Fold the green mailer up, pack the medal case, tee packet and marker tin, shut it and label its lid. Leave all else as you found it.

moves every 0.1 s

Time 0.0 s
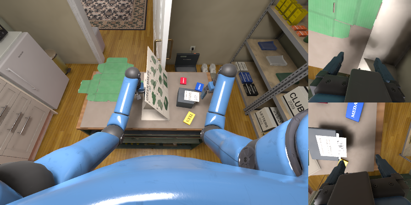C561 R591677355500600500600500509094e567643283 L475687359500600500600500510094e457638282

R500500500500500500494 L500500500500500500494
R497500498503498499500 L499500500500505500500
R492501495508494497500 L497500500501513500500
R485503489508490497500 L495501500501518500494
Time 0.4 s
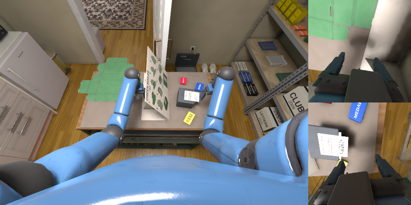C561 R588678353502600507599496515088e565644278 L474687359500600501600500497085e457638281

R478504482505486498500 L495501499501519500494
R475505478502483499494 L495501499501519500494
R474506478501483499500 L495501500502519500494
R475506479500483499494 L496502500501518500494
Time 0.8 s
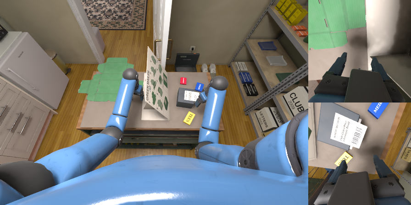C561 R579680345502599511593494536082e559649266 L472687359500600502596500471076e456639280

R475506479500483499500 L496502500501518501494
R474506478500483499494 L495501501502519501494
R474506477499483499500 L495501500502519501494
R475506477498483499494 L495501500501519501494
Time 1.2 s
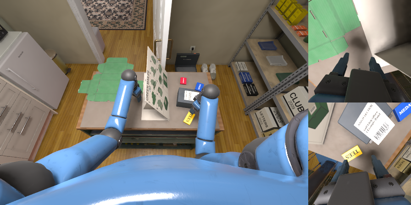C561 R566683334501599511578492562064e556650254 L470688359500600505581503442061e455640279

R475506478498483499500 L495501500501518501494
R474506478498483499494 L496502500501518501494
R474506478498483499500 L496502500501519501494
R475506478498483499494 L496501500501519501494
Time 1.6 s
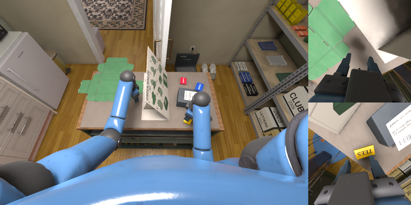C561 R555685324501600509559492581052e554651244 L468689359500600506561504421049e454641278

R475506478498484499500 L495501500501519501494
R475505478499484499494 L495501500501519501494
R475505478500483499500 L495501500502518501494
R475506479501483499494 L496501500502518501494
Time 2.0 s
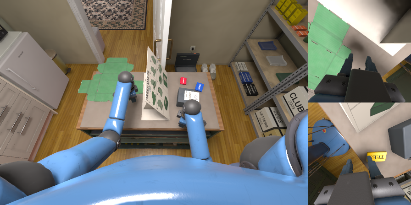C561 R545687316501600508539492592046e556650235 L466690359501600508539507408040e453641276

R474506479501483499500 L496501500501519502494
R474506478501482499494 L496502500501519502494
R475506478501483499500 L495502500501518501494
R482504485501488499494 L495501500501518501494
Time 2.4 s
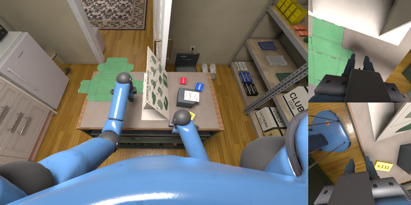C561 R533691305502599510511490599028e562648228 L464690359501600509508509401025e452642276

R492501493500495500500 L496501501501519502494
R499500499500499501494 L497501501501514502494
L498501500501506501494
R500500500500500500494 L500500500500501500494
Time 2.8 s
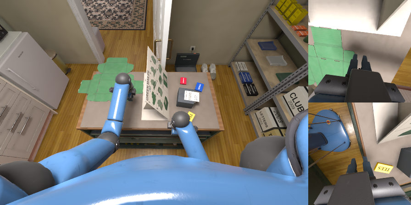C561 R532691305501599511508489599022e563648227 L463691360501599510491510401016e452642275

L500499500500499500494
R500500500500500500494 L500499500500499500496
L500500499500500500497
R500500500500500500497 B500501500
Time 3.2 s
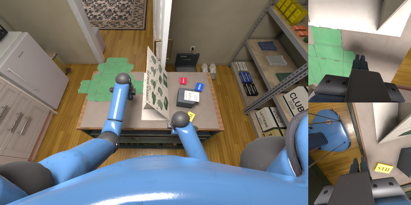C561 R532691305501599511508489599004e563648227 L463691360501599510492510401004e452642275

L500500500500500500497 B501506501
R500499500500500500497 B502516502
B504527503
B506537504
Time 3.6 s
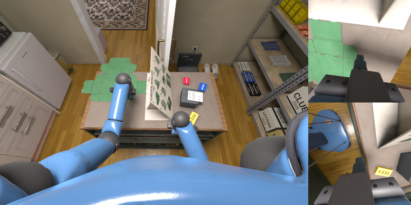C561 R530691305500599511508489599000e563648227 L461691360500599510492510401000e452642275

B507545506
B508552507
R498500500 B508556507
B509560507
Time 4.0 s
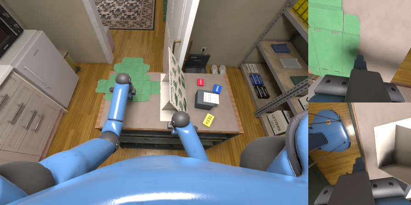C561 R532691305501599510508489599000e567648227 L463691359501599510492510401000e456642275

B509561508
B509561508
B509560508
B508557507
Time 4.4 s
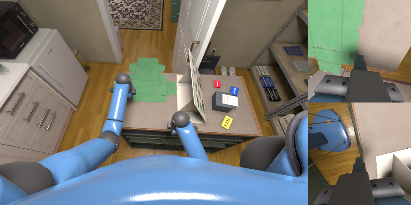C561 R532691305501599511508489599000e564648227 L463691360501599510492510401000e452642275

B507551507
B507544506
B506536505
B504526503
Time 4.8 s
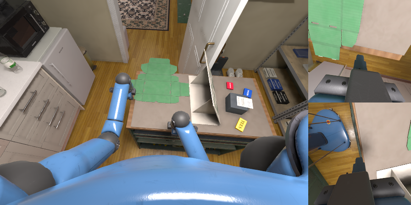C561 R532691305501599511508489599000e566648227 L463691360501599510492510401000e455642275

B502516502
hold
hold
hold
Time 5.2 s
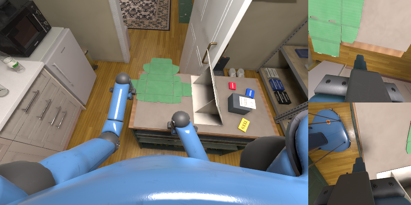C561 R532691305501599511508489599000e564648227 L463691360501599510492510401000e452642275

hold
hold
hold
R496502521 L507503504 B500500500
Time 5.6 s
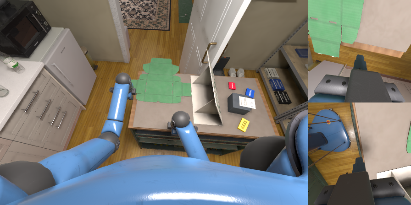C561 R532691306501599510508490599000e564648227 L463691360501599510492510401000e452642275

R495505542 L518505508
R495506550 L522505511
R496506550 L522506511
R495505549 L521506511
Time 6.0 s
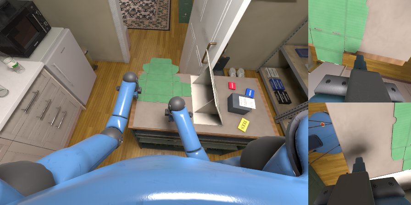C561 R529694327501599510508490599000e555651245 L472694364500600510492510401000e455640279

R493504548 L520505509
R493504548 L520504509
R494504548 L520504509
R494505548 L521505510
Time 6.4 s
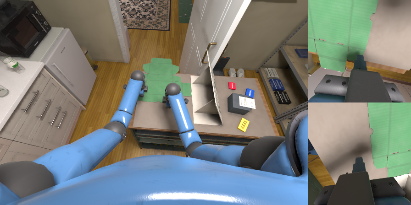C561 R527696349501599510508490599000e549649265 L482696369501599510492510401000e460636285

R495505548 L521506510
R495505548 L521505510
R494505545 L519504509
R496502527 L511502505
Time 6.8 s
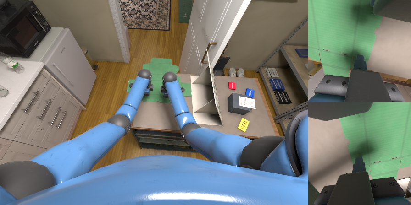C561 R524698369501599510508490599000e544642284 L490698372500600510492510401000e464631290

hold
R500499499 L500499499
hold
R500502499 L500501499
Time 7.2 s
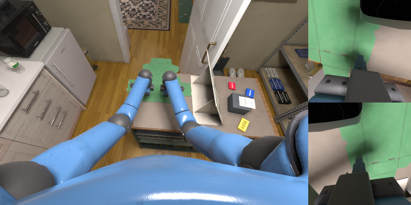C561 R524698370501599511508489599000e544641287 L490698373501599510492510401000e465630292

R500514501 L500513501
R500524502 L500524502
R500520501 L500520501
R500511500 L500512500
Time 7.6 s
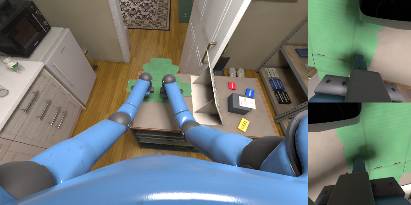C561 R524706370501599510508490599000e544641287 L490706373501600510492510401000e466629293

R500507499 L501507499
R500505499 L500505499
R500504499 L500504499
hold
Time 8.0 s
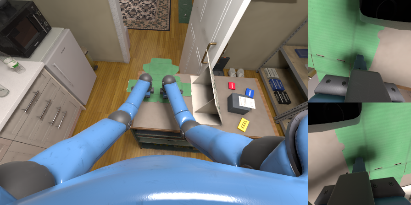C561 R524708371501599511508489599000e544640288 L490708374501599511492511401000e466628295

hold
R498504490 L498504491
R495504481 L495503482
R492504472 L492504472
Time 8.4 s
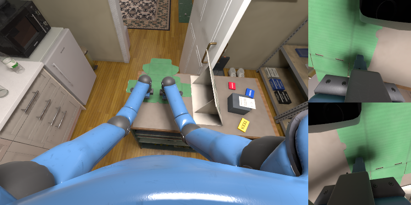C561 R523707368501599512508488599000e544642283 L489707370501599511492511401000e464631289

R491504466 L490504466499499500500
R490504463498499500500 L489504462
R490504462498498500500 L489504460498498500500
R492504462499497500500 L491504460498497500500
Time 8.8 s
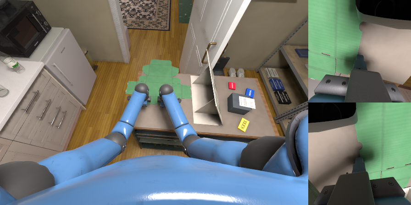C561 R519708353501599512507488599000e545646273 L485708355501599511494511401000e460642275

R493503464499497500500 L493502461499497500500
R495502464499496500500 L495501460499497500500
R497501464499496501500 L497501459499496500500
R498502465498496501500 L498501459499495501500
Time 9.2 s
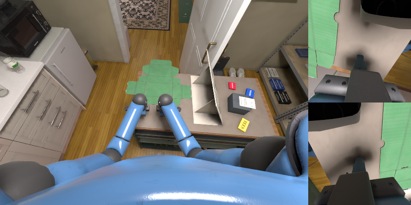C561 R517708337500599512501488599000e549650259 L483708338501599512500512401000e455648258

R499502467498495500500 L498501461498495501500
R500501469499495500500 L499501464499495500500
R501501472499495500500 L500501467499495500500
R501501476499495500500 L501501471499496500500
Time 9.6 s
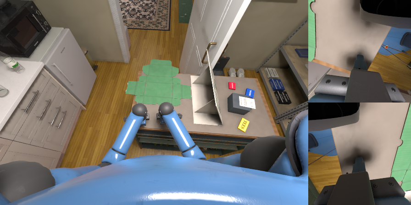C561 R517708327499599512494488599000e554651248 L483708324499599511506511401000e451650245

R501501481499496500500 L502501477499497500500
R501498489 L502498487499498500500
R500494495499500500500 L502493497499499499500
R499487495497500500500 L508485509499500494500
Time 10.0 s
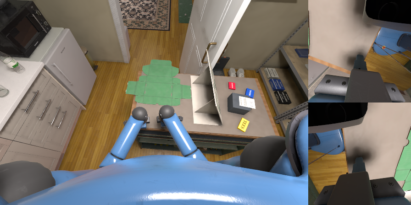C561 R517707321499599511491489599000e556651245 L484707318499599511509511401000e449651241

R498483489496500500500 L516481520499501488500
R497488482496500499500 L523487529499501486500
R496496475495500499500 L527495533498501486500
R495500473495500500500 L529497535498501486500
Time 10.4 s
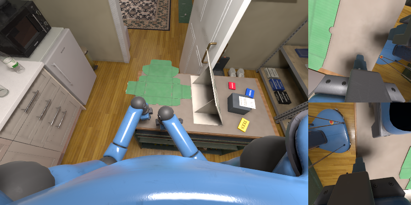C561 R516702312500600504491496600000e557651242 L495701332521597508510506401000e453649251

R496501474496500500500 L529497536499501486500
R498501484497500500500 L528498535499501486500
L528498535499500486500
R499500500 L528497535499500487500
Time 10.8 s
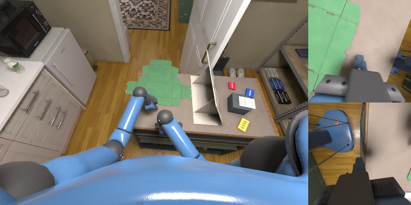C561 R515702306500600500491500600000e559650240 L508700347541591506510502401000e457645266

L526497533499500487500
L515498520500500492500
L504499506
hold
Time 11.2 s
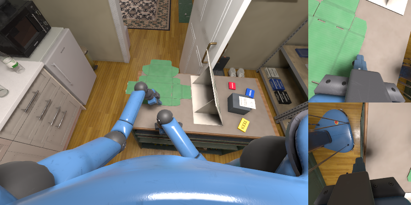C561 R515702306500600500491500600000e559650239 L513700354550587505510500400000e459641275

hold
hold
hold
R518497512502501503500 L502501500500501503500
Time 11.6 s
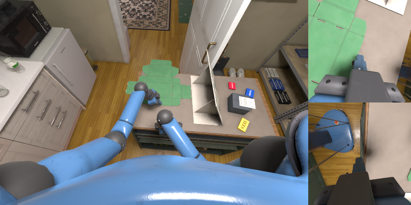C561 R515702306500600500491500600000e559650240 L513700354550587505510501400000e460641276

R536494524503503506500 L503502499500503506500
R542493527503503507500 L504501498500503507500
R542493528503503507500 L504501497500502508500
R540493531504503506500 L504502497500503508500
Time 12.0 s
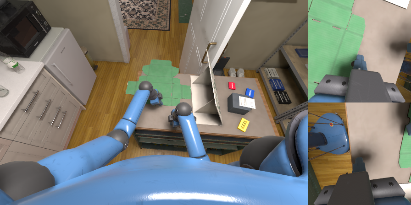C561 R533699319488599505496494600000e557650238 L514700354539592504505502400000e462640277

R536494535504503506500 L503502498500503508500
R529495541504503507500 L502501499500502508500
R522495546504503507500 L502501499500502507500
R513497550504503506500 L503501498499503507500
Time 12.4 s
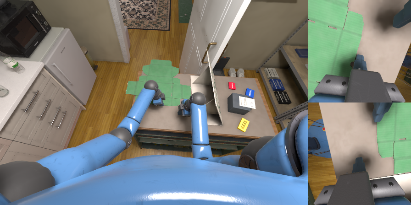C561 R545697337478597512501488599000e555651249 L516701353529596502501502400000e466638279

R505498551503503506500 L503501498499503508500
R498498551503503506500 L504501498500503508500
R493499551504503507500 L503501498500503507500
R488500550504503507500 L503500498500503507500
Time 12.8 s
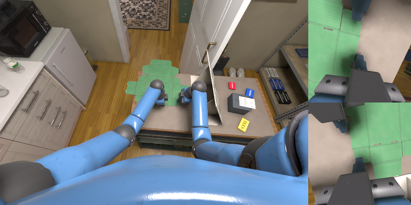C561 R544697360468593517507484598000e556648268 L517702352517598500496501400000e470636281

R483501549504503507500 L503501498500502508500
R477501547504503507500 L503501498500502508500
R473502545504503506500 L503501498500503507500
R471503543503502504500 L502501498500503507500
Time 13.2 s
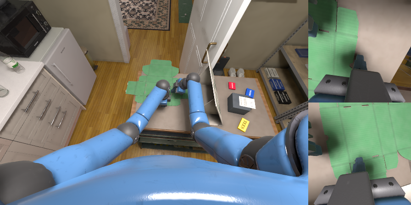C561 R534698381461589523513480597000e555642286 L519702351506600500492500400000e474633283

R469503541 L503500499500502507500
R469503540 L501500499500501505500
R471504537
R481502523
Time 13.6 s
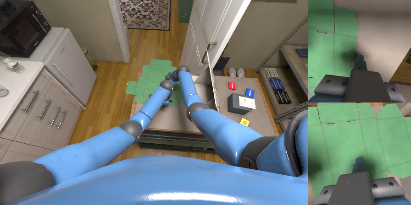C561 R522700397460588524513480597000e551630305 L519702351500600500491500400000e477631284

R493500507
hold
hold
R500500499
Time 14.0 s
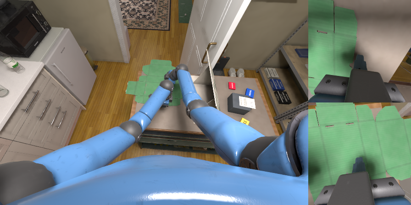C561 R521700399460588524513480597000e550628307 L519702351500600500491500400000e477631284

hold
R499504500 L500504500
R499513500499501500500 L500512500
R500518499 L500516500
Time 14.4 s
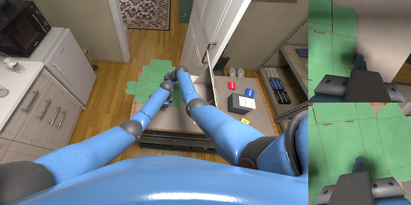C561 R521704398460589524514481597000e550627308 L519706351500600500491500400000e477631284

R500518499 L500514501
R500513500 L501509504
R500509500 L501504508
L501503512
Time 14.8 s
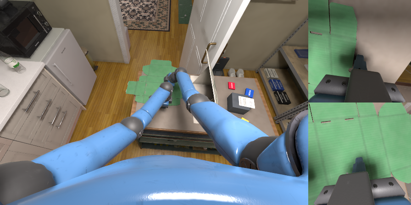C561 R521706401460588525514479597000e550623314 L519709354500600500491500400000e479629290

L501503514
L501501512501500499500
L501496509504500499500
L501492509509500499500
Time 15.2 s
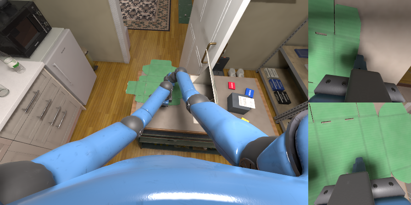C561 R521706400460588525514479597000e549623313 L519707355501600503491503400000e479628290

R500509499 L501489509513500499500
L501489509516500498500
L501488510517500498500
L501489509514500499500
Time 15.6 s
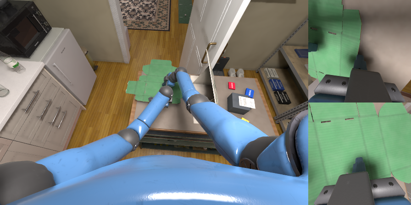C561 R521706400460588525514480597000e550623313 L520704356502598522491522403000e474637278

L501494508508500499500
L501498507
hold
hold
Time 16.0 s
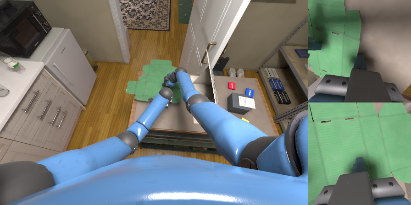C561 R521706400460588525514480597000e550624313 L520703357503596528491528404000e473638276

hold
L501493510507500499500
L501488514513500499500
L502486518511500499500
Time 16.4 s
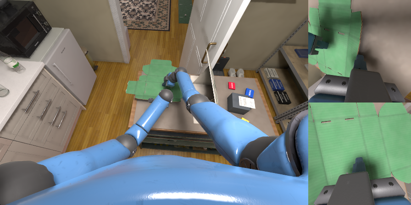C561 R521706400460588525514479597000e550623313 L520699359504593537491538408000e472640273

L502487522507500499500
L502491527
L503496529503500500500
L503501530507500499500
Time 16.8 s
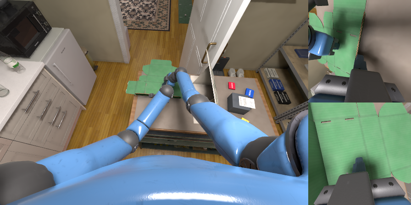C561 R521706400460588525514479597000e550624313 L521695368504590543491544410000e474638277

L502503529513500498500
L501507526515500499500
L501510523515500499500
L501513521514500499500
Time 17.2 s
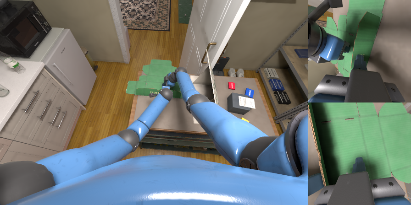C561 R521706400460588525514479597000e550623313 L522698378506578562492562422000e474637278

L501513516511500499500
L499503500500500500500
L498492483487500501500
L497489475481500501500
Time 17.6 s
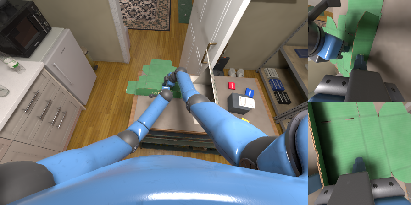C561 R521706400460588525514480597000e550624313 L521697375506582557492557419000e474638277

L497492473481500502500
L497497470482500502500
R500507498499500499540 L497500468483500501500
R500497495500500497540 L491494470489500501500
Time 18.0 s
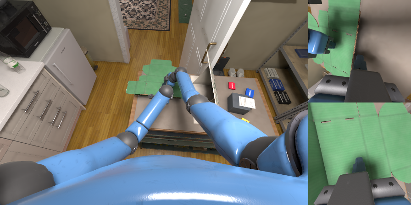C561 R521706399461589524514480597000e549624312 L520695361504593535491536407000e473639275

R500484492500501495540 L485485474
R500472490500501495540 L479483473499500500500
R500465486501501494530 L472488469499498499500
R500466478501502492500 L466495465499497498540
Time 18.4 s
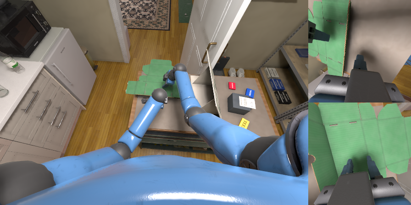C561 R521694393470592526514478596045e548633301 L509689348504594534493534406000e465645264

R500474469501502492500 L463500465498496497540
R501484463501502492500 L462503467498496497540
R501493460500502492500 L462504468498496497540
R501499459500501493500 L463504467498496497500
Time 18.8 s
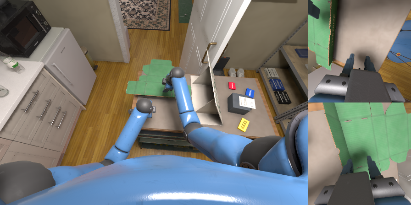C561 R521688377482594528514475596045e547642285 L493690333507595531500531405041e453650247

R501506459501501493500 L463504467498495497500
R500512465501501493500 L463504467499495498500
R500518484500501496500 L463504467499496498500
R500522502 L463505467498496497500
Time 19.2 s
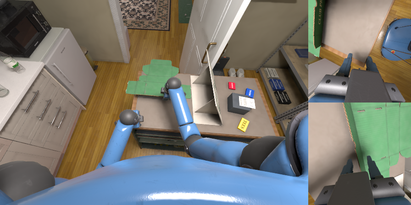C561 R521694367490595529513472595045e548647273 L476692319509595530508529405045e444650230

R501524510 L463505469498496497500
R501521509 L468504473498497498500
R501511505 L483502485499498499500
L496500496
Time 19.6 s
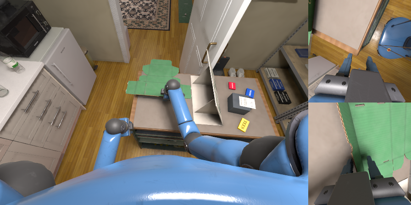C561 R522701369490595529513473595045e548646275 L465693309512595529513527405045e443648214

R500499499
R500500499500500500496 L500500500
hold
hold
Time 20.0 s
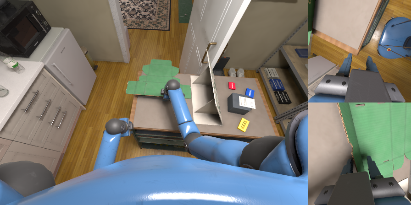C561 R522701369490595529513473595042e547646275 L465693309511595529513527405045e442648214

hold
R500499500500500500496
hold
R500500500500500500496
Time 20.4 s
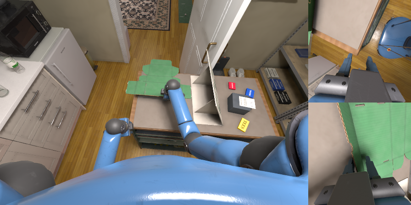C561 R522700369490595529513473595037e547646275 L465693309511595529513527405045e442648215

hold
R500500500500500500496
hold
R500499500500500500496
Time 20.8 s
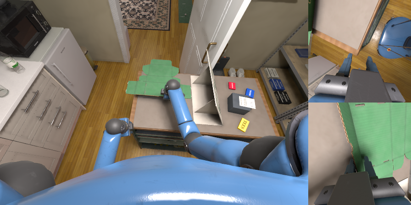C561 R522701369490595528513473595025e547646275 L465693309511595529513527405045e442648215

hold
R500500500500500500496
hold
R500500500500500500496
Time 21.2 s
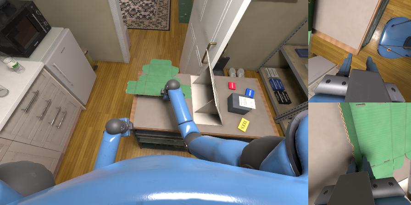C561 R522701369490595528513473595017e547646275 L465693309511595529513527405045e442648215

hold
R500499500500500500496
hold
R500500500500500500497
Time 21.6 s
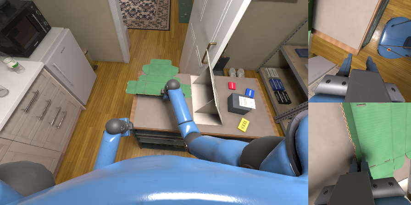C561 R522700370490595529513473595010e547646275 L465693309511595529513527405045e442648215

hold
R500501499500500500497
hold
hold
hold
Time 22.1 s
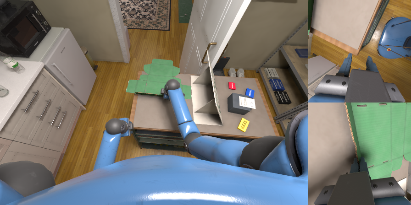C561 R522700370490595529513472595007e547646275 L465693309511595529513527405045e443648215

R499501492499499501497
R498501486
R497501481499498501500
R497501477499497501500
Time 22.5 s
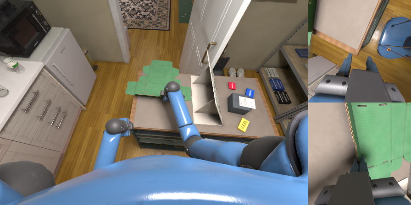C561 R521700366489595529511472595006e548647271 L465693309511595529513527405045e442648214

R496501473499496501500
R496501471499496500500
R495501470499496501500
R495501469499495501500
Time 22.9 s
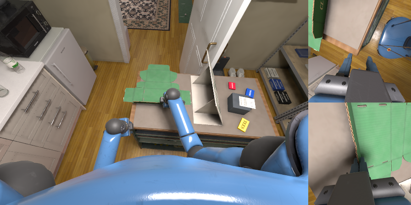C561 R520700355488595529506472596006e550650260 L465693309511595529513527405045e442648215

R495501467499495501500
R495501468499495501500
R496501470499496501500
R495501471499496501500
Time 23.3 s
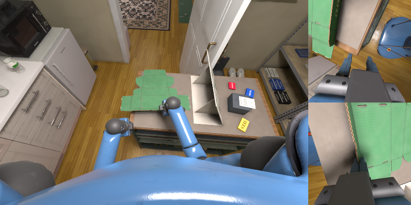C561 R517700339486595528498472596006e554651249 L465693309511595529513527405045e442648215

R496501474499496501500
R496501477498496501500
R497501481498497501500
R497502485499498501500
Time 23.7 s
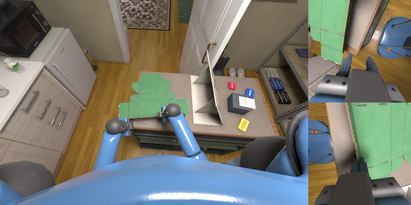C561 R516700329484595526492472596006e557650241 L465693309511595529513527405045e442648215

R498502491
hold
hold
hold
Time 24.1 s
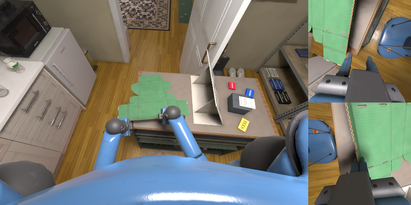C561 R515700327484595527491472596006e558650239 L465693309511595529513527405045e442648215

L499511504
L499522509
L499525510500501500500
L499523510
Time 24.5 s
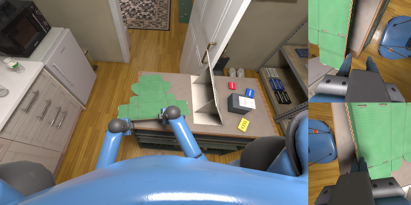C561 R515700327484595527491472596006e558650239 L465702313511595528512527404045e443648217

L498512513
L497500516
L500494518
L504494518
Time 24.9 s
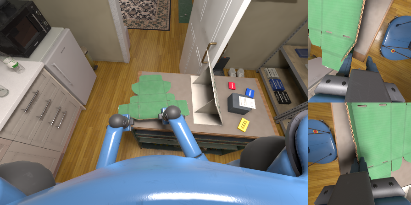C561 R515700327484595527492472596006e558650239 L464703319511595529512527405045e445650223

L508495517
L512495516
L516496514
L519497512
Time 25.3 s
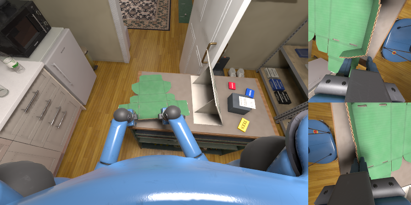C561 R516700327484595527492472596006e558650239 L469701326511595529512527405045e446650231

L521497511
L523497510500500500494
L527498504
L530500498
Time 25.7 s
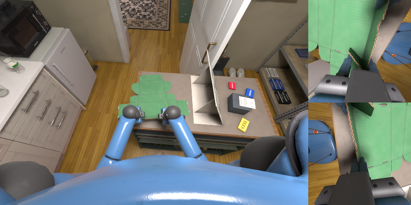C561 R516700327484595527492472596006e558650239 L481700329511595528512527405040e447651237

L525502495
L518502494500500500494
L509501496
L503500498500500499494
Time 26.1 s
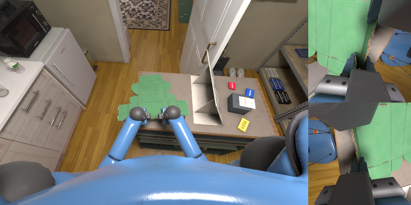C561 R515700327484595527492472596006e558650239 L488701327511595529512528405027e448651238

hold
L499500500500501500494
hold
L499500501500500500494
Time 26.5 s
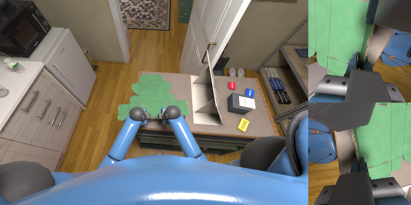C561 R515700328484595527492472596006e558650239 L488701327511595529511527404016e448651238

R500502499499499501539
L499500501500500500494
hold
hold
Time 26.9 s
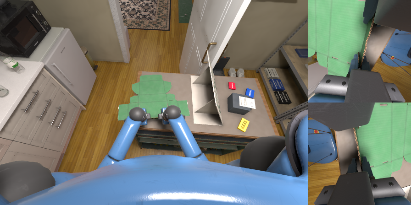C561 R515701327484595526492473596026e558650239 L488701327511595529511528405012e448651238

L500499500499499500496
L500499500499499500496
R500499500500501500500
R501500502500503500500
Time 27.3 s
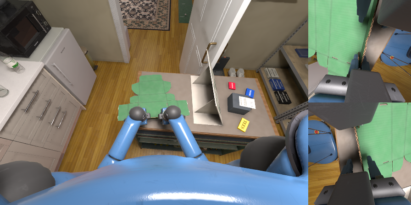C561 R515701327484595526492473596045e558650239 L488701327511595528512527404012e448651238

R502501504500504500500
R501500503500503500500
R503500501
R521500501
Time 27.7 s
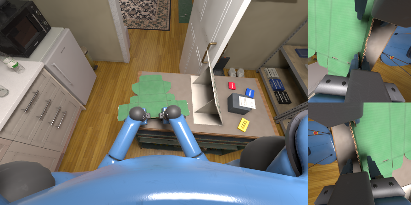C561 R518701328485595526496473596045e558650240 L488701327511595528512527404012e448651238

R540501503
R548501504
R548501504
R548501504
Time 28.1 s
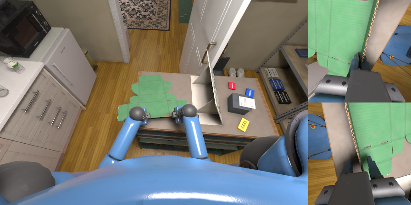C561 R536701330484595526496473596045e556650235 L488701327511595528512527404012e448651238

R546502501
R535506485
R518509470
R491507472 L500500499
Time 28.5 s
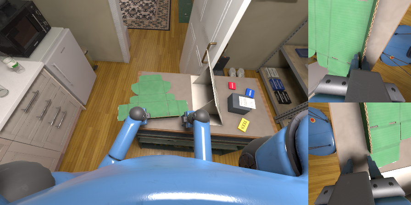C561 R550704323484595526496473596045e553649228 L488701327511595528512527404012e448651238

R471504482
R477502492
R492501498
hold
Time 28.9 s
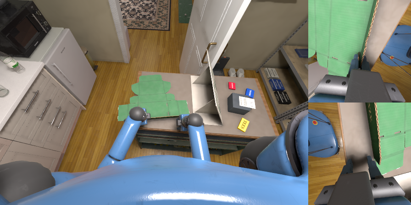C561 R542705319485595526496473596045e556648224 L488701327511595528512527404012e448651238

hold
hold
R500497509 L500499500500500500504
R499494519
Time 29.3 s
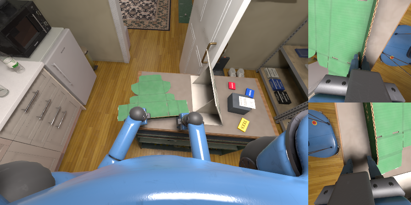C561 R542704322485595526496473596045e556648226 L488701328511595529512527405012e448651239

R497494520
R494494519
R489495516
R484495513 L500501499500501500500
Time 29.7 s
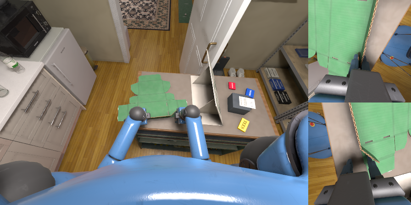C561 R540702329485595526496473596045e555650234 L488701327511595529513527405012e448651238

R481496510
R479497508 L500500499
R478497507
R476497506500500500494
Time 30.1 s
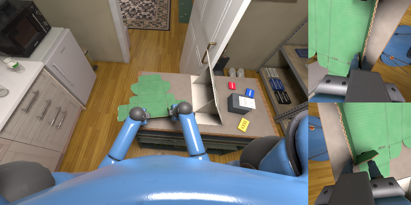C561 R529700333485595526496473596045e556650240 L488701327511595529512527405012e448651238

R473499499
R471501493
R476502490
R484502491
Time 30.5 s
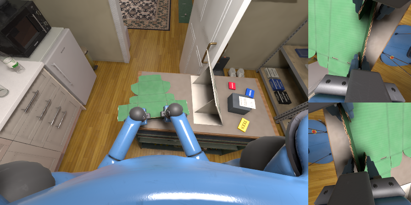C561 R519701331485595526496473596039e557650241 L488701327511595529512527405012e448651238

R492501495500500501494
R498500498
R500500499500499501494
R500500500
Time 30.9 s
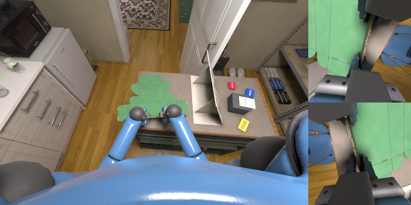C561 R517701329484595526496473596027e557650240 L488701327511595528512527405012e448651238

R500500500500500500494
hold
R501500500500500500494
hold
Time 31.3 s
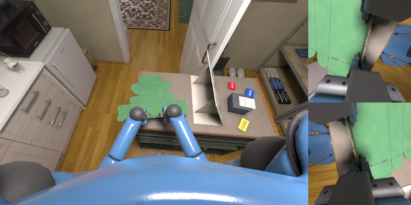C561 R517701330484595526496473596015e557650241 L488701327511595528512527404012e448651238

R501500500500500499494
hold
R500500499500500500496
hold
R501500500500501500496
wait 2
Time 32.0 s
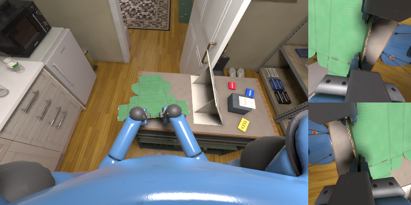C561 R517701330484595527495472596012e557650241 L488701327511595528511527404012e448651238

R501499502499501500519 L500499502500499499519
R502499504499501500540 L500498504500499499540
R503498508 L499497507
R503497510500500500540 L497497509500499500540
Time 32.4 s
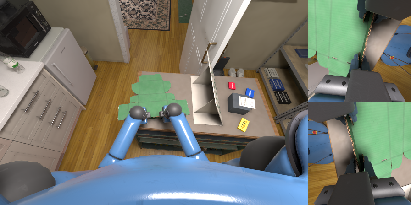C561 R518701332485595526496473596034e556651242 L488700329511595528512527404014e448651240

R503497510500500500538 L496497509500500500540
R503497509500500500535 L495497508500500499540
R505498507 L493498505500500499540
R507496504500501500500 L492497502500499500532
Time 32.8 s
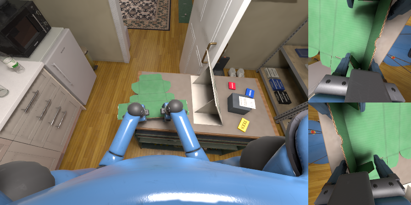C561 R520700335485595526495473596084e555651245 L486699332512595528512527404063e449650242

R508485501499505500500 L492485500500496500500
R509473501498508501500 L492473499499492499500
R509472501498512501500 L491472499497487499500
R508476502497516501494 L491476501496484499494
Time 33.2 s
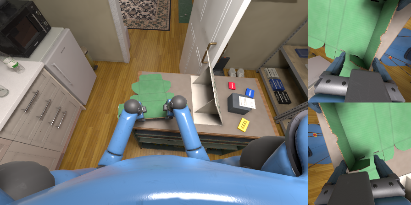C561 R523692336486596526504475597084e555651246 L482692332510595528521525406084e449650243

R510480506496517501500 L489480504496483499500
R512483511496517500500 L486484508497483499500
R514489514496517500500 L484489512497483499500
R515494516496517501494 L482494514496483498500
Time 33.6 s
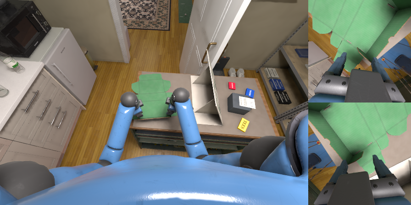C561 R529683340492597523533481593078e553650253 L476683335504597524548519414078e451650248

R515498518496517501500 L482498515496483498494
R514500519496517501494 L482501515496483499500
R515503519496518501500 L483502515496482499494
R514503519497517500494 L483503516497483499500
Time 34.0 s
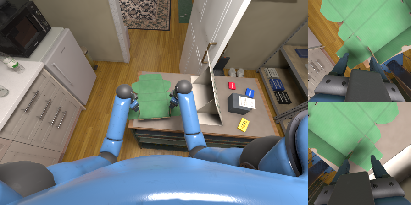C561 R535683348496598518557487581066e552649263 L468683342501598519570513429066e451648256

R514503518497517500500 L483503516497483499494
R514504518496517501494 L483504516497483499500
R513505518496517501500 L484505516497483499494
R512506518496517501494 L485506516497483498500
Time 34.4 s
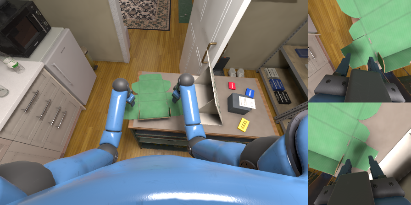C561 R541685356499599514574492567054e551647272 L461685349499599514584509447054e451646265

R510508519497517501500 L486508516497483498494
R508510518497517500494 L488510516496483499500
R506513517496517500500 L491513515496483499494
R504515516496517501494 L494515515497483499500
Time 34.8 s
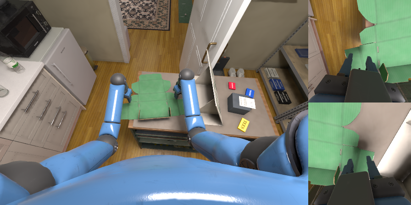C561 R545690365501600507591496542042e551644282 L455690357498600507596504474042e450643273

R502517514497517501500 L496517514497483498494
R500518513497517501494 L498518513497483498500
R499519513497517501500 L498519512497483499494
R499517511497516501494 L499517511497484499500
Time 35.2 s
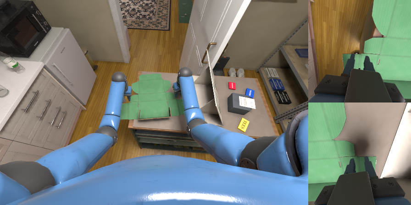C561 R545698371500600501599500517030e551640290 L454698363499600502600501500030e450639282

R499510506498509500500 L500510507499490499494
R499503502500503500494
L500500499500500500494
R500499498500500500494
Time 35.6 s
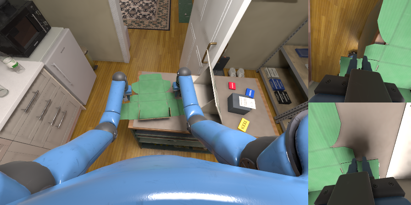C561 R545701372500600500600500508018e551638293 L454701364500600500600500509018e450637284

R500499499 L500499499500501500494
R500499500500500500496
L500500501500500500496
R500500500500500500497
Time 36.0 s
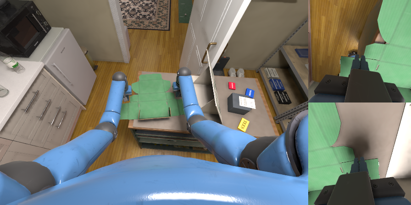C561 R545701372500600499600500508006e551638293 L454701364500600500600500509006e450637285

R500500500 L500499500500500500497
R500503501 L500502501
R500506503501499500500 L500506503
R499508505 L500509504
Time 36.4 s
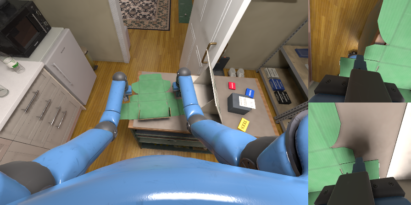C561 R545702373500600500600500509000e551638294 L454702365500600500600500509000e450636286

R499509505 L500509505
R499509505 L499509505
R500508504 L499508504
R499508502 L501508503
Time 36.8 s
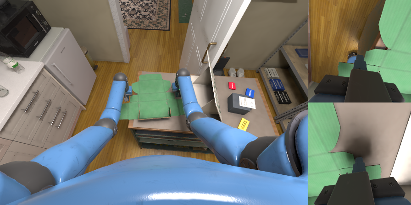C561 R545706375500600500600500509000e551636296 L454706367500600500600500509000e450635288

R498509500 L502509500
R496506499 L504506500
R493504500 L507502501
R491504499 L507500502
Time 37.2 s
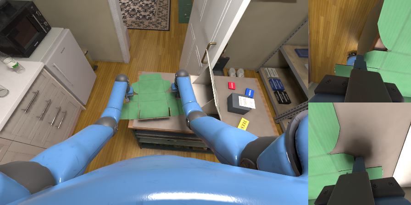C561 R544708376501600500600499509000e550635298 L455709368500600500600500509000e450634290

R490503499 L505500502
R490498499 L505494501
R489491499 L505487501
R489485499500499503500 L507484501500500497500
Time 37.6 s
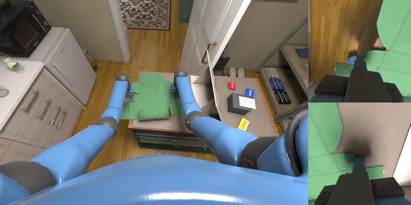C561 R543708375502600500600498508000e549636296 L456707367498600500600502509000e451634289

R490485498500499504500 L509485500
R499497498499499505500 L502497500501500496500
R508513499499499506500 L493513499501500494500
R508517500499500506500 L491517499500499494500
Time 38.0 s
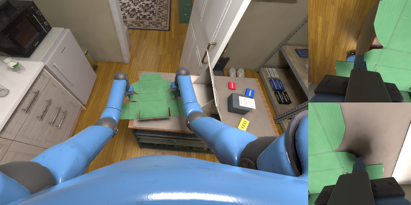C561 R543706376496600500599504509000e551636297 L455705368504600501600496509000e449634289

R503511501499500505500 L496511500500499495500
R496504500500500505500 L503504500501500495500
R491501499500500505500 L508500500501500495500
R490496499499500509500 L509494501501500492500
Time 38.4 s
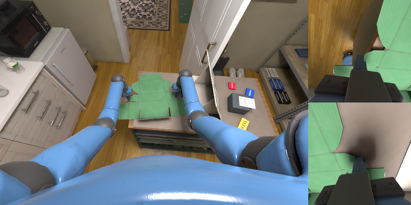C561 R543708376489599499599511509000e552635298 L456708368511599501599489509000e448634289

R490490499499500514500 L509488501501500486500
R488486499499499517500 L511486501501500483500
R485486498498499518500 L513486501502500482500
R487491498498499513500 L510491501501500487500
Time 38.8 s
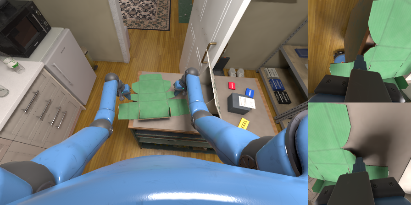C561 R540702376468595498594532508000e556635298 L459702368533594503594467508000e444635288

R492498499499499506500 L506498501
hold
hold
hold
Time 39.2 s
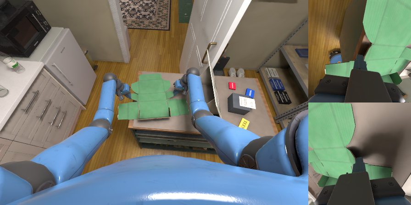C561 R538702375463593497592537509000e557635298 L461702368537593503592463509000e444635287

hold
L500499499
R500499498 L500499499
hold
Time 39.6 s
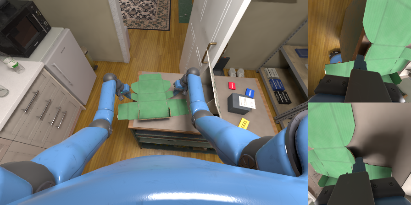C561 R538701375463593497592537509000e557635298 L461701368537593503592463509000e444635287

hold
hold
R492494499499500508500 L508494500501500492500
R484489498499500515500 L516489501502500485500
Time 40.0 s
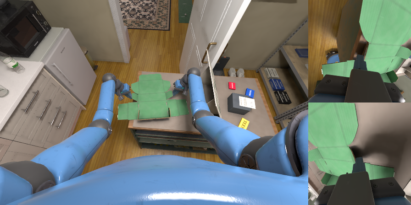C561 R536700374455589496589545508000e557635298 L463700368544589504589455508000e443635287

R482489498499500513500 L518490501501500487500
R481493498499500509500 L519493501501500491500
R480497498500500507500 L520496502501500493500
R480501498500500504500 L520500502500500496500
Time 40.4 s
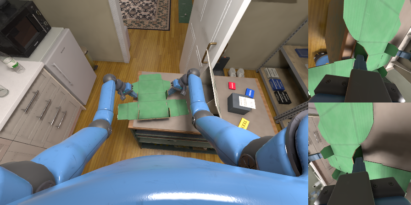C561 R527697374444583496582556508000e557635298 L471697369556583505582444507000e443635287

R481504498500500499500 L519504502500500501500
R481507498500500494500 L519507501500500506500
R482510498501500490500 L518509501499500510500
R484511498501500489500 L516510502499500511500
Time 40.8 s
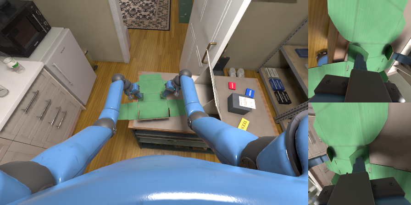C561 R519701373453588496588547508000e552636297 L480701370547588504588453508000e448635288

R487511499501500489500 L513511501499500511500
R490511499501500489500 L510511500499500511500
R493509499501500493500 L507509500500500507500
R496506499500500496500 L504506500500500504500
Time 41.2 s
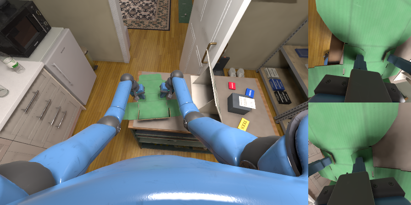C561 R515705373465594497593535509000e547636296 L483705370535594503593465508000e453633290

R502496500500500496500 L497497499499499505500
R509485501501500494500 L491486499499500506500
R514478501501500489500 L486478499499500510500
R516475501501500486540 L483475498499500514540
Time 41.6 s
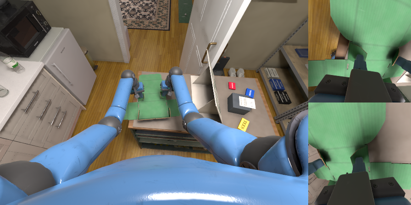C561 R519700373475597498596525509000e546636295 L480700370525597502596475509000e454633290

R514478501498500486500 L486478499496500514500
R511484502495499487500 L489483500493501512500
R509486503494499488500 L491486501492501511500
R509488503495500489500 L491488501492500510500
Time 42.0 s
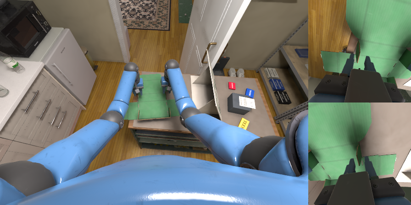C561 R524692374495600493599506509031e543633300 L475692370506600494599494509034e457629295

R506492502497500493500 L494491501495500506500
hold
R500499498
hold
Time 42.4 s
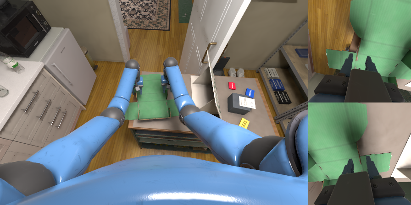C561 R525690374501599490600500509040e542631302 L473690370501599489600500509040e458627297

hold
hold
R500501501 L500501501
R500502501 L500502501
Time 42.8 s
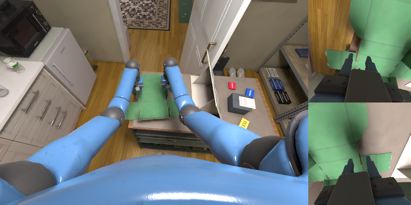C561 R525690374501599490600500509040e542631302 L473690370501599489600500509040e458627297

R500501501 L500501501
hold
hold
hold
R499510499 L500505494498500500500
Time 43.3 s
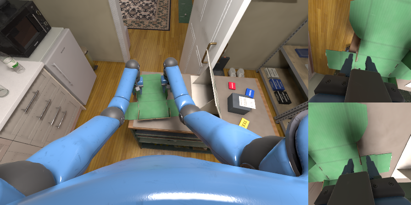C561 R525690375501599490600500509040e542631302 L473690370501599489600500509040e458626298

R498521499 L500511488496500500500
R498525498 L500514486496501499500
R498523498500500500494 L500514487496501499500
R499514499 L500513487496500500500
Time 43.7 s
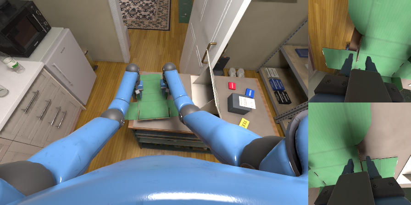C561 R525700374501599490600500509040e542630303 L473696365502599484600500508040e458628296

R500504500500500500500 L500512487496500500500
R500499500500500500494 L500507492497500500500
hold
R500499500500500500494 L500499500
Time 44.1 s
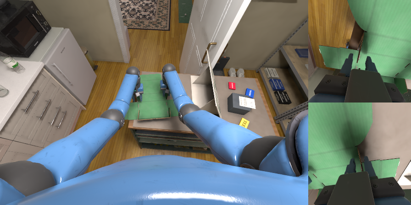C561 R524701374501599489600500509028e542630303 L473699361502598479600500509040e458628296

hold
R500500499500500500494
R500500499
R500500500500500500494
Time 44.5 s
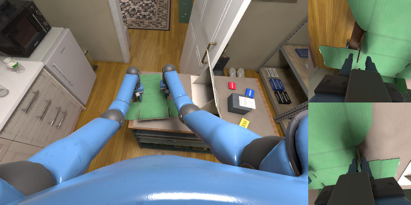C561 R524701374501599489600500509016e542630303 L473699361502598479600500509040e458628296

hold
R500499500500500500497
hold
R500500499500500500497
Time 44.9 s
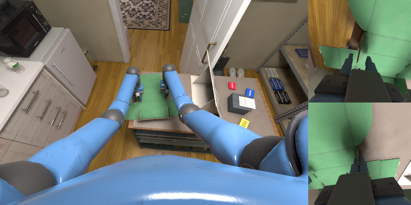C561 R524701374501599489600500509007e541630303 L473699361502598479600500509040e458628296

hold
L500499499
hold
hold
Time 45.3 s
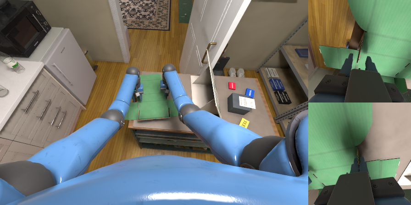C561 R524701374501599489600500509006e542630303 L473699361502598479600500509040e458628296

hold
R500498498508500501500
R500497497515500501500
R501497494517500501500 L500500499
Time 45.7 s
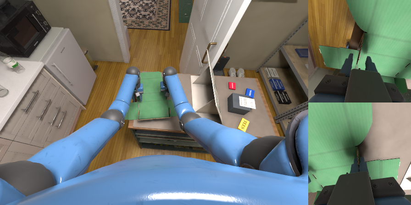C561 R524700373500600504600500509006e543636295 L473699361502598479600500509040e458628295

R501497494518500502500
R501497494519500502500
R500498494519500501500
R500499495518499501500 L500501500
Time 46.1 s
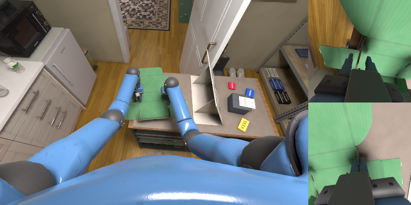C561 R525699371498596527600500508006e546645278 L473699361502598479600500509040e458628296

R500499494518499502500
R501500494518500502500
R501500494518500501500
R501501494518500501500
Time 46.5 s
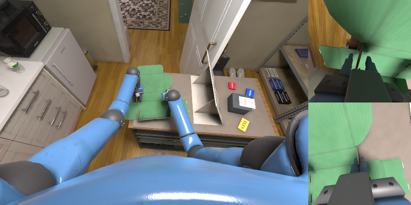C561 R525698368496583555600500508006e550649262 L473699361502598479600500509040e458628296

R500501494517500502500 L500501500
R500502496511499501500
L500500501500500500494
hold
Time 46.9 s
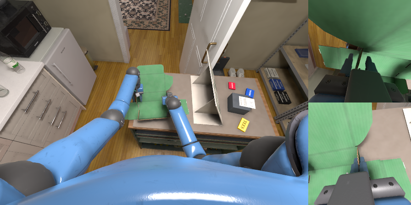C561 R525698367494575565600500509006e553651253 L473700361502598479600500509040e458628296

R500502500
L500500500
L500500500500500500494
hold
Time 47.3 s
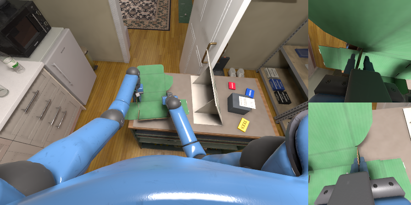C561 R525698367494576565600500509006e553650253 L473700361502598479600500509028e458628296

L500499500500500500494
hold
L500500500500500500494
hold
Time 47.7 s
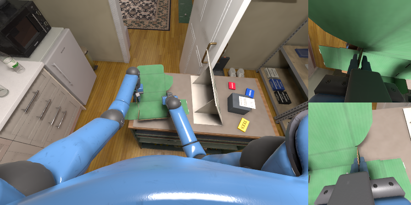C561 R525698367494576565600500509006e553650253 L473700361502598479600500509016e458628296

L500500500500500500494
hold
L500500500500500500497
hold
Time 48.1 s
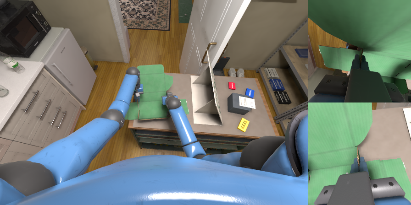C561 R525698367494576565600500509006e553650253 L473700361502598480600500509007e458628296

L500500500500500500497
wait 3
R500502500500500500540
hold
hold
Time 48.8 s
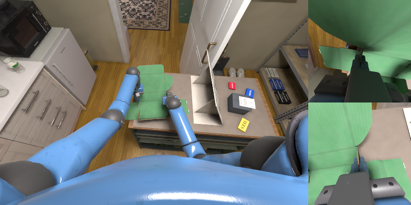C561 R525698367494576565600500509007e553650253 L473700361502598479600500509006e458628296

hold
hold
hold
hold
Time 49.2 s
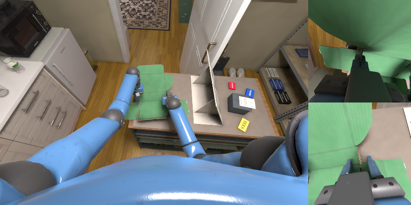C561 R525699367494576565600500509046e553650252 L473700361502598479600500509006e458628296

hold
hold
hold
R500499494501500500500 L501501499504500500500
R501499484502500500500 L501501497511500501500
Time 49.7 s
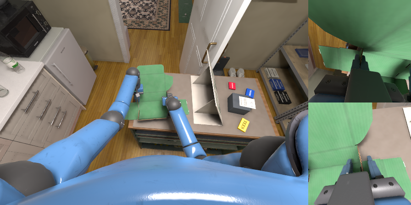C561 R525698365494575566600500509046e553651251 L473700361501599483600500508006e458629294

R502499477503500500500 L501502495516500501500
R502499475503500500500 L500502494517500501500
R502499475503500500500 L500502494517500501500
R502499476503500500500 L501503495517500502500
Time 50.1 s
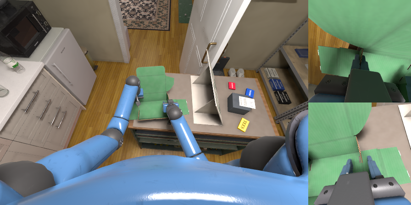C561 R526698354494572569600500509046e557650241 L473700359499600508600500508006e456640279

R502500482502500500500 L501504496517500502500
R501500492 L500504496517500501500
L500504496517500501500
L500504497517500502500
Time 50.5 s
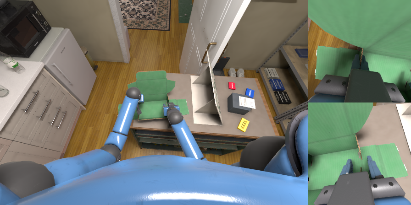C561 R526698351494571570600500509046e559650236 L473701357497595530600500508006e454647263

L500504497516500502500
L500505496516500501500
L500504497513500501500
hold
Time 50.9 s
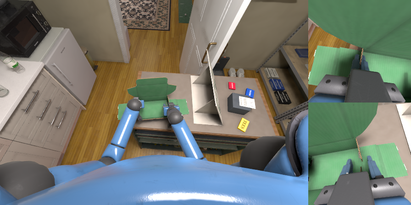C561 R526698351494571570600499509046e559650236 L473702356495586551600500509006e451650250

hold
hold
R500509500
R500517500
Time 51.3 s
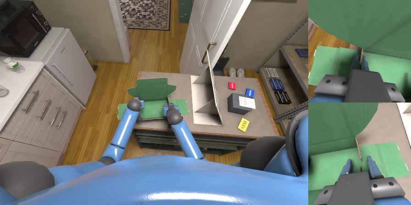C561 R527701351494571570600499509046e559650236 L473702356495586551600500509006e451650250

R500512506
R499503513
R499504518
R499505519
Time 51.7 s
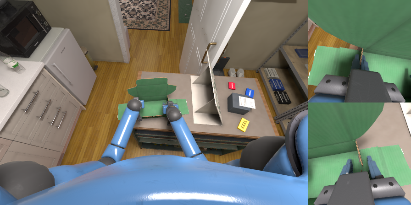C561 R526702356494571570600499509046e557650241 L473703356495586552600500509006e451650250

R500505512501500500500
hold
hold
R501502500501500501494
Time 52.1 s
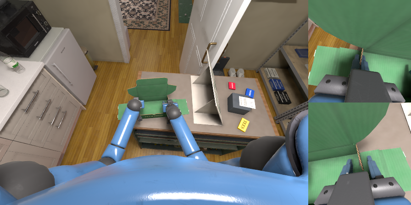C561 R526703359494571570600499509046e556651243 L473702356495586552600500509006e451650250

hold
hold
hold
R500503499500500500494
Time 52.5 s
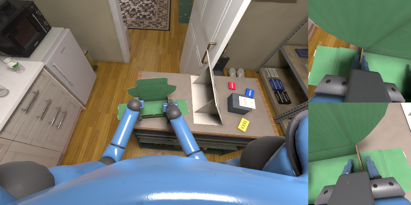C561 R526703359494571570600500509034e556651243 L473702356495586551600500509006e451650250

hold
R501502499501499500494
R501502500
R501502500501500500494
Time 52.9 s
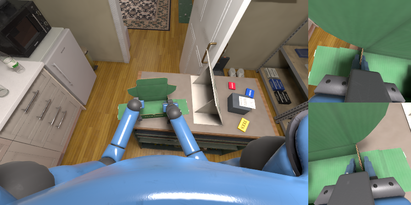C561 R526703359493571570600500509022e556651243 L473702356495586551600500509006e451650250

hold
R501502499501500500494
hold
R500503500500500500494
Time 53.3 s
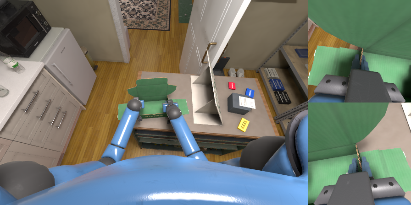C561 R526703359494571570600500509016e556651243 L473702356495586551600500509006e451650250

hold
R501502500501500500497
hold
R501502499501500500497
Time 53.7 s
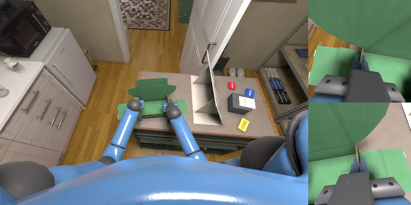C561 R526703359494572570600500509007e556651243 L473702356495586551600500509006e451650250

hold
hold
hold
L500501500500500500528
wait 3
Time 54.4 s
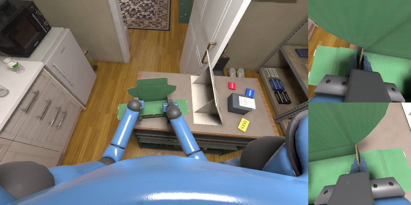C561 R526703359494572570600500509006e556651243 L473703356495586551600500509019e451650250

hold
hold
hold
hold
L501489497499501499500
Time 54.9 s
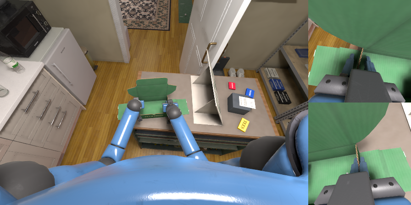C561 R526703359494572570600500509006e556651243 L473703356495586551600500509034e451650250

L502471492498501498500
L495463489496501495500
L485466488492502492500
L474479490490503489494
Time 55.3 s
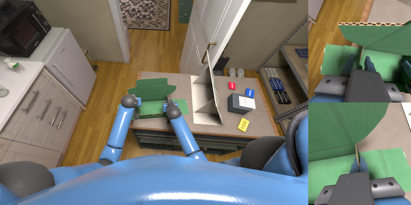C561 R526703359494571570600500509006e556651243 L471689352503589546600493507034e450650248

L464494494490503488500
L457505496490503489500
L457509497490503489500
L458511497490502489500
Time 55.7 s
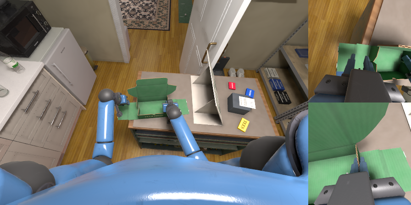C561 R526703359494572570600500509006e556651243 L456689349519592533597478504028e446649253

L459515497490502489494
L464522498490503489500
L472530498490503489494
L480536498490503490500
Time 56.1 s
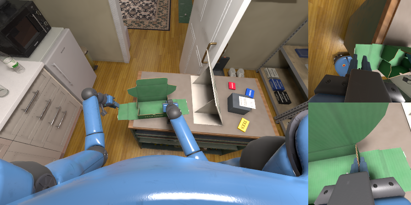C561 R526703359494572570600500509006e556651243 L438699348539591516591460505016e439647263

L486539499490503490494
L491532499492502492500
L496516499496500496497
L499504498
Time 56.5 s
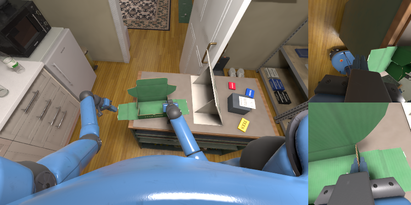C561 R526703358494571570600500509006e556651243 L433712348550586504586449508004e433642273

L501500499500500501497
hold
L504498501
L513494502
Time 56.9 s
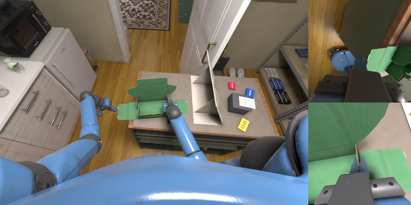C561 R526703359494572570600500509006e556651243 L434712348550587504586450508000e433642273

L517486502
L513477501500500501500
L512473500501501500500
R499502500 L514474500503501499500
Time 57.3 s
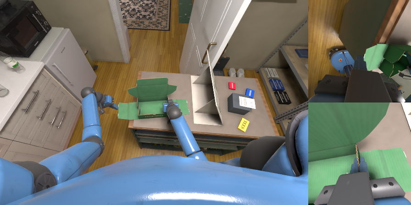C561 R526703359494572570600500509006e556651243 L439702349548587506587451507000e436644270

L516476500505500499500
L520476501507500500500
L522474502509501501512
L524474502510501501500
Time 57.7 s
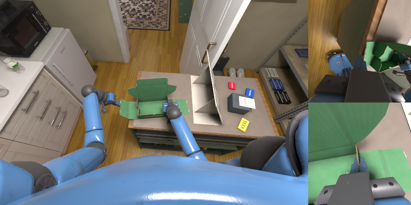C561 R526703359493572570600500509006e556651243 L446691349548587515588452502000e440646264

L524478502510500502526
L520484502508499504500
L517489502506499506500
L516491501505499507500
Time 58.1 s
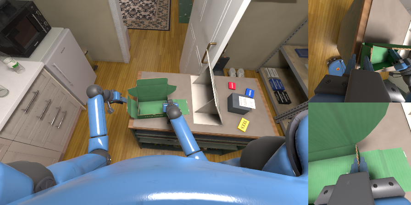C561 R526703359493572570600500509006e556651243 L455683350541587526591458497026e444648258

L519493502507498509514
L526494503509496511500
L529496503510495513514
L528500503510495513500
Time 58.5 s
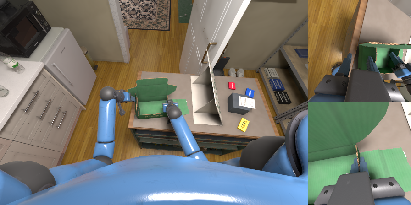C561 R526703359493571570600500509006e556651243 L466680351525589539597474498054e448650251

L525505502510495512506
L522510502511494512500
L518513502511494511500
L513516502510495509500
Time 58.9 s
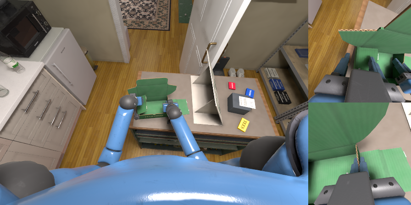C561 R526703359493571570600500509006e556651243 L475684352504584555600493504059e450650245

L508517501507496507494
L505517501503497505500
L503517501500498503500
L500516502
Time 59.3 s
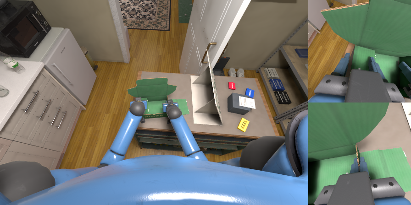C561 R526703359493571570600500509006e556651243 L478690352494580560600500509059e450650244

L497516502499500502500
L496515503499500506494
L496516503499500510500
L494517503499500510500
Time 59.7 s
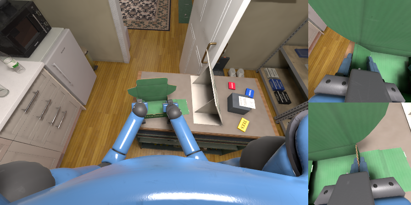C561 R526703359493571570600500509006e556651244 L477697353489580560599507509047e451650246

L494514503499500509500
L495513502499500508500
L495510502499500506494
L495505501
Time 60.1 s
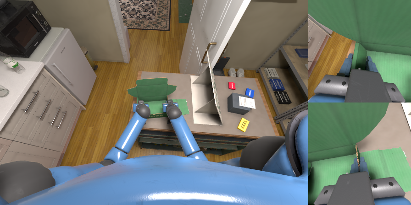C561 R526703359493571570600500509006e556651243 L475702354479578559598520509042e452650248

L494503501500500501494
hold
L495504501499499502494
L495504501
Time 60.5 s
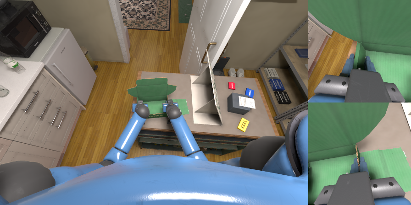C561 R526703359494571570600500509006e556651244 L474702354479578559598520508032e452650248

L496504501499499502494
hold
L498505501499499502494
hold
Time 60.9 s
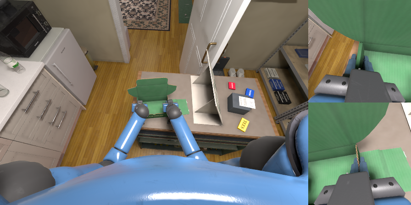C561 R526703359493571570600500509006e556651244 L473702354479578559598520508023e452650247

L500505501499500501494
hold
L501505501500499502494
hold
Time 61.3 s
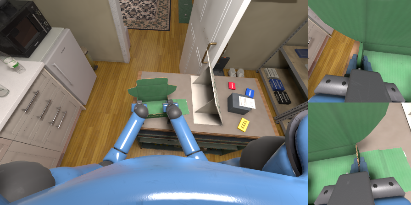C561 R526703359493571570600500509006e556651244 L473702354480578559598519508020e452650247

L501505501499499502494
L501505501499499503500
L501505501499499504504
hold
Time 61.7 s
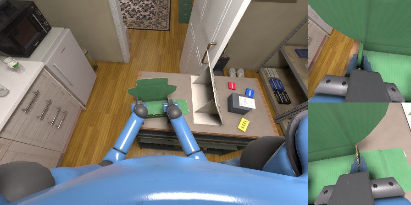C561 R526703359493571570600500509006e556651244 L473702354481578559598517508018e452650247

L502506501500499500500
L502506501500499494500
L503508501501499491500
L503510501501499490500
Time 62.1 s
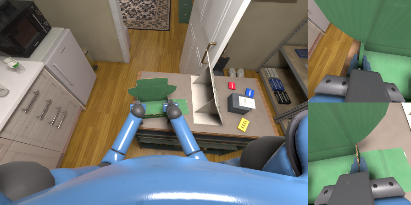C561 R526703359493571570600500509006e556651244 L473702354488579560599509508015e450650245

L502513501500499493500
L501516501
L500517501499500500500
L500518501
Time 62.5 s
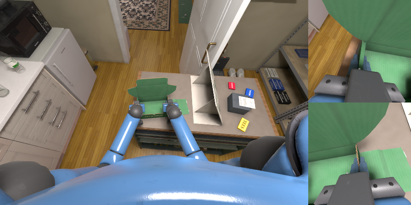C561 R526703359493571570600500509006e556651244 L474704354494580560600501509014e450650245

L500518501
L500518501
L500519501
L500519501500500500504
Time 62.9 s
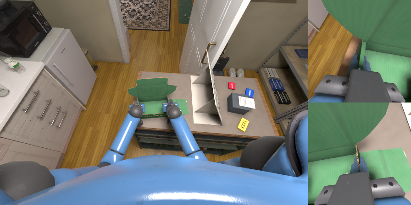C561 R526703360493571570600500509006e556651245 L474705354494580560600501509014e450650246

hold
hold
hold
L500518502501500500504
L500518502501500502500
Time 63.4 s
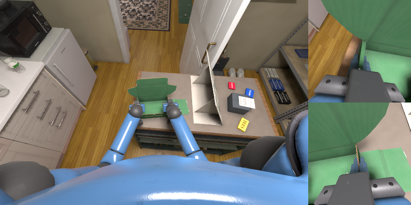C561 R526703360493571570600500509006e556651245 L474705354494580559600501509013e450650246

L499518502501500504500
L499518502500500508500
L499517502500500512500
L498517501500499515500
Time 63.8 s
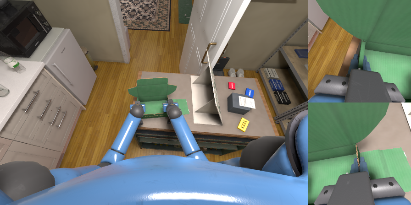C561 R527703360493571570600500509006e556651245 L474705354491580559600506507014e451650246

L498517501499498517500
L499516501499498516504
L499514501500498514504
L499510501
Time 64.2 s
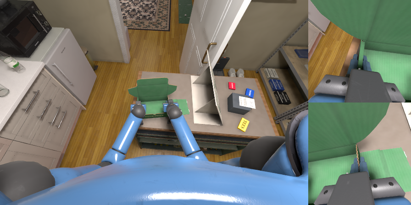C561 R527703359493571570600501509006e556651244 L474705354487580559599511506016e451650247

L499505501
L500504501500497512504
hold
hold
hold
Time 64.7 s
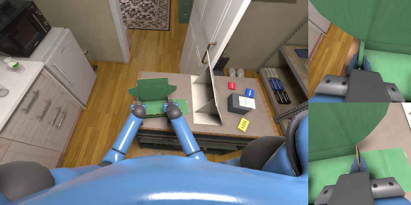C561 R527703359493571570600501509006e556651243 L474704354486580559599512507017e451650246

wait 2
R500502501501500499528 L501504501500497507500
L502504501500498504500
L502503501501498501500
L503501501501499498500
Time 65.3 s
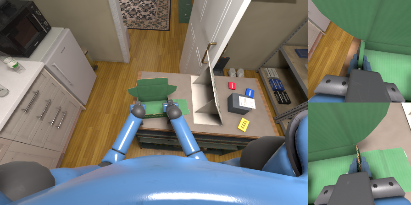C561 R526703359493571570600501509021e556651243 L474705353488580559599509508016e451650246

L503500501501500496500
R501500500 L503499500502500496504
R501486498500500500500 L502499500502500498500
R502471496498499501494 L502499500501501500504
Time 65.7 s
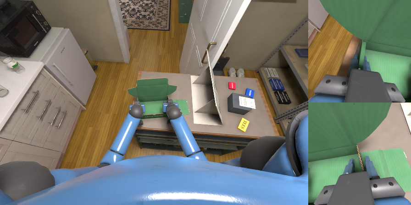C561 R526700358494571570600500509034e556651242 L474704353493580559600502508013e450650244

R506468495493498504500
R510473495489498506500 L498500500
R510481497488497507494 L490499499
R508490500487497507494 L481497498
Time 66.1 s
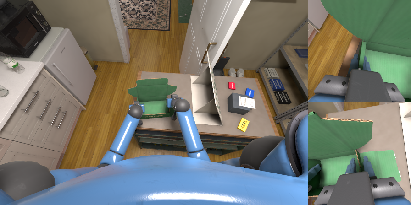C561 R529689356487578561599508511026e555651244 L474704353494580559600502508013e449650243

R508497501487497506494 L478498498
R508502501487497506494 L477499499
R509503501487497507494 L477500499
R509503501487497507494 L478500498
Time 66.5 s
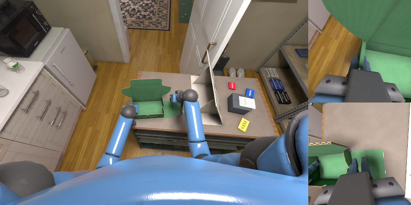C561 R533688356474588541597522513014e554650254 L463703352494580560600502508013e448651240

R509503501487497506495 L478500498501499501500
R510502501488497506497 L478500498501499500500
R511498501488497504497 L481500499501500496500
R512493501487497501500 L486500499501500491500
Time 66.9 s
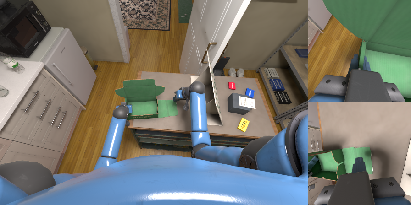C561 R537689357465591522593533512000e555649265 L453704351495580560600500508013e447651237

R510488501488498497500 L492499499501500486500
R508489500488498495500 L495499500501500483500
R508505499487498499500 L497499500501500487500
R506520499488499503500 L499499500501500493500
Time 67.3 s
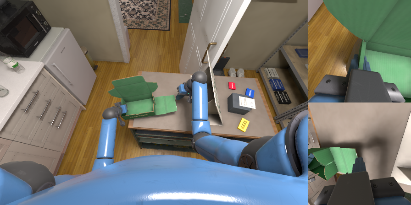C561 R542687357467594503594533509000e556646277 L451703351512578561597479508013e447651236

R496517499493499503500
R486506499498499502500 L501500500500500499500
R488504498500500503500 L501500499500500502500
R494506498500501505500 L500500499500500505500
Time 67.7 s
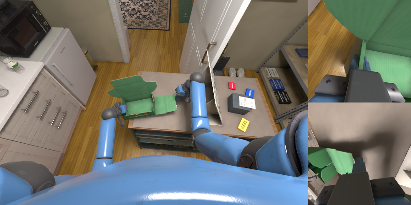C561 R538692357463593497592537508000e556645279 L450703351513578562597478508013e447651235

R494504499502500507500 L502499500499500508500
R491500499504499508500 L504499500499500510500
R487497499506499508500 L505499501499500511500
R484493498508500507512 L505499501500500510500
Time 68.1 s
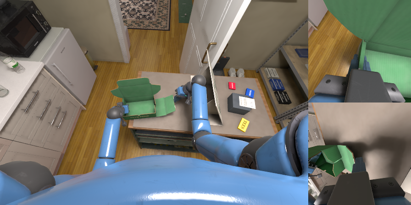C561 R536692356454589500588546510000e557646276 L451704351502580560599491508013e447651236

R486485498510500505500 L510499501500500508500
R490478498511500501526 L516499501500500505500
R496481499510500498500 L518499501
R501488500508501495500 L518500501500500501500
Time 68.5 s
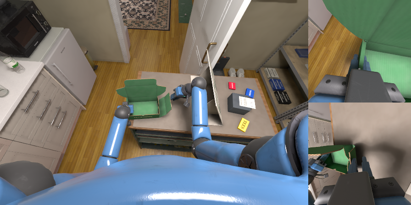C561 R531684356451586515587546518025e556648269 L457703352494580560600502508013e447651238

R503491500507502494500 L518500501
R501491500507502493514 L518500502
R495492500509503491500 L518500502
R488494499512504489514 L517500501
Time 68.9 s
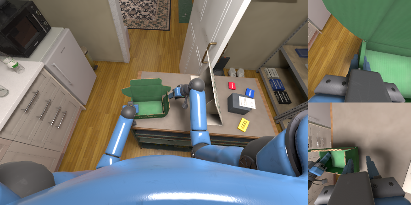C561 R531681356460588525591536519040e554649263 L464703352494579560600502508013e448651240

R487499498513505489500 L516499501
R489503498513505490506 L515500501
R492507499513506490500 L516501501
R493511500512507490500 L514503501
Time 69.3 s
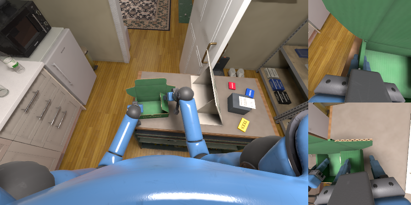C561 R526681356480586547598514516059e554651252 L472704353494580560600502508013e449650242

R493515500511506492500 L509502501
R493518500510504494494
R494518499506503495500
R496517499502503496500
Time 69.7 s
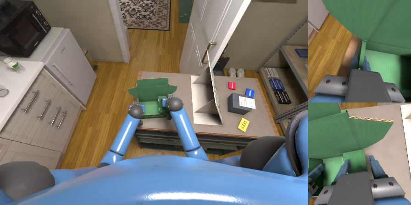C561 R523688356493580560600501510059e555651246 L474704353494580560600501508013e450650243

R499516501
R501516502500500499494
R503514503500500495500
R504514503500500491500
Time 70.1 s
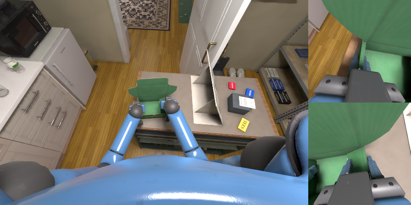C561 R523695356498580560600496508047e555651247 L474704353494580559600502508013e450650244

R504515503500500490500
R505515503500500490500
R505513503501500492500
R505512503501500493494
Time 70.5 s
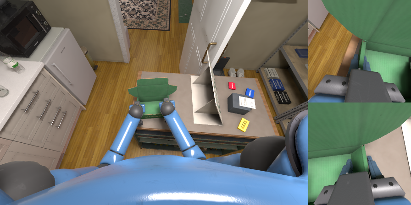C561 R525701357509579561598483508047e554651249 L474704353494580559600502508013e450650244

R505507501
R505502501
R504501500 L500500500
R503500500
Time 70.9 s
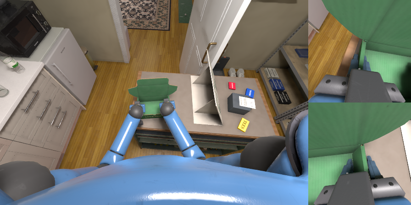C561 R526703358511578561598480508042e553651249 L475704353494580560600501507013e450650243

R504500500500500499494
hold
R502501500500501498494
hold
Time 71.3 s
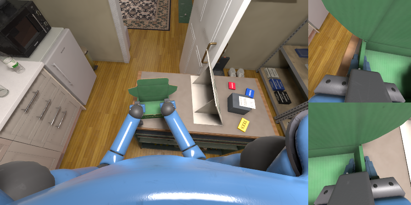C561 R527702358511578561598480508032e553651249 L475704353494580560600502508013e450650244

R501501500500500499494
hold
R500501500500501499494
R499501500
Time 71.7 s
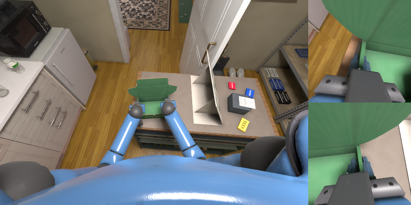C561 R527702358511579561598480508023e553651249 L474704353494580559600502508013e449650244

R498501500501500499494
hold
hold
hold
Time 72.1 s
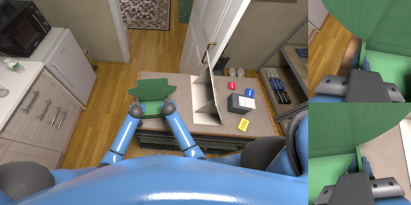C561 R527702358509579561598482509020e553651249 L474704353494580559600502508013e449650244

R497502499500501503494
R497503498500502508500
R497505498500502510500
R497507498500501510497
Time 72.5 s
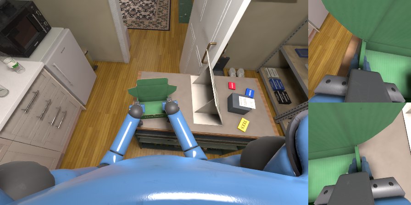C561 R527702358501580560599492508015e554651248 L474704353494580559600502508013e449650244

R498510498499501506500
R500513498
R500515498 L501499502502500501500
R500517498
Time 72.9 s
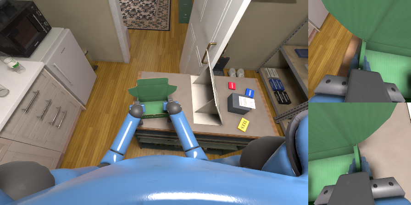C561 R527704358495580560600500508014e554651248 L474704353494581559600502508013e450650245

R500517498
R500517499
R500517499
R500518499500501500495
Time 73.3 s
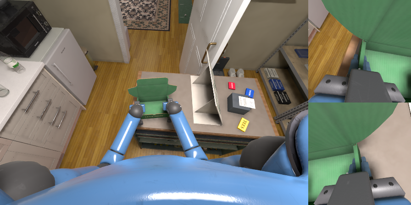C561 R527705359495580559600500508014e554651249 L474704354494581559600502508013e450650245

hold
hold
hold
R501517499501501499504
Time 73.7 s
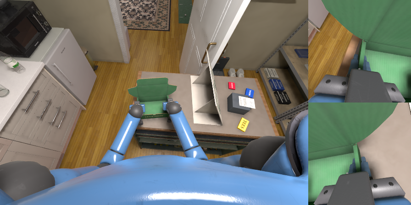C561 R527705359495580559600500508013e554651249 L474704354494581559600502508013e450650245

R501517499501501498500
R501517499501501496500
R501517499502501492500
R502516499502501488500 L501499503
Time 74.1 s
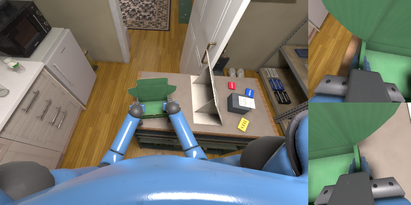C561 R526705359498580560600496509013e554651249 L474705353494581559600501508013e449650245

R502516499502501485500
R502516499502502483500
R502515499502503484504
R501513499502503487504
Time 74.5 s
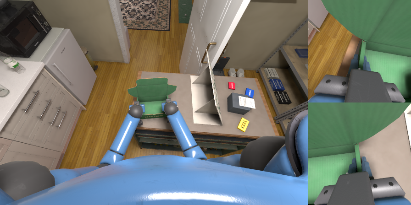C561 R527705359503580561599488511016e554651249 L474705353494581559600501508013e450650245

R500509499501504489504
R500504499501504490500
R500503499
hold
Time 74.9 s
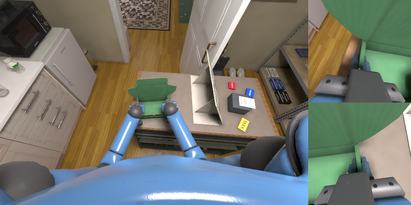C561 R527704358504580560599488509017e553651248 L474704353495581559600501508013e449650244

hold
hold
hold
hold
R499503500501502496500 L501499502
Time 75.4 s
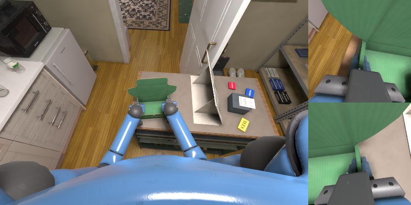C561 R527704358504580560599487509017e554651248 L474705353495581559600501508013e449650244

R498502500500502501500
R497500500500501505500 L501500501
R497498500500500507504 L501500500
R497496501500497504504 L500499496501497501500
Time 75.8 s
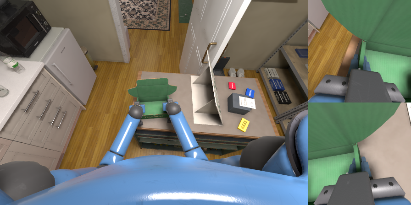C561 R527704357497580560600498508014e555651247 L474704352494580560600501508013e450650243

R496495503501493500504 L500497491500493501500
R494496506500488500500 L500497485500488502500
R493497507500484500500 L501498479500484502500
R491498507501483500500 L502500477500483502500
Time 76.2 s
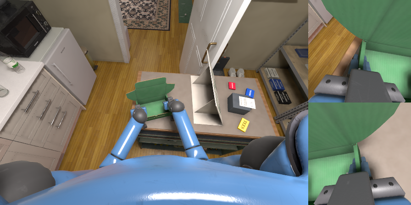C561 R525703360484580558596499528013e554651248 L474703345482580558596501528013e449651240

R490500507501483500500 L502501478500483501500
R491501505500486499500 L502503482499486501500
R494502503500491499500 L502504488499491501500
hold
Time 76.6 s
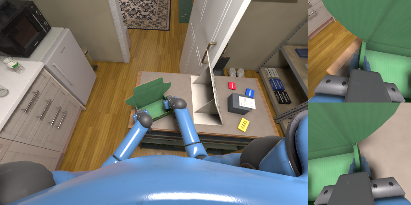C561 R522704362475580554590498544013e553651252 L475704338472580554590501544013e449651239

R498500500 L501501498
L501501499500499502500
R499499500
hold
R499499500501500499533 L501501500500500501533
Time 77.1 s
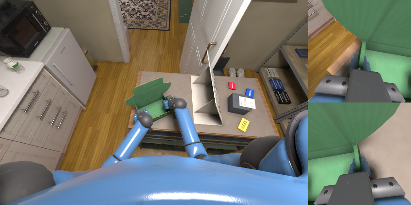C561 R522704362474580554589499545013e553651252 L475704338472580553590502545013e449651239

hold
hold
hold
R500500501500500500500
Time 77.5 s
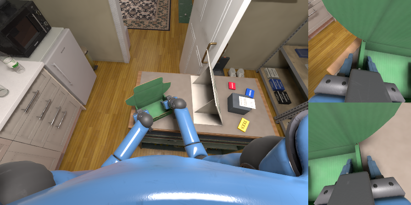C561 R522704362475580554589498545046e554651252 L475704338472580553590502544046e449651240

hold
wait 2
R500499500
R501497500 L499498501500500501500
R502492498501501499500 L499494501499500502500
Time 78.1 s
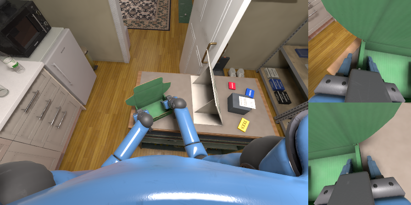C561 R522703362475580554589498545046e553651252 L475704338472580553590503544046e449651240

R504476494501503498500 L501486498
R507459489501504498500 L503480494
R510452488501505498500 L503478491
R512451489500506498530 L503477490500501501500
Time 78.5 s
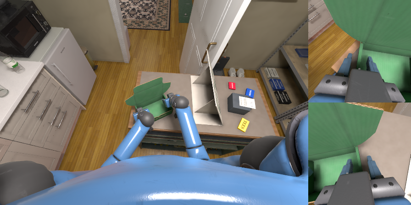C561 R524691358479580557591495541046e554651247 L476697336471580552590504544046e448651239

R516452492500507498500 L501477490499502501500
R520453496501507498500 L498479491498503501500
R523454499501506498500 L493482490498504501500
R526455501501506498500 L488485488498503501500
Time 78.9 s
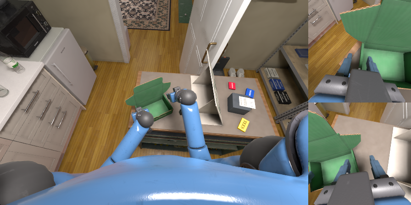C561 R533667355488580559595491530067e554651248 L475687332472581552592506540046e446651236

R529457501501505497500 L484488487498503501500
R532459501502505497500 L481491487498503501500
R535462501502505498500 L480494488498503501500
R538464501502505498500 L479496489498503501500
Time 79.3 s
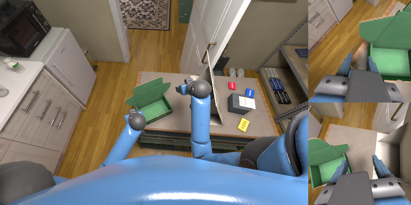C561 R547649356495578562597488523076e554650255 L467683326474582551593508535046e443650229

R541468500502505499500 L479497489498504501500
R543471499501505500500 L479497488498504501500
R544472499501506501500 L479497488498503501500
R545475499501506502500 L479497489498503501500
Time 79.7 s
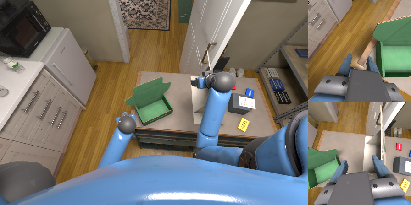C561 R563637355500577564598487516076e557649264 L459681321475583550595510530046e440649220

R547481498500506502500 L479496489498503501500
R549487498500506503500 L479496489498503501500
R550498497499505503500 L479497489498504501500
R549508496498505503500 L479497489499504501500
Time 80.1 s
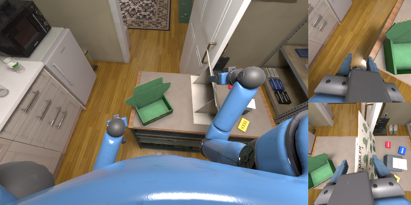C561 R587630354502577564599492507076e565647271 L448680316478585548596512523046e440647212

R547517495497506504500 L479497488499503501500
R544524495497506504500 L479496488498503501500
R542528495496505503500 L479497488498503501500
R541530496495504502500 L479497489498503501500
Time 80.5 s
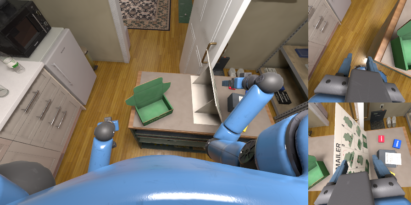C561 R607640352502580559600498499076e571646269 L439678311479586547597514518046e444645205

R541531496495504502500 L478497489498504501500
R541531495495504502500 L480497490498504501500
R541531495495504501500 L488498494
R540531495495504501500
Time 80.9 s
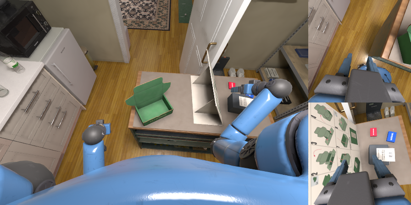C561 R625654350502585553600501493076e576645270 L431677307481587546598515513046e451644202

R540531494495504502500
R540530495495504502500
R540531495496504501500
R540531495496504501500
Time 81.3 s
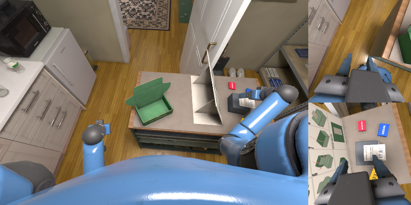C561 R643668348502588547599504488076e584642272 L431677307481586546598515513046e451644202

R541531494496504502500
R538528495496504502500 L500499499
R522517497
R507505499499501500500 L500500500
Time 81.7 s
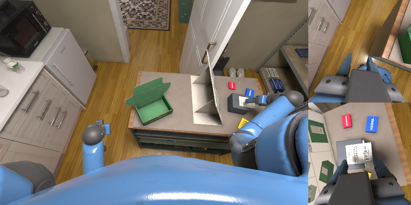C561 R658679345501591542598507483076e593637274 L431677307480586546598515513046e451644202

hold
R498498501
hold
hold
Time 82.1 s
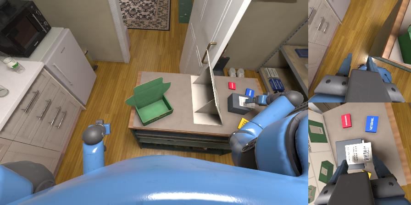C561 R658679345502591542598507482076e593637275 L431677307480586546598515513046e451644202

hold
R500499501
hold
R500499500
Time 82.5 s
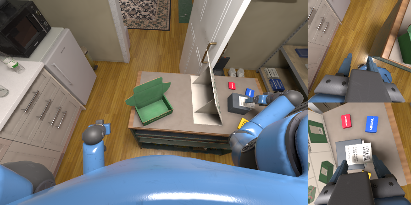C561 R658679346502591542598507482076e593637275 L431677307480586546598515513046e451644202

hold
hold
B499499501
B497495504
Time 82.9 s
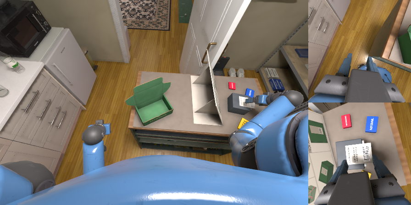C561 R658679346502591542598506482076e593637275 L431677307480586546598515513046e451644202

B495489509
B492482515
B489477519
B487472522
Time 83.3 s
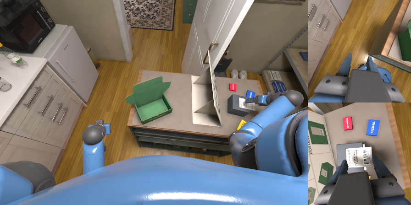C561 R659679346502591542598506482076e594637274 L431677307481587546598515513046e452644202

B485469526
B484465529
B483463531
B482461532
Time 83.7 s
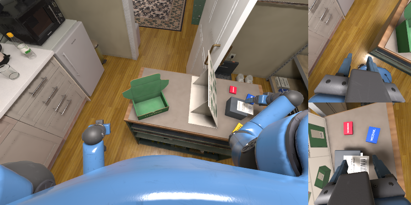C561 R658679346502591542598506482076e593637275 L431677307480586546598515513046e451644202

B481460533
B481460533
B482461533
B483463531
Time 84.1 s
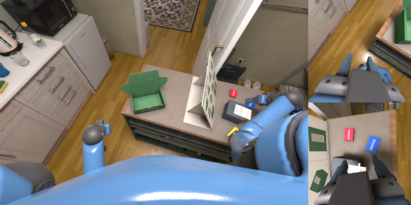C561 R658679346502591542598507482076e593637275 L431677307480586546598515513046e450644202

B484465529
B485469526
B487473523
B490478518
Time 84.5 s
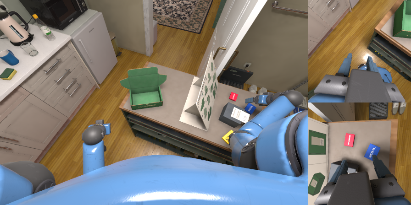C561 R658679346501591542598507482076e594637275 L431677307480586546598515513046e452644201

B492483514
B494489510
B497494505
hold
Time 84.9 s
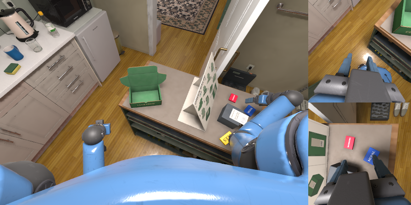C561 R658679346501591542598507482076e592637275 L431677307480586546598516513046e450644202

hold
hold
hold
hold
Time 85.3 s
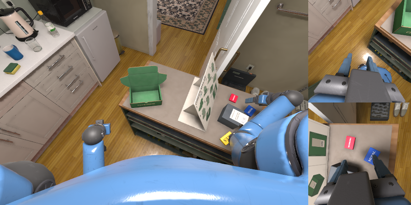C561 R658679346502591542598506482076e594637275 L431677307481587546598515513046e451644202

R502501499500501500500
R505506499497507501500
R507511499494513502500
R509513499493516502500
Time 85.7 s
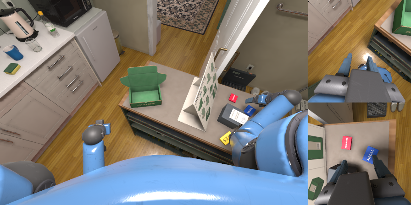C561 R660682346504593537596507472076e594636276 L431677307480586546598515513046e451644202

R510513498494516502500
R510513498494516502500
R510513498494516501500
R509513498494517501500
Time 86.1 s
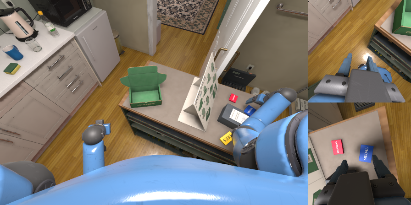C561 R664688345510596527586506449076e596634280 L431677307480586546598515513046e451644202

R509513499494517500500
R510513499495517500500
R509512498495515499500
R505507499497509499500
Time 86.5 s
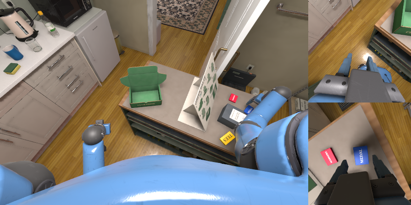C561 R669694344515598515570500428076e599630284 L431677307480586546598515513046e451644202

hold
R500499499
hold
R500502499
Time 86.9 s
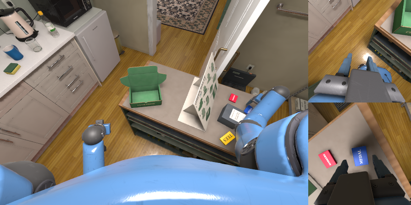C561 R669694344516598514568500427076e599630284 L431677307480586546598515513046e451644202

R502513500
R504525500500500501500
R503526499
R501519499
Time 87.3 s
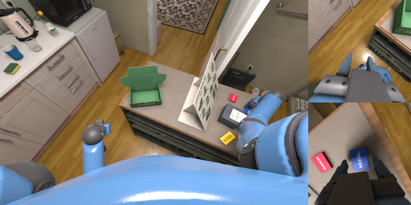C561 R670703343515598514568500426076e601627286 L431677307480586546598515513046e451644202

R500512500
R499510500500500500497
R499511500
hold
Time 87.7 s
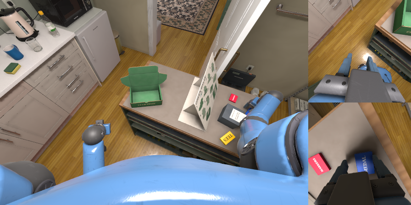C561 R672704344517598513568498426074e604626288 L431677307481586546598515513046e452644203

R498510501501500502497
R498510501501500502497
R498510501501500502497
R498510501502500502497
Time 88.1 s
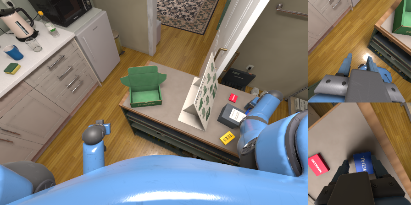C561 R672704344517598512567498426069e603626288 L431677307481586546598515513046e452644203

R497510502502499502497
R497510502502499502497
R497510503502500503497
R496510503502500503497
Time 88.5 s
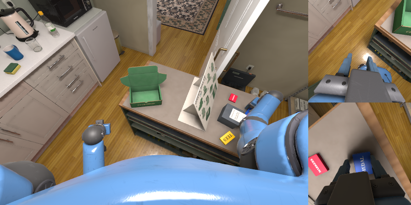C561 R672704344517598513568497426064e603626288 L431677307481586546598515513046e452644203

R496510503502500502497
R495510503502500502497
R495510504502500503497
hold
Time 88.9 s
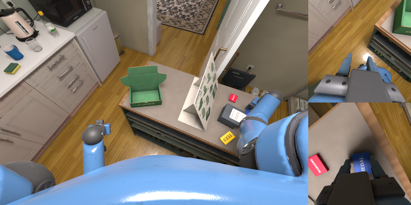C561 R672704344518598512567497426059e603626288 L431677307481586546598515513046e451644203

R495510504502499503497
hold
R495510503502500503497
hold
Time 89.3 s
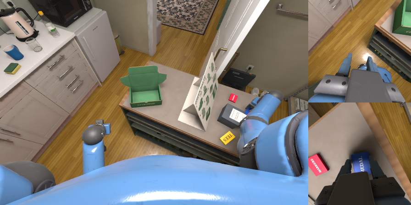C561 R672704344517598512568497427055e603626288 L431677307481586546598515513046e451644203

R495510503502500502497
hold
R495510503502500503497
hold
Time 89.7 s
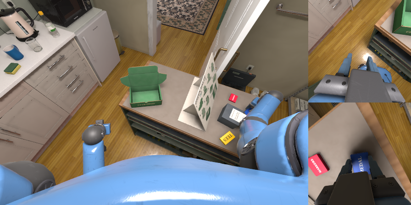C561 R672704344517598513568498426051e603626288 L431677307481586546598515513046e451644203

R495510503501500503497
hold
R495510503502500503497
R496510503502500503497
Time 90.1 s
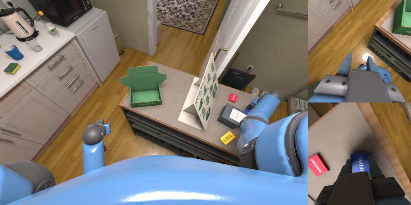C561 R672704344517598512568497426050e603626288 L431677307481586546598515513046e452644203

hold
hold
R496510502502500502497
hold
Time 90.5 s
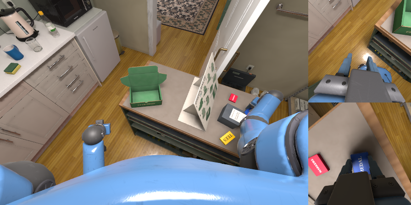C561 R672704344517598512568497426050e603626288 L431677307481586546598515513046e452644203

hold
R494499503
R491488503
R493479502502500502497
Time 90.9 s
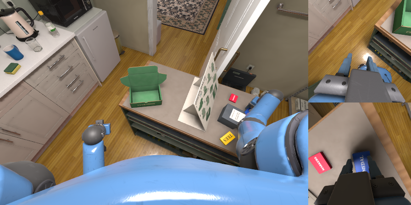C561 R669702344516598513568499426047e600628286 L431677307480586546598515513046e451644202

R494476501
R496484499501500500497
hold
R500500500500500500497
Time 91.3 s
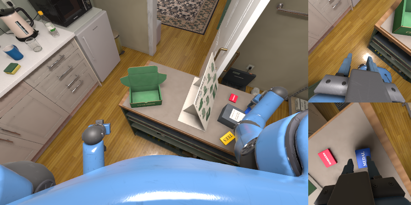C561 R668695344515598514568500427041e598631284 L431677307480586546598515513046e451644202

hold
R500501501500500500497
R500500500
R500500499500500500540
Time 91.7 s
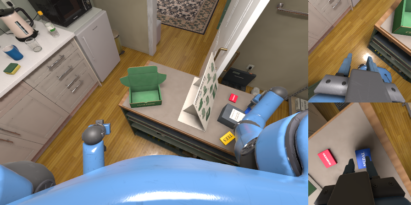C561 R667696344515598514568500427035e598630284 L431677307480587546598515513046e451644202

R500503496500500500540
R501507495500500500540
R501509495500500500539
R501509495500499500500
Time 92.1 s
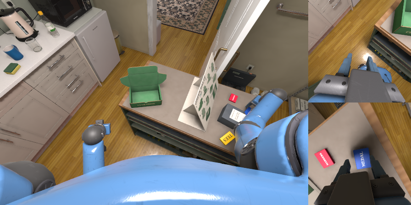C561 R668698342515598514568500426068e598631283 L431677307480586546598515513046e451644202

R501510495
R501510495
R500513497
R500515499
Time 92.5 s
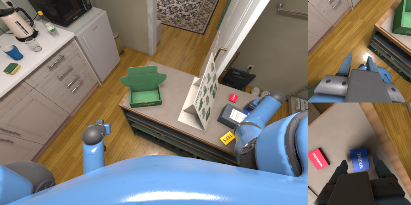C561 R668703340515598514568500427078e598631283 L431677307480586546598515513046e451644202

R500512500
R500507500
hold
hold
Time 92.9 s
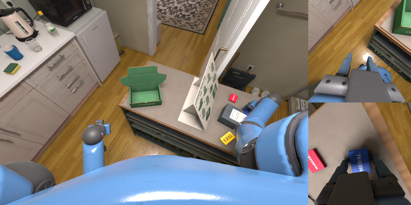C561 R668707340515598514568500427078e599630283 L431677307480586546598515513046e451644202

R500499500500500500497
hold
hold
hold
R500500500500500500497
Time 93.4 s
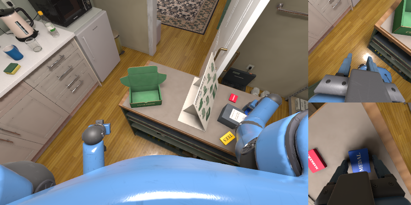C561 R668707340515598514568500427073e599630283 L431677307480586546598515513046e451644202

hold
R500500500500500500497
hold
R500500500500500500497
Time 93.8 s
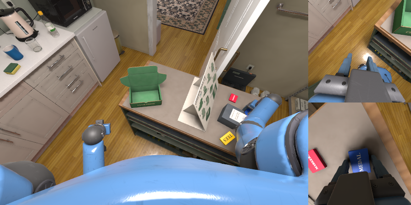C561 R668707340515598514568500427067e599630283 L431677307480586546598515513046e451644202

hold
R500499500500500500497
hold
R500500500500500500497
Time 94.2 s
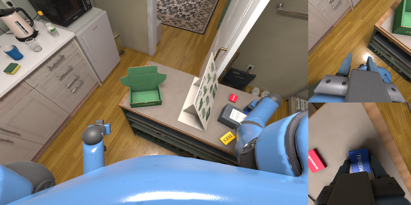C561 R668707340515598514568500427064e599630283 L431677307480586546598515513046e451644202

hold
R500500500500500500497
hold
R500500500500500500497
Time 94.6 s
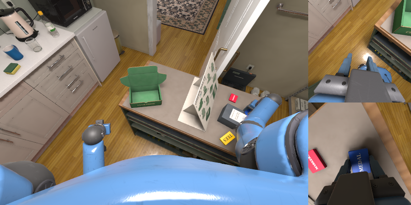C561 R668707340515598514568500427055e599630283 L431677307480586546598515513046e451644202

hold
R500499500500500499497
hold
R499500500500500500497
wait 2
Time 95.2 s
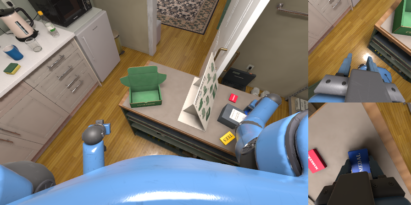C561 R668707341515598514568500427054e599630283 L431677307480586546598515513046e451644202

R498489500
R495478500
R494474501500500500497
R494476501
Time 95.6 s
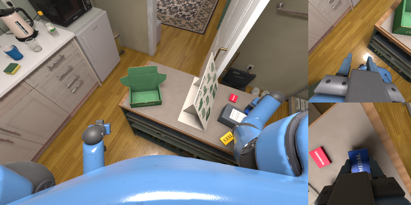C561 R666700341515598514568500427054e596632282 L431677307480586546598515513046e451644202

R497484500
hold
hold
hold
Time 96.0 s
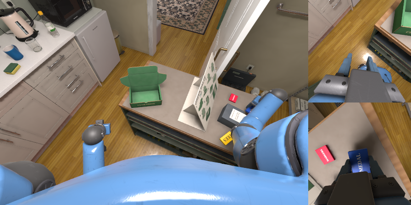C561 R666696341515598514568500427054e596633281 L431677307480586546598515513046e451644202

hold
hold
R484484506502497499500
R469470513503494497500
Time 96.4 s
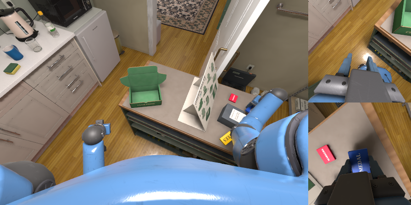C561 R663693342515598516570500428054e593635281 L431677307480586546598515513046e451644202

R463465514503494497500
R462464514504494497500
R463465515504493497500
R464466515504494497500
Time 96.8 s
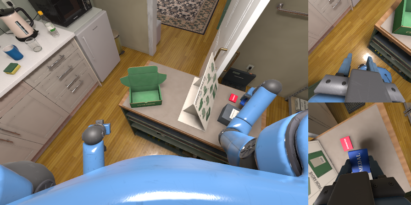C561 R647678348519596523577500436054e584640278 L431677307480587546598515513046e451644202

R464465515505494497500
R463465514505494498500
R463465514505495498500
R462466515506495497500
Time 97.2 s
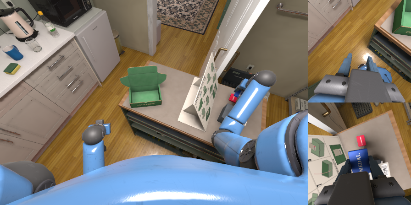C561 R631662355521593531582501442054e577642278 L431677307480586546598515513046e451644202

R462467516506494497500
R462468515506494497500
R461468515506495497500
R461469515506495498500
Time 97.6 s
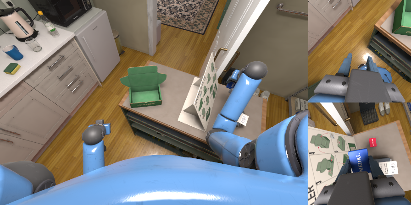C561 R614648361523588542586502449054e571643279 L431677307480586546598515513046e451644202

R460470515505494498500
R459471515505494497500
R457474515504494497500
R455478514503494497500
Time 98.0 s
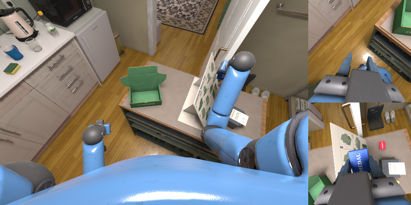C561 R595635368522584550590501457054e566642284 L431677307480586546598515513046e451644202

R453483514502494498500
R452488514501494498500
R451494513501493498500
R451501511500493498500
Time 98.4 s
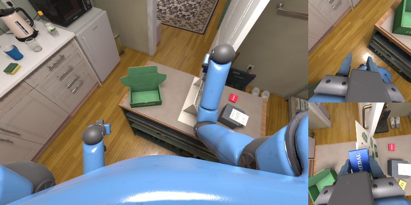C561 R574630374520582554594499466054e558640289 L431677307480586546598515513046e451644202

R454513508498494498500
R457524506497495499500
R462534503496495500500
R467539500495494500500
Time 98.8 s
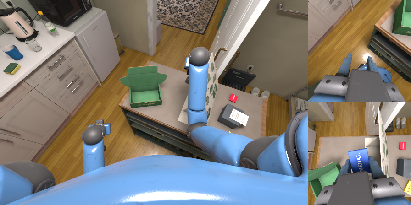C561 R557637377518583552596496473054e551642286 L431677307480587546598515513046e451644202

R471543498495495500500
R473544498495496500500
R473544498494496501500
R472543498494496501500
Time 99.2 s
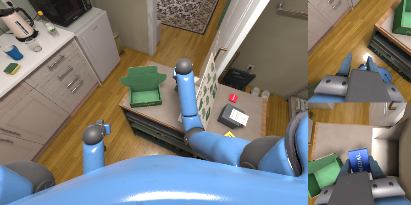C561 R544657377515587546598493480054e548644280 L431677307480586546598515513046e451644202

R470542498494496501500
R468540498494496501500
R463534497494496502500
R457527497494495502500
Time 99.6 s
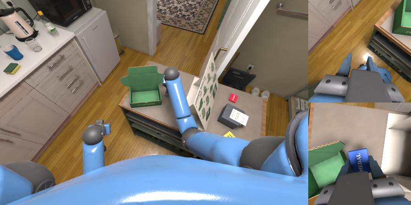C561 R528677376511592537599493488054e544644280 L431677307480586546598515513046e451644202

R453518497495495502500
R450510497495495502500
R448504496495494502500
R447501497496493502500
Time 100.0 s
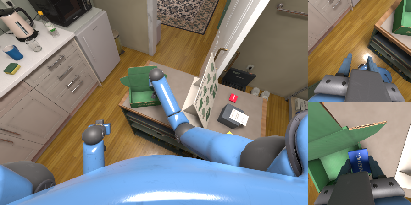C561 R506683374506595530600495496054e536640285 L431677307480586546598515513046e451644202

R448501497496493502500
R449504497496494502500
R453512497496495502500
R460523497496496502500
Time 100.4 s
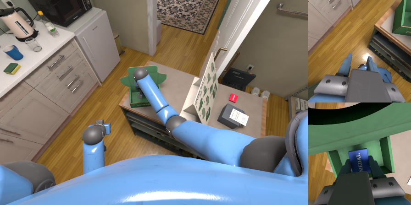C561 R483686373501597525600498506054e526634292 L431677307480586546598515513046e451644202

R476536498497496502500
R491544499497496502500
R499536499498497501500
R501521500
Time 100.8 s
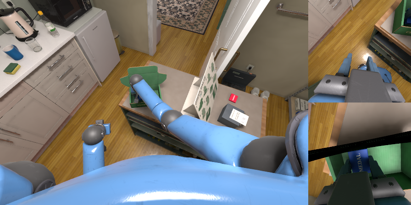C561 R477701372498598520599499511054e522629296 L431677307480586546598515513046e451644202

R501512500
R501507500501500501513
hold
R500501500500500500500
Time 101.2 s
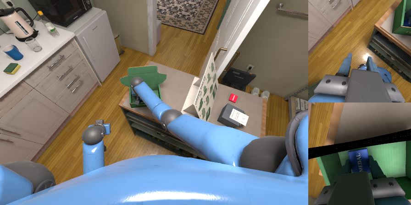C561 R477706372497598521599500511058e521629296 L431677307480586546598515513046e451644202

R500500500
hold
hold
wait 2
R500499499
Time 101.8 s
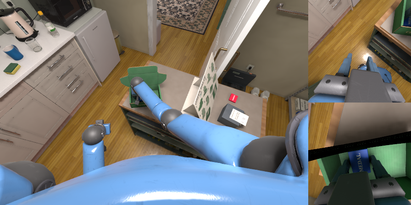C561 R477706372498598521599500511067e521629296 L431677307480586546598515513046e451644202

hold
hold
hold
R502478499502503498500
R505456497504505496500
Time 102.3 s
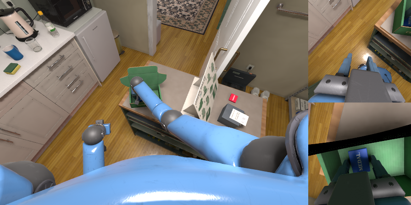C561 R477705372498598521599499511067e522630294 L431677307480587546598515513046e451644202

R514452496504506496500
R526459496503507496506
R539472497502509496500
R549485498502511497500
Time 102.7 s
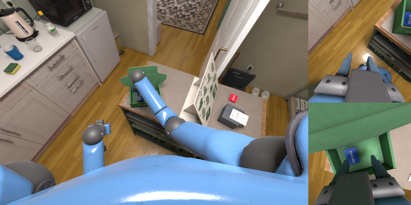C561 R487685371507596526600493499073e527636289 L431677307481586546598515513046e451644202

R554495498502511497500
R555499497501510497500
R554501493501510496500
R551501487502509496500
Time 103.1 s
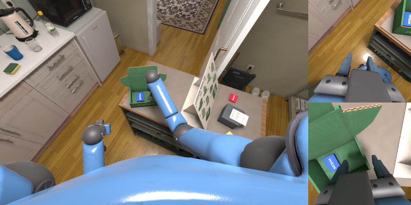C561 R508683369514595527598490485073e537642282 L431677307480587546598515513046e451644202

R547500479502508496500
R543500471502508496500
R536500463503508496500
R528500457504508496500
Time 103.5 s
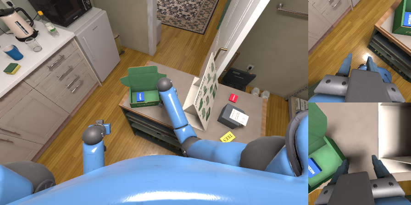C561 R530684356524593528594485471073e546648268 L431677307480587546598515513046e451644202

R522499454504508496500
R519499451504508496500
R518499451503508496500
R519499451502508496500
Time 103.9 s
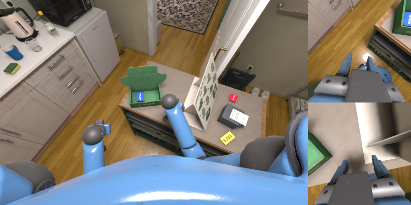C561 R539683335532590530589482458073e554651248 L431677307480586546598515513046e451644202

R522498453502509497500
R525496454501510498500
R529492456499510498500
R532490459498510498500
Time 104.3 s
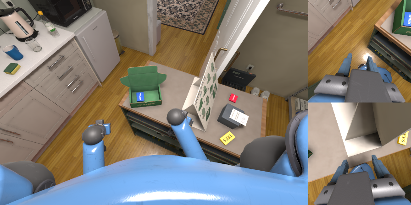C561 R550681315540588527582480446073e563649231 L431677307480586546598515513046e451644202

R535488463497511499500
R538486467495511500500
R542487473494511501500
R545490481493510502500
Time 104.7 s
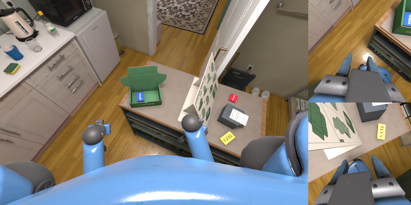C561 R567675300543589514572476435073e563645218 L431677307480586546598515513046e451644202

R546497494493509503500
R546504507494509504500
R543511518495509505500
R541516524496508507500
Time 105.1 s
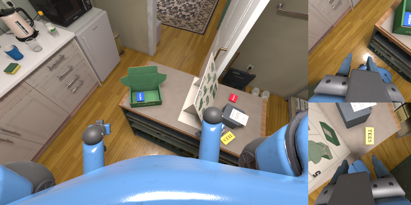C561 R587677301537593500564475427073e551648227 L431677307480586546598515513046e451644202

R541521521497507509500
R542523514499507511500
R541523500502507513500
R539523487503506514500 L500499499
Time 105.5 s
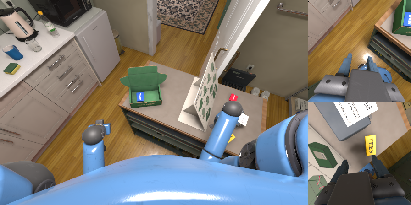C561 R604687305520598495559484421073e552651242 L431677307480587546598515513046e451644202

R537523479504505515500
R534522476504505515500
R521514484503504509500
R508505495
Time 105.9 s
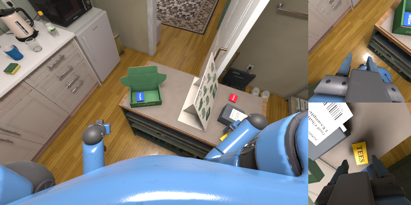C561 R617695297500600500554500416073e555651248 L431677307480586546598515513046e451644202

R501500500500500500500
hold
R500501501
R501511500
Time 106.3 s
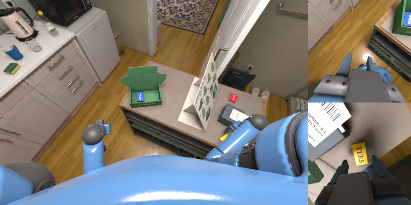C561 R618696297500600500554500416073e556651248 L431677307480587546598515513046e451644202

R501523499
R500525499
R500520500
R499513500
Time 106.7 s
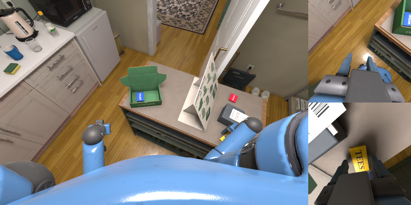C561 R617704296500600500554500416073e555651247 L431677307480586546598515513046e451644202

R499508500
R500504500
hold
hold
R500499500500500500497
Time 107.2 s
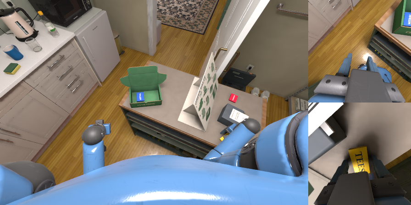C561 R618708296500600500554500416073e555651247 L431677307480586546598515513046e451644202

hold
hold
hold
hold
hold
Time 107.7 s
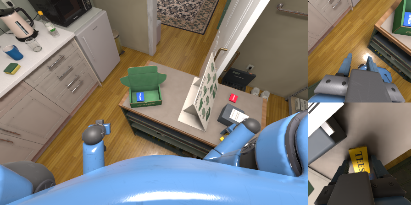C561 R617707296500600500554500416070e555651247 L431677307480586546598515513046e451644202

R500500500500500500497
hold
R500500500500500500497
hold
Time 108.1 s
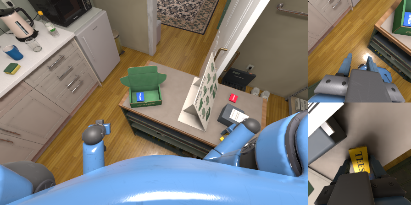C561 R617708296500600500554500416064e555651247 L431677307480586546598515513046e451644202

R500500500500500500497
hold
R500500500500500500497
hold
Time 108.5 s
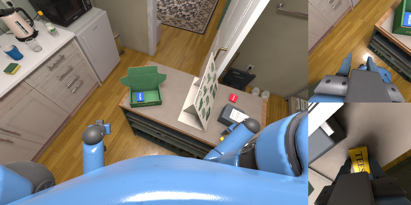C561 R617708297500600500554500416058e555651247 L431677307480586546598515513046e451644202

R500499500500500500497
hold
R500500500500500500497
hold
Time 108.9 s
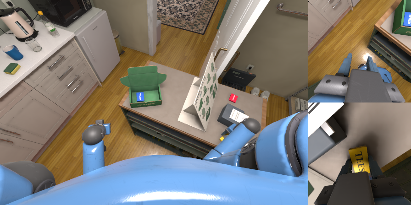C561 R617708297500600500554500416052e555651247 L431677307480586546598515513046e451644202

R500500500500500500497
hold
R500500500500500500497
hold
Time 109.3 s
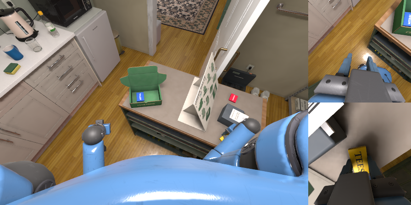C561 R617708297500600500554500416047e555651247 L431677307480586546598515513046e451644202

R500500500500500500497
hold
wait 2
R498489501500500500497
R496478502
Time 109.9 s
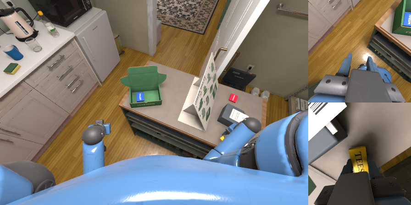C561 R617704297500600500554500416044e555651247 L431677307480586546598515513046e451644202

R495474503
R495476502
R497485501
hold
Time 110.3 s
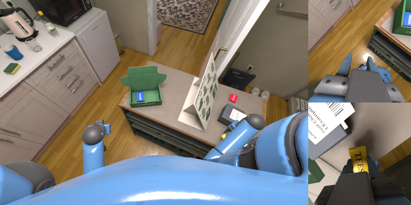C561 R615696298500600500554500416044e555651247 L431677307480586546598515513046e451644202

hold
hold
hold
R485488506498499493500
R469476511497498486500
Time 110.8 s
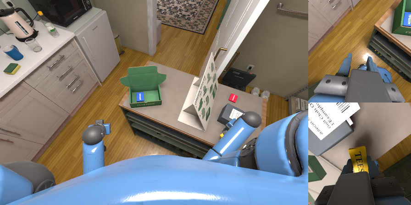C561 R613694299504600498555496416044e553651246 L431677307480586546598515513046e450644202

R463471514497498485500
R462472514497498486500
R460478508499497488500
R457485500500497491500
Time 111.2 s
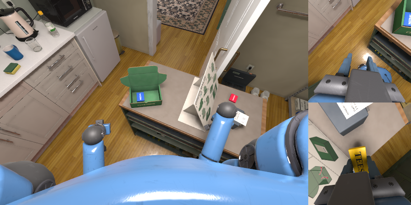C561 R596683304526596496555481419044e550650237 L431677307480587546598515513046e451644202

R455492491501496493500
R453498484503495494500
R453502480504494496500
R454504481505492497500
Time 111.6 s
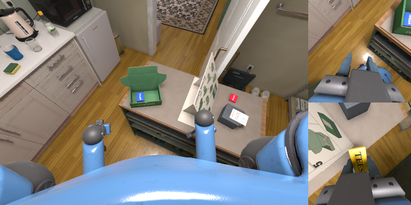C561 R573681297537593503560479423044e555647220 L431677307480586546598515513046e451644202

R454504486505491498500
R454504493504490499500
R458504510503489500500
R463503528502488500500
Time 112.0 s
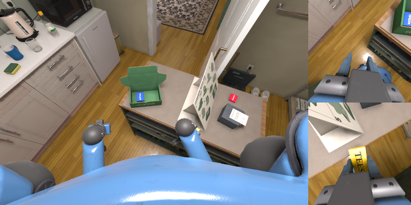C561 R554682298538591515571482432044e568645219 L431677307480586546598515513046e451644202

R470502541501487499500
R478501548499487499500
R483500550498487499500
R486499550497487500500
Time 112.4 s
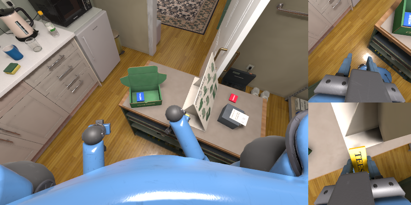C561 R545683319536591521583479448044e561650236 L431677307480587546598515513046e451644202

R486499549496488501500
R486499549495489501500
R485500549495490502500
R485500549494491503500
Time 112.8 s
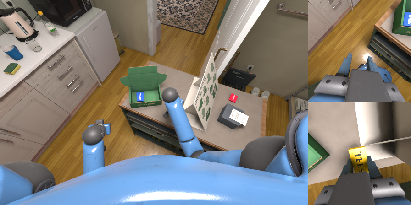C561 R538683341530593518591478464044e550650256 L431677307480586546598515513046e451644202

R485500549494492504500
R484499548495492505500
R481499546495492506500
R476500544495492507500
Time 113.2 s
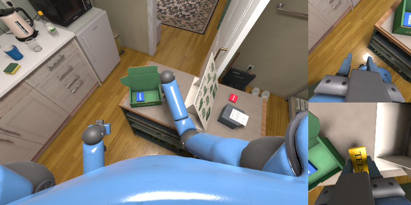C561 R530683362521597513596482477044e544644278 L431677307480586546598515513046e451644202

R468500537496490507500
R459499529496489507500
R452501517496490507500
R449503506496490506500
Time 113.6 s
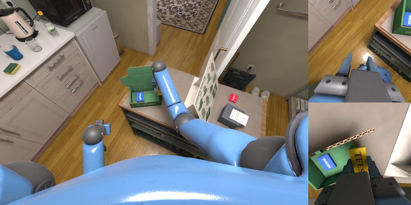C561 R514683373511599509599490492044e536636294 L431677307480586546598515513046e451644202

R453513500496491505500
R460525499496492505500
R475538498495491505500
R490546498495490505500
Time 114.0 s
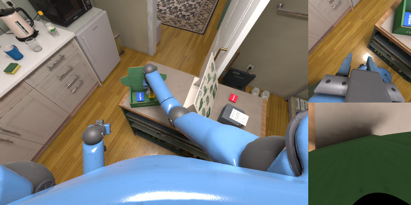C561 R497696373502600501600498508044e530630300 L431677307480586546598515513046e451644202

R498538498497494503500
R500524499
R500513499
R501508498500500500513
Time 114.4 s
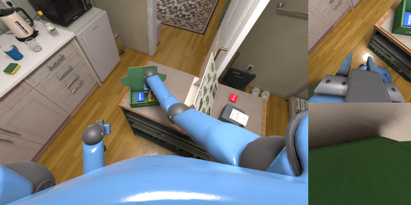C561 R497706373500600500599500511044e529627303 L431677307480586546598515513046e451644202

hold
R500500500
hold
hold
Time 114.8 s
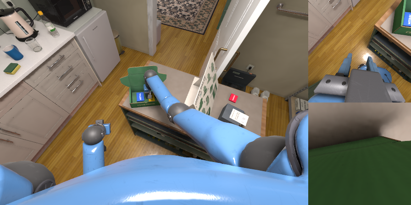C561 R497707373500600500599500511057e529627303 L431677307480586546598515513046e451644202

hold
hold
hold
R501478500503502498500
R503456499506504496500
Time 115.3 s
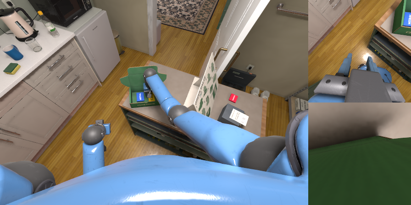C561 R497700373502600503600497509057e529628301 L431677307480587546598515513046e451644202

R511451496507504496500
R521456495506504495500
R536470494506504495500
R547483495506504495515
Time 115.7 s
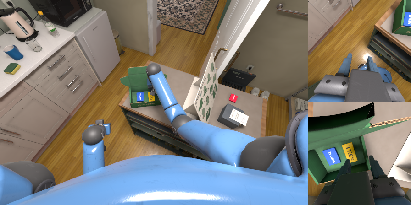C561 R506685371508599512600491504057e534636292 L431677307481586546598515513046e451644202

R551487497506504495500
R550482501506504494500
R544472506507504494500
R536463510508504494500
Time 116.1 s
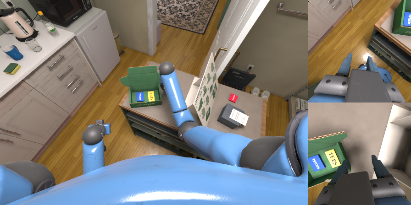C561 R527676372517596521599484497072e541641286 L431677307480586546598515513046e451644202

R530458513508504494500
R526455515507504495500
R526455514507503496500
R528457513508503496500
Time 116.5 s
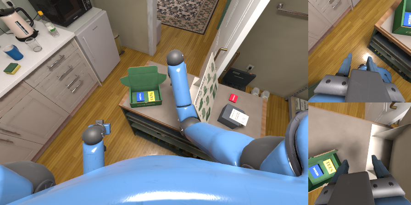C561 R542654378526591532597477488072e543639291 L431677307480586546598515513046e451644202

R533460511508503496500
R537462508508503497500
R541467503507504499500
R544472501507504499500
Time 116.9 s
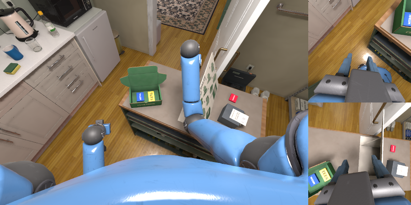C561 R559638381530586541595476480072e548637294 L431677307480586546598515513046e451644202

R546476499507504500500
R548480497506505501500
R550485496504506502500
R550491496503506502500
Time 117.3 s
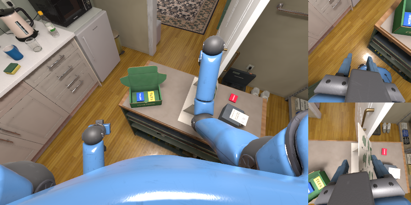C561 R580630380532583545594480471072e556637295 L431677307480586546598515513046e451644202

R550502495502506503500
R548514494501505504500
R543525494500505504500
R539532494499505504500
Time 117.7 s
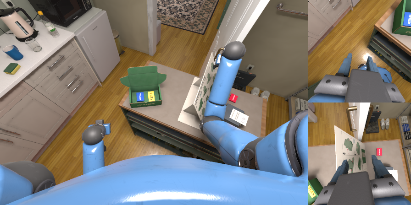C561 R600638377530585543592486464072e566638292 L431677307480586546598515513046e451644202

R535537494497505504500
R533539494496505504500
R532539494496504505500
R532540494496504505500
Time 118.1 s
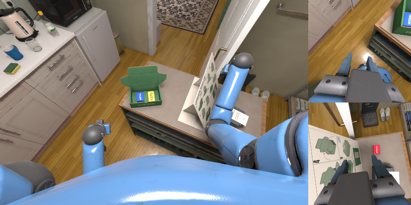C561 R616656375526589536590490458072e571639288 L431677307480586546598515513046e451644202

R533540494496504505500
R533540494497504504500
R533539495497504504500
R532538496497504504500
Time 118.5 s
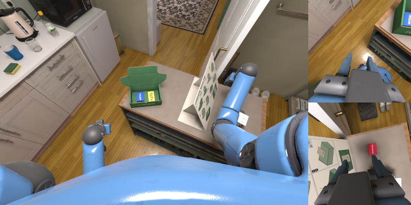C561 R628672373522593530588494454072e577638288 L431677307480586546598515513046e451644202

R533537496498504504500
R534538496499504504500
R536537496499504504500
R533534497499504503500
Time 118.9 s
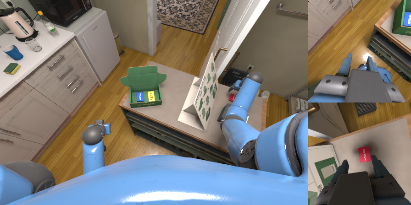C561 R646691371517595526585499447072e586633291 L431677307480586546598515513046e451644202

R520520498
hold
R500498500500500500500
hold
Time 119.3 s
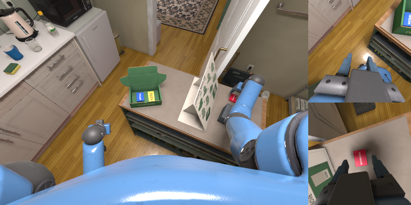C561 R649694370517595526584500446072e590630292 L431677307480586546598515513046e451644202

hold
hold
hold
R500501501
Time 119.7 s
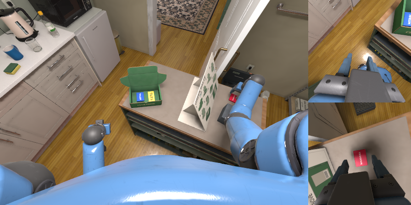C561 R649694370517595526584500446072e590630292 L431677307480586546598515513046e451644202

hold
R500499501
hold
R500500500
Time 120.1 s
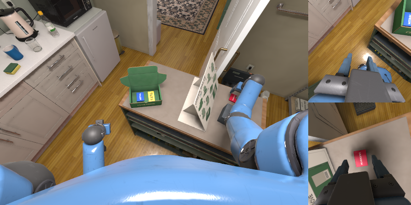C561 R649694371517595526584499446072e590630293 L431677307480586546598515513046e451644202

hold
R500508499
R499520498501502500500
R499526497
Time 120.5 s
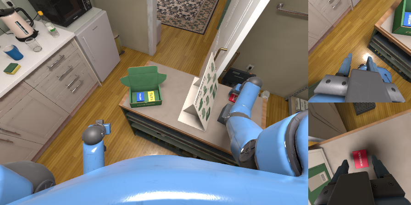C561 R649700370517595526584500445072e590630293 L431677307480586546598515513046e451644202

R500523498
R500515500
R500510500
R500505500
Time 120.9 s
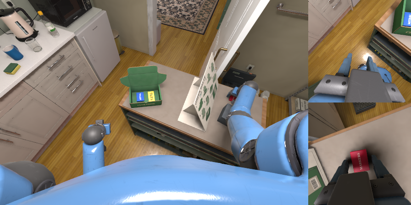C561 R649707370517595526584500445072e591628294 L431677307480586546598515513046e451644202

hold
hold
R500500500500500500497
hold
hold
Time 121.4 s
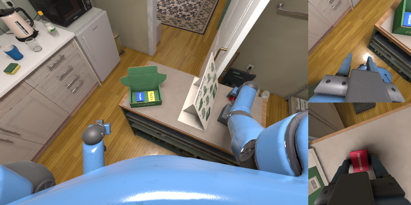C561 R649707370517595526584500445069e591628294 L431677307480586546598515513046e451644202

R500500500500500500497
hold
R500499500500500500497
hold
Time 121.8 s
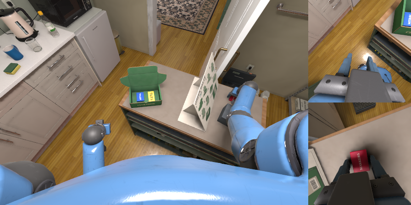C561 R649707370517595526584500445063e592628294 L431677307480586546598515513046e451644202

R500500500500500500497
hold
R499500499500500500497
hold
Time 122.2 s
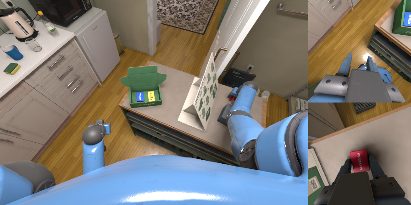C561 R649707370517595526583500445057e591628294 L431677307480586546598515513046e451644202

R500499500500500500497
hold
R500500500500500500497
hold
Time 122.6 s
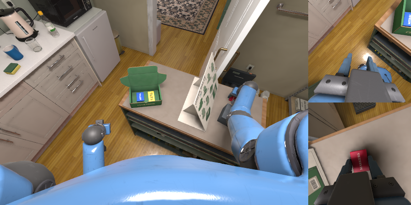C561 R649707370517595526583500445051e591628294 L431677307480586546598515513046e451644202

R500500500500500500497
hold
R500499500500500500497
hold
hold
R500500500500500500497
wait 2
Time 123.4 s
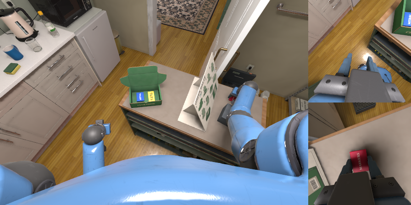C561 R649707370517595526583500445047e592628294 L431677307480586546598515513046e451644202

hold
hold
R499499499
hold
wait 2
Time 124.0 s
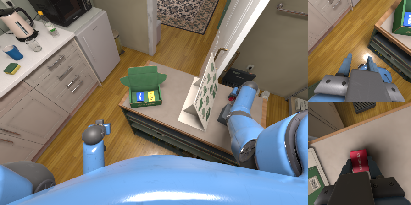C561 R648707370517595526583500445047e591628294 L431677307480586546598515513046e451644202

R498488500
R496477500
R494474500
R494476499
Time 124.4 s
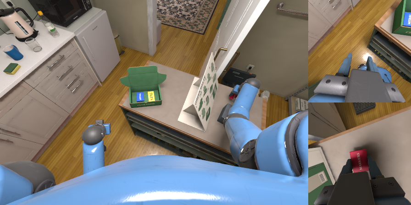C561 R647701370517595526584500445047e589631292 L431677307480586546598515513046e451644202

R497485499
R499495500
hold
hold
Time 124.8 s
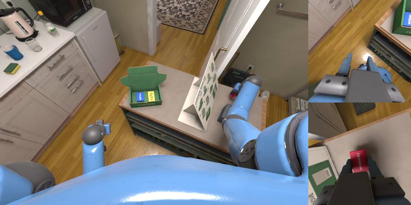C561 R646695370517595526584500445047e588632291 L431677307480586546598515513046e451644202

hold
hold
R484483500502498500500
R469467501503496499500
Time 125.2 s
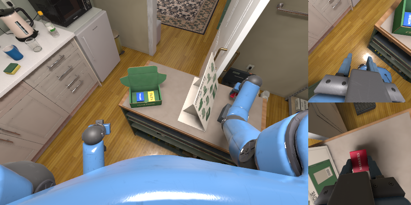C561 R643693370517595527584501446047e586634289 L431677307480586546598515513046e451644202

R463461502504496499500
R462461504504496499500
R462461505504495499500
R463461506504495499500
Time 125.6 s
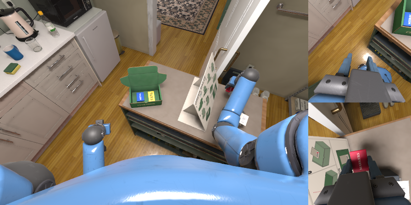C561 R628675371517592534588502452047e578639285 L431677307480586546598515513046e451644202

R464461506505495500500
R464461506505495500500
R464461506505495499500
R463461507505495499500
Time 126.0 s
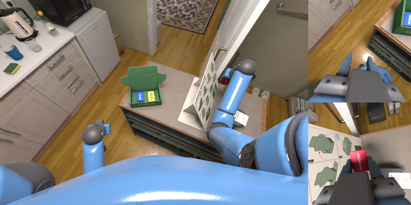C561 R612658374515589542591504458047e572641284 L431677307480586546598515513046e451644202

R463461507505495499500
R463461506505495499500
R463461506504495498500
R463462506503495498500
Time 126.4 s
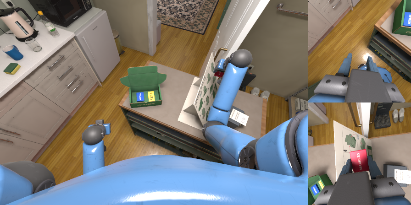C561 R595641377514586549594504466047e568640288 L431677307480586546598515513046e451644202

R460467506502495499500
R456475506502494499500
R452489506501494498500
R450502506499495498500
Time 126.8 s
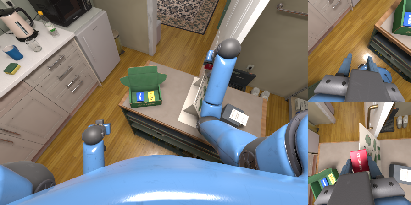C561 R579630379512584553596503473047e561638293 L431677307480586546598515513046e451644202

R452515505499495499500
R454523505498495499500
R456527504497495499500
R457530502497495499500
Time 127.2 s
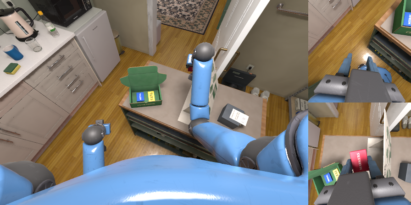C561 R555639382510586551598499481047e552640290 L431677307480586546598515513046e451644202

R460534500497495499500
R463537498496495499500
R468540495496495500500
R473543492496495500500
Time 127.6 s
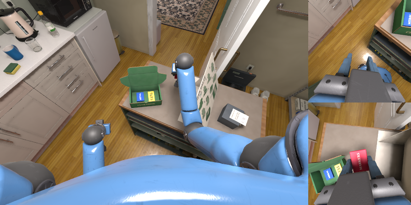C561 R539656381508588546599497488047e547642285 L431677307480587546598515513046e451644202

R475545490496494500500
R476544490496494500500
R470540490496495500500
R463534491496495501500
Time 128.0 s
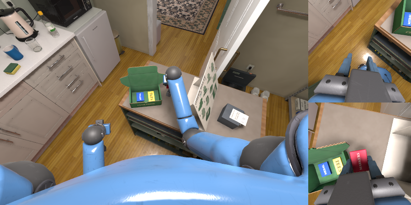C561 R529674377505591542600496496047e545644279 L431677307480586546598515513046e451644202

R456523494496495502500
R450513497496496502500
R449512499496496501500
R454516499496495501500
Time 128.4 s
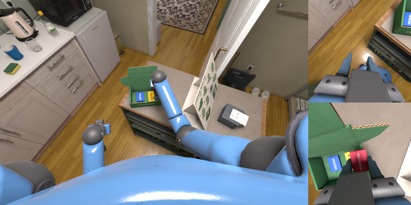C561 R506684375501594535600498504047e538642283 L431677307480586546598515513046e451644202

R469529499497494502500
R485540499497494502500
R496535499498496501500
R500521500
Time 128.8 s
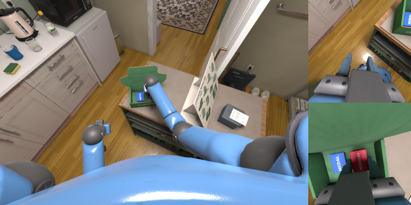C561 R496699375497595531599500511047e535640285 L431677307480587546598515513046e451644202

R501511500
R501506500500500500513
R500503500
hold
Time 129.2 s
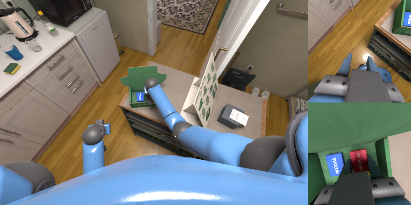C561 R497703375497595531599500511047e535639286 L431677307480586546598515513046e451644202

hold
R501500499
R501500499
hold
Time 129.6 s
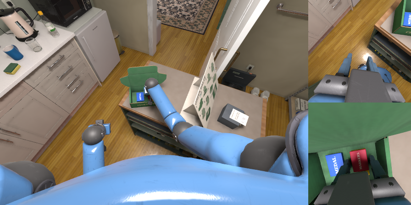C561 R497703375497595531599500511060e535640286 L431677307480586546598515513046e451644202

hold
R500487499498493498500 L501500512498507499497
R500474497497485496500 L503500525495514498500
R501467497496483493500 L504499530494517497500
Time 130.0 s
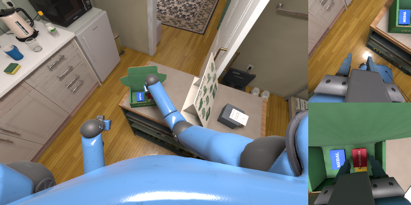C561 R497695374497596528597496526060e535639287 L432677314488589544599514499046e451646210

R503465496496483492497 L503500529495517497500
R504468497496483492500 L503500529496517497497
R508475497495483492500 L504499528496518496500
R515480498495483493500 L504499527496518496497
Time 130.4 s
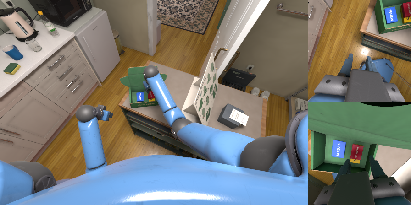C561 R500682373502598521585488550057e534638289 L433677326505592539595507471037e449650228

R522483499495483493497 L503499528497517497500
R528487501496483493500 L504499528498517496500
R532489502496483494497 L504499528499517496500
R533490502496483494500 L504499528500517496500
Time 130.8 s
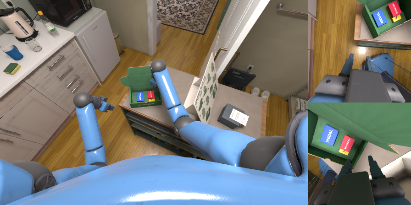C561 R512676373506599516568484572051e536637291 L435677339520592533585501447037e445650245

R531490502496483494497 L503498528500517495500
R529492501496483493500 L503498527500517495500
R529495500496483492497 L503498527501517495500
R529498498495484491500 L503499528501517495500
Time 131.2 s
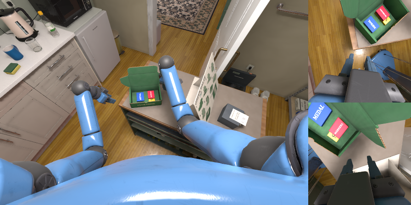C561 R526674373513598512545483588045e540637292 L437676351535590526567495426037e440647261

R528498498493484492497 L503498528502517495500
R525496505492484494500 L503498528503516494500
R520495514492484497497 L503498527503516494500
R510495520493485503500 L503498528503516494500
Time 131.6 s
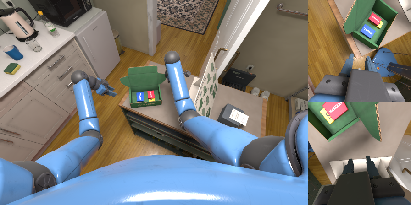C561 R535672377517598504521492597039e542634298 L438676364549585518545493411037e434641276

R499495522493486508496 L503498528504516493500
R493495521495487512500 L503498528504516493500
R491496518496489514500 L503498527505515493500
R492496515497491515500 L503497525505514493500
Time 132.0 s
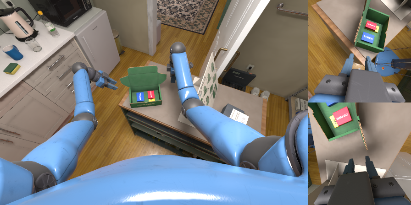C561 R533671385501600499504501600035e545626308 L439675375560579511525495403037e429629292

R493496513499492515500 L502498524505513493500
R493496512500492515500 L502498516503509496500
R492496513500491516500 L501499505501503499500
R495497509500494512500
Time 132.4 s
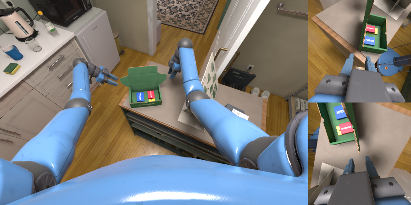C561 R529669391476597496489502599035e549621314 L440674382567574506511498401037e425618303

R498498503
hold
hold
hold
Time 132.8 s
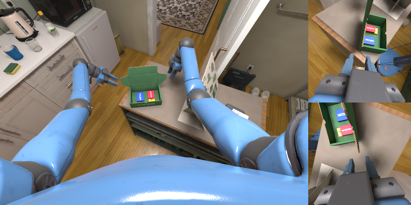C561 R529669392474597496489502599035e550620315 L440674382566574507512498401037e425618303

hold
R489500499 L511500501
R478500498 L522500503
R474500498 L525500503501500500500
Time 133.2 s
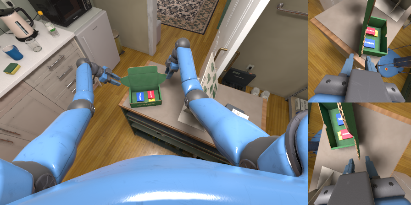C561 R523669391474597496489502599035e547620315 L446675383566575507511499401037e428619303

R475500498 L523500502
R485500498 L514500501
R495500499
hold
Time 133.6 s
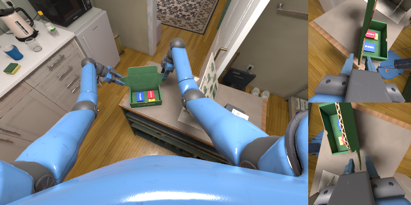C561 R517669391474597496489502599035e544619315 L451675383566574507512499401037e431621302

R500500500500499500496 L500499500500500499496
hold
hold
R500499499 L499500499500500500496
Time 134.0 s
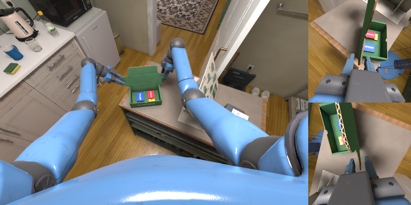C561 R517669391474597495488502599031e544619315 L451675383567574507512499401033e431621302

R500499499501500500496
L500500500500500501496
R501500500500500500496
L501499500500500500496
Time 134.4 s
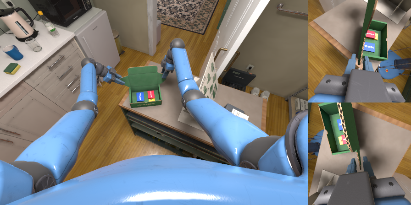C561 R518669391475597496488501599023e544620315 L451675383566574507512499401021e431621302

R500499500500500500496
L500499499500500500496
R500500499500500500496
L500500500500500500496
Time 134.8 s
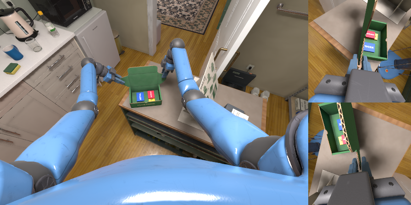C561 R518669391475597496488501599015e544620315 L451675383566574507512499401013e431621302

R500500500500500500496 L500500500
R500499500 L500500500500500500497
R500499500500500500497
L500499500500500500497
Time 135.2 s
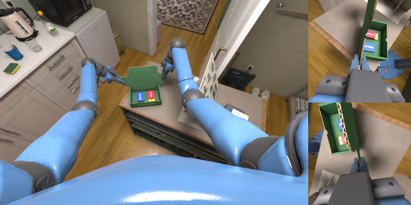C561 R518669391475597496488501599007e544619315 L451675383567574507512499401010e431621302

R500500499500500500497
hold
hold
L500499499500500500497
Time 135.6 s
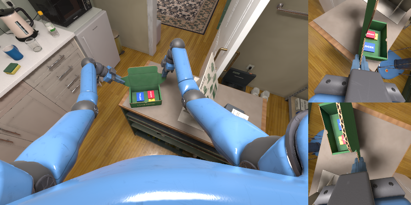C561 R518669391474597496488501599002e544620315 L451675383566574507511499401006e431621302

hold
hold
R500500498501507500500 L500500498501493500506
R500500495501514500500 L500500495501486500500
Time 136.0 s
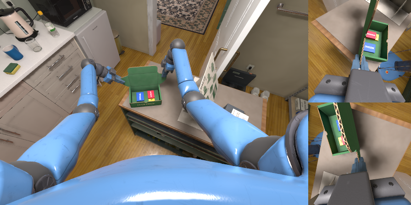C561 R518669390474597498495501600002e545621313 L451675383566574512519500402006e431623300

R500500493501517500500 L501500492501483500500
R500500493501517500500 L502499493501483500500
R500500494501517500500 L503500493501484500500
R500500494501517500500 L503500494501484500500
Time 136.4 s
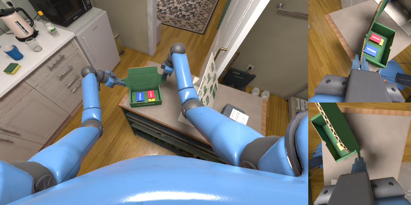C561 R517669388474597506518499598002e545627307 L451675380561574527540501408006e435635287

R499500494501516500500 L503500495502483500500
R498500494501516501500 L503500495502483500500
R498500494502517501500 L504500494502484500500
R498500493502517501500 L505501494502484500500
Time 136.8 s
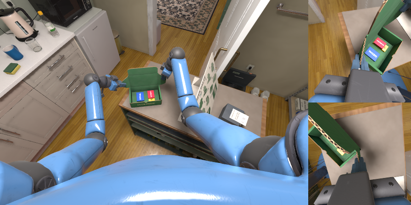C561 R517669385476596516545497589002e545632301 L453675378551573546565503424006e439642275

R497500493502516501500 L505501494503484500500
R497501494502516501500 L505501494503484500500
R497501494502516501500 L505501495503484499500
R497501493502516501500 L506501495503484499500
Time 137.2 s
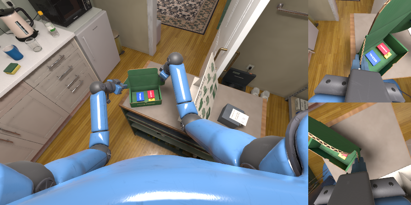C561 R516669382480595525566495575002e544637294 L455675375538570560582505443006e443647263

R496501493502517502500 L506501495503484499500
R496501494503517502500 L506501495503484499500
R496501494503516502500 L506501496504484499500
R496502494503516503500 L506502496504484499500
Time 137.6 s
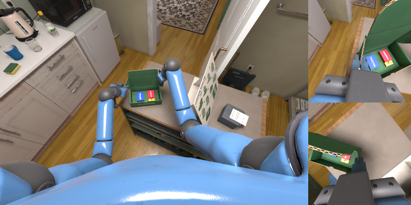C561 R514670380484593534583494555002e543640288 L457676373522566572594506466006e446649253

R496502494504516503500 L506502496504484498500
R495502494504516503500 L506503496504484498500
R495502494504516503500 L506503496504484498500
R495502494504515504500 L506502496505485498500
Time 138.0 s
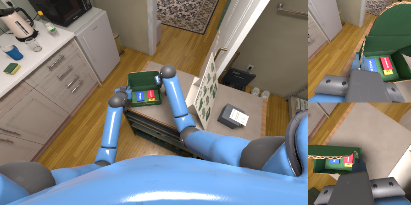C561 R512671378489590542594495535002e543643281 L459677372507561579599505488006e448650246

R495502494504515504500 L506503497505485497500
R495503495504516504500 L506503497505484497500
R495503495504516505500 L506503497505484496500
R495503495505514505500 L506503498506486496500
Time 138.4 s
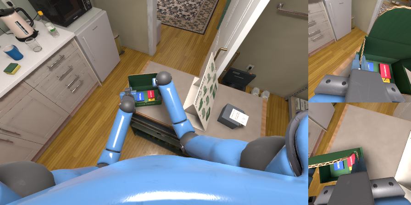C561 R510672376494586550599500511002e543645276 L462678371490554584599500512006e449650244

R497506494509508504500 L504505497509491498500
R500507492512502502500 L501506495513497501500
R501508491514499501500 L500507493514501502500
R501509491514498501500 L500508493514501502500
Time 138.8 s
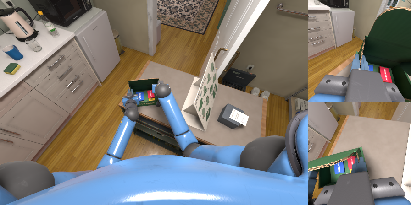C561 R510675372495574567600503505002e546649264 L463681369484535592598497518006e448651239

R502510492513498501500 L500508494513501503500
R502510493512498501516 L500508496512502503500
R501506495508498500500 L501506498507502502500
R500503498
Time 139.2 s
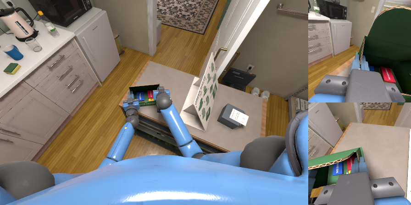C561 R510678370492563577600503508012e551650254 L463683367485521597599497515006e447651237

R500500500500500500500 L500500500
R500500500 L500500500500500500500
hold
hold
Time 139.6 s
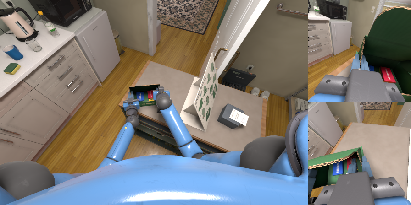C561 R510678370492563577600503507018e551650254 L463683367485521597599497515006e447651237

R501494494
R502488488499500500500
R502486485
R502487486498499499500
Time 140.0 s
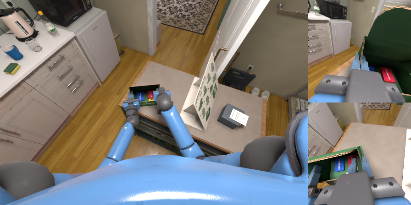C561 R511674365492564577600503508018e552651251 L463683367485521597599497516006e447651237

R506486491497495494500
R510485495497491489534
R512484497496489487500
R513484497496488487500
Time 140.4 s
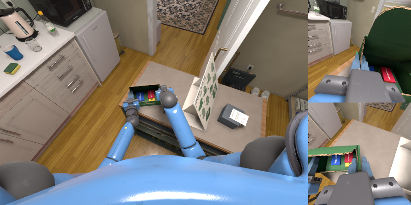C561 R515667362492569572597488522023e553651251 L463683367485521597599497516006e447651237

R512483497496487487500
R510482497496487487500
R506481498496488487500
R502481498496488488500
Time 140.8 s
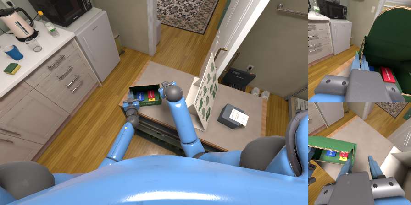C561 R519659361493575566586471541052e551650255 L463683367485521597599497516006e447651237

R496481499496487488500
R491483500496486488500
R487485500496486489500
R485486500496486489500
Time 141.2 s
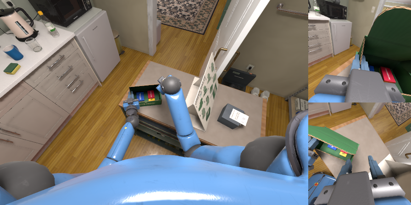C561 R515651360493580560569461560052e547649263 L463683367485521597599497516006e447651237

R484488501496486489500
R483490502495486490500
R482491504495486490500
R481492505496486490500
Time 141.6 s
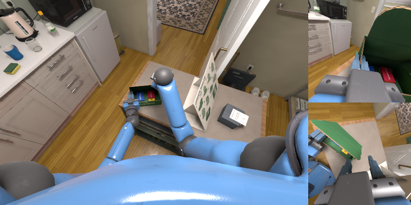C561 R507647362494585553547456576052e541646273 L463683367485521597599497516006e447651237

R482494506496485491500
R483496507496485491500
R483499509496485491500
R484501511496485491500
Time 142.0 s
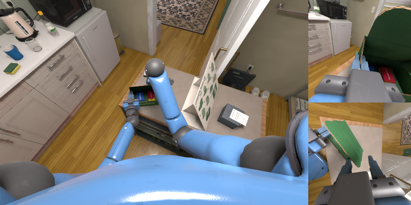C561 R500646365495588547525456586052e535642281 L463683367485521597599497516006e447651237

R485503513496484492500
R486505513495484493500
R486506513495484493500
R488506512496485493500
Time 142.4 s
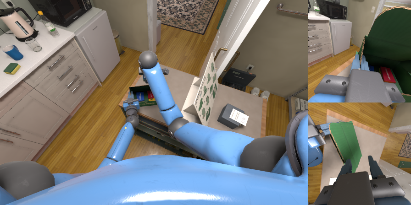C561 R492648371495592538494462592052e530636289 L463683367485521597599497516006e447651237

R492503507498491496500
R497501502
R500500500
hold
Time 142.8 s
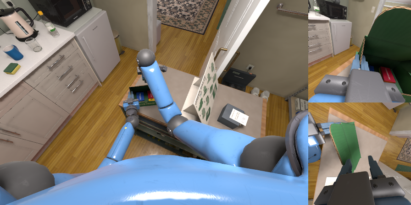C561 R491649372496593537489463592052e529635291 L463683367485521597599497516006e447651237

R501500499 L500500500500500500504
R502505494
R503510489
R502513487
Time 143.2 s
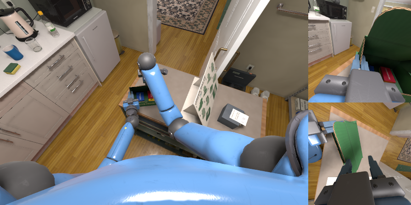C561 R492652369495593537489463592052e530637289 L463683367485521597599497515006e447651237

R502517486
R501521489
R501525492500501500500
R501525497
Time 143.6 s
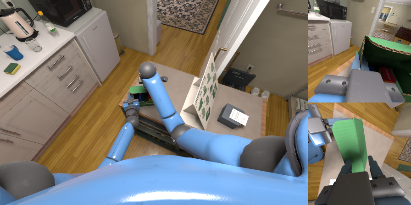C561 R492660365496593537490462592052e532640283 L463684367485520597599497516006e447651237

R500524502500500500500
R499524508498500500500
R499521511497500500500
R500504504500500500500
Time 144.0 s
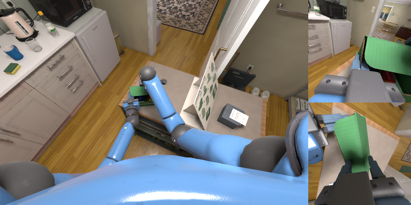C561 R492669367496594534490466593052e533641283 L463683367485521597599497516006e447651237

R501487495504500500500
R501479493
R500479496 L500500499500500500512
R500487499
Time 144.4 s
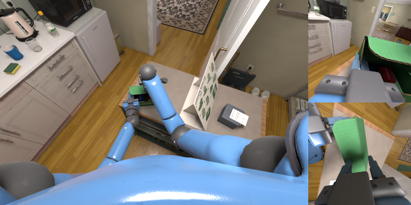C561 R492660365496593538490462592052e533641282 L463683367485521597599497516006e447651237

hold
hold
hold
hold
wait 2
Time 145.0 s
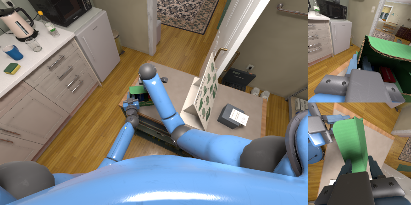C561 R492660365496593537490462592052e533641282 L463683367485521597599497516018e447651237

L501499496
L504495478
R500499500 L505491463500499501500
L498494471496496505500
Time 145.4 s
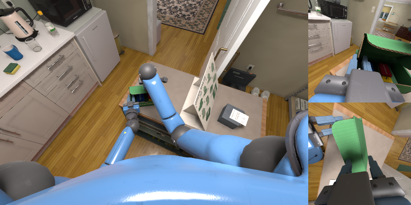C561 R492660365496593537490462592052e533641281 L464682360485521597599497516018e444650229

L489499488492492509500
L486502497489492511500
L486503499486493511500
L486503498485494510500
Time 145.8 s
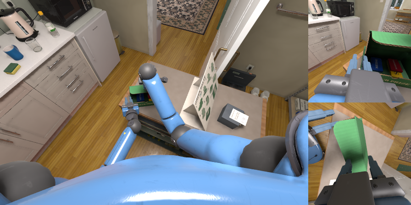C561 R492660365496593537490462592052e533641282 L459682355470533590595516525018e444650230

L486502497485495510500
L487502496484497509500
L488502497483498507540
L488502497483500506540
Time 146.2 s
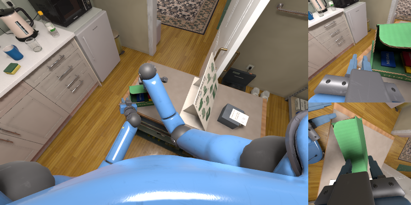C561 R492660365496593538490462592052e533641282 L453683353461549578591535524018e446651234

L488502498483501506540
L489502500483503505540
L490502502482504504540
L492502504482505503540
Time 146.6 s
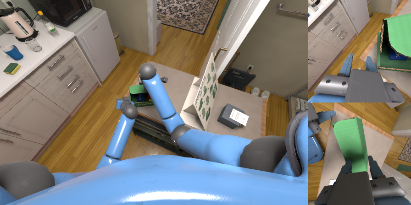C561 R492660365496593537490462592052e533641282 L448684353459563566589545512041e448651239

L494502505483507502532
L496501506484508501500
L497501507484509500500
L499501508485510499500
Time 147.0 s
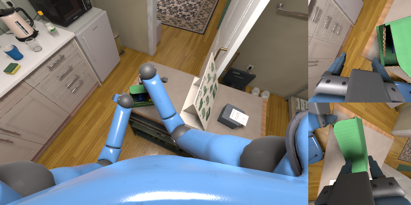C561 R492660365496593537490462592052e533641282 L446685355464577552587547490080e450650249

L501500508486511498500
L502500507486512497500
L502500507487513497500
L502501507488514497500
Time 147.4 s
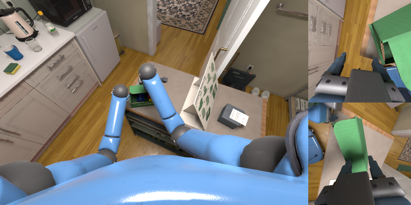C561 R492660365496593537490462592052e533641282 L446685359477590538584538461080e450648259

L502500508490514496500
L502500508491514495500
L502500507491515494500
L503500507492515494500
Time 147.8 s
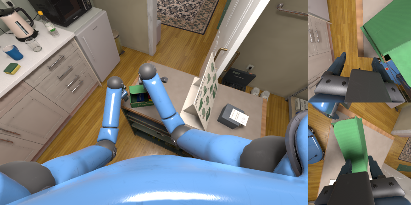C561 R492660365496593537490462592052e533641282 L447686363491596527575525438080e449645268

L504500507493515494500
L505500506494516493500
L506501506495517493500
L506502506496516493500
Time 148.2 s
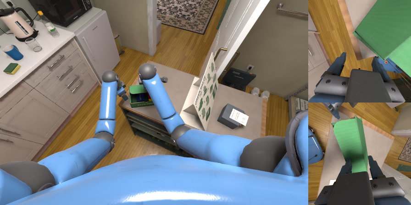C561 R492660365496593537490462592052e533641282 L449686366507598518559511420080e447642276

L507501505497516492500
L508502502498516492500
L509503501499516492500
L509503501500516492500
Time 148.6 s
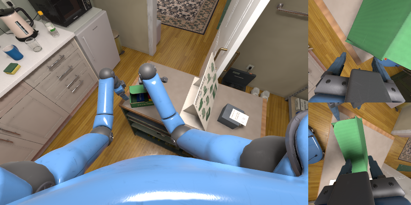C561 R492660365496593537490462592052e533641282 L453687367522597511538502407080e445639281

L509502500500516492500
L509502499501516492500
L509502500502515492500
L505502499501509495500
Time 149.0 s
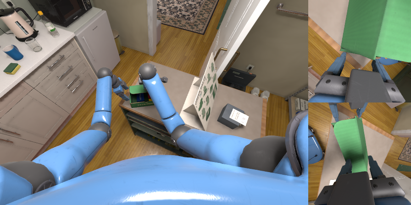C561 R492660365496593537490462592052e533641282 L457689367536593505514500401080e443637284

hold
L500499500
L500499500500500500500
L500500500
L501505499500499500500
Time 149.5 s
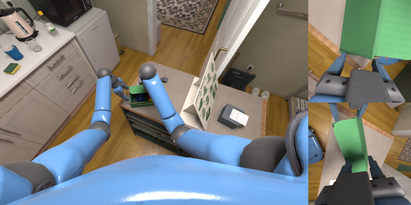C561 R492660365496593537490462592052e533641282 L457689367538593504511500401080e443637285

L502509498
L503511497500498501500
L502510497
L501507498
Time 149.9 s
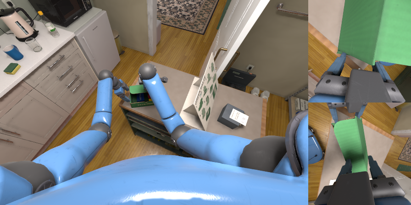C561 R492660365496593538490462592052e533641282 L458692367537593506513501401080e443638284

L501508498
hold
hold
R500501503500498500497
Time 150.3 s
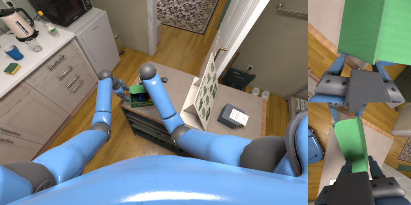C561 R492660365496593538489462592052e533641282 L458692367538593505513500401080e443637284

R500502505500497500500
R501509505499498500500
R501517505497499500500
R500521507495500499500
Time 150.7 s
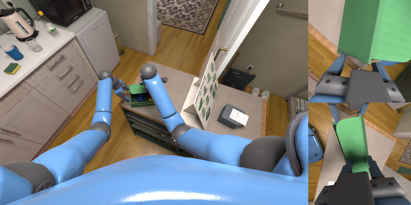C561 R492665367495594534487465593049e533641283 L458692367538592505513500401080e443637285

R500521508493500499503
R500519506491500499500
R500517503490500498500
R501517502490500498500
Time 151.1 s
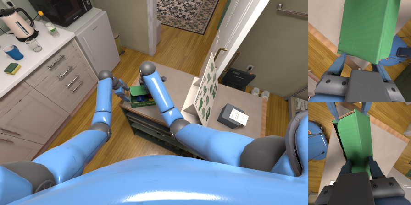C561 R492672368497598521486479597052e531638289 L458692367538593505513500401080e443637285

R501517501492500499497
R501513500500500500500
R501510499508500501500
R501509498511500501500
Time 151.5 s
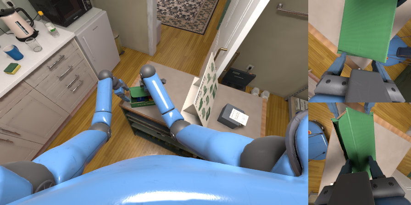C561 R492677368496597524486476596049e532638288 L458692367538593505513500401080e443637284

R501509498512500502500
R501511497512500502497
R501511498512500501500
R501512497512500501500
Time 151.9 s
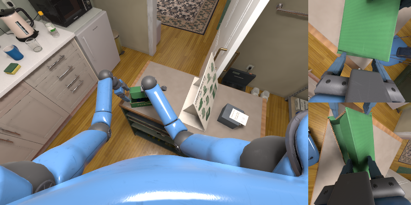C561 R492680366494591541487458590046e536644277 L458692367538593505513500401080e443637285

R501512497513500501500
R501514498514500502500
R501514498514500502500
R501510499510500501500
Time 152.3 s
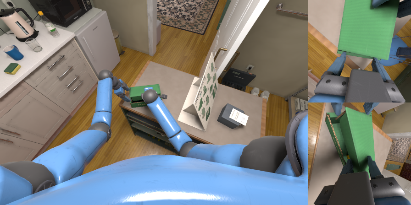C561 R493685364491580559489441580046e542648266 L458692367538593505513500401080e443637285

R501505501503500500503
R500502502500500500500
hold
hold
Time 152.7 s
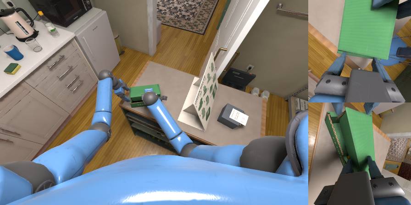C561 R493686364491580560489440579049e543648264 L458692367538593505514500401080e443637285

R500502502500500500503
R500501502
hold
hold
R501501500495500499509
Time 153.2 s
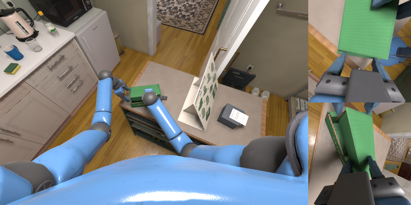C561 R493686364491580559489441580050e543648264 L458692367538593505514500401080e443637285

R501502498490500498500
R501503496487500498500
R501503495487500498500
R501502497487500498497
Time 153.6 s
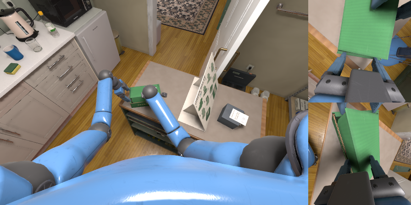C561 R493686362494590544487456589059e540647270 L458692367538592505513500401080e443637284

R501503496487500498500
R501503496487500498500
R501504496486500498500
R501504496484501498500
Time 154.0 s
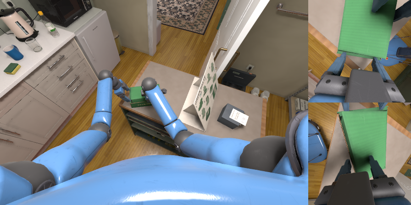C561 R493687361496597525486474596056e536644277 L458692367538592505513500401080e443638284

R500505496483501497500
R500506496484500497500
R500508497487500498500
R500509498493500499500
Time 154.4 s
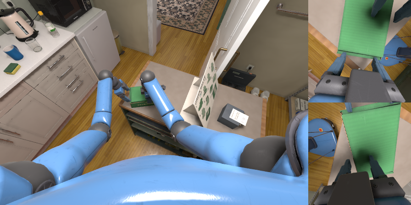C561 R493690359500600505486495599056e532639287 L458692367538592505513500401080e443638284

R500510499497500500500
hold
R500503500
hold
hold
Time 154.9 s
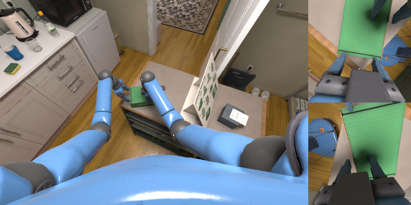C561 R493691359499600504486496599056e532638288 L458692367538592505513500401080e443637284

R512488502502505505500 L501503498500498499500
R524473504505511510494 L502498498501497497500
R526464503506513512500 L503494498501498497500
R524462498505512512500 L503489500502498497494
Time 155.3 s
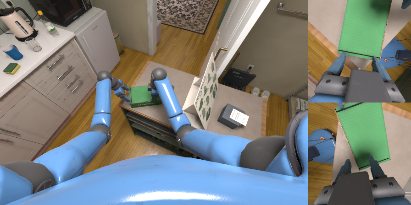C561 R502679360486598512503489599055e539642282 L459690366541591507516500401080e443638282

R521461495505512513500 L502488501502498497500
R519460494505513513494 L502489501501498496500
R517460493505513512500 L503491503501498496494
R517460493504513512494 L505492505501498496500
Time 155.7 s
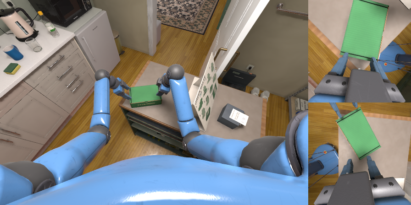C561 R511662357471593523524484596038e546645276 L460685367546588511520502402068e442639282

R518460493504513512500 L507493505501497496494
R519461493505512512496 L508493505501497496500
R523463492505512513500 L508494505501498496494
R527465492504512513500 L508495506502498496500
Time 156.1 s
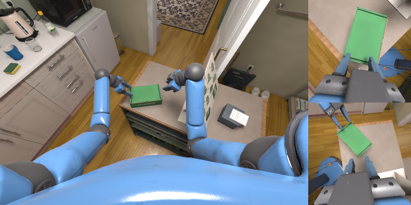C561 R520645353459584536545484588034e551647272 L463683370551585514524502403056e442638282

R532470492503512513500 L508495506502498496494
R536475493503512513500 L508496506501498496500
R540480493503512513500 L509496507501498495494
R542483493502512513500 L509496506501498496500
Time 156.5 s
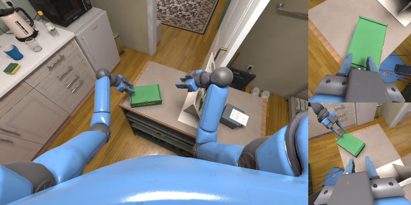C561 R537634350451573548563491577034e557648267 L467681372556581517527502404044e442638283

R544484492501512514500 L508496506501498496494
R545485492500512514500 L508496506501498496500
R546487492499511514500 L508496506501498496494
R546490491498511513500 L508496506501498496500
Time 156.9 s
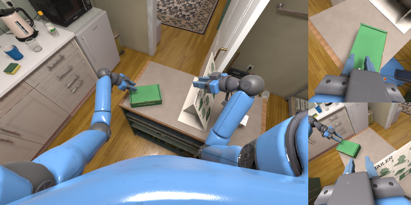C561 R557628346446562557576507564034e562649264 L471679375560577520530502405032e443637284

R547497490497511513500 L508496506501498496494
R547505490496511514500 L508496506501498496500
R545514488496511514500 L508496506501498495494
R542520488495511513500 L509496506501498495500
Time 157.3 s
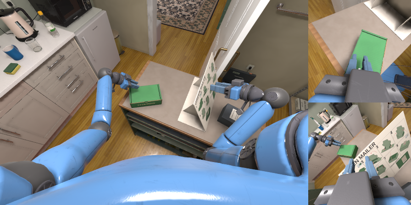C561 R578631341444553563582528550034e566649260 L475677378565573523533501406020e443637285

R540525488494511513500 L508496507501498496494
R539527487493510513500 L507496506501499496500
R539528487493510513500 L505497503501499498495
R540528488493511513500 L502499501
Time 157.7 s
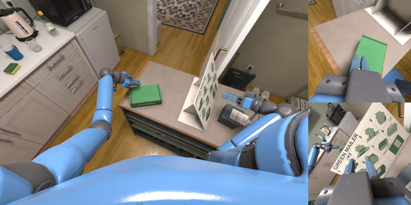C561 R596643335443548567581549533034e568649256 L477676380567570525535500406009e444636286

R540528488493511513500 L500500500500500500497
R540528487493510513500
R540528487493510513500 L500500499500500500497
R541528487493510513500
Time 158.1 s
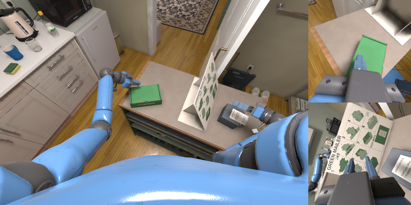C561 R614656330444543571572568515034e574648256 L477676380567570525535500406000e444636286

R540528487493510513500 L500500500
R540528486493509513500
R540529485492509513500
R539529484492509513500
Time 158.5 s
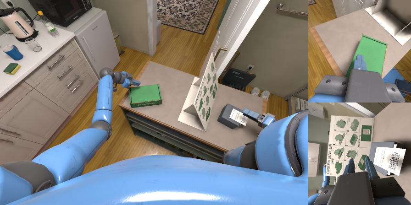C561 R631668323446539574557582498034e585645257 L477676380567570525535500406000e443636286

R538529483492509514500
R537528483492508514500
R532524485493507512500
R528522486494506510500
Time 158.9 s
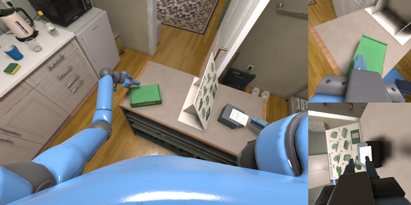C561 R645679317447536576540591485034e601637256 L477676380567570525535500406000e443636286

R523519488495505509500
R512510493
R503503498498501501500
hold
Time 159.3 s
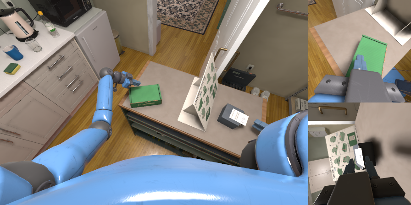C561 R652684314447535577531593479034e610631256 L477676380567570525535500406000e443636286

hold
hold
R499501501
R496504503
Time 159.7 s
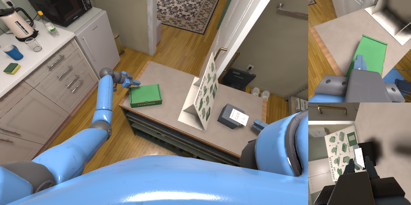C561 R651684314447536577531593478034e610631256 L477676380567570525535500406000e444636286

R493508505
R491509506501500500500
R491508506
R488505508
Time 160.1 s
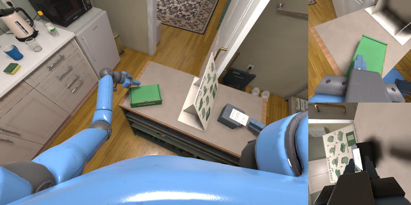C561 R648688316447535577531593479034e608632257 L477676380567570525535500406000e443636286

R485502510
R488500508
R493499505
R497499502
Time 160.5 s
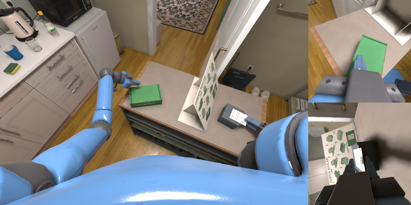C561 R643688320447535577531593479034e603636258 L477676380567570525535500406000e444636286

hold
hold
R500500500500500501497
hold
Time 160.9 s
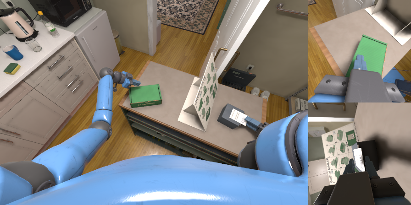C561 R643688320447535577530593479034e602636258 L477676380567570525535500406000e443636286

hold
hold
R500500499500500499497
hold
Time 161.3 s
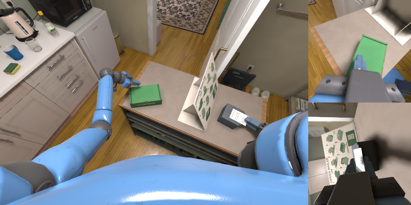C561 R643688320447535577531593479028e602636258 L477676380567570525535500406000e444636286

R500500500500500500497
hold
R500499500500500500497
hold
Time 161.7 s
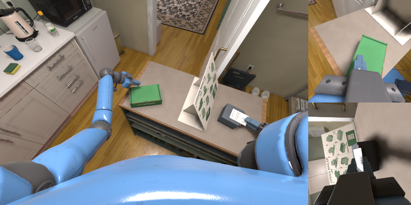C561 R643688320447535577531593479022e602636258 L477676380567570525535500406000e443636286

R500500499500500500497
hold
R500499500500500500497
hold
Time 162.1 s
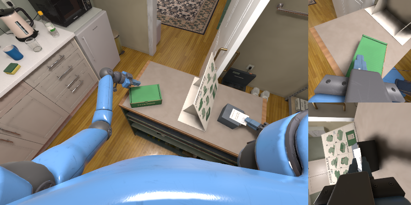C561 R643688320447535577531593479016e602636258 L477676380567570525535500406000e443636286

R499500500500500500497
hold
R500500500500500500497
hold
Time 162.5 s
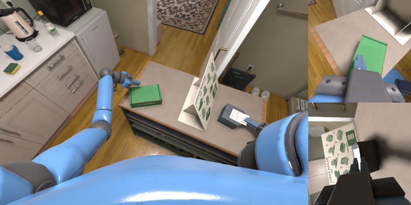C561 R643688320447535577531593479010e602636258 L477676380567570525535500406000e444636286

R500499500500500500497
hold
R500500500500500500497
hold
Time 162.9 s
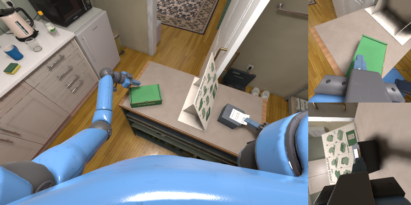C561 R643688320447535577531593479000e602636258 L477676380567570525535500406000e444636286

hold
hold
R502496499
R503490497
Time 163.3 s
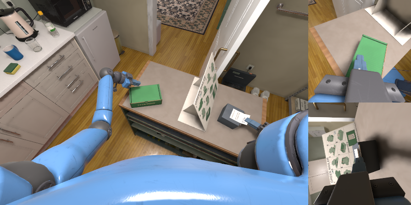C561 R643686320447535577531593479000e602636258 L477676380567570525535500406000e443636286

R505483496
R508478494
R512474491
R514474490
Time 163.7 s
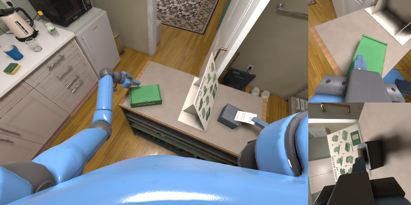C561 R648677317447535577531593479000e602637257 L477676380567570525535500406000e444636286

R510484493
R503495498
hold
hold
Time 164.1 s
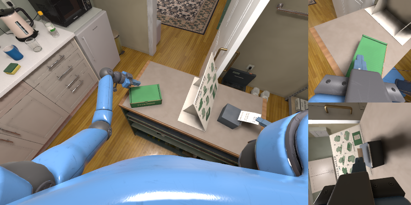C561 R649674316447535577531593479000e603636256 L477676380567570525535500406000e443636286

hold
hold
R487485508501503501500
R474471516503506501500
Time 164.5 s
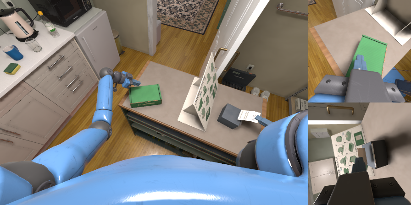C561 R647672317448535578530593479000e600638256 L477676380567570525535500406000e443636286

R466464519504508501500 L499500499
R465462519504508502500
R465462519504508503500
R466463520505508503500 L500499499
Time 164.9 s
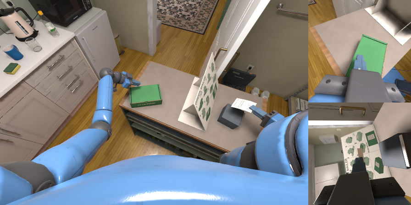C561 R631654327459529587525595480000e581646254 L477676380567570525535500406000e444636285

R467464520506507503500
R466465520507507503500
R465466521506508504500 L500500499
R463467522506508504500
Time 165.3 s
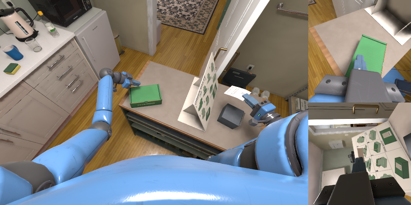C561 R615639336468520593518597485000e565650251 L477676379567570525535500406000e443637285

R462468523505507503500 L499500499
R462470523504507502500
R463472522503507502500
R463474522502507501500 L500499499
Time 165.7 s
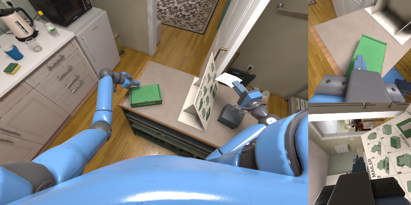C561 R601627345477515596514598488000e554651247 L477676379567570525535500406000e444637285

R461477522500506500500
R458481521499506500500
R455488519498506499500 L500500500
R452496516496506498500
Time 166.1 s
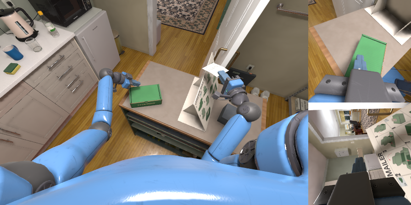C561 R580619355488517598514598484000e550650241 L477676379567570525535500406000e443637285

R452504514495505497500
R452510511495505497500
R452513510494505497500
R452515509494505497500
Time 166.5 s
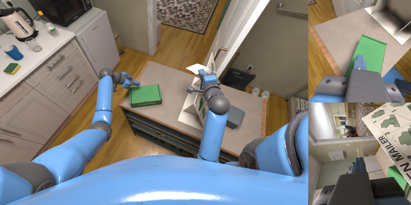C561 R558624361497526596517595475000e553650236 L477676379567570525535500406000e444637285

R452516510495505498500
R452517509496505498500
R453519508496505498500
R455522506497505499500
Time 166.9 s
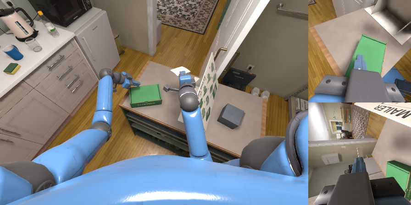C561 R537632364506532595517593467000e556650241 L477676379567570525535500406000e443637285

R457526504498505500500
R459530502498504501500
R462533501499504501500
R464535500499504501500
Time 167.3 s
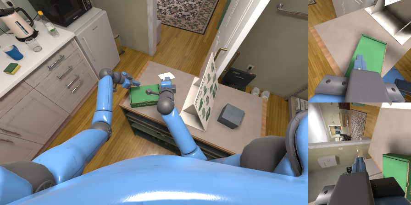C561 R519646365512534593514592464000e555651247 L477676379567570525535500406000e444637285

R464536499500504502500
R464537499500504502500
R464537499500504502500
R464537499500504502500
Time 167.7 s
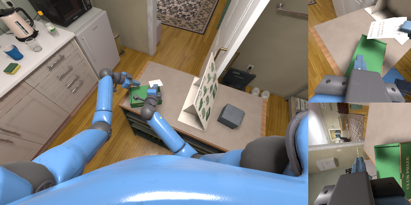C561 R503662365518534592509593464000e549650253 L477676379567570525535500406000e443637285

R465537499499504502500
R466535499499504502500
R478523499
hold
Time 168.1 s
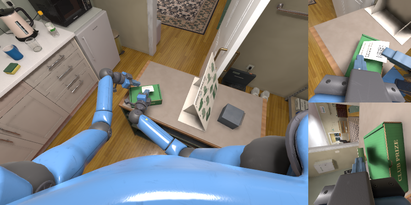C561 R492675365521535591506593463000e540649259 L477676379567570525535500406000e444637284

hold
hold
hold
hold
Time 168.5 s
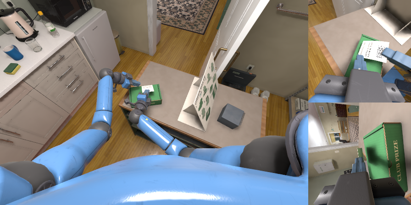C561 R492674365521535591506593463000e540649259 L477676379567570525535500406000e443637285

R499508499
R500517497500501501500 L503501500
R500519495 L518506503
R501518495500500500500 L533513505499501499500
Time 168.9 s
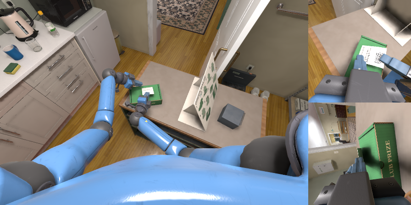C561 R492681364522535591505593463000e540649259 L483678380568569525534500406000e445637285

R502516495 L535520505
R501515496 L527526504
R500509498 L514525502
L504518500
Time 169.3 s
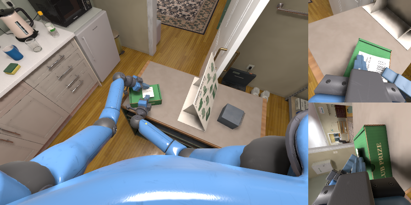C561 R492686362522535591505593463000e539649259 L492688382568569524534499406000e449634289

L499509499
hold
L499507498
hold
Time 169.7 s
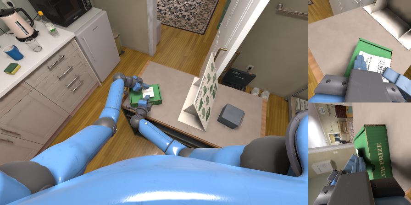C561 R492686363522535591505593463000e539649260 L492688382569568525534500406000e449634289

R499499499500500500513
R499497499
R499496499
hold
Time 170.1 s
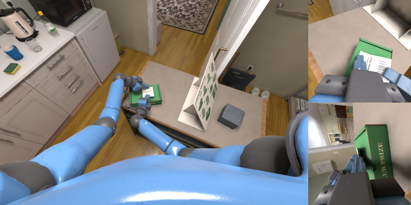C561 R492686363522535591505593463000e539649259 L492688382569568525534500406000e449634289

R500498498
R500498498
R500498496
R502497486
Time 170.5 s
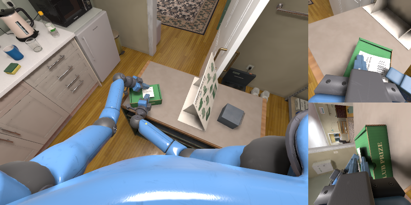C561 R492685362522535591505593463013e540649259 L492688382569568525534500406000e449634290

R504497478499499501500
R502499492499495504500
R500500513499490507500
R499500522499488508500
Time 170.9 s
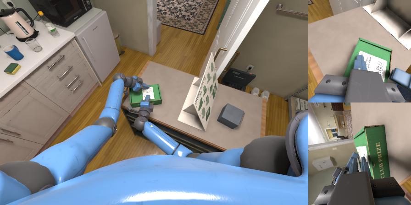C561 R493684360510537592502593462013e546650255 L492688382569568525534500406000e449634290

R498501524500489508500
R496504531500493505500
R495508536
R496509525
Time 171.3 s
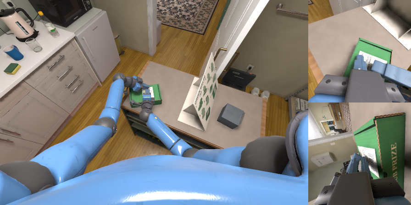C561 R491686373500537593500593463013e544649259 L492688382569568525534500406000e449634290

R499509507
R501506492
R503503483
R504503479
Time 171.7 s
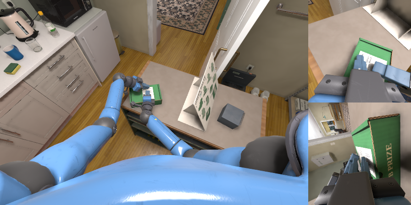C561 R491687370499537593500593463013e544649258 L492688382569568525534500406000e449634289

R504503479
R503503480
R503503482
R502503489
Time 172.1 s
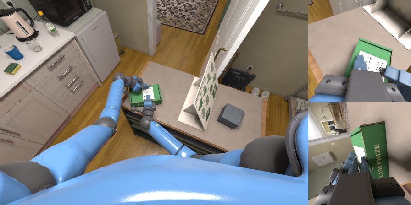C561 R493688361499537593500593463013e549650253 L492688382569568525534500406000e449634290

hold
hold
hold
R500502499 L500501497
L500497494
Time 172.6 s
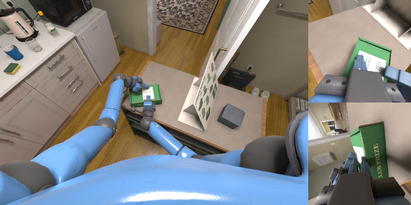C561 R493688361499537593500593463013e549650252 L492688382568569524534500406000e449635289

L501496490
L501499486
L501504490
L500507497500499500500
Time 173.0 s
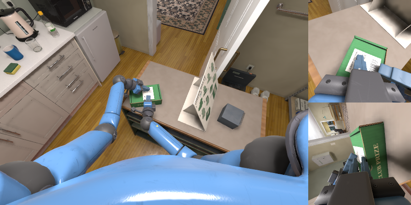C561 R493688361500537593500593463013e549650252 L492689377568569524534499406000e449638284

hold
hold
R509484496 L496489499502500501500
R519468492499500500540 L490474498505500501540
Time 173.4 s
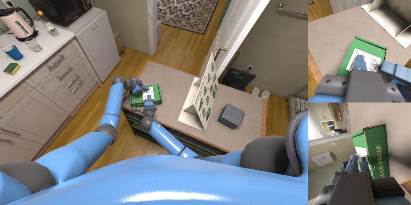C561 R496683359500538593500593462013e551650250 L491685376568569527535502406000e449639281

R531468488500500500540 L481470496507500501540
R540476484500500500540 L472477492507500501540
R544480482500500500540 L467480492507500501540
R542483484501501500540 L466481493507501501540
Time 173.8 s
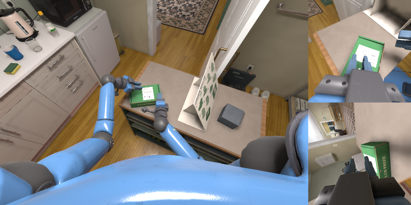C561 R513673353499538592500592462037e562650238 L478675374566567534535513407028e445642276

R526490491501501500540 L466483493506501501540
L469485494506500501535
R500500501 L481491497
L494497499501500500500
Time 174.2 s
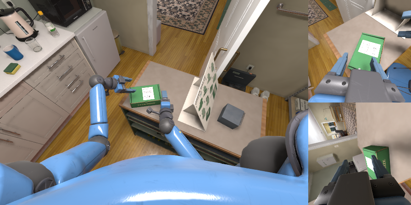C561 R517671351500537593499593463070e565649233 L468669372566565538534520408070e442644271

hold
hold
hold
L500500500
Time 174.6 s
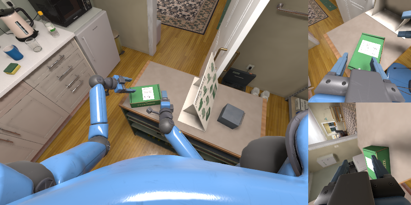C561 R517671351500537593499593463070e565649233 L468669372566565538534520408070e441644271

hold
hold
hold
hold
hold
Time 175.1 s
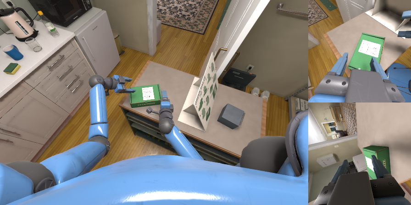C561 R517671351500537593499593463070e565649233 L468669372566565538534520408070e442644271

hold
hold
hold
hold
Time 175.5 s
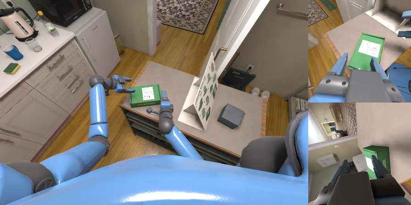C561 R517671351500537593499593463070e565649233 L468669372566565538534520408070e442644271

hold
hold
hold
hold
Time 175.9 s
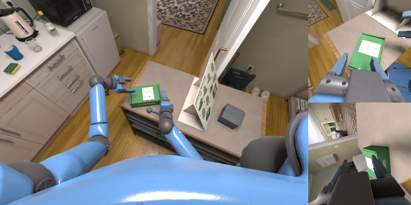C561 R517671351500537593499593463070e565649233 L468669372566565538534520408070e442644271

done
